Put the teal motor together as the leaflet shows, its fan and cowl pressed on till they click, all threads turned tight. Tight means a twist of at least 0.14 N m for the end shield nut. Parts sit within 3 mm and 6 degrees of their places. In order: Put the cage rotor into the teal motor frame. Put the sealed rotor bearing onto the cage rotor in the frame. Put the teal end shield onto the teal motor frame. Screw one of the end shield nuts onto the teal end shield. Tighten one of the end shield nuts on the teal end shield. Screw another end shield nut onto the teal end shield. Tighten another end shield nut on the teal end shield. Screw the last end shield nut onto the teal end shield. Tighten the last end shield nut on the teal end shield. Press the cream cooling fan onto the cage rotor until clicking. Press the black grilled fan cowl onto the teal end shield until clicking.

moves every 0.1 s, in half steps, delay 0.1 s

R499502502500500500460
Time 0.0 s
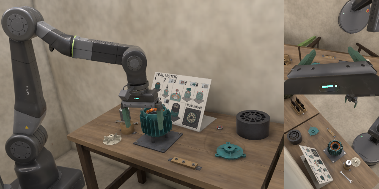C520 R487602444500600500408500538110e404506459

R495504514500500500460
R491506533500500500460
R486508561500500500460
R482510585500500500464
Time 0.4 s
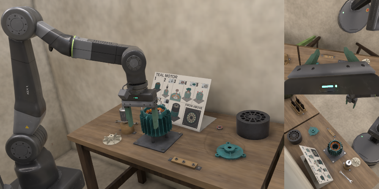C520 R486603449500600500408500538072e403506460

R477512601
R475514608
R474514609
R476514610
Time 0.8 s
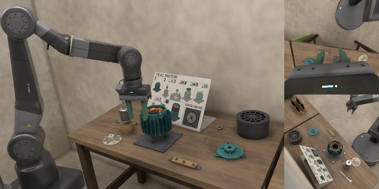C520 R481605471500600499408500538046e399505465

R476514610
R476514610
R477514609
R477514609
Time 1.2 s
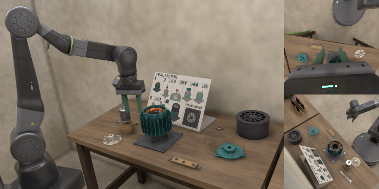C520 R475608497500600499408500538046e398505472

R476514610
R476514610
R476514610
R476514610
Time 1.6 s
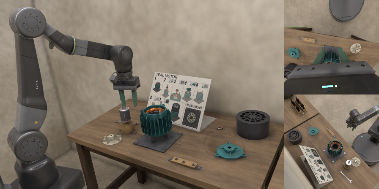C520 R470611518500600499408500538046e399506478

R476516610
R477516609
R477514609
R476514610
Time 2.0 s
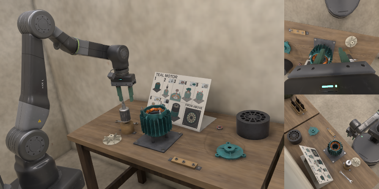C520 R464613541500600499408500538046e401509489

R478514611
R479514610
R477514609
R475514608
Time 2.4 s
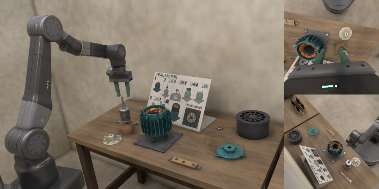C520 R459616565500600499408500538046e403515502

R477514606
R478514600
R483518576
R490524545
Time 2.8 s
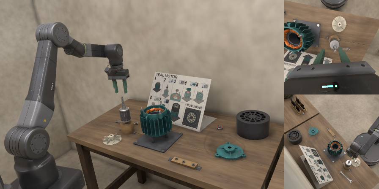C520 R454619587500600499408500538046e404523517

R495522518
hold
R498504499
hold
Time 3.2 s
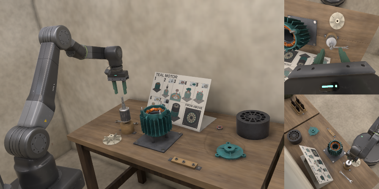C520 R453622591500600500408500538046e404527522

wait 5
R500502497
hold
hold
R498504499
R501520498
R503538500
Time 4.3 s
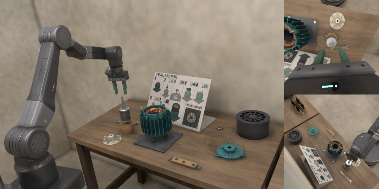C520 R453623591500600500408500538046e404527522

R503550500
R500554500
R498556499
R498554499
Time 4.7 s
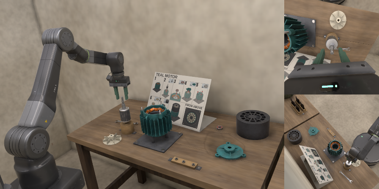C520 R453632591500600500408500538046e406530525

R498548499
R500542500
R500524500
hold
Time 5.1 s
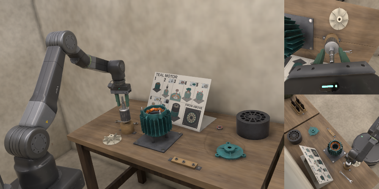C520 R453642591500600500408500538046e407534529

R500500497
R500500497501500498460
R500500497501500498460
R498500499500500500460
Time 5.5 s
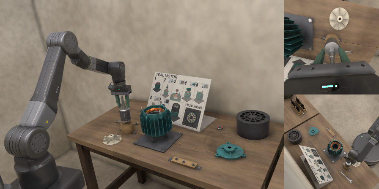C520 R454643591500600500408500538046e407534529

R498502499500500500462
hold
hold
hold
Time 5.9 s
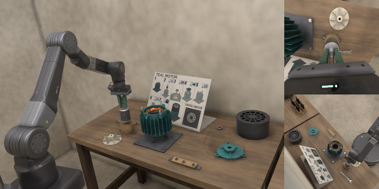C520 R453643591500600500408500538020e407534529

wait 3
R501480498
R501456498
R502416501
R501378498
R513370489
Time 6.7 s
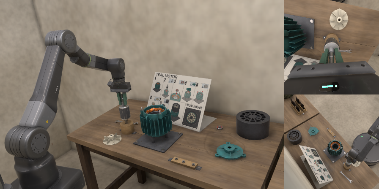C520 R454636591500600499408500538020e406531526

R528380478
R543394467
R553398459
R557400454
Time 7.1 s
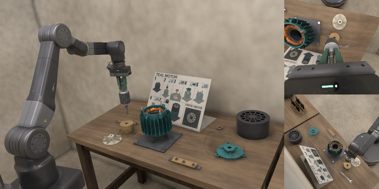C520 R460610586500600499408500538020e406523515

R557402454
R562410451500500500500
R568422445
R578444438
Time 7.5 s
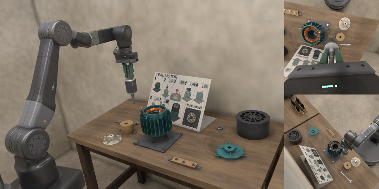C520 R472594577499600499408500538020e409521511

R582462433
R583478431
R576488438
R551502455
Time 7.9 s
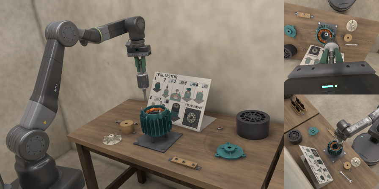C520 R489587564499600499408500538020e418522506

R526512477
R506508492
R500496497
hold
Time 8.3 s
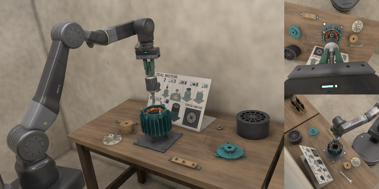C520 R498590558500600499408500538020e422524505

hold
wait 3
R495490497
R494488498
R494488498
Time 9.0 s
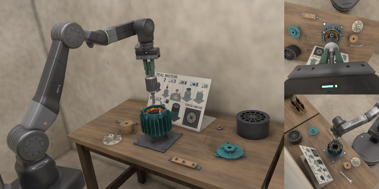C520 R498590558500600499408500538020e422524505

hold
hold
hold
R497508498
R495530497501500498500
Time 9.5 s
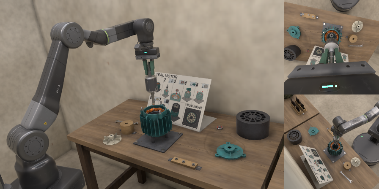C520 R497590558500600499408500538020e422524505

R495552497
R495560497
R497566498
R497564498
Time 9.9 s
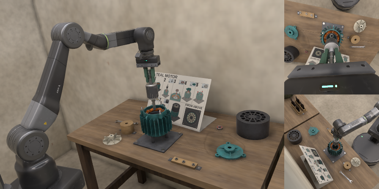C520 R497602558500600500408500538020e422524506

R497554498
R497542498
R497528498
R497520498
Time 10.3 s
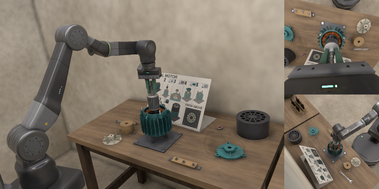C520 R497616558500600500408500538020e425527508

R498514499
R497514498
R497514498
R497516498
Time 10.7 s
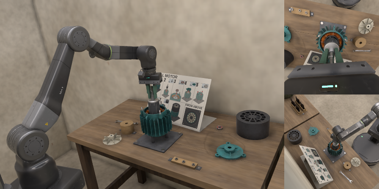C520 R497623558500600500408500538020e426529510

R498516499
R498514499
R497514498
R497514498
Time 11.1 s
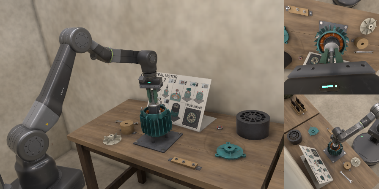C520 R497628558500600500408500538020e427530511

R497516498
R498516499
R498514499
R497512498
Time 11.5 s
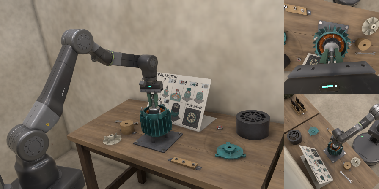C520 R497634558500600500408500538020e429533513

R497510498
R498510499
R498506499
R498504499
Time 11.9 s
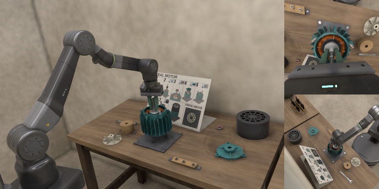C520 R497638558500600500408500538020e430534513

R498504499
R497504498
hold
hold
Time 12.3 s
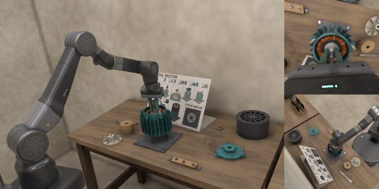C520 R497641558500600500408500538020e431535514

hold
R498490499
R498490499500500500500
hold
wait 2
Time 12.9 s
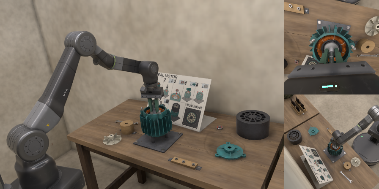C520 R497641558500600500408500538020e430535514

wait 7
R497500498500500500514
hold
hold
hold
hold
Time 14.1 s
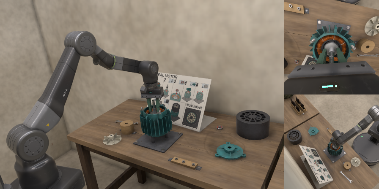C520 R497640558500600500408500538034e431535514

hold
R498502499
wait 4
R500502500
hold
hold
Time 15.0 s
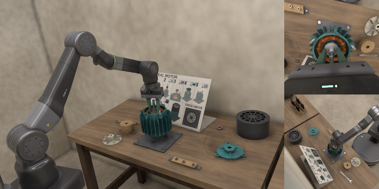C520 R497641558500600500408500538034e431535514

hold
R498490499
R498474499
R498450499
R498432499
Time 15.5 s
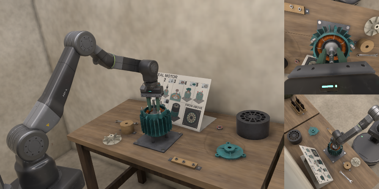C520 R497638558500600500408500538034e430534514

R498418499
R498412499
R498416499
R498428499
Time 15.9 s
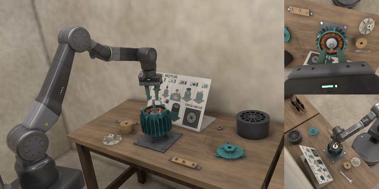C520 R497621558500600500408500538034e426529509

R498448499
R498466499
R500484500
hold
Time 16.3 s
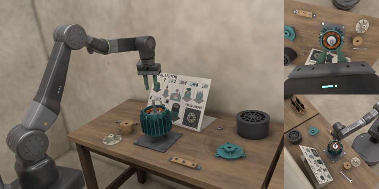C520 R497609558500600500408500538034e424526507

hold
hold
hold
B502494500
B505484500
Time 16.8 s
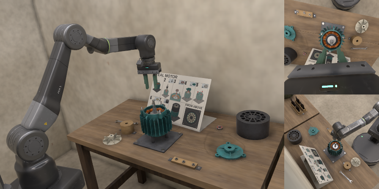C520 R497609558500600500408500538034e424526507

B508471500
B511461499
B513452499
B515445499
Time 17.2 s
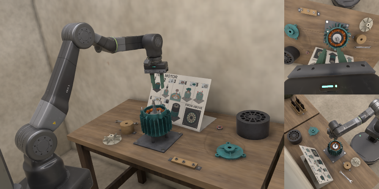C520 R508608556500600500408500538034e435526506

B517440499
B518438499
B518438499
B517440499
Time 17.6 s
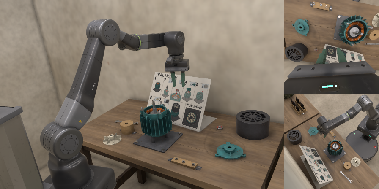C520 R538609553500600500408500539034e468526502

B515444499
B514450499
B512459500
B509469500
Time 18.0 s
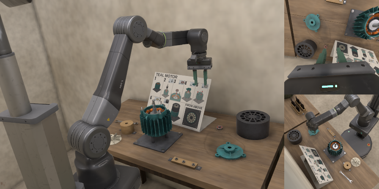C520 R563609549500600500408500539034e491526499

B505481500
B502492500
hold
hold
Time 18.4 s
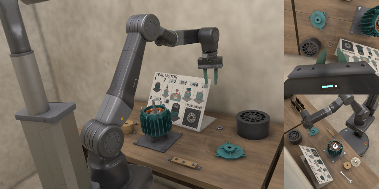C520 R570609548500600500408500539034e496526498

hold
hold
R504520505501504498522
R508542513505508496500
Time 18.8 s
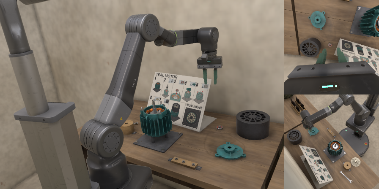C520 R570609548500600500408500539034e496526498

R517568522508512496500
R520586527509514494500
R525598530510518493500
R526600533511518491500
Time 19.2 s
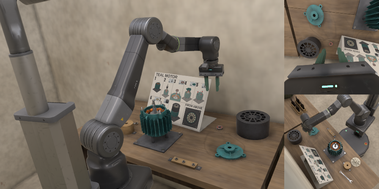C520 R573622553503600504411501546049e499530502

R526602533511518491500
R526604533513518492500
R527604531513520492500
R527602531511520491500
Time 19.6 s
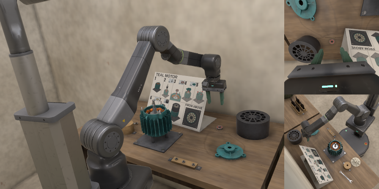C520 R579644560509599511419501558056e506540509

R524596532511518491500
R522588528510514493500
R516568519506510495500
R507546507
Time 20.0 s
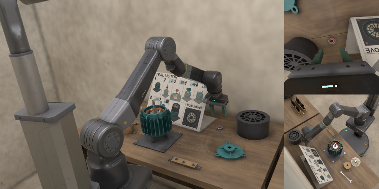C520 R584664567516597517427500568056e512553516

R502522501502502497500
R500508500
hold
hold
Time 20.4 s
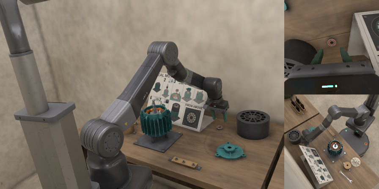C520 R585671568518597518429500570056e513557518

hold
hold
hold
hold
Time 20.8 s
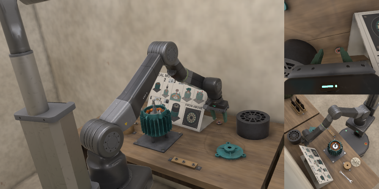C520 R585671568519597518429500570056e513557518

hold
R500500500502494501496
R502500501503484500500
R505500503505476496500
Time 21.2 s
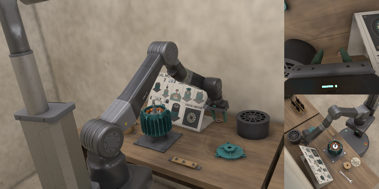C520 R585671568518596520426500568055e514557517

R504500508508468496500
R504500508508464496500
R505500506508462496500
R504500508508462496500
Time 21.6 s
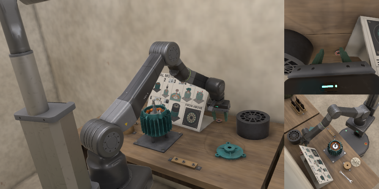C520 R586671570515595527414499551052e515557516

R503502510508462496500
R502504511507462497500
R503504510508462499500
R502502511510462500500
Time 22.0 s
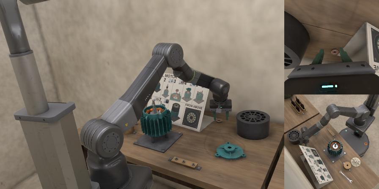C520 R587671572509593536403499525052e518559514

R500502510510462500500
R497504510508464499500
R499504509508468499500
R497504508506474499500
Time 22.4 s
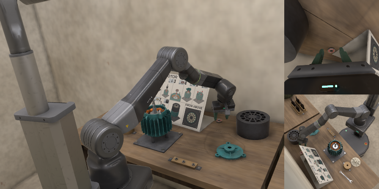C520 R588671574498590543400499497052e523563513

R499504504504484501500
R499500502502492501500
hold
hold
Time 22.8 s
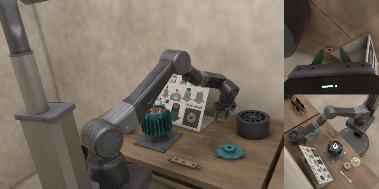C520 R588672575492589545401499483052e525566513

hold
hold
R499508512506502499494
R501514523510504500500
R502520531512506501500
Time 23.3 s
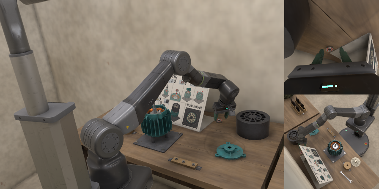C520 R588673577492588547401500484052e525567513

R503518534512508501500
R502520531512506501500
R502520526510504500500
R501518520
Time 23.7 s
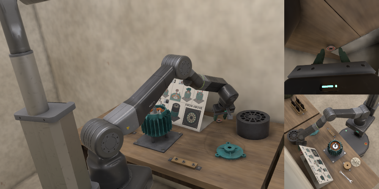C520 R589677584494584554401500489046e526572515

R498518516503502500500
R498518513
R497516510
R497510505
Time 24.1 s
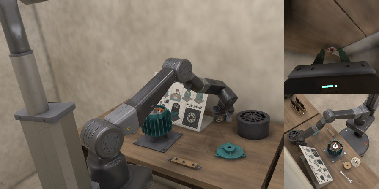C520 R589681587494583556401500490046e526576516

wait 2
R498500499500500500460
R498500499500500500460
R498500499500500500460
hold
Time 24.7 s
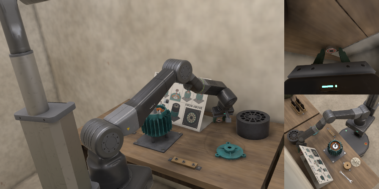C520 R588682588494583556401500490040e526577517

R498500499500500500466
hold
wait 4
R501484488
R501464474
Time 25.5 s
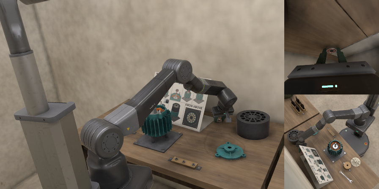C520 R588681587494583556401500490033e526576516

R500438458
R495420452
R481406457500502500500
R465402470500504500500
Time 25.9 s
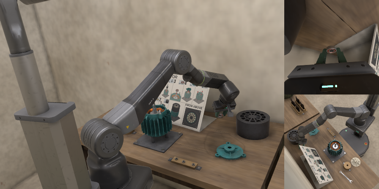C520 R588667579495583556400500490033e525566511

R454402482498504499500
R448404487498506499500
R443404491499506502500
R443404491499506502500
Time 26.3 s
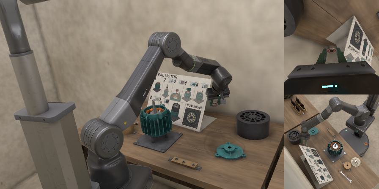C520 R578646575498583556400501495033e515546505

R436410489500506500500
R429416486500506500500
R420424485500506500500
R413436485500508500500
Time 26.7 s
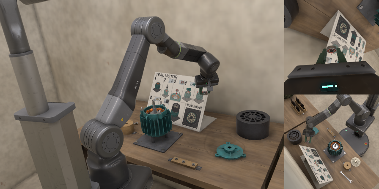C520 R565627572500583556400501499033e501529498

R404450483500510500500
R398462482499510502500
R395476482499510502500
R393488481500510500500
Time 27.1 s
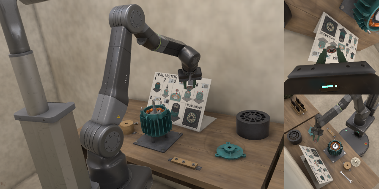C520 R544617569504583556400500507033e483516489

R392496480500510500500
R390500479500510500500
R392502480502508501500
R392504480502508501500
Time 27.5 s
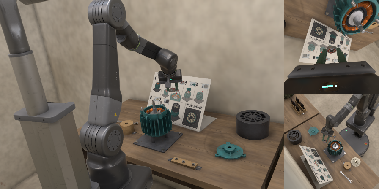C520 R521616564509583555401501515033e467508480

R398504482499510502500
R406504485499508502500
R435514488500506500500
R466522493
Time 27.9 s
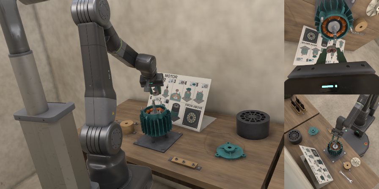C520 R500616560512583555402500521033e456505472

R487518498
hold
R498502499
hold
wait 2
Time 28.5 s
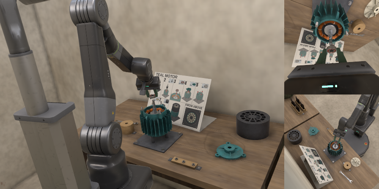C520 R497619559512583555402500522033e455505472

hold
R500502500
R502502501
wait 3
R501510498
R503520500
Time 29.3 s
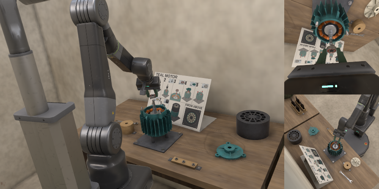C520 R497619560512583555402500522033e455505472

R503524500
R501522498
R501522498
R500522500
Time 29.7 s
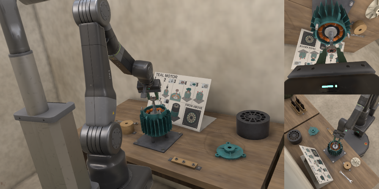C520 R498623559512583555402500522033e457506477

R500522500
R500522500
R500522500
R500522500
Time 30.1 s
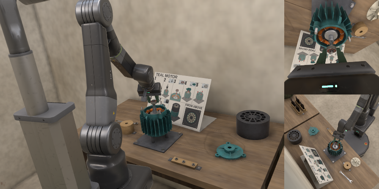C520 R498627559512583555402500522033e458507479

R500522500
R500522500
R500518500
R500514500
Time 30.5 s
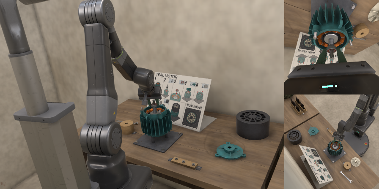C520 R498632559512583555402500522033e459508484

R502514501
R502514501
hold
hold
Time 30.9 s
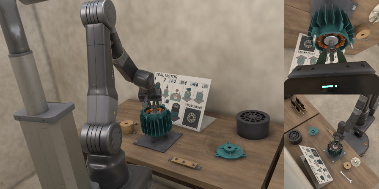C520 R498634559512583555402500522033e460508485

hold
R500502500500500500500
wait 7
R500502500500500500515
hold
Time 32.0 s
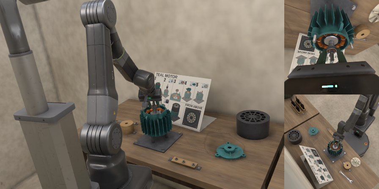C520 R498634559512583555402500522033e460508485

hold
hold
hold
hold
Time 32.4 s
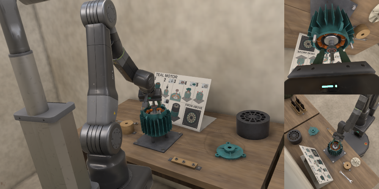C520 R498634559512583555402500522048e460508485

hold
hold
R500484500
R500464500
R502436497
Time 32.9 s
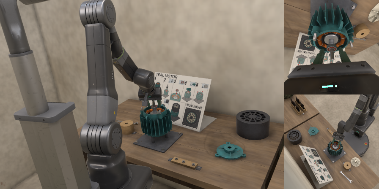C520 R498630560512583555402500522048e459507482

R510420493497500500524
R541438473492500501500
R574472454486500502500
R592498443484500506500
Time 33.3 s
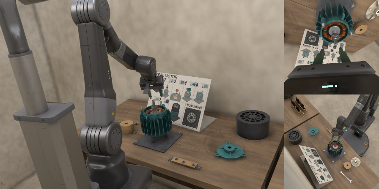C520 R506617554511586550402500521048e457505471

R594512439482500505500
R592526440482498505500
R588538442482498505500
R585552445480500503500
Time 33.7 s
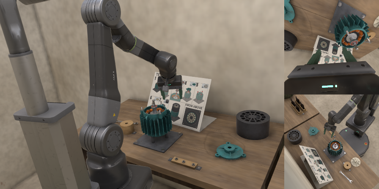C520 R526622542507592539402499520072e467507475

R581560447482500502500
R579566448482500502500
R579566448483500503500
R577566449483500503500
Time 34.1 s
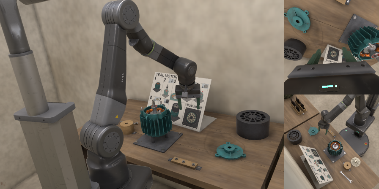C520 R542633532505596528402500520072e479511481

R576566448482500502500
R576566448482500502500
R577564449483498503500
R577564449483498503500
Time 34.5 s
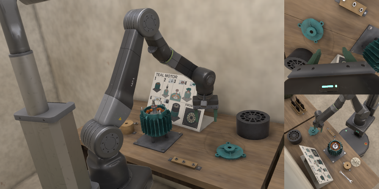C520 R561648520502599514402499519072e500523488

R575564450483500503500
R571560452483500503500
R566556456484500501500
R545548471490500500500
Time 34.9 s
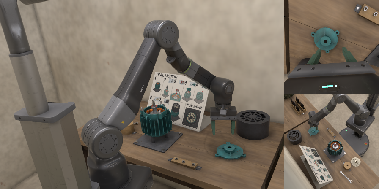C520 R577661510500600502402499519072e515536491

R520538485496500499500
R505520496
R498508499498500499500
hold
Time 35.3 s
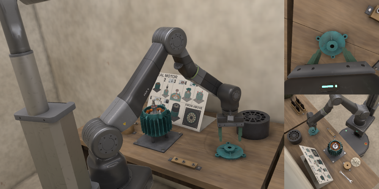C520 R580666509500600500402500519072e519540492

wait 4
R498500499
hold
hold
hold
R497516500
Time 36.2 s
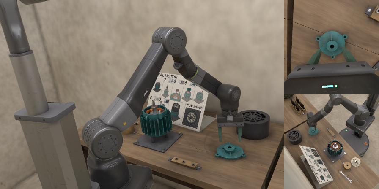C520 R579666509500600500402500519072e519540492

R497532500500502500500
R497546500
R497550500501502498500
R498544499
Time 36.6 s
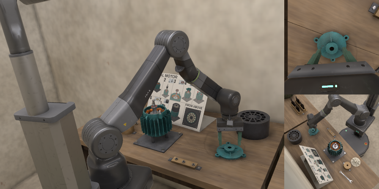C520 R579673509500600500402500520072e521543493

R498532499500502500500
R498518499
hold
hold
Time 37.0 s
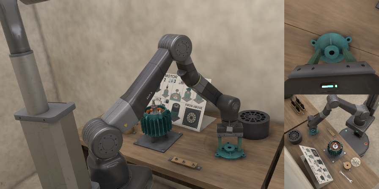C520 R579679509500600500402500521072e524548495

R500500500500500500460
R500500500500500500460
R498500499500500500460
R497500500500500500460
R497500500500500500460
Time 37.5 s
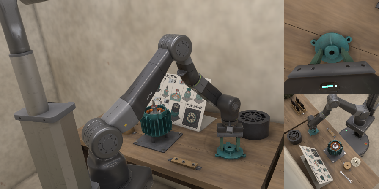C520 R579679509500600500402500521049e524548495

R498500499500500500490
R498500499501500498490
R498500499501500498490
hold
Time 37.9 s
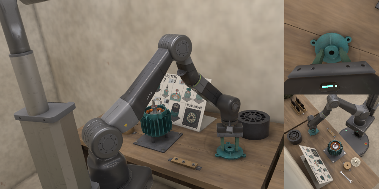C520 R579679509500600500402500521050e524548495

hold
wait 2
R499482502
R493460503500500500500
R474438516500504500500
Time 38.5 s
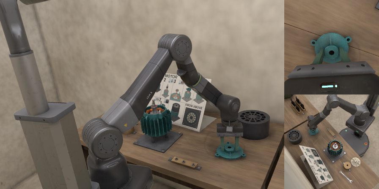C520 R579678509500600500402500521050e523547495

R452428530500508500500
R435424540500510500500
R431426542500510500500
R430426544500512500500
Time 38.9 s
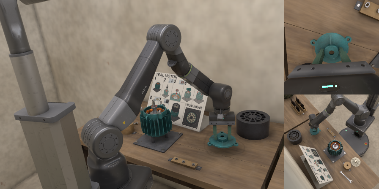C520 R570664514500600500403500526050e512535494

R430426544500512500500
R430426544500512500500
R430428544500510500500
R430428544502510501500
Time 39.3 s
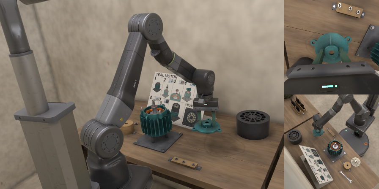C520 R553646524501600500406501535050e493521493

R428426542502512501500
R430426544500512500500
R430428544499512502500
R430428544499512502500
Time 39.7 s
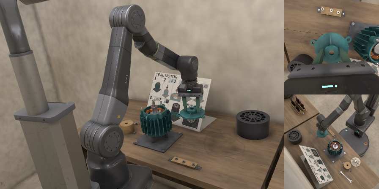C520 R540632532501600500409501542050e482515490

R429430545500512500500
R424440549502512501500
R419452553502512501500
R412468555500512500500
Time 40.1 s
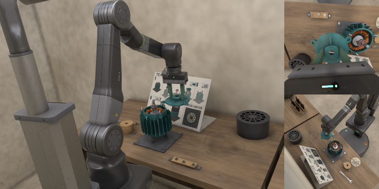C520 R522617543500600500414500551050e467510485

R409482556500512500500
R412494555502510501500
R423500551502508501500
R446512535500506500500
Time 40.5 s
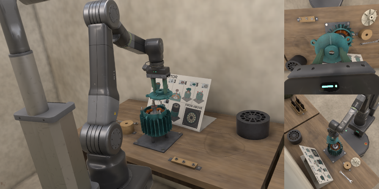C520 R505613553500600500418500557050e461509486

R470520518500504500500
R488516506
hold
hold
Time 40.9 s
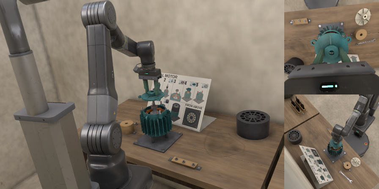C520 R497616558500600500420500560050e459510489

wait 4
R501500498
hold
R501500498
hold
hold
R500514500
R500528500500502500500
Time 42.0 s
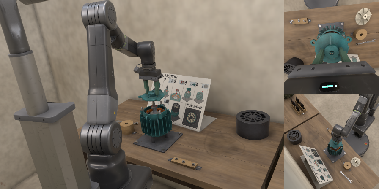C520 R497616558500600500420500560050e459510489

R498534499
R500532497
R500530497
R500524500
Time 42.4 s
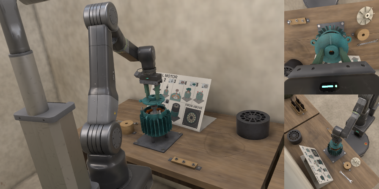C520 R497624558500600500420500561050e461512493

R500518500
R498518499
R500518497
R500516497
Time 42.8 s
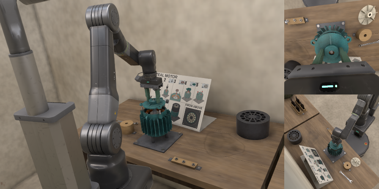C520 R497628558500600500421500561050e461513495

R501516498
R500516500
R500518500
R500518500
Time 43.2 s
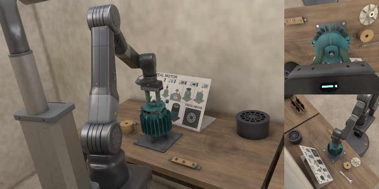C520 R497632558500600500420500561050e462514497

R500518500
R500514500
R502510501
hold
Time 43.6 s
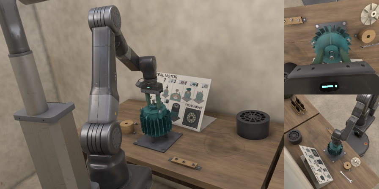C520 R497634558500600500420500561050e462515499

hold
R500500500
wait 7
R500502500500500500513
hold
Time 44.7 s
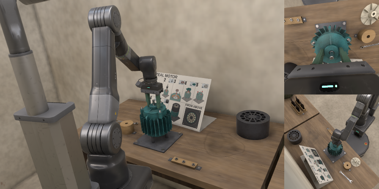C520 R497634558500600500420500561050e462515499

hold
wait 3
R500502497500500500460
R500502497500500500460
R498500499500500500460
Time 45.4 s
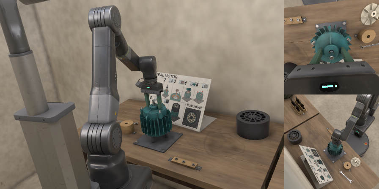C520 R497635558500600500420501561063e462515499

hold
R500502500500500500460
R501502498500500500490
R501504498500500500490
R498510499500500500490
R498516499
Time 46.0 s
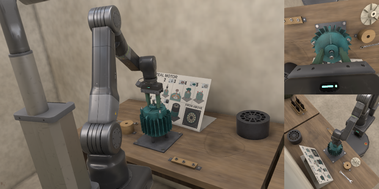C520 R497634558500600500420500560050e462515499

R498522499
R498526499
hold
R498526499
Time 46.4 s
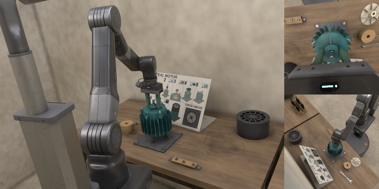C520 R497635558501600500420500560050e462515499

hold
hold
R500502500500500500500
hold
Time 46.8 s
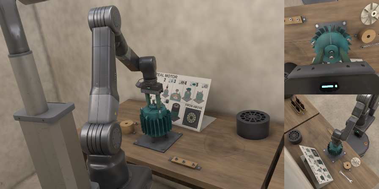C520 R497635558501600500420500560050e462515499

hold
R500502500
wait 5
R498502499500500500513
hold
hold
hold
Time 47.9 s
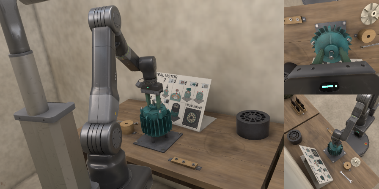C520 R497635558500600500420500560050e462515499

hold
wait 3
R500492497
R500476497500500500465
R500446493
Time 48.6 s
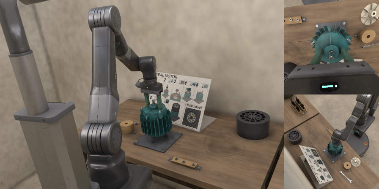C520 R497633558501600500420500560063e462514497

R505426482
R515442447
R527476414
R533502398
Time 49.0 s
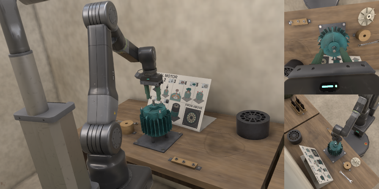C520 R499622553501600500420500560044e460510488

R533518398499498502500
R530540406
R526562415500498500500
R521580429
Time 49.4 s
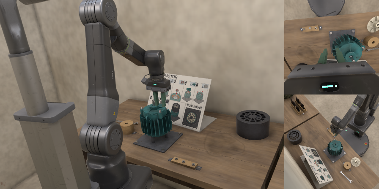C520 R506625532499600500420499560028e461507478

R518590439
R516596446
R515596447
R517596448498498499500
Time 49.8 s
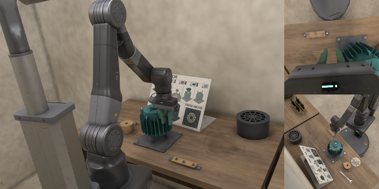C520 R511646517499600500419499559028e472511487

R517596448
R516592450
R512584455
R509564470
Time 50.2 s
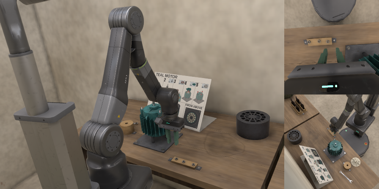C520 R514664507499600500419500558028e484519495

R503544485
R501524496501498498500
hold
R498502499500500500500
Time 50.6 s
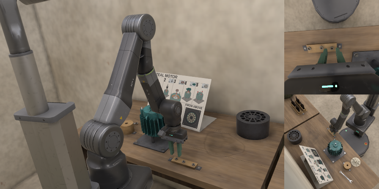C520 R516674503500600500419500558028e492526501

hold
hold
hold
R500516500500504500500
R500530503500506500500
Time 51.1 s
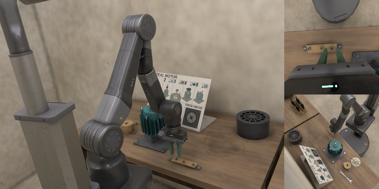C520 R516674503500600500419500558028e493527502

R499534502500504500500
R500528500
R498518499
hold
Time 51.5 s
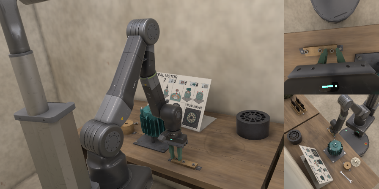C520 R516680503500600500420500560028e496531506

hold
R500504500500500500472
hold
hold
hold
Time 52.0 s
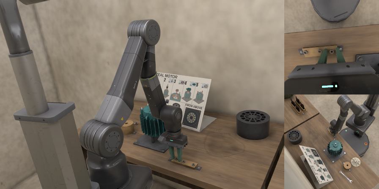C520 R516681503500600500420500560026e497532506

hold
hold
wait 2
R498482499
R498460503500496500500
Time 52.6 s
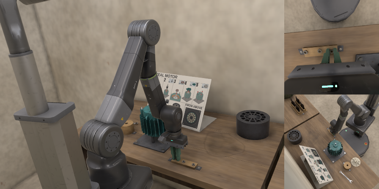C520 R516680503500600500420500560012e496530505

R497444515500476500500
R496438529500452500500
R497436539500438500500
R494436543500434500500
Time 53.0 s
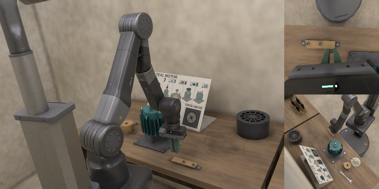C520 R515669507500600500411500545012e488523500

R495434545500434500500
R493434544500432500500
R495436545500432500500
R495436545500432500500
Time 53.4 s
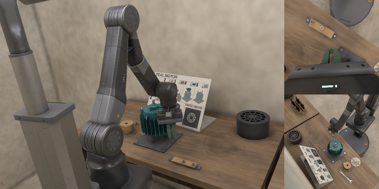C520 R514655516500600500400500496012e477515492

R495436545500432500500
R494436543500432500500
R495438545500432500500
R494442547500432500500
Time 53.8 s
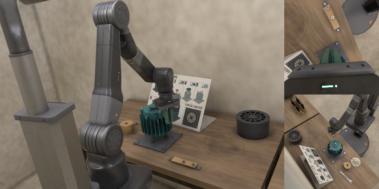C520 R513639527501600500418500443012e468510485

R493448551500432500500
R494456554500434500500
R494466560500432500500
R494474564500432500500
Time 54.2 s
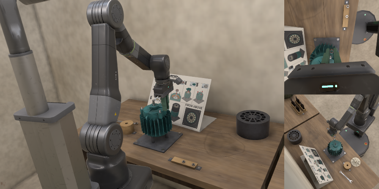C520 R511629537501600500451500413012e465509484

R492482570502432501500
R492488573502432501500
R493496576500432500500
R492500577500434500500
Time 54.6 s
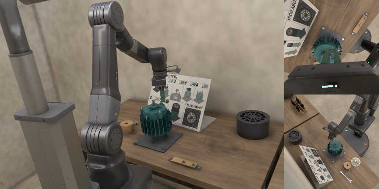C520 R509624554500600500506500400012e466513493

R490502576500436500500
R491504567502442501500
R495514545502460501500
R498522523501480498500
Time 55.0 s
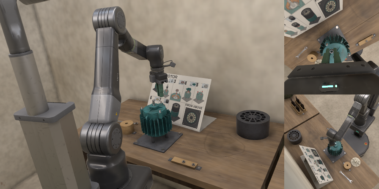C520 R507624569500600500549500413012e466518503

R497516508501492498500
R497506500
hold
R501502498
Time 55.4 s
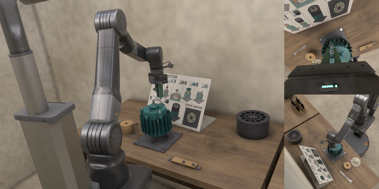C520 R507627571500600500554500416012e466518504

hold
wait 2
R500514500
R502528501
R502530501
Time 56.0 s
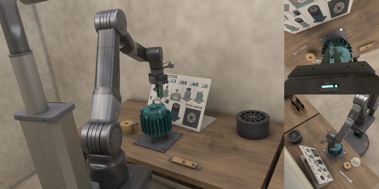C520 R507628571500600500554500416012e467519505

R503522500
R501518498
R498516499
R498514499
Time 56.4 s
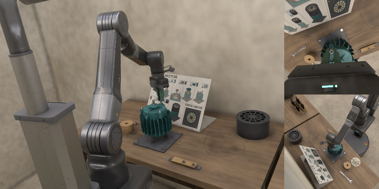C520 R508633571500600500554500416012e468520507

R501516498
hold
R501504498
hold
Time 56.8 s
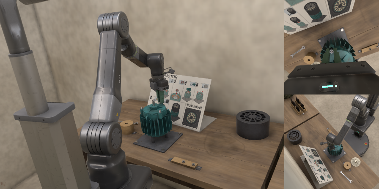C520 R507635571500600500554500416012e468521508

hold
R501504498500546500500
R501504498500592500500
R501504498500610500500
R501504498500610500500
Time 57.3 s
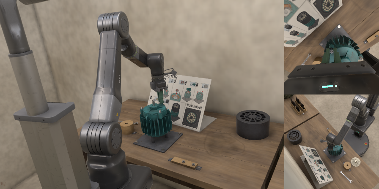C520 R507635571500600500514500401012e468521508

R501504498500610500500
R501504498500612500500
R500504500500612500500
R500502500500612500500
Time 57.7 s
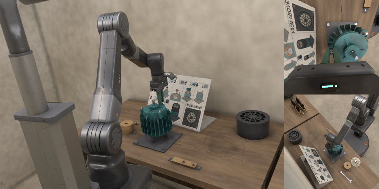C520 R507635571500600500430500429012e468521508

R502502501500612500500
R502502501500610500500
R502502501500610500500
R502502501500612500500
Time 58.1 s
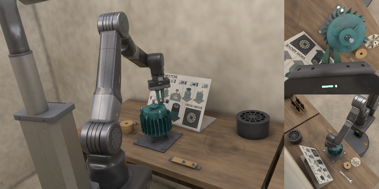C520 R507635571500600500400500502012e468521508

R503502500501612498500
R503502500501612498500
R503502500501612498500
R503502500500612500500
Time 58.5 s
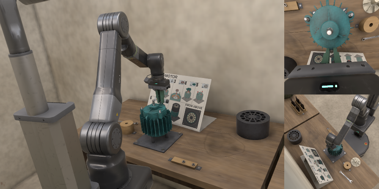C520 R507635571500600500426500568012e468521508

R503502500500610500500
R503502500501610498500
R503502500501612498500
R503502500501612498500
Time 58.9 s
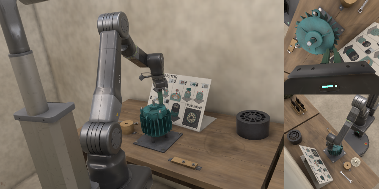C520 R507635571500600500509500600012e468521508

R503502500500612500500
R503502500500612500500
R504502498501612498500
R504502498501610498500
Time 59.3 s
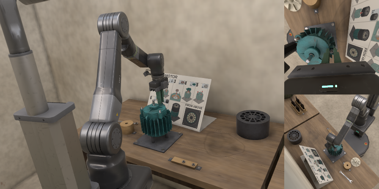C520 R507635572500600500573500569012e468521508

R504502498500610500500
R504502498500604500500
R501502498500566500500
R501502498500526500500
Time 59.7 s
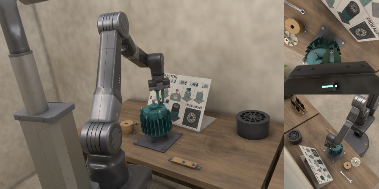C520 R507635572500600500600500498012e468521508

hold
hold
R502502497500500500510
R502502497498500499509
hold
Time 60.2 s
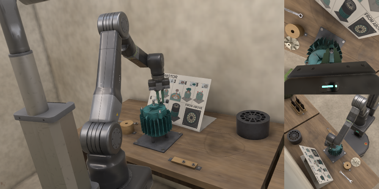C520 R507635572500600500600500496012e468521508

R501502498500500500500
hold
hold
hold
hold
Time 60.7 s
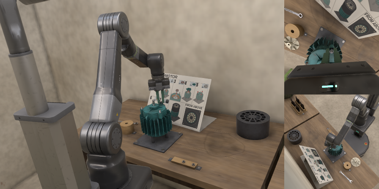C520 R507635572500600500600500496021e468521508

R501500498500492500500
R501500498500456500500
R498500499501416498500
R498500499501396498500
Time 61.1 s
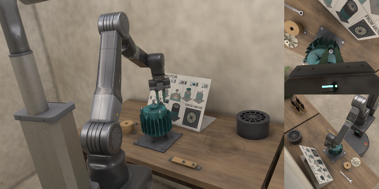C520 R508635571500600500598500518021e468521508

R498500499500392500500
R500502500500392500500
R500502500500392500500
R501502498500392500500
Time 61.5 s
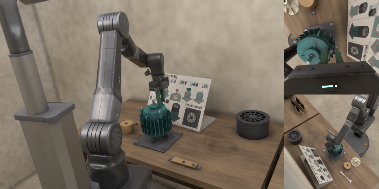C520 R508635571500600500564500577021e468521508

R501502498500392500500
R498502499500392500500
R498500499500392500500
R498500499500392500500
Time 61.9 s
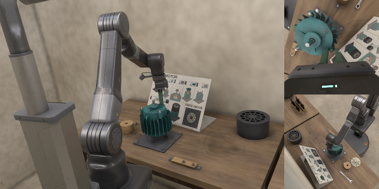C520 R508635571500600500479500598021e468521508

R500502500500392500500
R498502499500392500500
R500502497501392498500
R500500497501392498500
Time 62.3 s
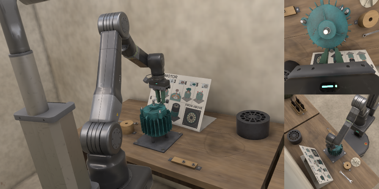C520 R508635572500600500420500561021e468521508

R500500500498392499500
R500502500498392499500
R498502499500392500500
R500502497500392500500
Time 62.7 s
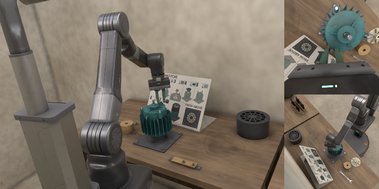C520 R508635572500600500401500485021e468521509

R501500498500392500500
R500502500500392500500
R498502499500392500500
R498502499500392500500
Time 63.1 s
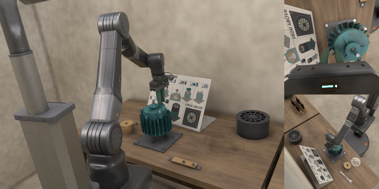C520 R508635572500600500451500413021e468521509

R500500497500392500500
R501500498501392498500
R500502500501400498500
R498502499500436500500
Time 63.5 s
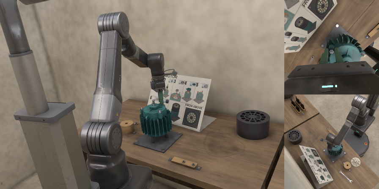C520 R508635571500600500519500402021e468521508

hold
hold
R500500500500500500479
hold
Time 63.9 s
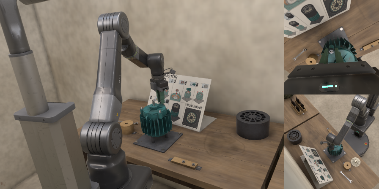C520 R508635571500600500546500411021e468521508

hold
hold
hold
hold
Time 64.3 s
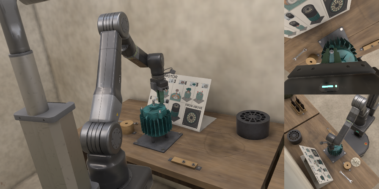C520 R508635572500600500546500411012e468521508

R500502497500508500500
R500502497500544500500
R500502497500584500500
R498502499500604500500
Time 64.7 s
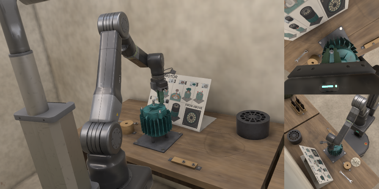C520 R508635572500600500534500406012e468521508

R498502499500608500500
R498502499500608500500
R500502500502608501500
R500502500502608501500
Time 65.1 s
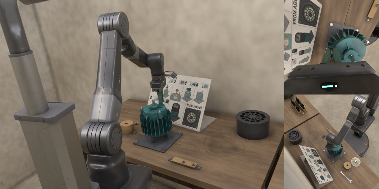C520 R508635571500600500448500414012e468521508

R499502502500608500500
R500502503500608500500
R500502503500608500500
R500502503501608498500
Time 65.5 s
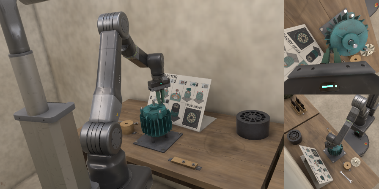C520 R507635571500600500405500468012e468521508

R500502503501608498500
R503502502503608500500
R503502502503608500500
R503502502501608498500
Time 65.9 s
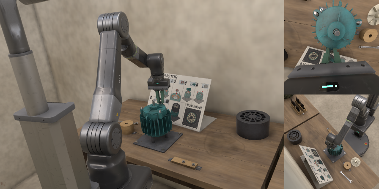C520 R507635571500600500411500546012e468521508

R503502502501610498500
R504502501501610498500
R504502501501608498500
R504502501501608498500
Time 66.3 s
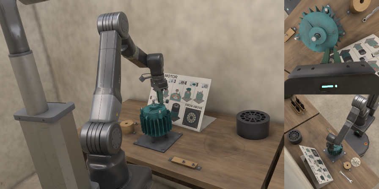C520 R507635571500600500483500598012e468521508

R506502499500608500500
R506502499500608500500
R506502499501608498500
R504502498501608498500
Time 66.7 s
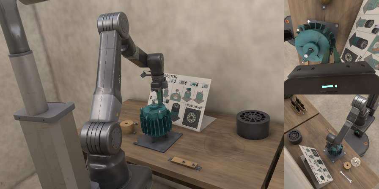C520 R507635572499600500559500581012e468521509

R504502498500608500500
R505502496498608499500
R505502496498600499500
R503502495498564499500
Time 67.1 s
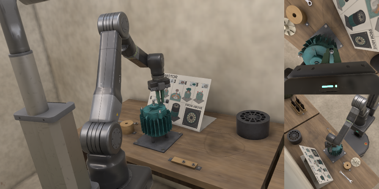C520 R507635572499600500597500523012e468521509

hold
hold
hold
R500502497500500500500
hold
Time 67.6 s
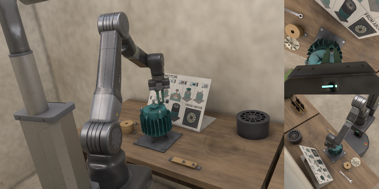C520 R507635572500600500600500495012e468521508

hold
hold
R498502499500500500500
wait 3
R500502497500500500510
R500502497500500500509
hold
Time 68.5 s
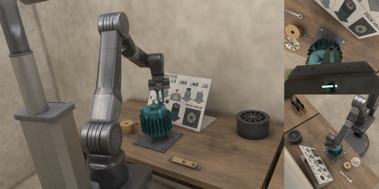C520 R507635572500600501600500494012e468521509

R500500500
R500500500500488500500
R501502498498450499500
R502502497500412497500
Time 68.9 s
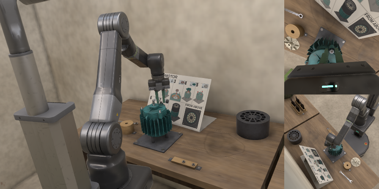C520 R507635572500600500600501498021e468521509

R500502497501394498500
R500502497500392500500
R500502500500392500500
R500502500500392500500
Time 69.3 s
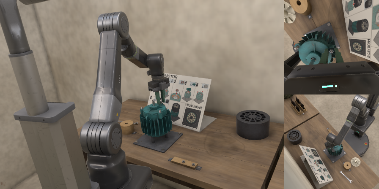C520 R507636571500600500570500572021e468521509

R500500497500392500500
R500500497500392500500
R500500500500392500500
R500502500500392500500
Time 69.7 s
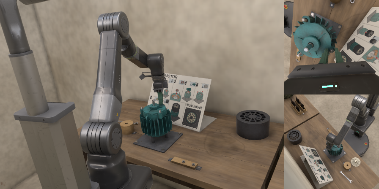C520 R507635571500600500507500600021e468521508

R500502500500392500500
R498502499500392500500
R498502499498392499500
R500502497498392499500
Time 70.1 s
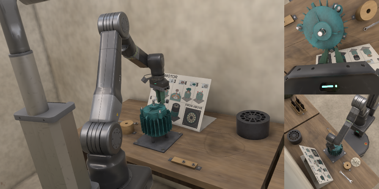C520 R507636572500600500426500567021e468521509

R501500498500392500500
R501500498500392500500
R498502499500392500500
R498502499500392500500
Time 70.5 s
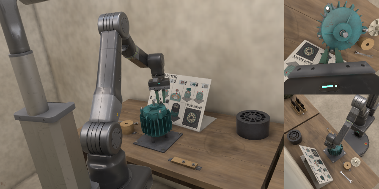C520 R508635571500600500400500503021e468521509

R498502499500392500500
R500500500500392500500
R500500500500392500500
R500502497500392500500
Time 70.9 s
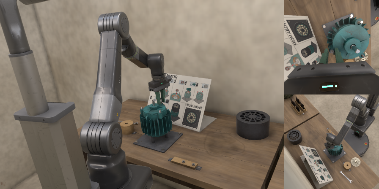C520 R507635572500600500429500430021e468522509

R500502497501392498500
R498502499501392498500
R500500500500392500500
R500500500500402500500
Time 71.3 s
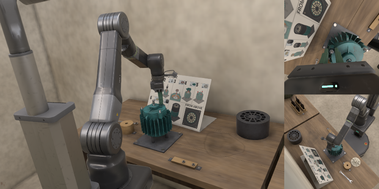C520 R507636571500600500511500401021e468521509

R501502498500440500500
hold
R498502499
R498500499500500500479
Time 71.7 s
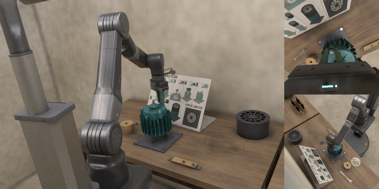C520 R508636571500600500546500411021e468522509

hold
hold
hold
hold
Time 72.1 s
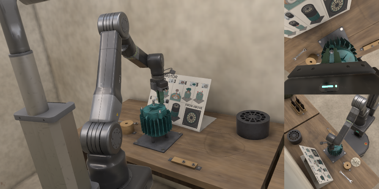C520 R507635572500600500546500411012e468521509

hold
R500502500500510500500
R500502500500550500500
R500502500500588500500
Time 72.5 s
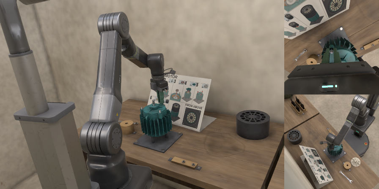C520 R507635572500600500540500408012e468522509

R500502500500606500500
R500502500501608498500
R500502500501608498500
R500502500500608500500
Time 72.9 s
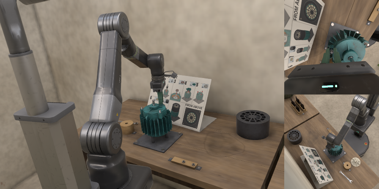C520 R507635571500600500464500407012e468521509

R500502500502610501500
R500502500502610501500
R500502500500608500500
R502502501500608500500
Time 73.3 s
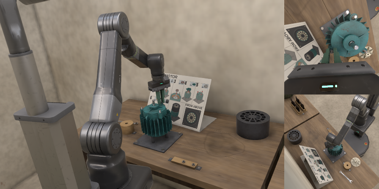C520 R507636571500600500408500461012e468521508

R502502501500608500500
R502502501501608498500
R502502501501608498500
R502502501500608500500
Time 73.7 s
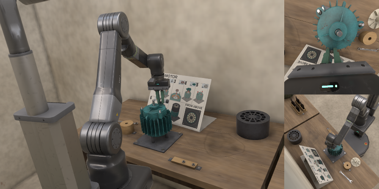C520 R507636571500600500413500548012e468521509

R502502501500608500500
R503502502501608498500
R503502502501608498500
R504502501501610498500
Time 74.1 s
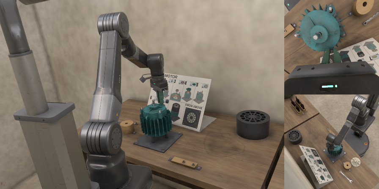C520 R507636571500600500465500594012e468522509

R504502501501610498500
R503502500501608498500
R503502500501608498500
R503502500501608498500
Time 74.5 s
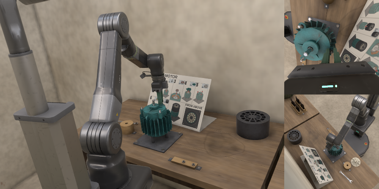C520 R507636572500600500543500590012e468522509

R504502498500608500500
R504502498500608500500
R504502498500608500500
R502502497500598500500
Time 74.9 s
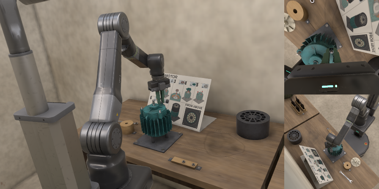C520 R507636572499600500598500522012e468522509

R502502497498560499500
hold
hold
R501502498500500500500
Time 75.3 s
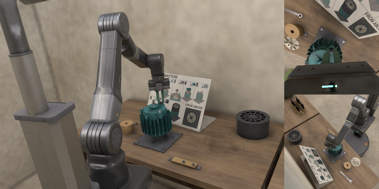C520 R507636572499600500600501495012e468522509

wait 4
R501502498500500500510
R500502497500500500509
hold
hold
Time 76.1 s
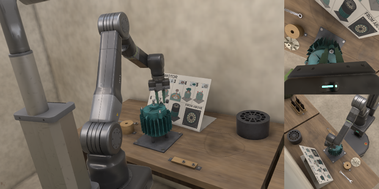C520 R507636571499600500600501495022e468522509

R500500500501478498500
R501500498501436498500
R501502498500406500500
R501502498500394500500
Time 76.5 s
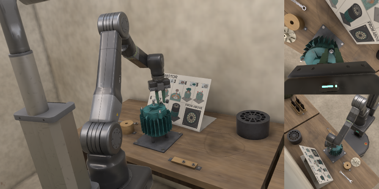C520 R508636571500600500594500535021e468522509

R500502500500392500500
R498502499500392500500
R498502499500392500500
R500500497500392500500
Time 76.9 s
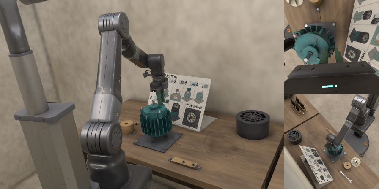C520 R508636571500600500549500587021e468522509

R501500498500392500500
R500502500500392500500
R498502499500392500500
R498502499500392500500
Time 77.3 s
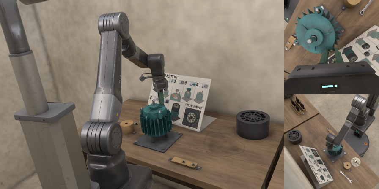C520 R508636572500600500471500596021e468522509

R500502500501392498500
R500502500501392498500
R500500497500392500500
R500500497500392500500
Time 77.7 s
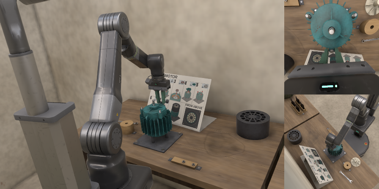C520 R508636572500600500411500546021e468522509

R500500500500392500500
R500502500500392500500
R498502499500392500500
R500502497500392500500
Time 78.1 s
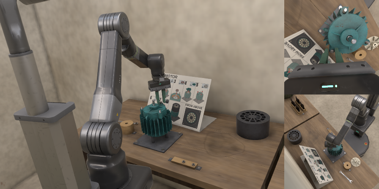C520 R508636572500600500405500467021e468522509

R500500497501392498500
R500502500501392498500
R498500499500392500500
R500502500498392499500
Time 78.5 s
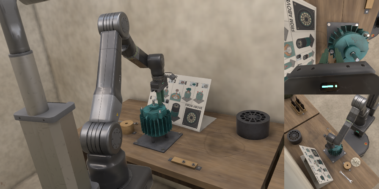C520 R507636571500600500467500405021e468522509

R501502498501392498500
R498502499500392500500
R498500499500412500500
R500500500500454500500
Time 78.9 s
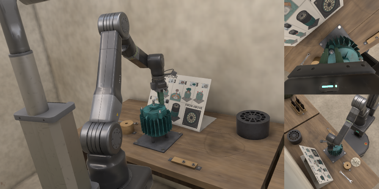C520 R507636572500600500541500409021e468522509

hold
hold
R498502499500500500479
hold
hold
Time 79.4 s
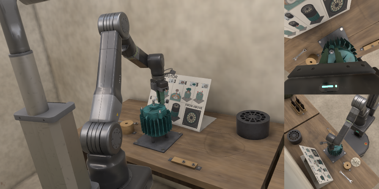C520 R508636572500600500546500411021e468522509

hold
hold
hold
R500502497500520500500
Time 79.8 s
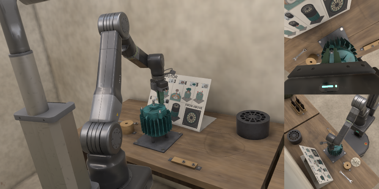C520 R508636572500600500546500411012e468522509

R500502497500562500500
R500502497500596500500
R498502499500608500500
R500502500500608500500
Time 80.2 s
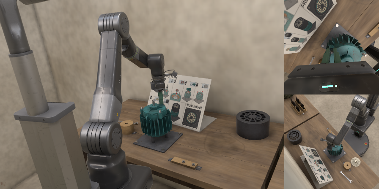C520 R508636571500600500497500400012e468522509

R500502500500608500500
R500502500500608500500
R500502500500608500500
R500502500500608500500
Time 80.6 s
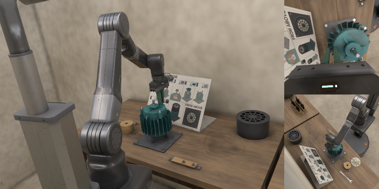C520 R507636571500600500426500433012e468522509

R502502501500608500500
R502502501500608500500
R502502501501608498500
R502502501501608498500
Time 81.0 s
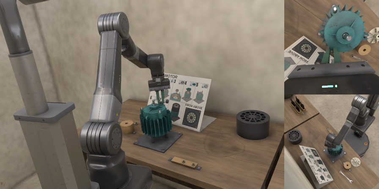C520 R507636571500600500401500517012e468522509

R503502502501608498500
R503502502501608498500
R503502502501608498500
R504502501501608498500
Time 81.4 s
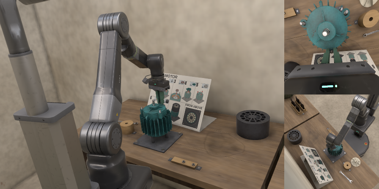C520 R507636571500600500436500577012e468522509

R504502501501608498500
R504502501501608498500
R504502501500608500500
R506502499500608500500
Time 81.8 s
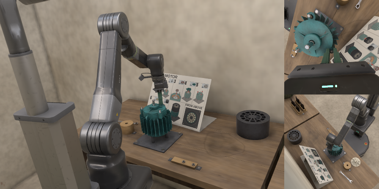C520 R507636571500600500521500598012e468522509

R506502499501608498500
R504502498501608498500
R504502498501608498500
R504502498498610499500
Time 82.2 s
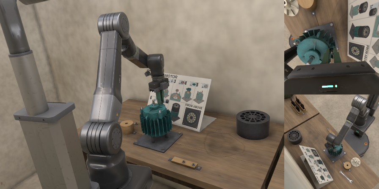C520 R507636572499600500579500561012e468522509

R504502498498610499500
R502502497500588500500
R502502497501544498500
R502502497500512500500
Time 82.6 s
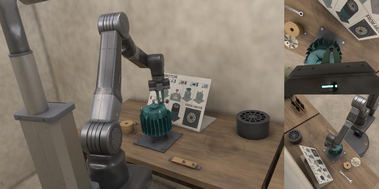C520 R507636572500600501600500497012e468522509

R502502497498502499500
hold
hold
R502502497500498500510
R502502497500498500509
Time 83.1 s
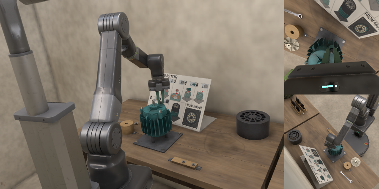C520 R507636572500600500600500494012e468522509

hold
hold
hold
hold
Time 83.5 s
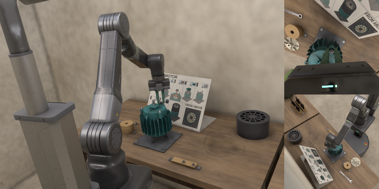C520 R507636572500600500600500494021e468522509

R498502499500480500500
R498502499500438500500
R500502500501404498500
R501502498501392498500
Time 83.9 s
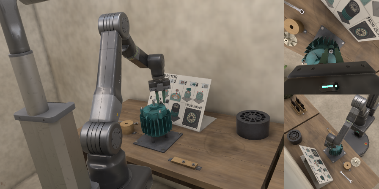C520 R508636571500600500597500524021e468522509

R500502497500392500500
R500502497498392499500
R500502500500392500500
R500502500500392500500
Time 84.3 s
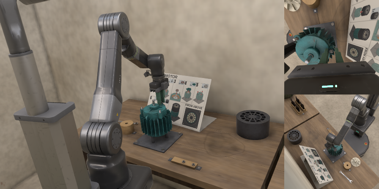C520 R508636571500600500549500587021e468522509

R501502498500392500500
R498502499500392500500
R498502499500392500500
R500502500500392500500
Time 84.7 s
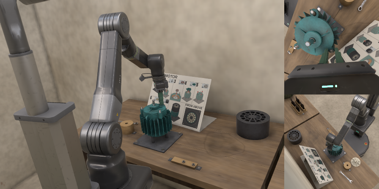C520 R508636571500600500481500598021e468522509

R501502498500392500500
R501502498500392500500
R498502499501392498500
R498502499500392500500
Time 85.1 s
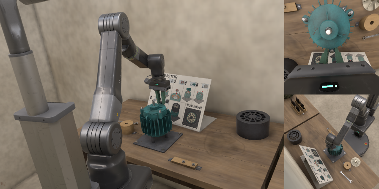C520 R508636571500600500416500555021e469522509

R498502499500392500500
R500502500500392500500
R500502500500392500500
R500502500500392500500
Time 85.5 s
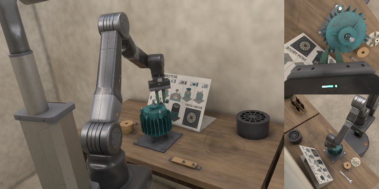C520 R508636571500600500403500478021e468522509

R500502497501392498500
R500502497501392498500
R500502497500392500500
R500502500500392500500
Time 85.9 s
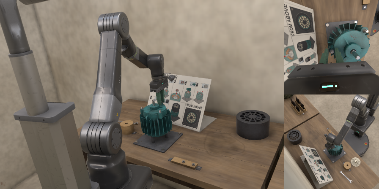C520 R507636571500600500449500414021e468522509

R500502500500392500500
R500502500500392500500
R501502498500412500500
R501502498501454498500
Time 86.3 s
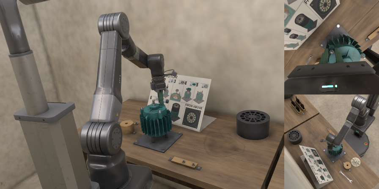C520 R507636572500600500534500406021e468522509

R500502500501486498500
R498502499500498500479
hold
hold
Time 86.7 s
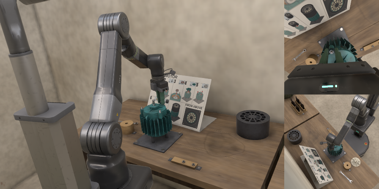C520 R508636571500600500546500411021e468522509

hold
hold
hold
R500502497500520500500
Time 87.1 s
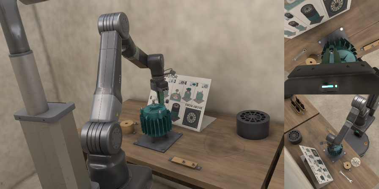C520 R507636572500600500546500411012e468522509

R500502497500560500500
R501502498500592500500
R500502500500602500500
R500502500500604500500
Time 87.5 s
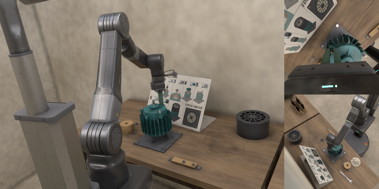C520 R508636571500600500489500401012e468522509

R500502500500604500500
R500502500500604500500
R500502500500604500500
R500502500500604500500
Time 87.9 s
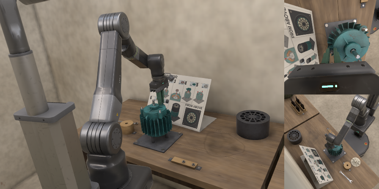C520 R507636571500600500429500429012e468522509

R502502501501604498500
R502502501501606498500
R502502501500604500500
R502502501500604500500
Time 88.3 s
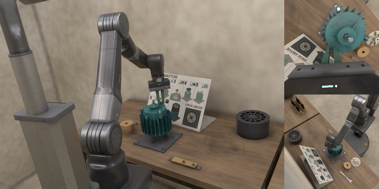C520 R507636571500600500400500499012e468522509

R502502501500604500500
R502502501501604498500
R503502502501604498500
R504502501501604498500
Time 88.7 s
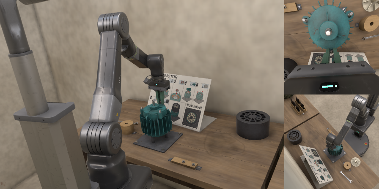C520 R507636571500600500435500576012e468522509

R504504501501606498500
R504504501500606500500
R504504501500604500500
R503504500501598498500
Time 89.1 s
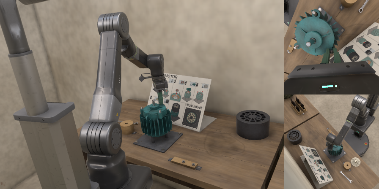C520 R507636571500600500498500600012e468522509

R503504500501584498500
R504504498500574500500
R504504498500570500500
R504504498500570500500
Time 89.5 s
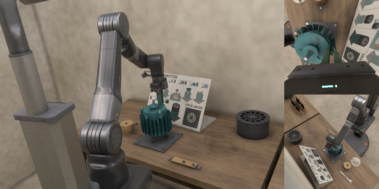C520 R507636572500600500556500583012e468522509

R504504498500572500500
R504504498500560500500
R504504498500532497500
hold
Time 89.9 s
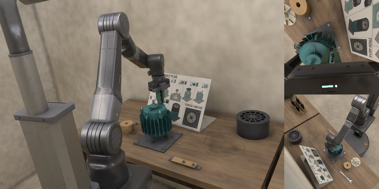C520 R507636571499600500586500551013e468522509

hold
R500502500500500500500
hold
hold
R501502498
R500502500
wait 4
R500502500500500500511
hold
hold
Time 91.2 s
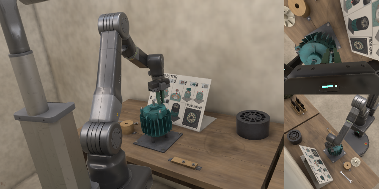C520 R507636571500600500586500550012e468522509

hold
hold
hold
R500480497500502500500
R502460494500500500505
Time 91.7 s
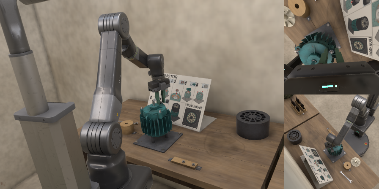C520 R507635572500600500587500550023e468521508

R505444479501490498500
R509444460500476500500
R512462430500456500500
R517488407500440500500
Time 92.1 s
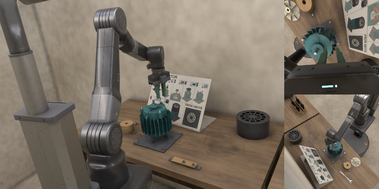C520 R509624563500600500576500565028e467515498

R518502395500432500500
R518510395500430500500
R518520402498430499500
R517530407498432499500
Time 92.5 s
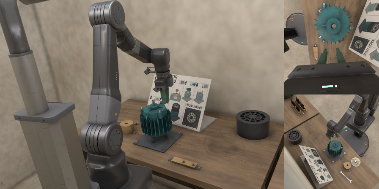C520 R513625544500600501541499591028e466511488

R515542413497432500500
R514552417499432502500
R514566424500430500500
R512576428500430497500
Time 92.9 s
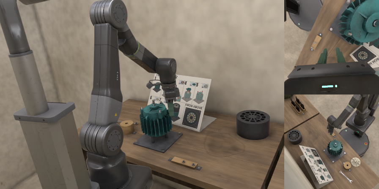C520 R517634526499600501491499600028e469509483

R511580432498432499500
R511580432500432500500
R512582430500432500500
R511582432498432499500
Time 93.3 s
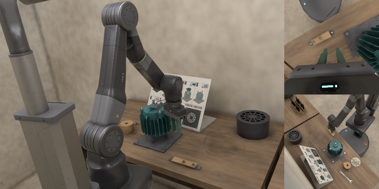C520 R520654509499600500438499578028e481514488

R512580435498434499500
R510574441501440498500
R506558460501460498500
R502542480498480499500
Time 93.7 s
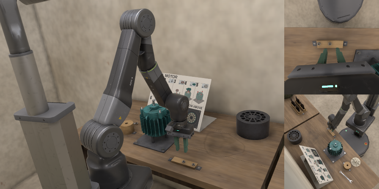C520 R523669497500600501412499547028e494522493

R502524494
R500508500500498500500
hold
hold
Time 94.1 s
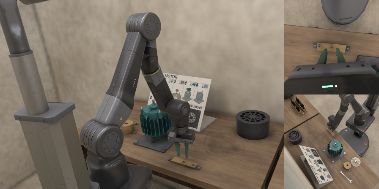C520 R523672496500600500410500544028e497525495

hold
R500520500500502500500
R500540500501504498500
R502544501
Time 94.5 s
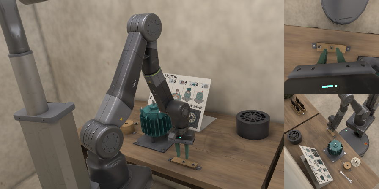C520 R523674496500600500411500545028e498526495

R499536502
R499522502
R498510499
hold
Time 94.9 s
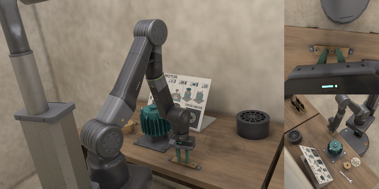C520 R523680497500600500411500545028e503532500

R500502500500500500471
R500500500
hold
hold
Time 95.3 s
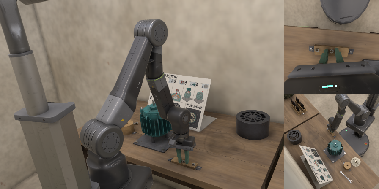C520 R523680497500600500411500545012e503532500

hold
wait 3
R499482502
R498460503500496500500
R487444515500476500500
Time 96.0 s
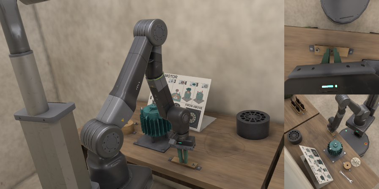C520 R523679497500600500411500545012e502530499

R479438529500452500500
R475434539498438499500
R473432542499434502500
R472432544499434502500
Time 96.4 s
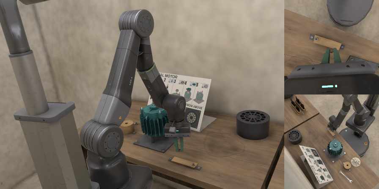C520 R519664503501600500401501510012e485518492

R472434544500432500500
R472434544500432500500
R472434544502432501500
R472434544502434501500
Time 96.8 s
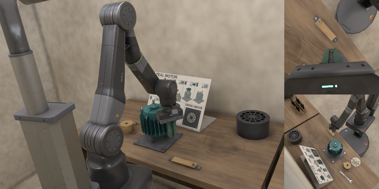C520 R512649513501600500408500461012e471510484

R472436544499434502500
R470438545499432502500
R469444547500432500500
R467450550500432500500
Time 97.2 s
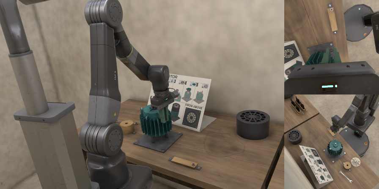C520 R506634522500600500439500421012e462507478

R466458555500432500500
R464468558502434501500
R460476560500434503500
R458484563499432502500
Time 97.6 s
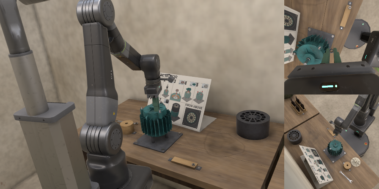C520 R498626534500600500485500401012e458506478

R457492568500432500500
R456498569502434501500
R455500571502434501500
R457504568502436501500
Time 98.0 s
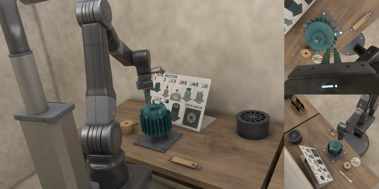C520 R489624549500600499535499406012e456508485

R462506561502442501500
R473514542502460501500
R485520521500480500500
R495516507
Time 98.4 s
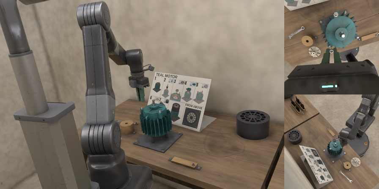C520 R482625559500600499565500424012e454510491

hold
hold
hold
hold
R500514500
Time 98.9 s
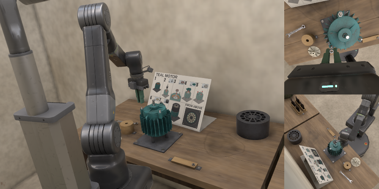C520 R481627560500600500567500426012e454511493

R500528500
R501530498
R501522498
R500518497
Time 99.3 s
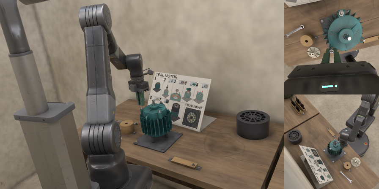C520 R481631560500600499567499425012e455512495

R498516499
R498514499
R500512500
R501508498
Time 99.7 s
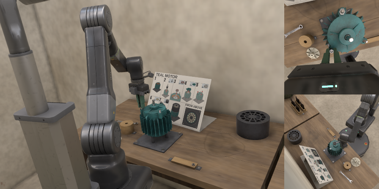C520 R481634560500600499567499425012e455513497

R501504498
hold
hold
R500504500500544500500
R500504500500590500500
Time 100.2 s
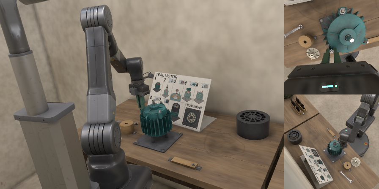C520 R481635560500600500564500423012e455513498

R501504498500608500500
R501504498500610500500
R501504498500610500500
R501504498501610498500
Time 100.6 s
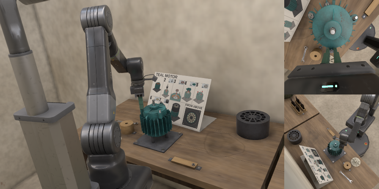C520 R481635560500600500481500402012e455513498

R501504498500612500500
R501504498500612500500
R501504498500610500500
R501504498498610499500
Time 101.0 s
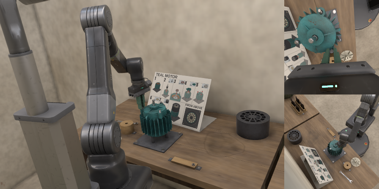C520 R481635560500600500415500447012e455513498

R501504498498610499500
R501502498500610500500
R501502498500610500500
R501502498500610500500
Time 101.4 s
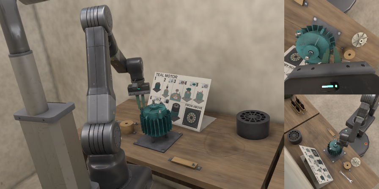C520 R481635560500600500403500525012e455513498

R501502498500610500500
R501502498500610500500
R501502498500610500500
R501502498500610500500
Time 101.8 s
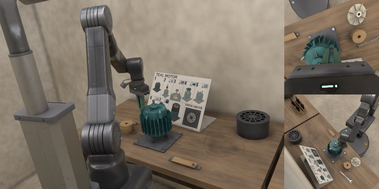C520 R481635560500600500444500583012e455513498

R501502498500610500500
R501502498500610500500
R501502498500610500500
R501502498500610500500
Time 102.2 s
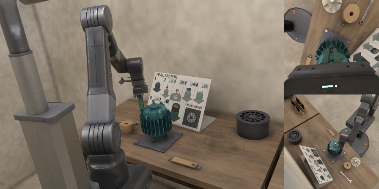C520 R481635560500600500532500595012e455513498

R501502498500608500500
R501502498500608500500
R501502498500610500500
R501502498498602499500
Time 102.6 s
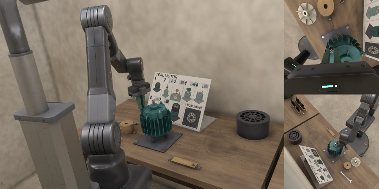C520 R481635560500600500586500551012e455513498

R501502498498564499500
R501502498500524500500
hold
hold
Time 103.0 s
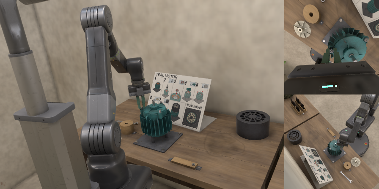C520 R481635560500600500599500514012e455513498

R501502498500498500510
R501502498500498500509
hold
hold
R500502500500476500500
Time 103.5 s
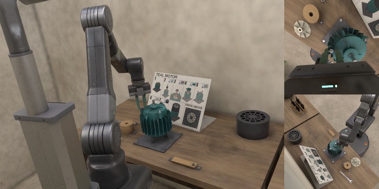C520 R481635560500600500599500515021e455513498

R500502500500434500500
R498500499500402500500
R498500499500392500500
R500502500500392500500
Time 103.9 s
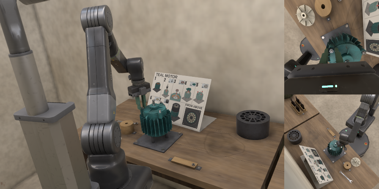C520 R481635560500600500578500562021e455513498

R500502500500392500500
R500502500500392500500
R498502499500392500500
R500502497500392500500
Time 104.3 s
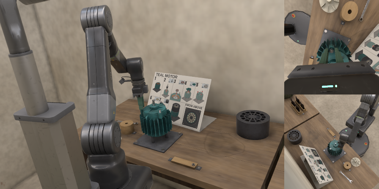C520 R481635560500600500509500600021e455513498

R501502498500392500500
R501502498500392500500
R500502500499392502500
R498500499499392502500
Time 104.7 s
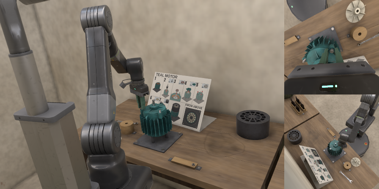C520 R481635560500600500427500569021e455513498

R500500500500392500500
R500502500500392500500
R500502500500392500500
R500502497500392500500
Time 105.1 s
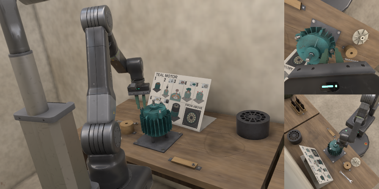C520 R481635560500600500400500495021e455513498

R500502497500392500500
R500502500500392500500
R500502500500392500500
R500500500500392500500
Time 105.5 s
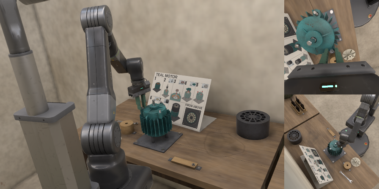C520 R481635560500600500427500432021e455513498

R500500497500392500500
R500502497500392500500
R500502500500392500500
R500502500500392500500
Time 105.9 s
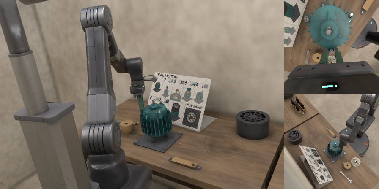C520 R481635560500600500509500400021e455513498

R500502500500392500500
R501502498500416500500
R500502500500458500500
hold
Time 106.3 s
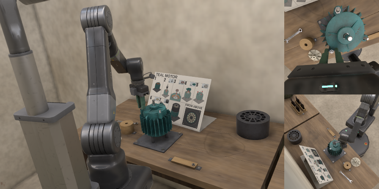C520 R481635560500600500562500422021e455513498

hold
R500500497500502500479
hold
hold
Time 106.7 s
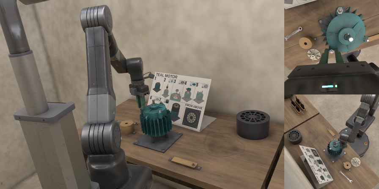C520 R481635560500600500562500422020e455513498

hold
hold
hold
R501502498500524500500
R501502498500566500500
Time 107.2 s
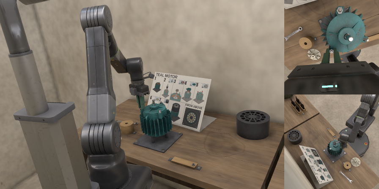C520 R481635560500600500557500418012e455513498

R501502498500598500500
R501502498500608500500
R500502500500608500500
R501502498500608500500
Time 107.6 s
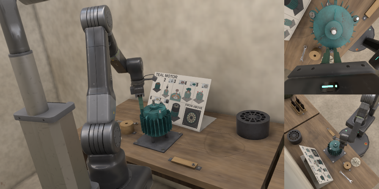C520 R481635560500600500495500400012e455513498

R501502498500608500500
R501502498500608500500
R501502498500608500500
R501502498500608500500
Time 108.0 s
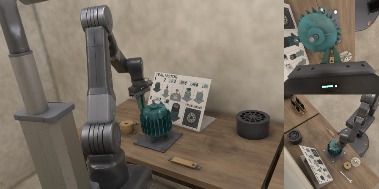C520 R481635560500600500418500443012e455513498

R501502498500608500500
R501502498500608500500
R501502498498608499500
R501502498498608499500
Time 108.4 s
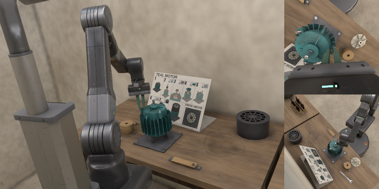C520 R481635560500600500400500509012e455513498

R501502498500608500500
R501502498501610498500
R501502498500610500500
R501502498500608500500
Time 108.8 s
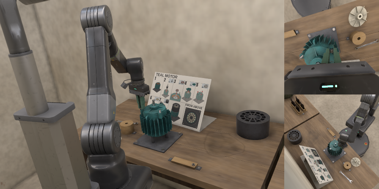C520 R481635560500600500438500579012e455513498

R501502498498608499500
R501502498498608499500
R501502498500608500500
R501504498500608500500
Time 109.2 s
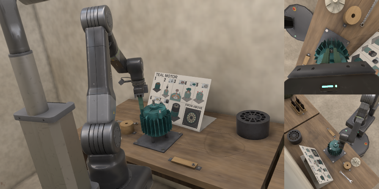C520 R481635560499600500524500597012e455513498

R501504498498608499500
R501504498498608499500
R501504498500608500500
R501504498500608500500
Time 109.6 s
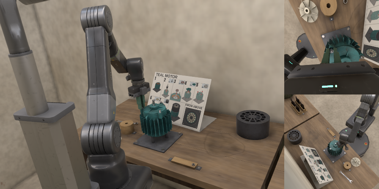C520 R481635560500600500581500558012e455513498

R501504498498584499500
R501502498498542499500
hold
hold
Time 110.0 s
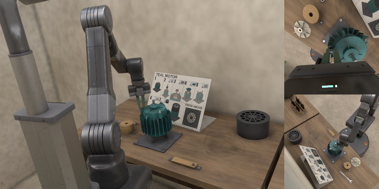C520 R481635560500600500599500513012e455513498

R501502498500498500510
R501502498500498500509
hold
hold
R500502500500492500500
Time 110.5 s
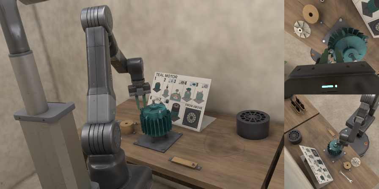C520 R481635560500600500599500514022e455513498

R500502500500456500500
R498502499500414500500
R498502499500394500500
R500502500500392500500
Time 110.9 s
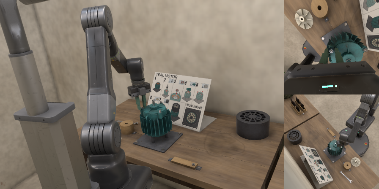C520 R481635560500600499579500562021e455514498

R500502500500392500500
R500502500500392500500
R500502497500392500500
R500502497500392500500
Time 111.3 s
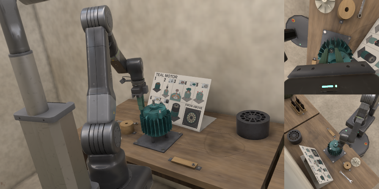C520 R481635560500600500520500598021e455514498

R500500500500392500500
R500500500500392500500
R501502498499392502500
R500502497499392502500
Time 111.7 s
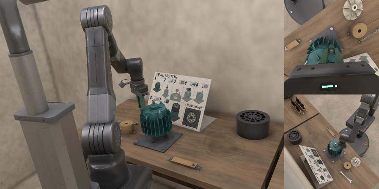C520 R481635560500600500435500576021e455513498

R500502500500392500500
R498502499500392500500
R500502500500392500500
R500502500500392500500
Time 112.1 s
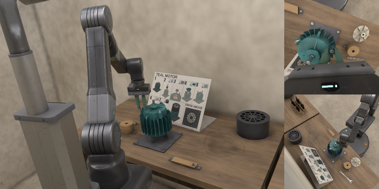C520 R481635560500600500400500506021e455514498

R501502498500392500500
R500502497500392500500
R498500499500392500500
R500500500500392500500
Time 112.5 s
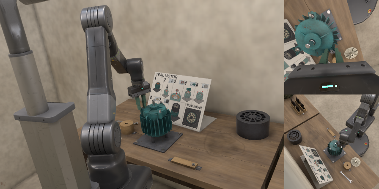C520 R481635560500600500420500440021e455513498

R500502500500392500500
R501502498500392500500
R498502499500392500500
R500502500500392500500
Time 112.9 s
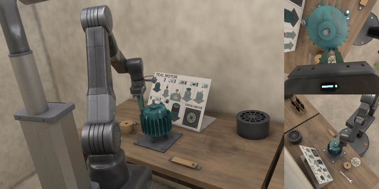C520 R481635560500600500488500401021e455513498

R500502500500392500500
R501502498500400500500
R500500497500438500500
R498500499500476500500
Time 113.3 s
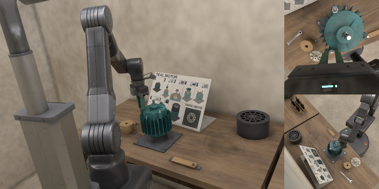C520 R481635560500600500560500420021e455513498

hold
R500502500500500500479
R501502498
hold
hold
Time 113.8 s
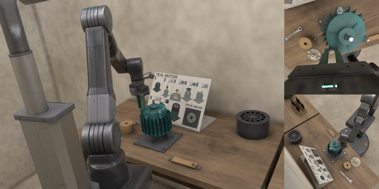C520 R481635560500600500562500421015e455513498

hold
hold
R501502498500508500500
R501502498500546500500
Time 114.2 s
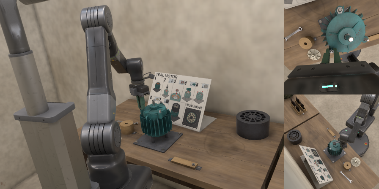C520 R481635560500600500561500421012e455513498

R501502498500586500500
R500502500500604500500
R500502500500606500500
R500502500500608500500
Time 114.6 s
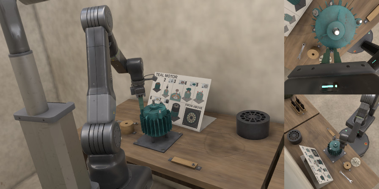C520 R481635560500600500504500400012e455514498

R500502500500608500500
R500502500500608500500
R500502500500608500500
R500502500500608500500
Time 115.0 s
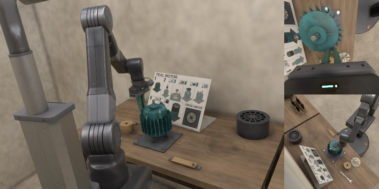C520 R481635560500600500431500428012e455513498

R500502500500608500500
R500502500500608500500
R500502500500608500500
R500502500500608500500
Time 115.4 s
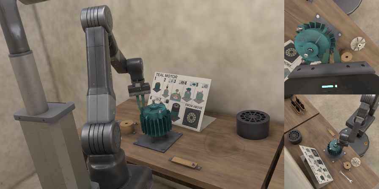C520 R481635560500600500400500500012e455513498

R500502500500608500500
R500502500500608500500
R501502498500608500500
R501502498500608500500
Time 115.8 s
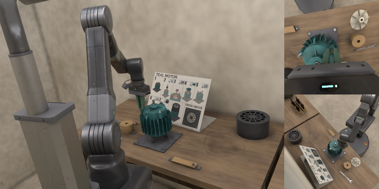C520 R481635560500600500431500572012e455514498

R501502498500608500500
R501502498500608500500
R501502498500608500500
R501502498500608500500
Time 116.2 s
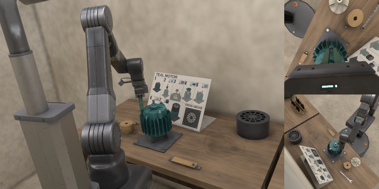C520 R481635560500600500504500600012e455514498

R501502498500608500500
R501502498498608499500
R501502498498608499500
R501502498500608497500
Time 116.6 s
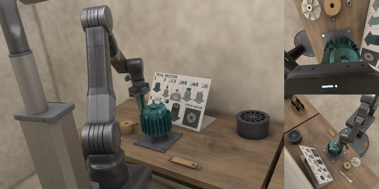C520 R481636560500600500575501566012e455514498

R501502498501600498500
R501502498500562500500
R501502498500522500500
hold
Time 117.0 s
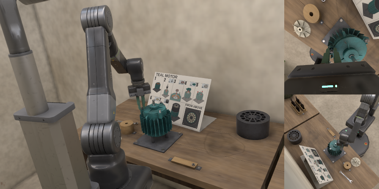C520 R481636560500600500599500515012e455514498

hold
R501502498500500500510
R501502498500500500509
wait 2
R498502499500492500500
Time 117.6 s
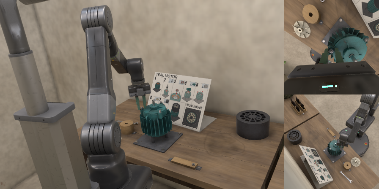C520 R481636560500600500599500514021e455514498

R498502499500454500500
R500502500500414500500
R500502500500396500500
R500502500500392500500
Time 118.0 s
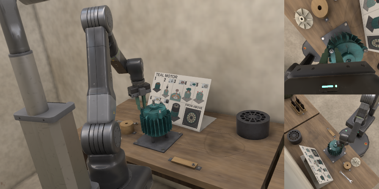C520 R481636560500600500579500562021e455514498

R500502497500392500500
R500500497500392500500
R500500500500392500500
R500502500500392500500
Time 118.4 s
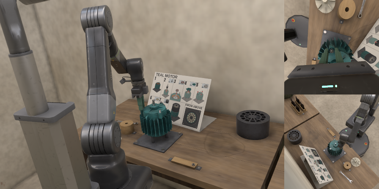C520 R481635560500600500510500600021e455514498

R500502500500392500500
R500502497500392500500
R501502498500392500500
R500502500500392500500
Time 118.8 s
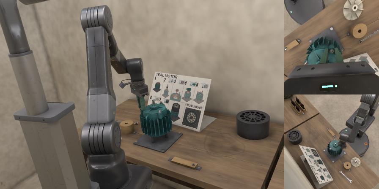C520 R481636560500600500443500582021e455514498

R500502500500392500500
R498502499500392500500
R500500497500392500500
R500500500500392500500
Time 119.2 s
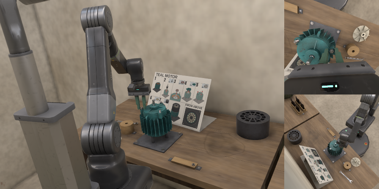C520 R481636560500600500401500516021e455514498

R500502500500392500500
R500502500500392500500
R500502497500392500500
R500502497500392500500
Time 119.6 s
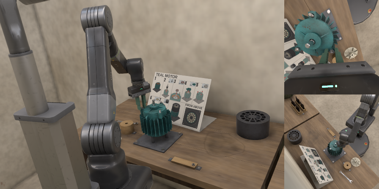C520 R481636560500600500427500432021e455514498

R500502500500392500500
R500502500500392500500
R501502498500392500500
R500500497500392500500
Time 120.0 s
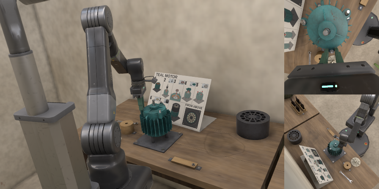C520 R481636560500600500488500401021e455514498

R500500500500392500500
R500502500500400500500
R500502500500436500500
hold
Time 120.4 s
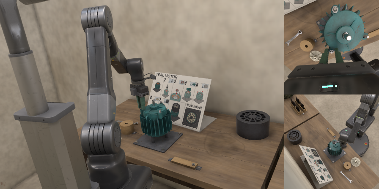C520 R481636560500600499559499419021e455514498

hold
R500502497502500501479
hold
hold
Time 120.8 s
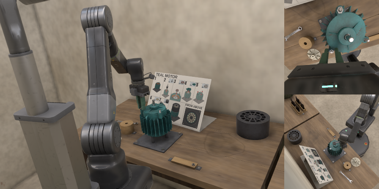C520 R481636560500600500562500422021e455514498

R500502500
hold
hold
R501502498500508497500
R501502498500546497500
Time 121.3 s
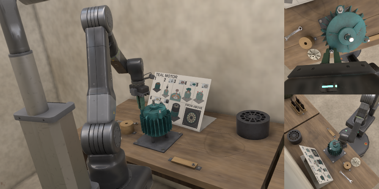C520 R481636560500600500560500420012e455514498

R501502498500584500500
R501502498500604500500
R501502498500608500500
R501502498500608500500
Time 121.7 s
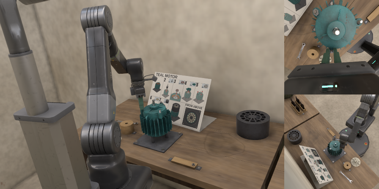C520 R481636560500600500495500400012e455514498

R501502498500608500500
R501502498500608500500
R501502498500608500500
R501502498500608500500
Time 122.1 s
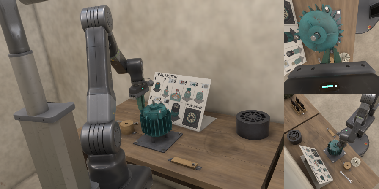C520 R481636560500600500431500427012e455514498

R501502498500610500500
R501502498500608500500
R501502498500608500500
R501502498500608500500
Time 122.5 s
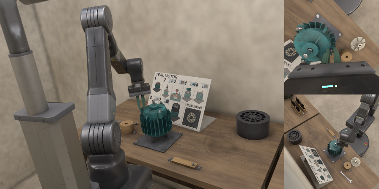C520 R481636560500600500400500510012e455514498

R501502498500608500500
R501502498500608500500
R501502498500608500500
R501502498500608500500
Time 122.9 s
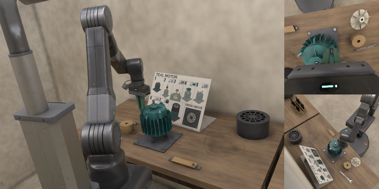C520 R481636560500600500438500578012e455514498

R501502498500608500500
R501502498500608500500
R501502498500608500500
R501502498500608500500
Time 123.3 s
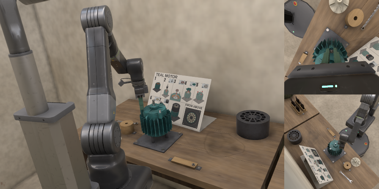C520 R481636560500600500504500600012e455514498

R500502500500608500500
R500502500500608500500
R500502500500608500500
R501502498500608500500
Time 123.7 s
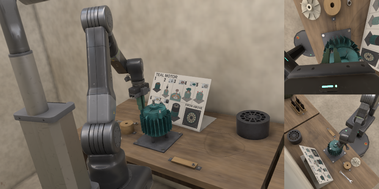C520 R481636560500600500581500559012e455514498

R501502498500602500500
R501502498500564500500
hold
R500502500500504500500
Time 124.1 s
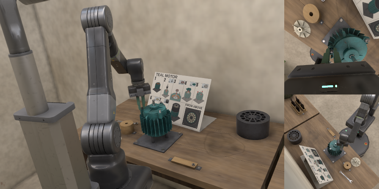C520 R481636560500600500599500514012e455514498

hold
hold
R500502500500498500510
R501502498500500500509
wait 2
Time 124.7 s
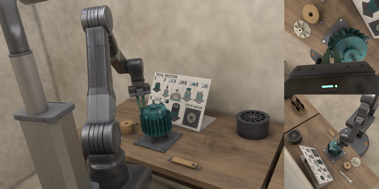C520 R481636560500600500599500514012e455514498

hold
R500502500
R500502500500492500500
R498502499500454500500
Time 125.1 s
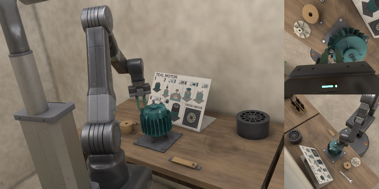C520 R481636560500600500599500514021e455514498

R498502499500414500500
R500500500500396500500
R500500500500392500500
R500502497500392500500
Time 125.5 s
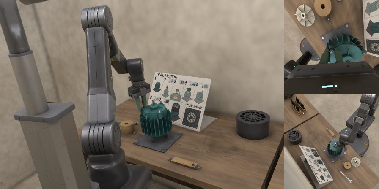C520 R481636560500600500579500562021e455514499

R500502497500392500500
R500502500500392500500
R500502500500392500500
R500502500500392500500
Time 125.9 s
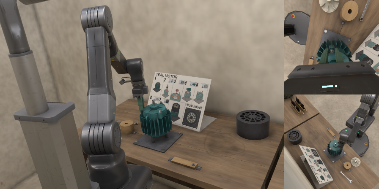C520 R481636560500600500500500600021e455514499

R501502498500392500500
R501502498500392500500
R498502499500392500500
R498500499499392502500
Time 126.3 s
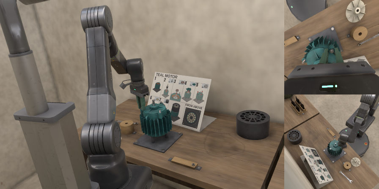C520 R481636560500600500435500576021e455514498

R500500500499392502500
R501502498500392500500
R500502497500392500500
R498502499500392500500
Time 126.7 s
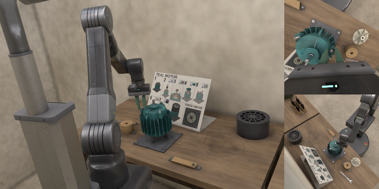C520 R481636560500600500400500506021e455514499

R500502500500392500500
R500502500500392500500
R501502498500392500500
R500502500500392500500
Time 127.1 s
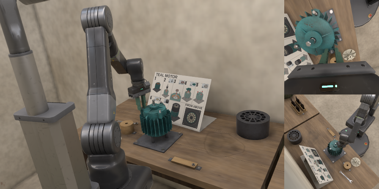C520 R481636560500600500426500432021e455514499

R500500500500392500500
R498500499500392500500
R500502497500392500500
R501502498500392500500
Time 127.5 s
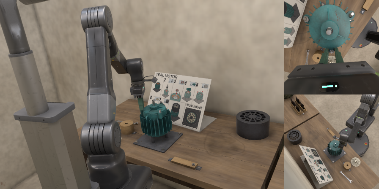C520 R481636560500600500498500400021e455514499

R500502500500400500500
R500502500500436500500
hold
hold
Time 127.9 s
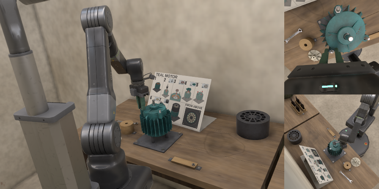C520 R481636560501600500561499420021e455514499

R500500497502500501479
hold
hold
R500502500
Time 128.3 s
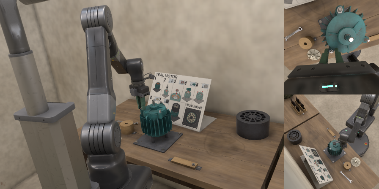C520 R481636560500600500562500422021e455514498

hold
hold
R501502498500508500500
R501502498500544500500
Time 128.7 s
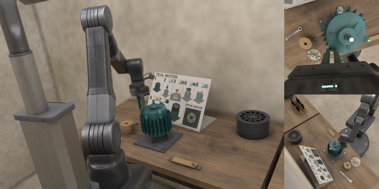C520 R481636560500600500562500421012e455514498

R501502498500582500500
R501502498500602500500
R501502498500606500500
R501502498500606500500
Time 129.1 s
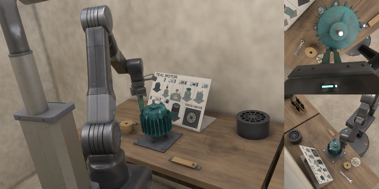C520 R481636560500600500516500401012e455514498

R501502498500604500500
R501502498500604500500
R501502498500606500500
R501502498500606500500
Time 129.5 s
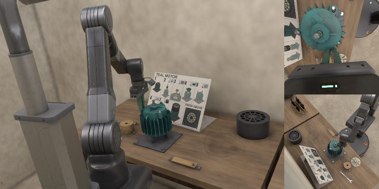C520 R481636560500600500442500419012e455514498

R501502498500604500500
R501502498500604500500
R501502498500606500500
R501502498499606502500
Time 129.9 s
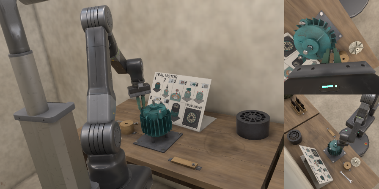C520 R481636560500600500400500493012e455514498

R501502498499604502500
R501502498500604500500
R501502498500604500500
R501502498500604500500
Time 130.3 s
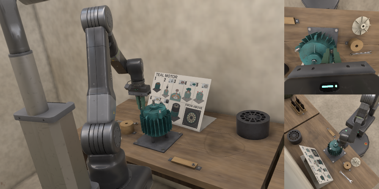C520 R481636560500600500418500558012e455514498

R501504498500604500500
R501504498500606500500
R501504498500604500500
R501502498500590500500
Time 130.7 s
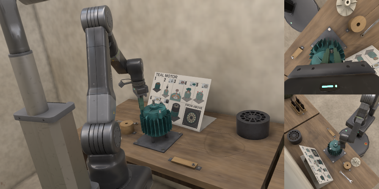C520 R481636560500600500492500600012e455514498

R501502498500576500500
R501502498500572500500
R501502498498570499500
R501502498498570499500
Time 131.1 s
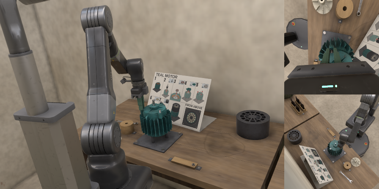C520 R481636560500600500543500591012e455514498

R501502498500566500500
R500502500500544500500
hold
hold
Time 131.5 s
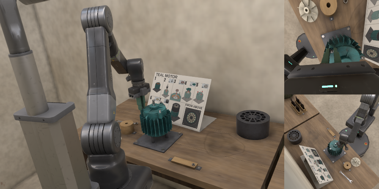C520 R481636560500600499577501564013e455514499

hold
R500502500501502498511
hold
hold
hold
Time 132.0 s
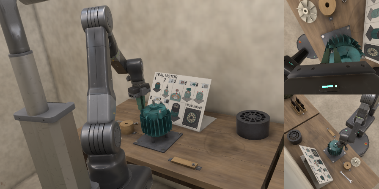C520 R481636560500600499577500564021e455514499

hold
hold
R501482498
R502458497500498500504
R511440481502492501500
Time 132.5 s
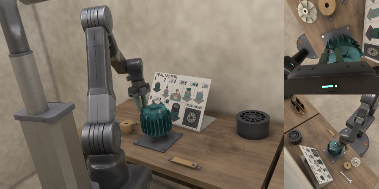C520 R481635560501600500577500563024e455513498

R525436461502484501500
R545450436500472500500
R558472418498462499500
R564484410500458500500
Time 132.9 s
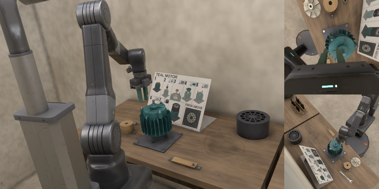C520 R488621550500600500566500575028e456507482

R565488409500458500500
R565492409498458499500
R565498409498458499500
R565506409498456499500
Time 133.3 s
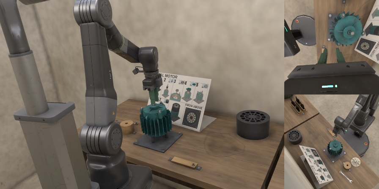C520 R502619531500600501540500592028e458505471

R565516409498456499500
R560536415498454499500
R555556422498452499500
R546578435498454499500
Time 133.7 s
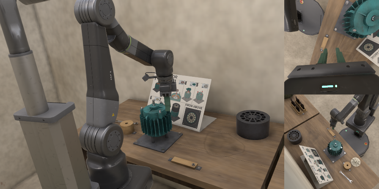C520 R515622515500600501512499599028e461504468

R539592444498456499500
R535600451498456499500
R532600454500456500500
R531602456500458500500
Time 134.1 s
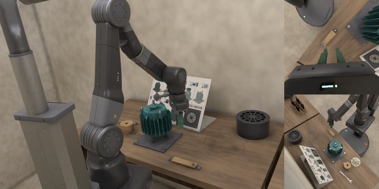C520 R525643501499600500474500597028e479510478

R531600456500458497500
R530596458500460497500
R527588462500464497500
R517570476500476500500
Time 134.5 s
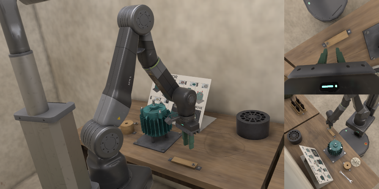C520 R531661493499600500449500586028e493518485

R506548487500488500500
R501524496
R498508499
R500502500
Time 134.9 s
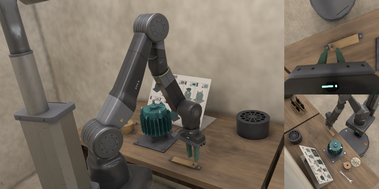C520 R533672490499600500439499579028e504526489

hold
hold
hold
R498520499500502500500
R497536498498506499500
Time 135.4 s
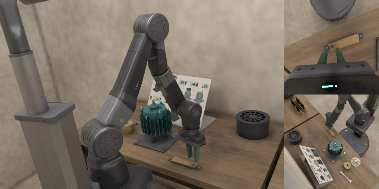C520 R533672490500600500439500580028e504526489

R498542499
R498536499
R500522500
R498508499
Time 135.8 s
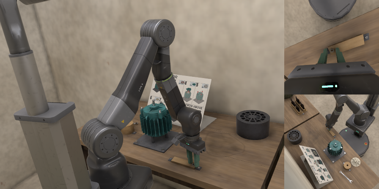C520 R533680489500600499441500581028e510533493

hold
R500502500500500500472
R500502500
hold
hold
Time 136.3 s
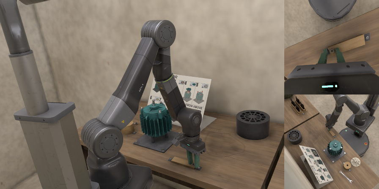C520 R533680489500600499441500581017e510533493

hold
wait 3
R497480500
R498460503501496498500
R491450513500476500500
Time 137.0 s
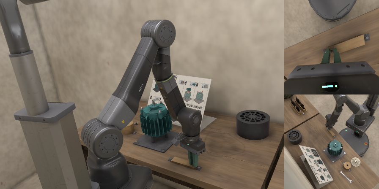C520 R533677489500600500441500581012e506529491

R485450524500454500500
R481450533500440500500
R479452537500434500500
R481452538500434500500
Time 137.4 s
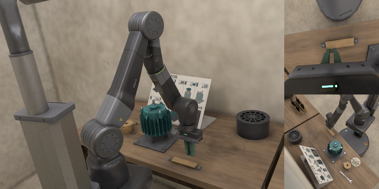C520 R530668494501600500420501561012e498523489

R479452537500434500500
R479452537499432502500
R479452537499432502500
R481452538502434501500
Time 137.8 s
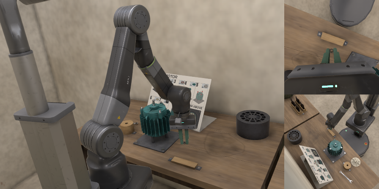C520 R525655503500600499400501508012e484515486

R481452538502434501500
R479452537500434500500
R478452538500432500500
R481452538500432500500
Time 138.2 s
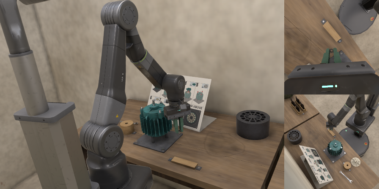C520 R521645511501600500409500459012e474510482

R481452538500434500500
R479452537500434500500
R479452537502434501500
R479454539502432501500
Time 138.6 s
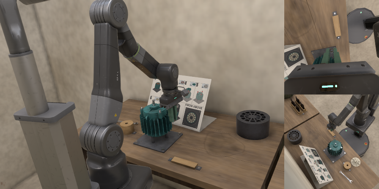C520 R516634519501600500440500420012e467507478

R479458539500432500500
R477468543500434500500
R475476546500434500500
R471486551500434500500
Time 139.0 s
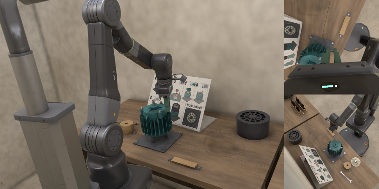C520 R512626527501600500480501402012e463507477

R471492555500434500500
R472500554500436500500
R474504548500442500500
R482514532502462501500
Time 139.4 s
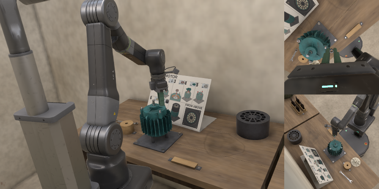C520 R506623538501600500529500404012e462507480

R490520517502480501500
R495516507
R497508500
hold
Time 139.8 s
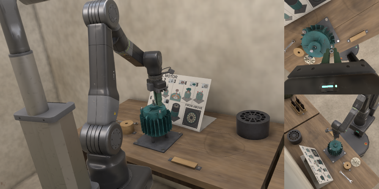C520 R503626543500600500547500412012e462509485

R501502498
hold
hold
hold
R500514500
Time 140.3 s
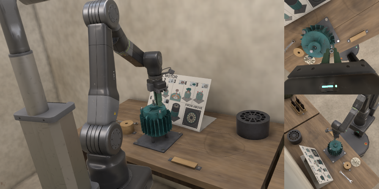C520 R504626543500600501546500411012e462509485

R500528500
R500530500
R501524498
R501520498
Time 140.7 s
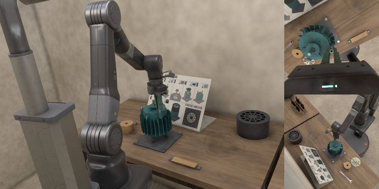C520 R504632543500600501546500411012e463510488

R500516500
R500514500
R500516500
hold
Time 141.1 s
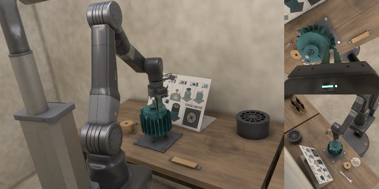C520 R504635543500600500546501411012e464511490

hold
hold
R501504498500544500500
R501504498500590500500
R501504498500608500500
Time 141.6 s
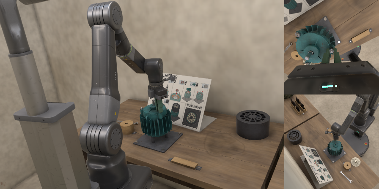C520 R504635543500600501535501406012e464511490

R501504498500610500500
R501504498500612500500
R501502498500612500500
R501502498500610500500
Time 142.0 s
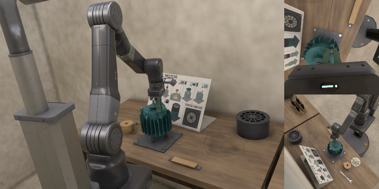C520 R504635543500600501457501410012e464511490

R502502497500610500500
R501502496500610500500
R501502496499612502500
R501502496499612502500
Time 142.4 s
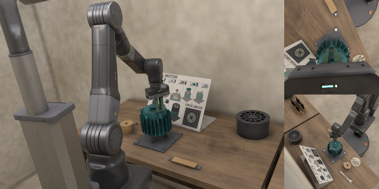C520 R504635543500600501402501479012e464511490

R501502496500610500500
R500502497500610500500
R500502497499610502500
R500502497500610503500
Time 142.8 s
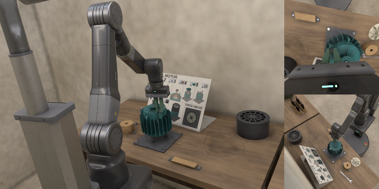C520 R504635543501600501412500548012e464511490

R498502496502610501500
R498502496500610500500
R498502496500610500500
R498502499502610501500
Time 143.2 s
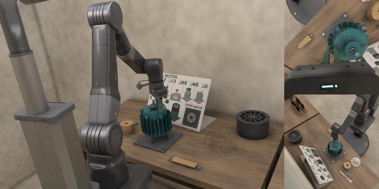C520 R504635543501600500476500597012e464511490

R498502499500610503500
R498502499502608501500
R498502499502608501500
R498502499502610501500
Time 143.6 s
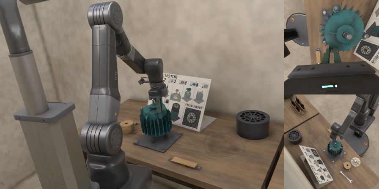C520 R504635543500600500554500584012e464511490

R498502499500610500500
R498502499500610500500
R500502500502602501500
R500502500500564500500
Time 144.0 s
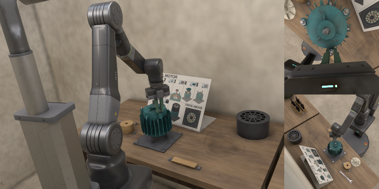C520 R504635543500600500598500518012e464511490

hold
R500502500500504500500
hold
hold
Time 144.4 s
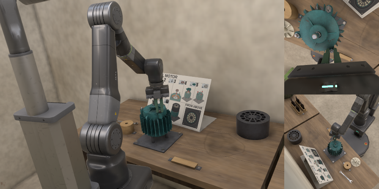C520 R504635543500600500599500489012e464511490

R500502500500500500510
R500502500500500500509
hold
hold
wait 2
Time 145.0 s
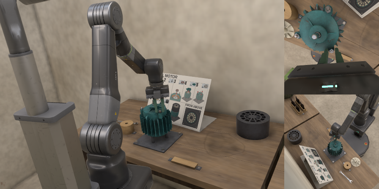C520 R504635543500600500599500489021e464511490

R498500499500492500500
R498500499500454500500
R500502500500414500500
R501502498500396500500
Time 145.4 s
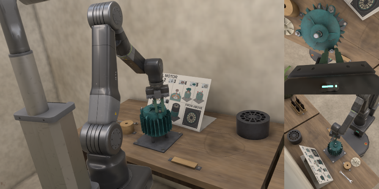C520 R504635543500600500600500504021e464511490

R501502498500394500500
R498502499500392500500
R498502499500392500500
R498502499500392500500
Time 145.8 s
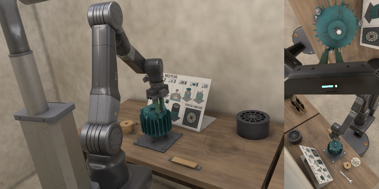C520 R504635543500600500568500573021e464511490

R500502500500392500500
R500502500500392500500
R500502500500392500500
R498500499500392500500
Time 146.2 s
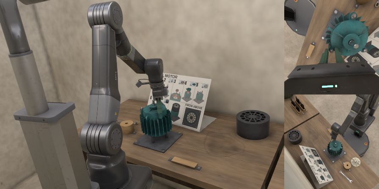C520 R504635543500600500494500600021e464511490

R498502499500392500500
R501502498500392500500
R501502498501392498500
R500500500501392498500
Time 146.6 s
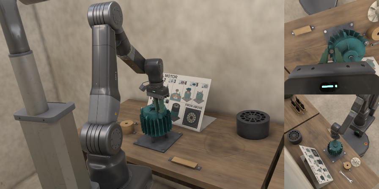C520 R504635543500600500424500565021e465511490

R498502499498392499500
R500502500498392499500
R500502500500392500500
R500500500500392500500
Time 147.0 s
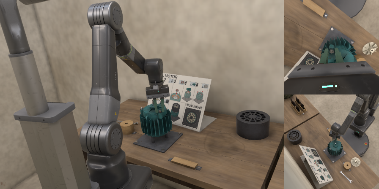C520 R504635543500600500402500480021e464511490

R498502499500392500500
R498502499500392500500
R500502497501392498500
R501502498501392498500
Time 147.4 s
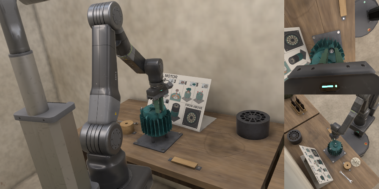C520 R504635543500600500438500422021e464511490

R500502500500392500500
R500502500500392500500
R498502499500398500500
R498500499500436500500
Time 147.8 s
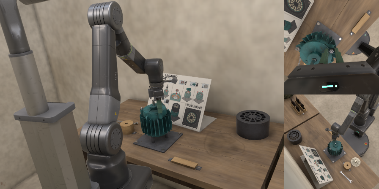C520 R504635543500600500523500403021e464511490

hold
hold
R500502500500500500479
hold
hold
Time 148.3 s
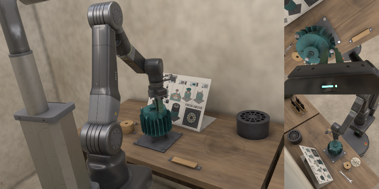C520 R504635543500600500541500409021e464511490

hold
hold
hold
R500502497500508500500
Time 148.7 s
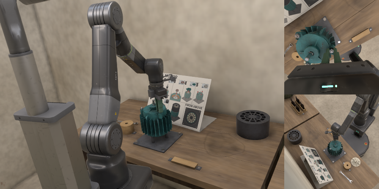C520 R504635543500600500541500409012e464511490

R500502497500544500500
R500502497500584500500
R500502497500604500500
R500502497500608500500
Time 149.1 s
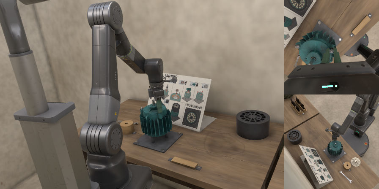C520 R504635543500600501501501400012e464511490

R500502497500608500500
R500502497500608500500
R500502497499610502500
R500502497499610502500
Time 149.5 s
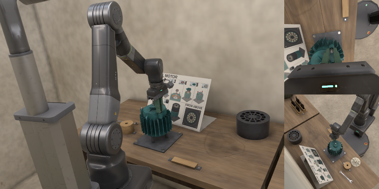C520 R504635543500600501422501438012e464511490

R500502497500608500500
R500502497500608500500
R500502497499608502500
R500502497499608502500
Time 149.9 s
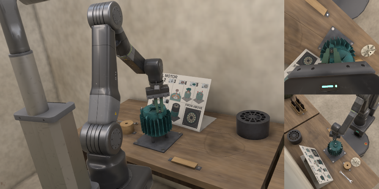C520 R504635543501600501400501503012e464511490

R500502497500610500500
R500502497500610500500
R500502497500608500500
R500502497502608501500
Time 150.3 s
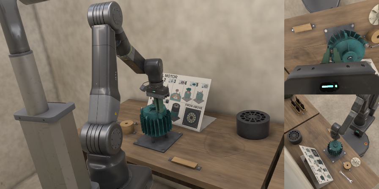C520 R504635543501600500433500574012e464511490

R500502497502608501500
R500502497499608502500
R500502497499610502500
R500502497500610500500
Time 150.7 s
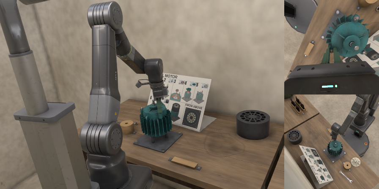C520 R504635543500600500507500600012e464511490

R500502497500608500500
R500502497502608501500
R500502497500608500500
R500502497500608500500
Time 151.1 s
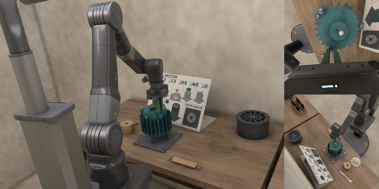C520 R504635543500600500577500563012e464511490

R500502497500608500500
R500502497500600500500
R500502497500562500500
R500502497500524500500
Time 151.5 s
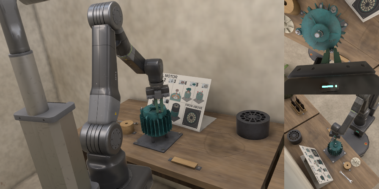C520 R504635543500600501600500495012e464511490

hold
hold
R500502497500498500510
R500502497500498500509
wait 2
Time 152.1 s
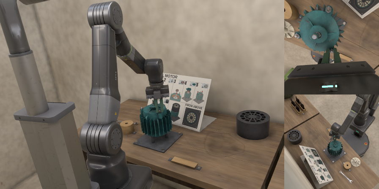C520 R504635543500600501599500490012e464511490

hold
R500502500
R500502500500492500500
R500502500500454500500
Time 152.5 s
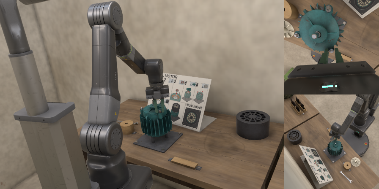C520 R504635543500600501600500492021e464511490

R500502500500414500500
R500502500500396500500
R500502500500392500500
R498500499500392500500
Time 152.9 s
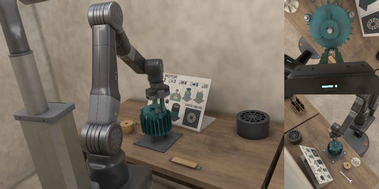C520 R504635543500600500586500550021e465511491

R498500499500392500500
R498502499501392498500
R500502500501392498500
R500502500498392499500
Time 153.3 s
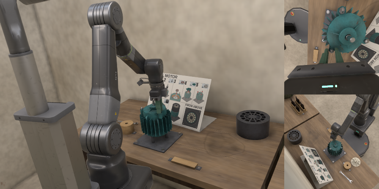C520 R504635543500600501513499599021e464511490

R500502500498392499500
R500502500500392500500
R500500497500392500500
R501502498500392500500
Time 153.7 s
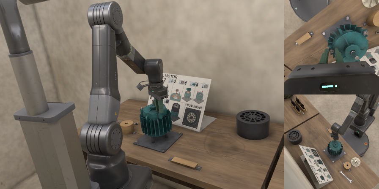C520 R504635543500600500438500578021e464511490

R498502499500392500500
R500502500500392500500
R498502499500392500500
R500502500498392499500
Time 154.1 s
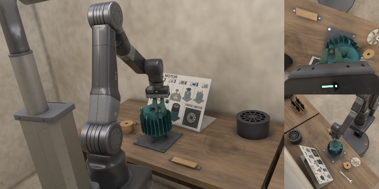C520 R504635543500600500402500519021e465511490

R500502500500392497500
R500502500500392500500
R500500497500392500500
R498500499500392500500
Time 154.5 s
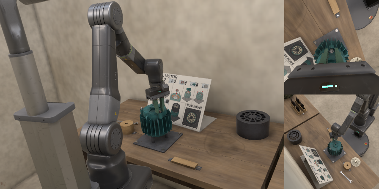C520 R504635543500600500424500435021e465511491

R498502499500392500500
R500502500500392500500
R501502498500392500500
R500502500501392498500
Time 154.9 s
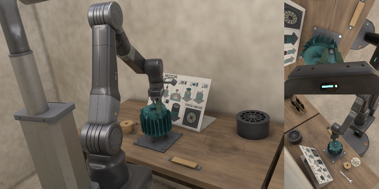C520 R504635543500600500485500401021e465511491

R500502500501400498500
R498502499500436500500
hold
hold
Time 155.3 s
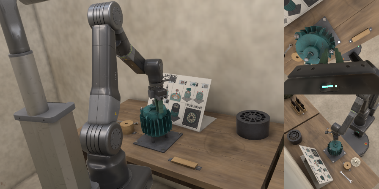C520 R504635543500600500542500409021e464511491

R500500500500500500479
hold
hold
hold
hold
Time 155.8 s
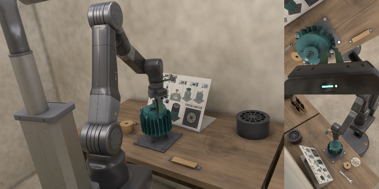C520 R504635543500600500542500409021e464511491

hold
R500502497500508500500
R500502497500546500500
R500502497500586500500
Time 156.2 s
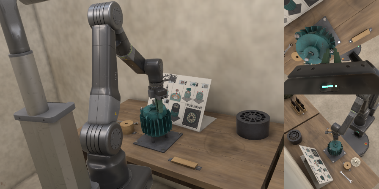C520 R504635543500600500536500407012e464511491

R500502497500604500500
R500502497500608500500
R500502497500608500500
R500502497500608500500
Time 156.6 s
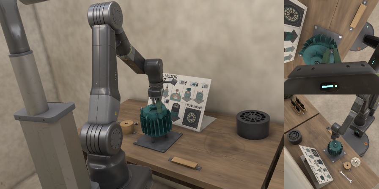C520 R504635543500600500462501408012e464511490

R500502497500608500500
R500502497500608500500
R500502497500608500500
R500502497500608500500
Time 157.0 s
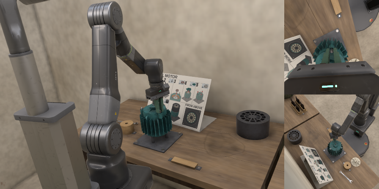C520 R504635543501600500407501463012e464511490

R500502497502610501500
R500502497502610501500
R500502497499608502500
R500502497499608502500
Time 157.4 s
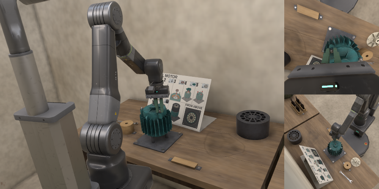C520 R504635543501600501409500542012e464511490

R500502497500608500500
R500502497500608500500
R500502497502608501500
R500502497502608501500
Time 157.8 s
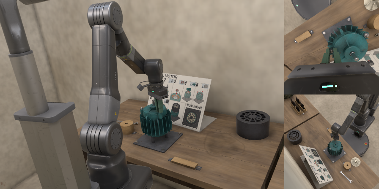C520 R504635543501600500458500591012e464511491

R500502497500608500500
R500502497499608502500
R500502497502608501500
R500502497500608500500
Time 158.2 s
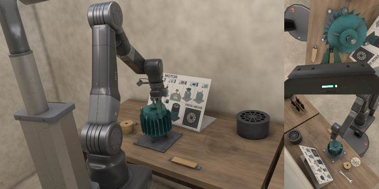C520 R504635543500600500536500593012e464511491

R500502497500610500500
R500502497500610500500
R500502497500608500500
R500502497500600500500
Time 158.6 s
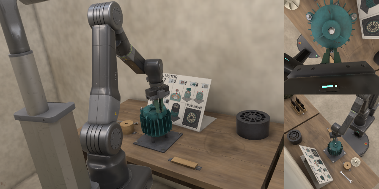C520 R504635543500600500593500538012e464511491

R500502497500562500500
R500502497500524500500
hold
hold
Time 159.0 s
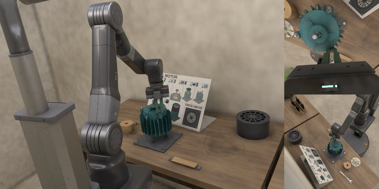C520 R504635543500600500600500490012e464511491

R500502497500498500510
R500502497500498500509
hold
hold
hold
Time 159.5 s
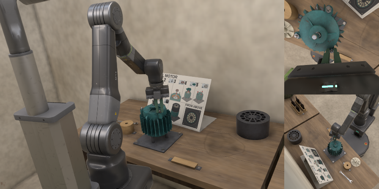C520 R504636543500600500600500490022e464511491

R500502500
R500502500500492500500
R500502500500454500500
R500502500500414500500
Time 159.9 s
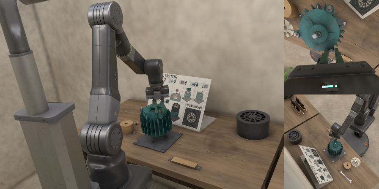C520 R504636543500600500600500504021e464511491

R500502500500396500500
R500502500500392500500
R500502500500392500500
R498502499500392500500
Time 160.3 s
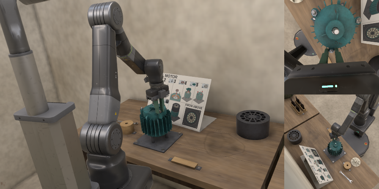C520 R504636543500600500574500567021e465511491

R498500499500392500500
R498500499500392500500
R500502500500392500500
R500502500500392500500
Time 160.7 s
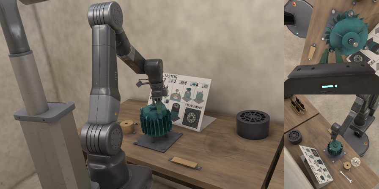C520 R504636543500600500503500600021e465511491

R501502498498392499500
R500502497500392497500
R498502499500392500500
R500500500500392500500
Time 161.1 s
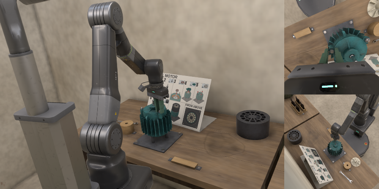C520 R504636543500600500430500572021e464511491

R500502500500392500500
R498502499500392500500
R500502500500392500500
R500502500500392500500
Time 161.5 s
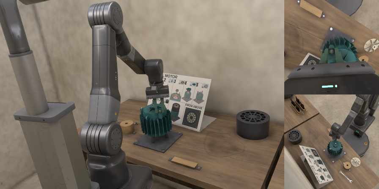C520 R504636543500600500401500489021e465511491

R500502497500392500500
R500502497501392498500
R500500500501392498500
R500500500498392499500
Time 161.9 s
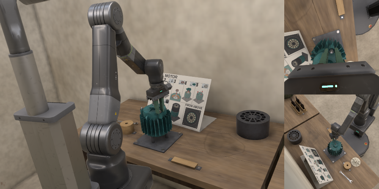C520 R504636543500600501431500427021e465511491

R500502500498392499500
R498502499500392500500
R498502499500392500500
R500502500500400500500
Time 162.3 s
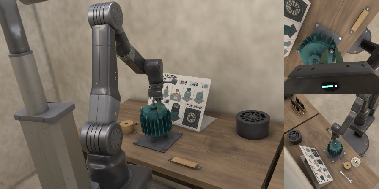C520 R504636543500600500515500401021e465511491

R500502500500436500500
hold
hold
R498502499500500500479
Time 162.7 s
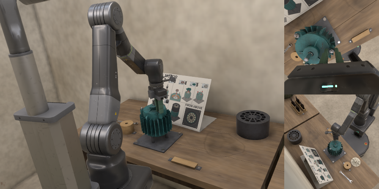C520 R504636543500600500542500409021e465511491

hold
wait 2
R501502498
hold
R501502498500508500500
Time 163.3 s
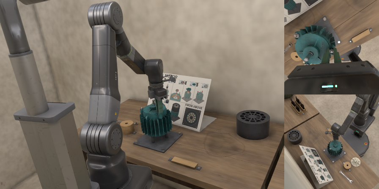C520 R504636543500600500542500409012e465511491

R501502498500546500500
R501502498500584500500
R501502498500604500500
R501502498500610500500
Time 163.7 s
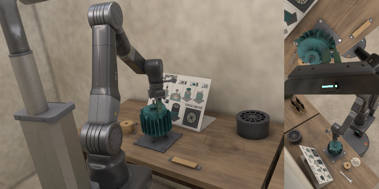C520 R504636543500600500502500400012e465511491

R501502498500610500500
R501502498500608500500
R501502498500608500500
R501502498500610500500
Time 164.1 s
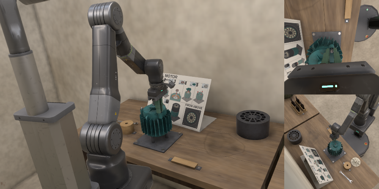C520 R504636543500600500436500423012e465511491

R500502497500610500500
R500502497500608500500
R500502497500608500500
R500502497500608500500
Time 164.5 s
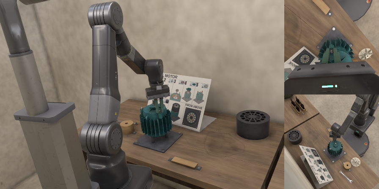C520 R504636543500600501400500492012e465511491

R500502497500610500500
R500502497499610502500
R500502497499608502500
R500502497500608500500
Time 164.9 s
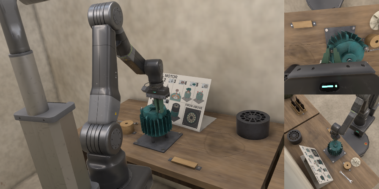C520 R504636543500600500426500567012e465511491

R500502497500608500500
R500502497500608500500
R498502499502608501500
R498502499502608501500
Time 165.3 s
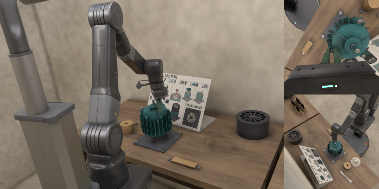C520 R504636543500600500497500600012e465511491

R498502499502608501500
R498502499500608500500
R498502499500608500500
R498502499500608500500
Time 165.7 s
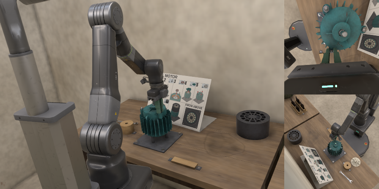C520 R504636543500600500570500572012e465511491

R498502499502608501500
R500502500502600501500
R500502500500564500500
R500502500500524500500
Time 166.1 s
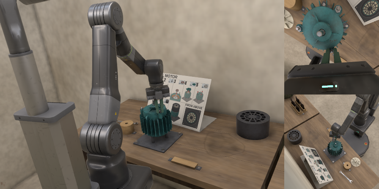C520 R504636543500600500600500496012e465511491

hold
hold
R500502500500500500510
R500502500500500500509
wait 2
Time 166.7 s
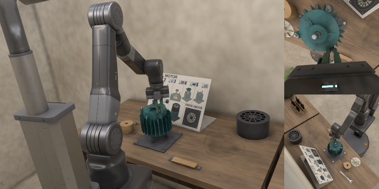C520 R504636543500600500600500491014e465511491

hold
hold
R498502499500476500500
R498502499500432500500
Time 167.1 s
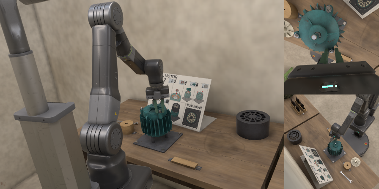C520 R504636543500600500600500498021e465511491

R498502499500402500500
R501500498500394500500
R501500498500392500500
R500502500500392500500
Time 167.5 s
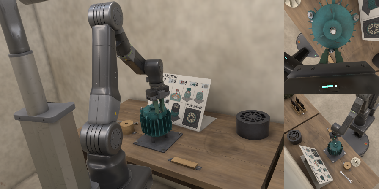C520 R504636543500600500581500559021e465511491

R498502499500392500500
R498502499500392500500
R500502500500392500500
R500502500500392500500
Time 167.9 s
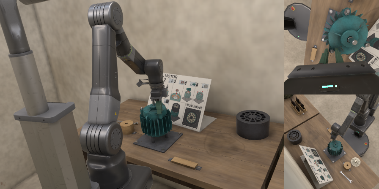C520 R504636543500600500503500600021e465511491

R500502500500392500500
R500502497500392500500
R501502498500392500500
R500500500501392498500
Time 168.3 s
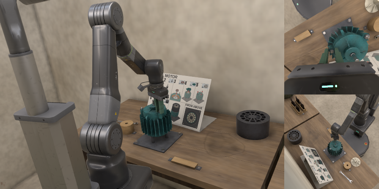C520 R504636543500600500430500571021e465512491

R500502500501392498500
R498502499498392499500
R498502499498392499500
R498500499500392500500
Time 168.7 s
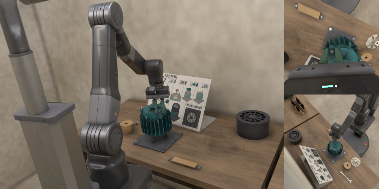C520 R504636543500600500400500509021e465511491

R500502500500392500500
R500502500500392500500
R500502500500392500500
R501500498500392500500
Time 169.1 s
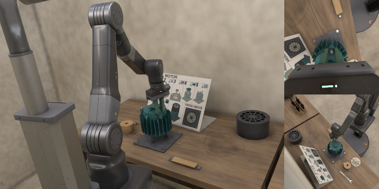C520 R504636543500600500425500434021e465512491

R500502497501392498500
R498502499501392498500
R498502499500392500500
R500502500500392500500
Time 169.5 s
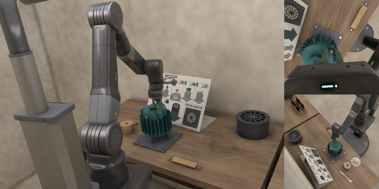C520 R504636543500600500505500400021e465511491

R500502500500416500500
R500500500500458500500
hold
hold
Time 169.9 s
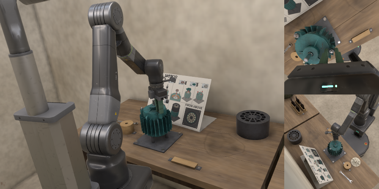C520 R504636543500600500543500410021e465511491

R498502499500502500479
hold
hold
R501502498
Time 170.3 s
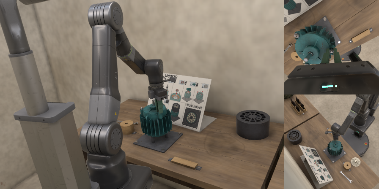C520 R504636543500600500542500409012e465511491

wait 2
R501502498500522500500
R501502498500564500500
R501502498500596500500
R501502498500606500500
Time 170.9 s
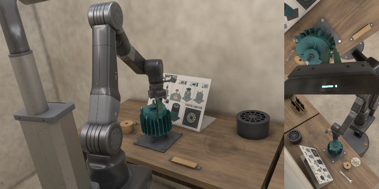C520 R504636543500600500522500402012e465511491

R501502498500606500500
R501502498500606500500
R501502498500608500500
R501502498500608500500
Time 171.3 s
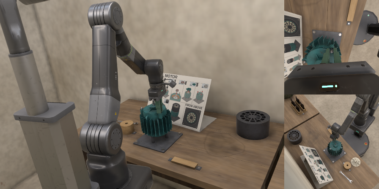C520 R504636543500600501439500421012e465511491

R500502497500606500500
R500502497500606500500
R500502497500606500500
R500502497500606500500
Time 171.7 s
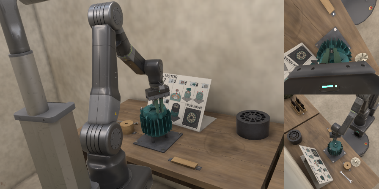C520 R504636543500600501403500478012e465511491

R500502497499606502500
R500502497499606502500
R500502497500606500500
R500502497502606501500
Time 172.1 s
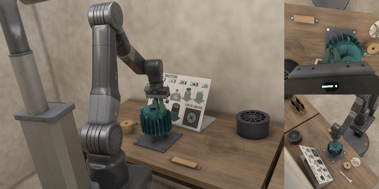C520 R504636543500600500421500561012e465512491

R500502497502606501500
R500502497500606500500
R500502497500606500500
R500502497500606500500
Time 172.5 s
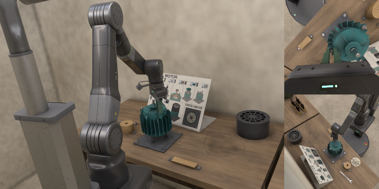C520 R504636543500600500478500598012e465511491

R498502499502598501500
R498502499502584501500
R498502499500574500500
R498502499500570500500
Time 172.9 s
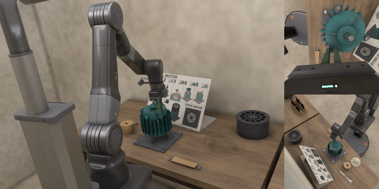C520 R504636543501600500553499585012e465511491

R498502499502570501500
R498502499502570501500
R498502499500556500500
R498502499499530502500
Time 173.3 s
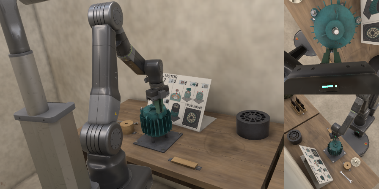C520 R504636543500600501584499553012e465511491

hold
hold
R500502497500502500511
hold
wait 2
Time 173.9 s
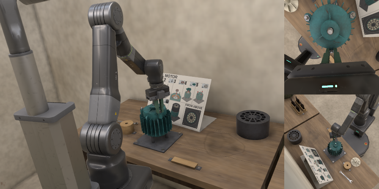C520 R504636543500600500590500543013e465511491

hold
R500502500
hold
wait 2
R500482500
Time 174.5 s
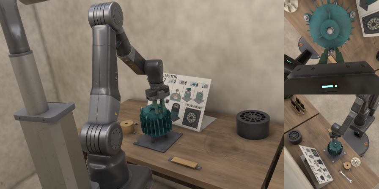C520 R504636543500600500591500542024e465512491

R497462500500498500522
R486442502500492500500
R470434511500484500500
R445444522500468500500
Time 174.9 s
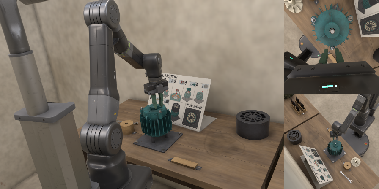C520 R501625544500600500588500547024e461508484

R419466531498454499500
R406480536497448500500
R403488540499446502500
R405496541500446503500
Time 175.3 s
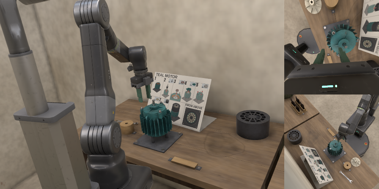C520 R485619550501600499569500572046e455507481

R403502540502446501500
R403508537500446500500
R405514538499444502500
R410528537500440503500
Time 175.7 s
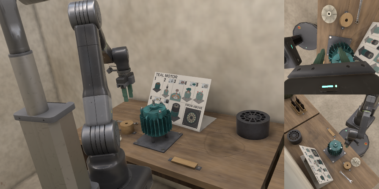C520 R464619558501600499535500594046e448507484

R414542535500438503500
R425562530500438500500
R435576525500440500500
R449588520500442503500
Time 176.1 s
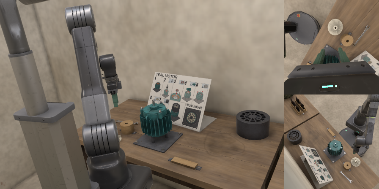C520 R446629565501600499489501599046e442511493

R460594516500444503500
R465598515502446501500
R466598513502448501500
R468592511500450500500
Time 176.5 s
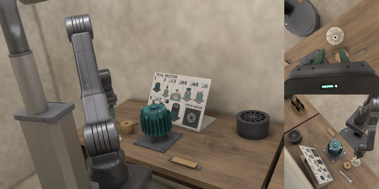C520 R436652569500600500446501584046e433522511

R471584509500456500500
R484564506502472501500
R493542503502488501500
R498522499
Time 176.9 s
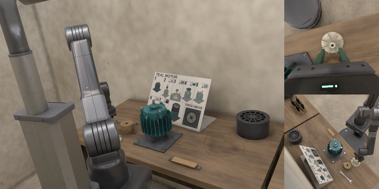C520 R432665571500600500429501570046e429529519

hold
hold
hold
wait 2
R500514500
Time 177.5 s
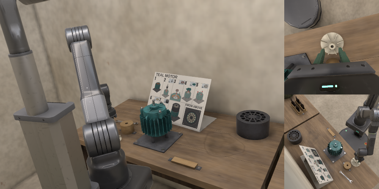C520 R432667571500600500428500570046e428530521

R500530500
R500544500
R500548500
R500542500
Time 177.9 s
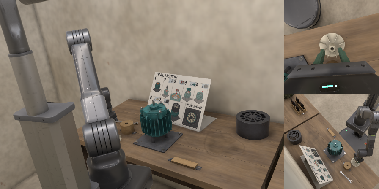C520 R432674571500600500428500570046e428534524

R500530500
R500516500
hold
hold
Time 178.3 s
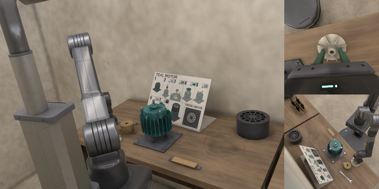C520 R432679571500600500428500570046e426538528

R501500498500500500460
R501502498500500500460
R501502498500500500460
R500502497500500500460
R500500497500500500475
hold
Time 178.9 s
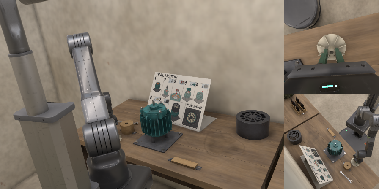C520 R432679571500600500428500570024e426538528

hold
hold
R500484500
R504462498
R518438495
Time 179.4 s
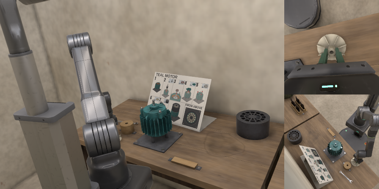C520 R432678571500600500428500570024e427537527

R535424493499502502500
R544414490499506502500
R547412489500506500500
R550410489501506498500
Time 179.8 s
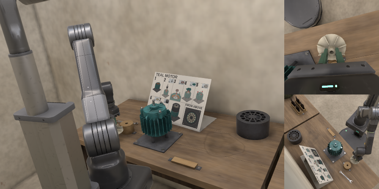C520 R439659569499600500430500572024e435524514

R551412490500506500500
R550412489498506499500
R550412489498504499500
R551410487500504500500
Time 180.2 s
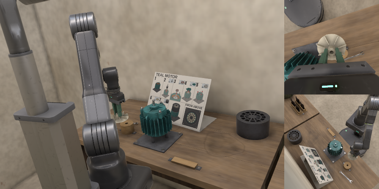C520 R448642568500600500433500574024e441517504

R552412488500506500500
R558418487500506500500
R566428486500506500500
R580442483498506499500
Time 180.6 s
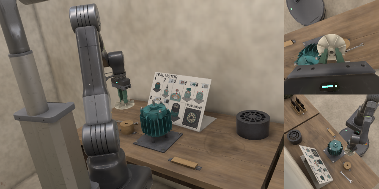C520 R460623565499600500436499576024e447510492

R590458480498506499500
R595478479500506500500
R599492477500506500500
R595500479500506497500
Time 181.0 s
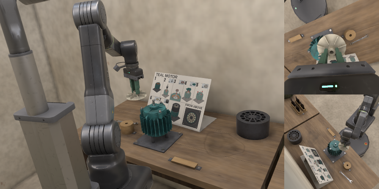C520 R481613561499600500440499580024e455509486

R586504482500504497500
R558514487
R529522494500502500500
R510518497
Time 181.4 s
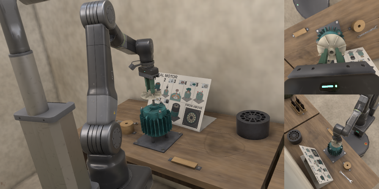C520 R497614558499600500442500581024e459509488

hold
hold
hold
hold
R496510499
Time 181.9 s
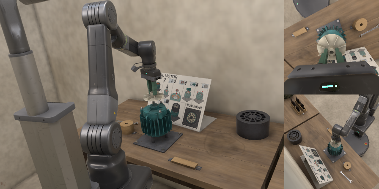C520 R498616558499600500442500582024e460510489

R496518499500502500500
R497522500
R499520502
R498520499
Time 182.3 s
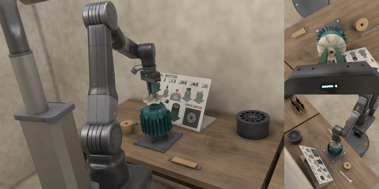C520 R497619558499600500443500582024e460510490

R500518497
R498518499
R500520500
R500520500
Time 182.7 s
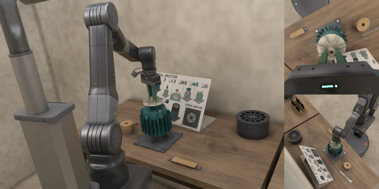C520 R497623558499600500443500582024e460511492

R500518500
R498516499
R498516499
R498524499
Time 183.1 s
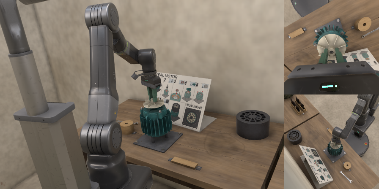C520 R497626558500600500443500582024e461512494

R498528499
R498528499
hold
R498520499
R498512499
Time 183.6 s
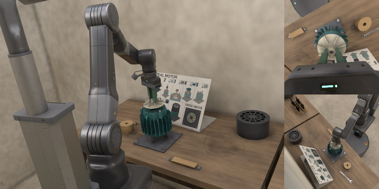C520 R497626558500600500443500582024e461512494

R498504499
R498496499
hold
hold
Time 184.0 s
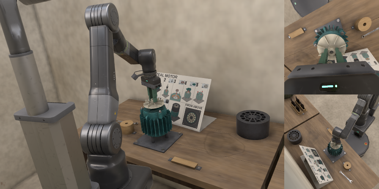C520 R497626558500600500443500582024e461512494

R498500499500500500500
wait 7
R498502499500500500516
hold
hold
hold
hold
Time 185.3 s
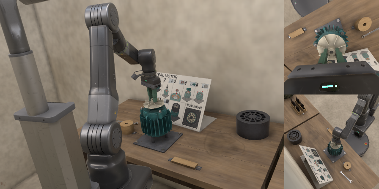C520 R497626558500600500443500582037e461512494

hold
R501478498
R508456499500500500540
R538456495502500497540
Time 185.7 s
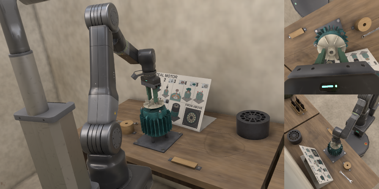C520 R497623558500600500443500582051e460511491

R572470492505498493533
R597486490506498492500
R607498490507498490500
R613506489508498489500
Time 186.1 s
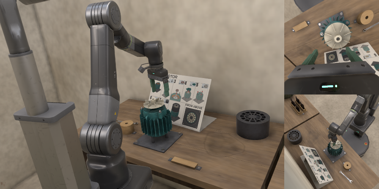C520 R511617557504600503442500582094e464511490

R613510489508498486500
R612516491508498486500
R610522490508498489500
R609528489508498489500
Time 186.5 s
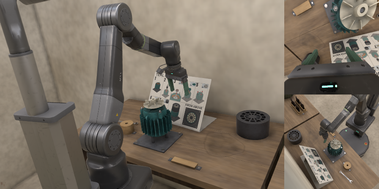C520 R535619556512599509441500581094e473514492

R606534489508500489500
R605538491508500489500
R605540491508498489500
R605540491508498489500
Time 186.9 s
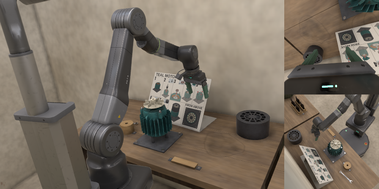C520 R558625554519597514440500580094e486520496

R603540492508498489500
R603540492509498487500
R605540491509498487500
R603540490508498489500
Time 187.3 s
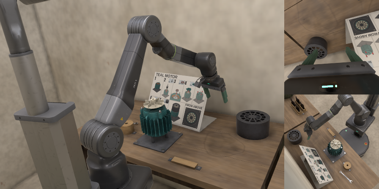C520 R581633552526594521439499579094e499529499

R603540490508498489500
R603540492508498489500
R603540492508498489500
R597538490508498489500
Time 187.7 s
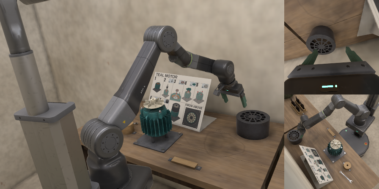C520 R603642551532591526438499578094e513540501

R587534491508500489500
R559534496506500492500
R529532501
R507520500
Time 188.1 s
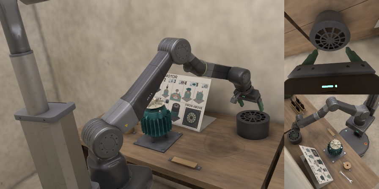C520 R622650549538587531437500578094e524553501

hold
hold
R498500499
hold
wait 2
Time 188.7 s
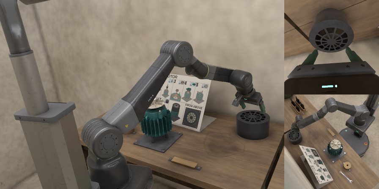C520 R623652549538587531437500578094e526555501

hold
R497500500
hold
R497498500
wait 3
R496514499
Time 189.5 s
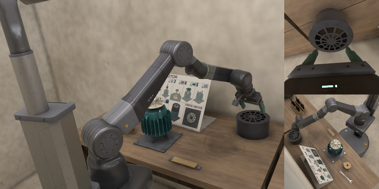C520 R623652550538587531437500578094e525555501

R496528499501502498500
R498530499
R498524499500502500500
R498520499
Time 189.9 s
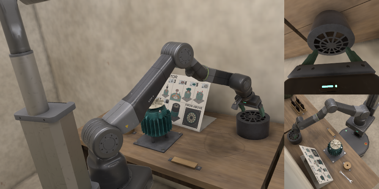C520 R623657550539586531438500578094e526557502

R497516500
R498514499
R498514499500500497509
hold
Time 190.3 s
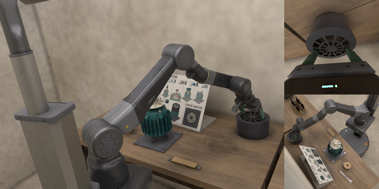C520 R623660550539587531438500578094e527559503

R497502500500500500500
hold
hold
hold
R497480498
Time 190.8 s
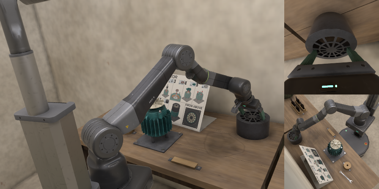C520 R623661550540586531438501579100e527559503

R491458499
R466438503500496500500
R435436505500492500500
R417432507501490498500
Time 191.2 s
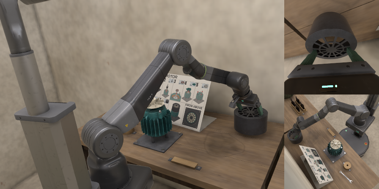C520 R618652550539587531437501577100e524553502

R410434510500488500500
R408436509500488500500
R407436507500488500500
R407434507502488501500
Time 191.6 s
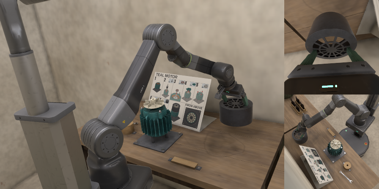C520 R599638551536586535430501572100e511537499

R407434510502488501500
R408436509500488500500
R408436509500488500500
R408436509500488500500
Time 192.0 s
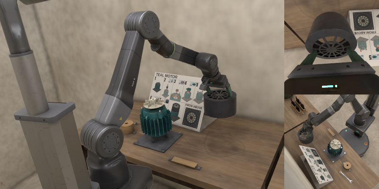C520 R579624553533586538424500565100e495523493

R408436509500488500500
R407436510500488500500
R408436509500488500500
R407436507500488500500
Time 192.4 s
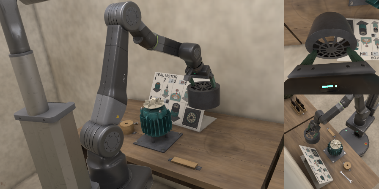C520 R560611555530586541419500558100e480513485

R405438509500488500500
R403444510500488500500
R400454510502488501500
R394464511502488501500
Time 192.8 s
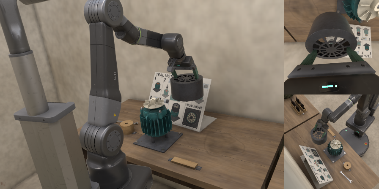C520 R536597556525586543414500550100e463505472

R391474511500488500500
R390486510500488500500
R390494510500488500500
R394498511500488500500
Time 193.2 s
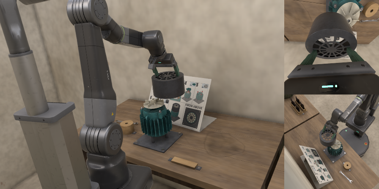C520 R513594558522586545410500543100e453503463

R404502511502488501500
R432512506
R463520503499496502500
R486516502
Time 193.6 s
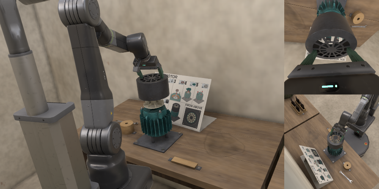C520 R499595559519586547407500538100e450502459

hold
hold
hold
hold
R500516500501500498500
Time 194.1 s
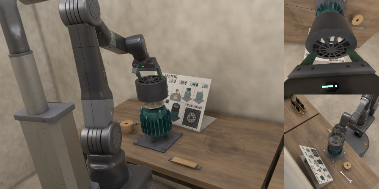C520 R498597559518587546407500537100e450503459

R500532500502500497500
R500540500
R500540500
R500538500
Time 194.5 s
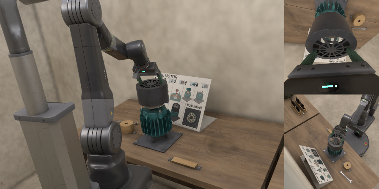C520 R498603560520586547407501537100e451503462

R498536499
R500530497
R500526497
R500522500
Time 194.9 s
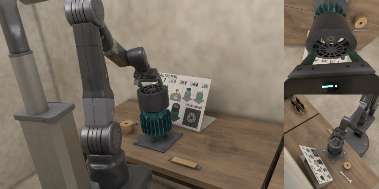C520 R498611559519586547407501537100e452504467

R498522499
R498524499
R498524499
R500524500
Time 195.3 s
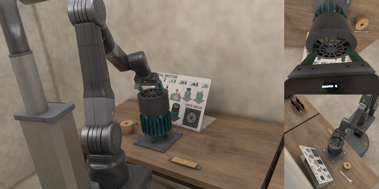C520 R498616560519586547407501537100e454504472

R501522498
R501520498
R498518499
R500518500
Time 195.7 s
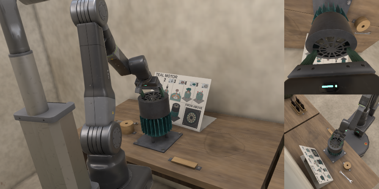C520 R498620560519586547407501537100e454505474

R500518500
R500522500
R500528500
hold
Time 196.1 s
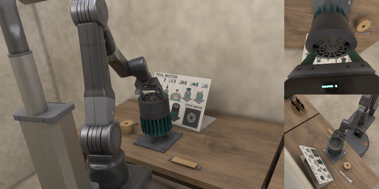C520 R498621559520585548407501537100e455505476

hold
R502518501
R502508501
R502500501
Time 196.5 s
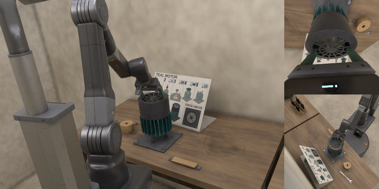C520 R498621559520585548407501537100e455505475

R500494503
R500492503
hold
hold
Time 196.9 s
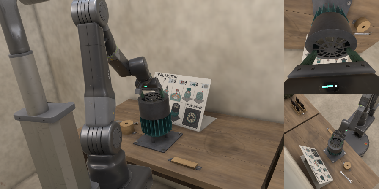C520 R498621559519586547407501537100e455505475

R500492503501500498493
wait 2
R500492503503500500504
hold
R500502497500500500500
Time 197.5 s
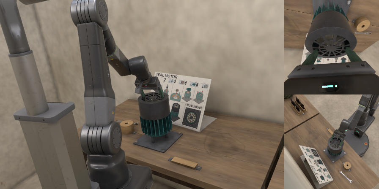C520 R498620560519586547407500537093e454505475

hold
hold
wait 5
R503502500
hold
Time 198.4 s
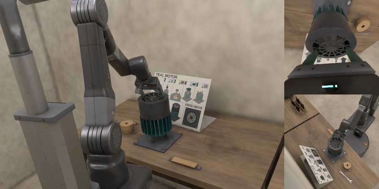C520 R498620560519586547407500537094e454505475

hold
hold
R500484500
R498464496500500500515
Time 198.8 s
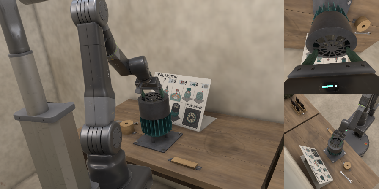C520 R498620559519586547407500537094e455505475

R491446481
R484436467
R475432448
R469436436
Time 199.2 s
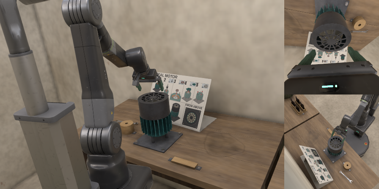C520 R495605553519586547407500537109e450502458

R467444435
R472450443
R480464456
R486478471
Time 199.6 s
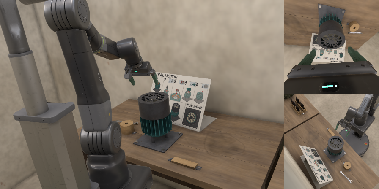C520 R490595541519586547407500537109e446503441

R494490488
hold
hold
hold
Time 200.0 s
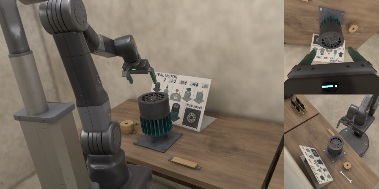C520 R489593539519586547407500537109e445503435

hold
hold
hold
hold
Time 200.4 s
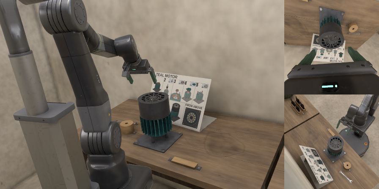C520 R489593539519586547407500537109e444503435

hold
hold
hold
hold
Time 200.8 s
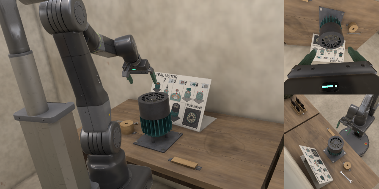C520 R489593539519586547407500537109e445503435

done
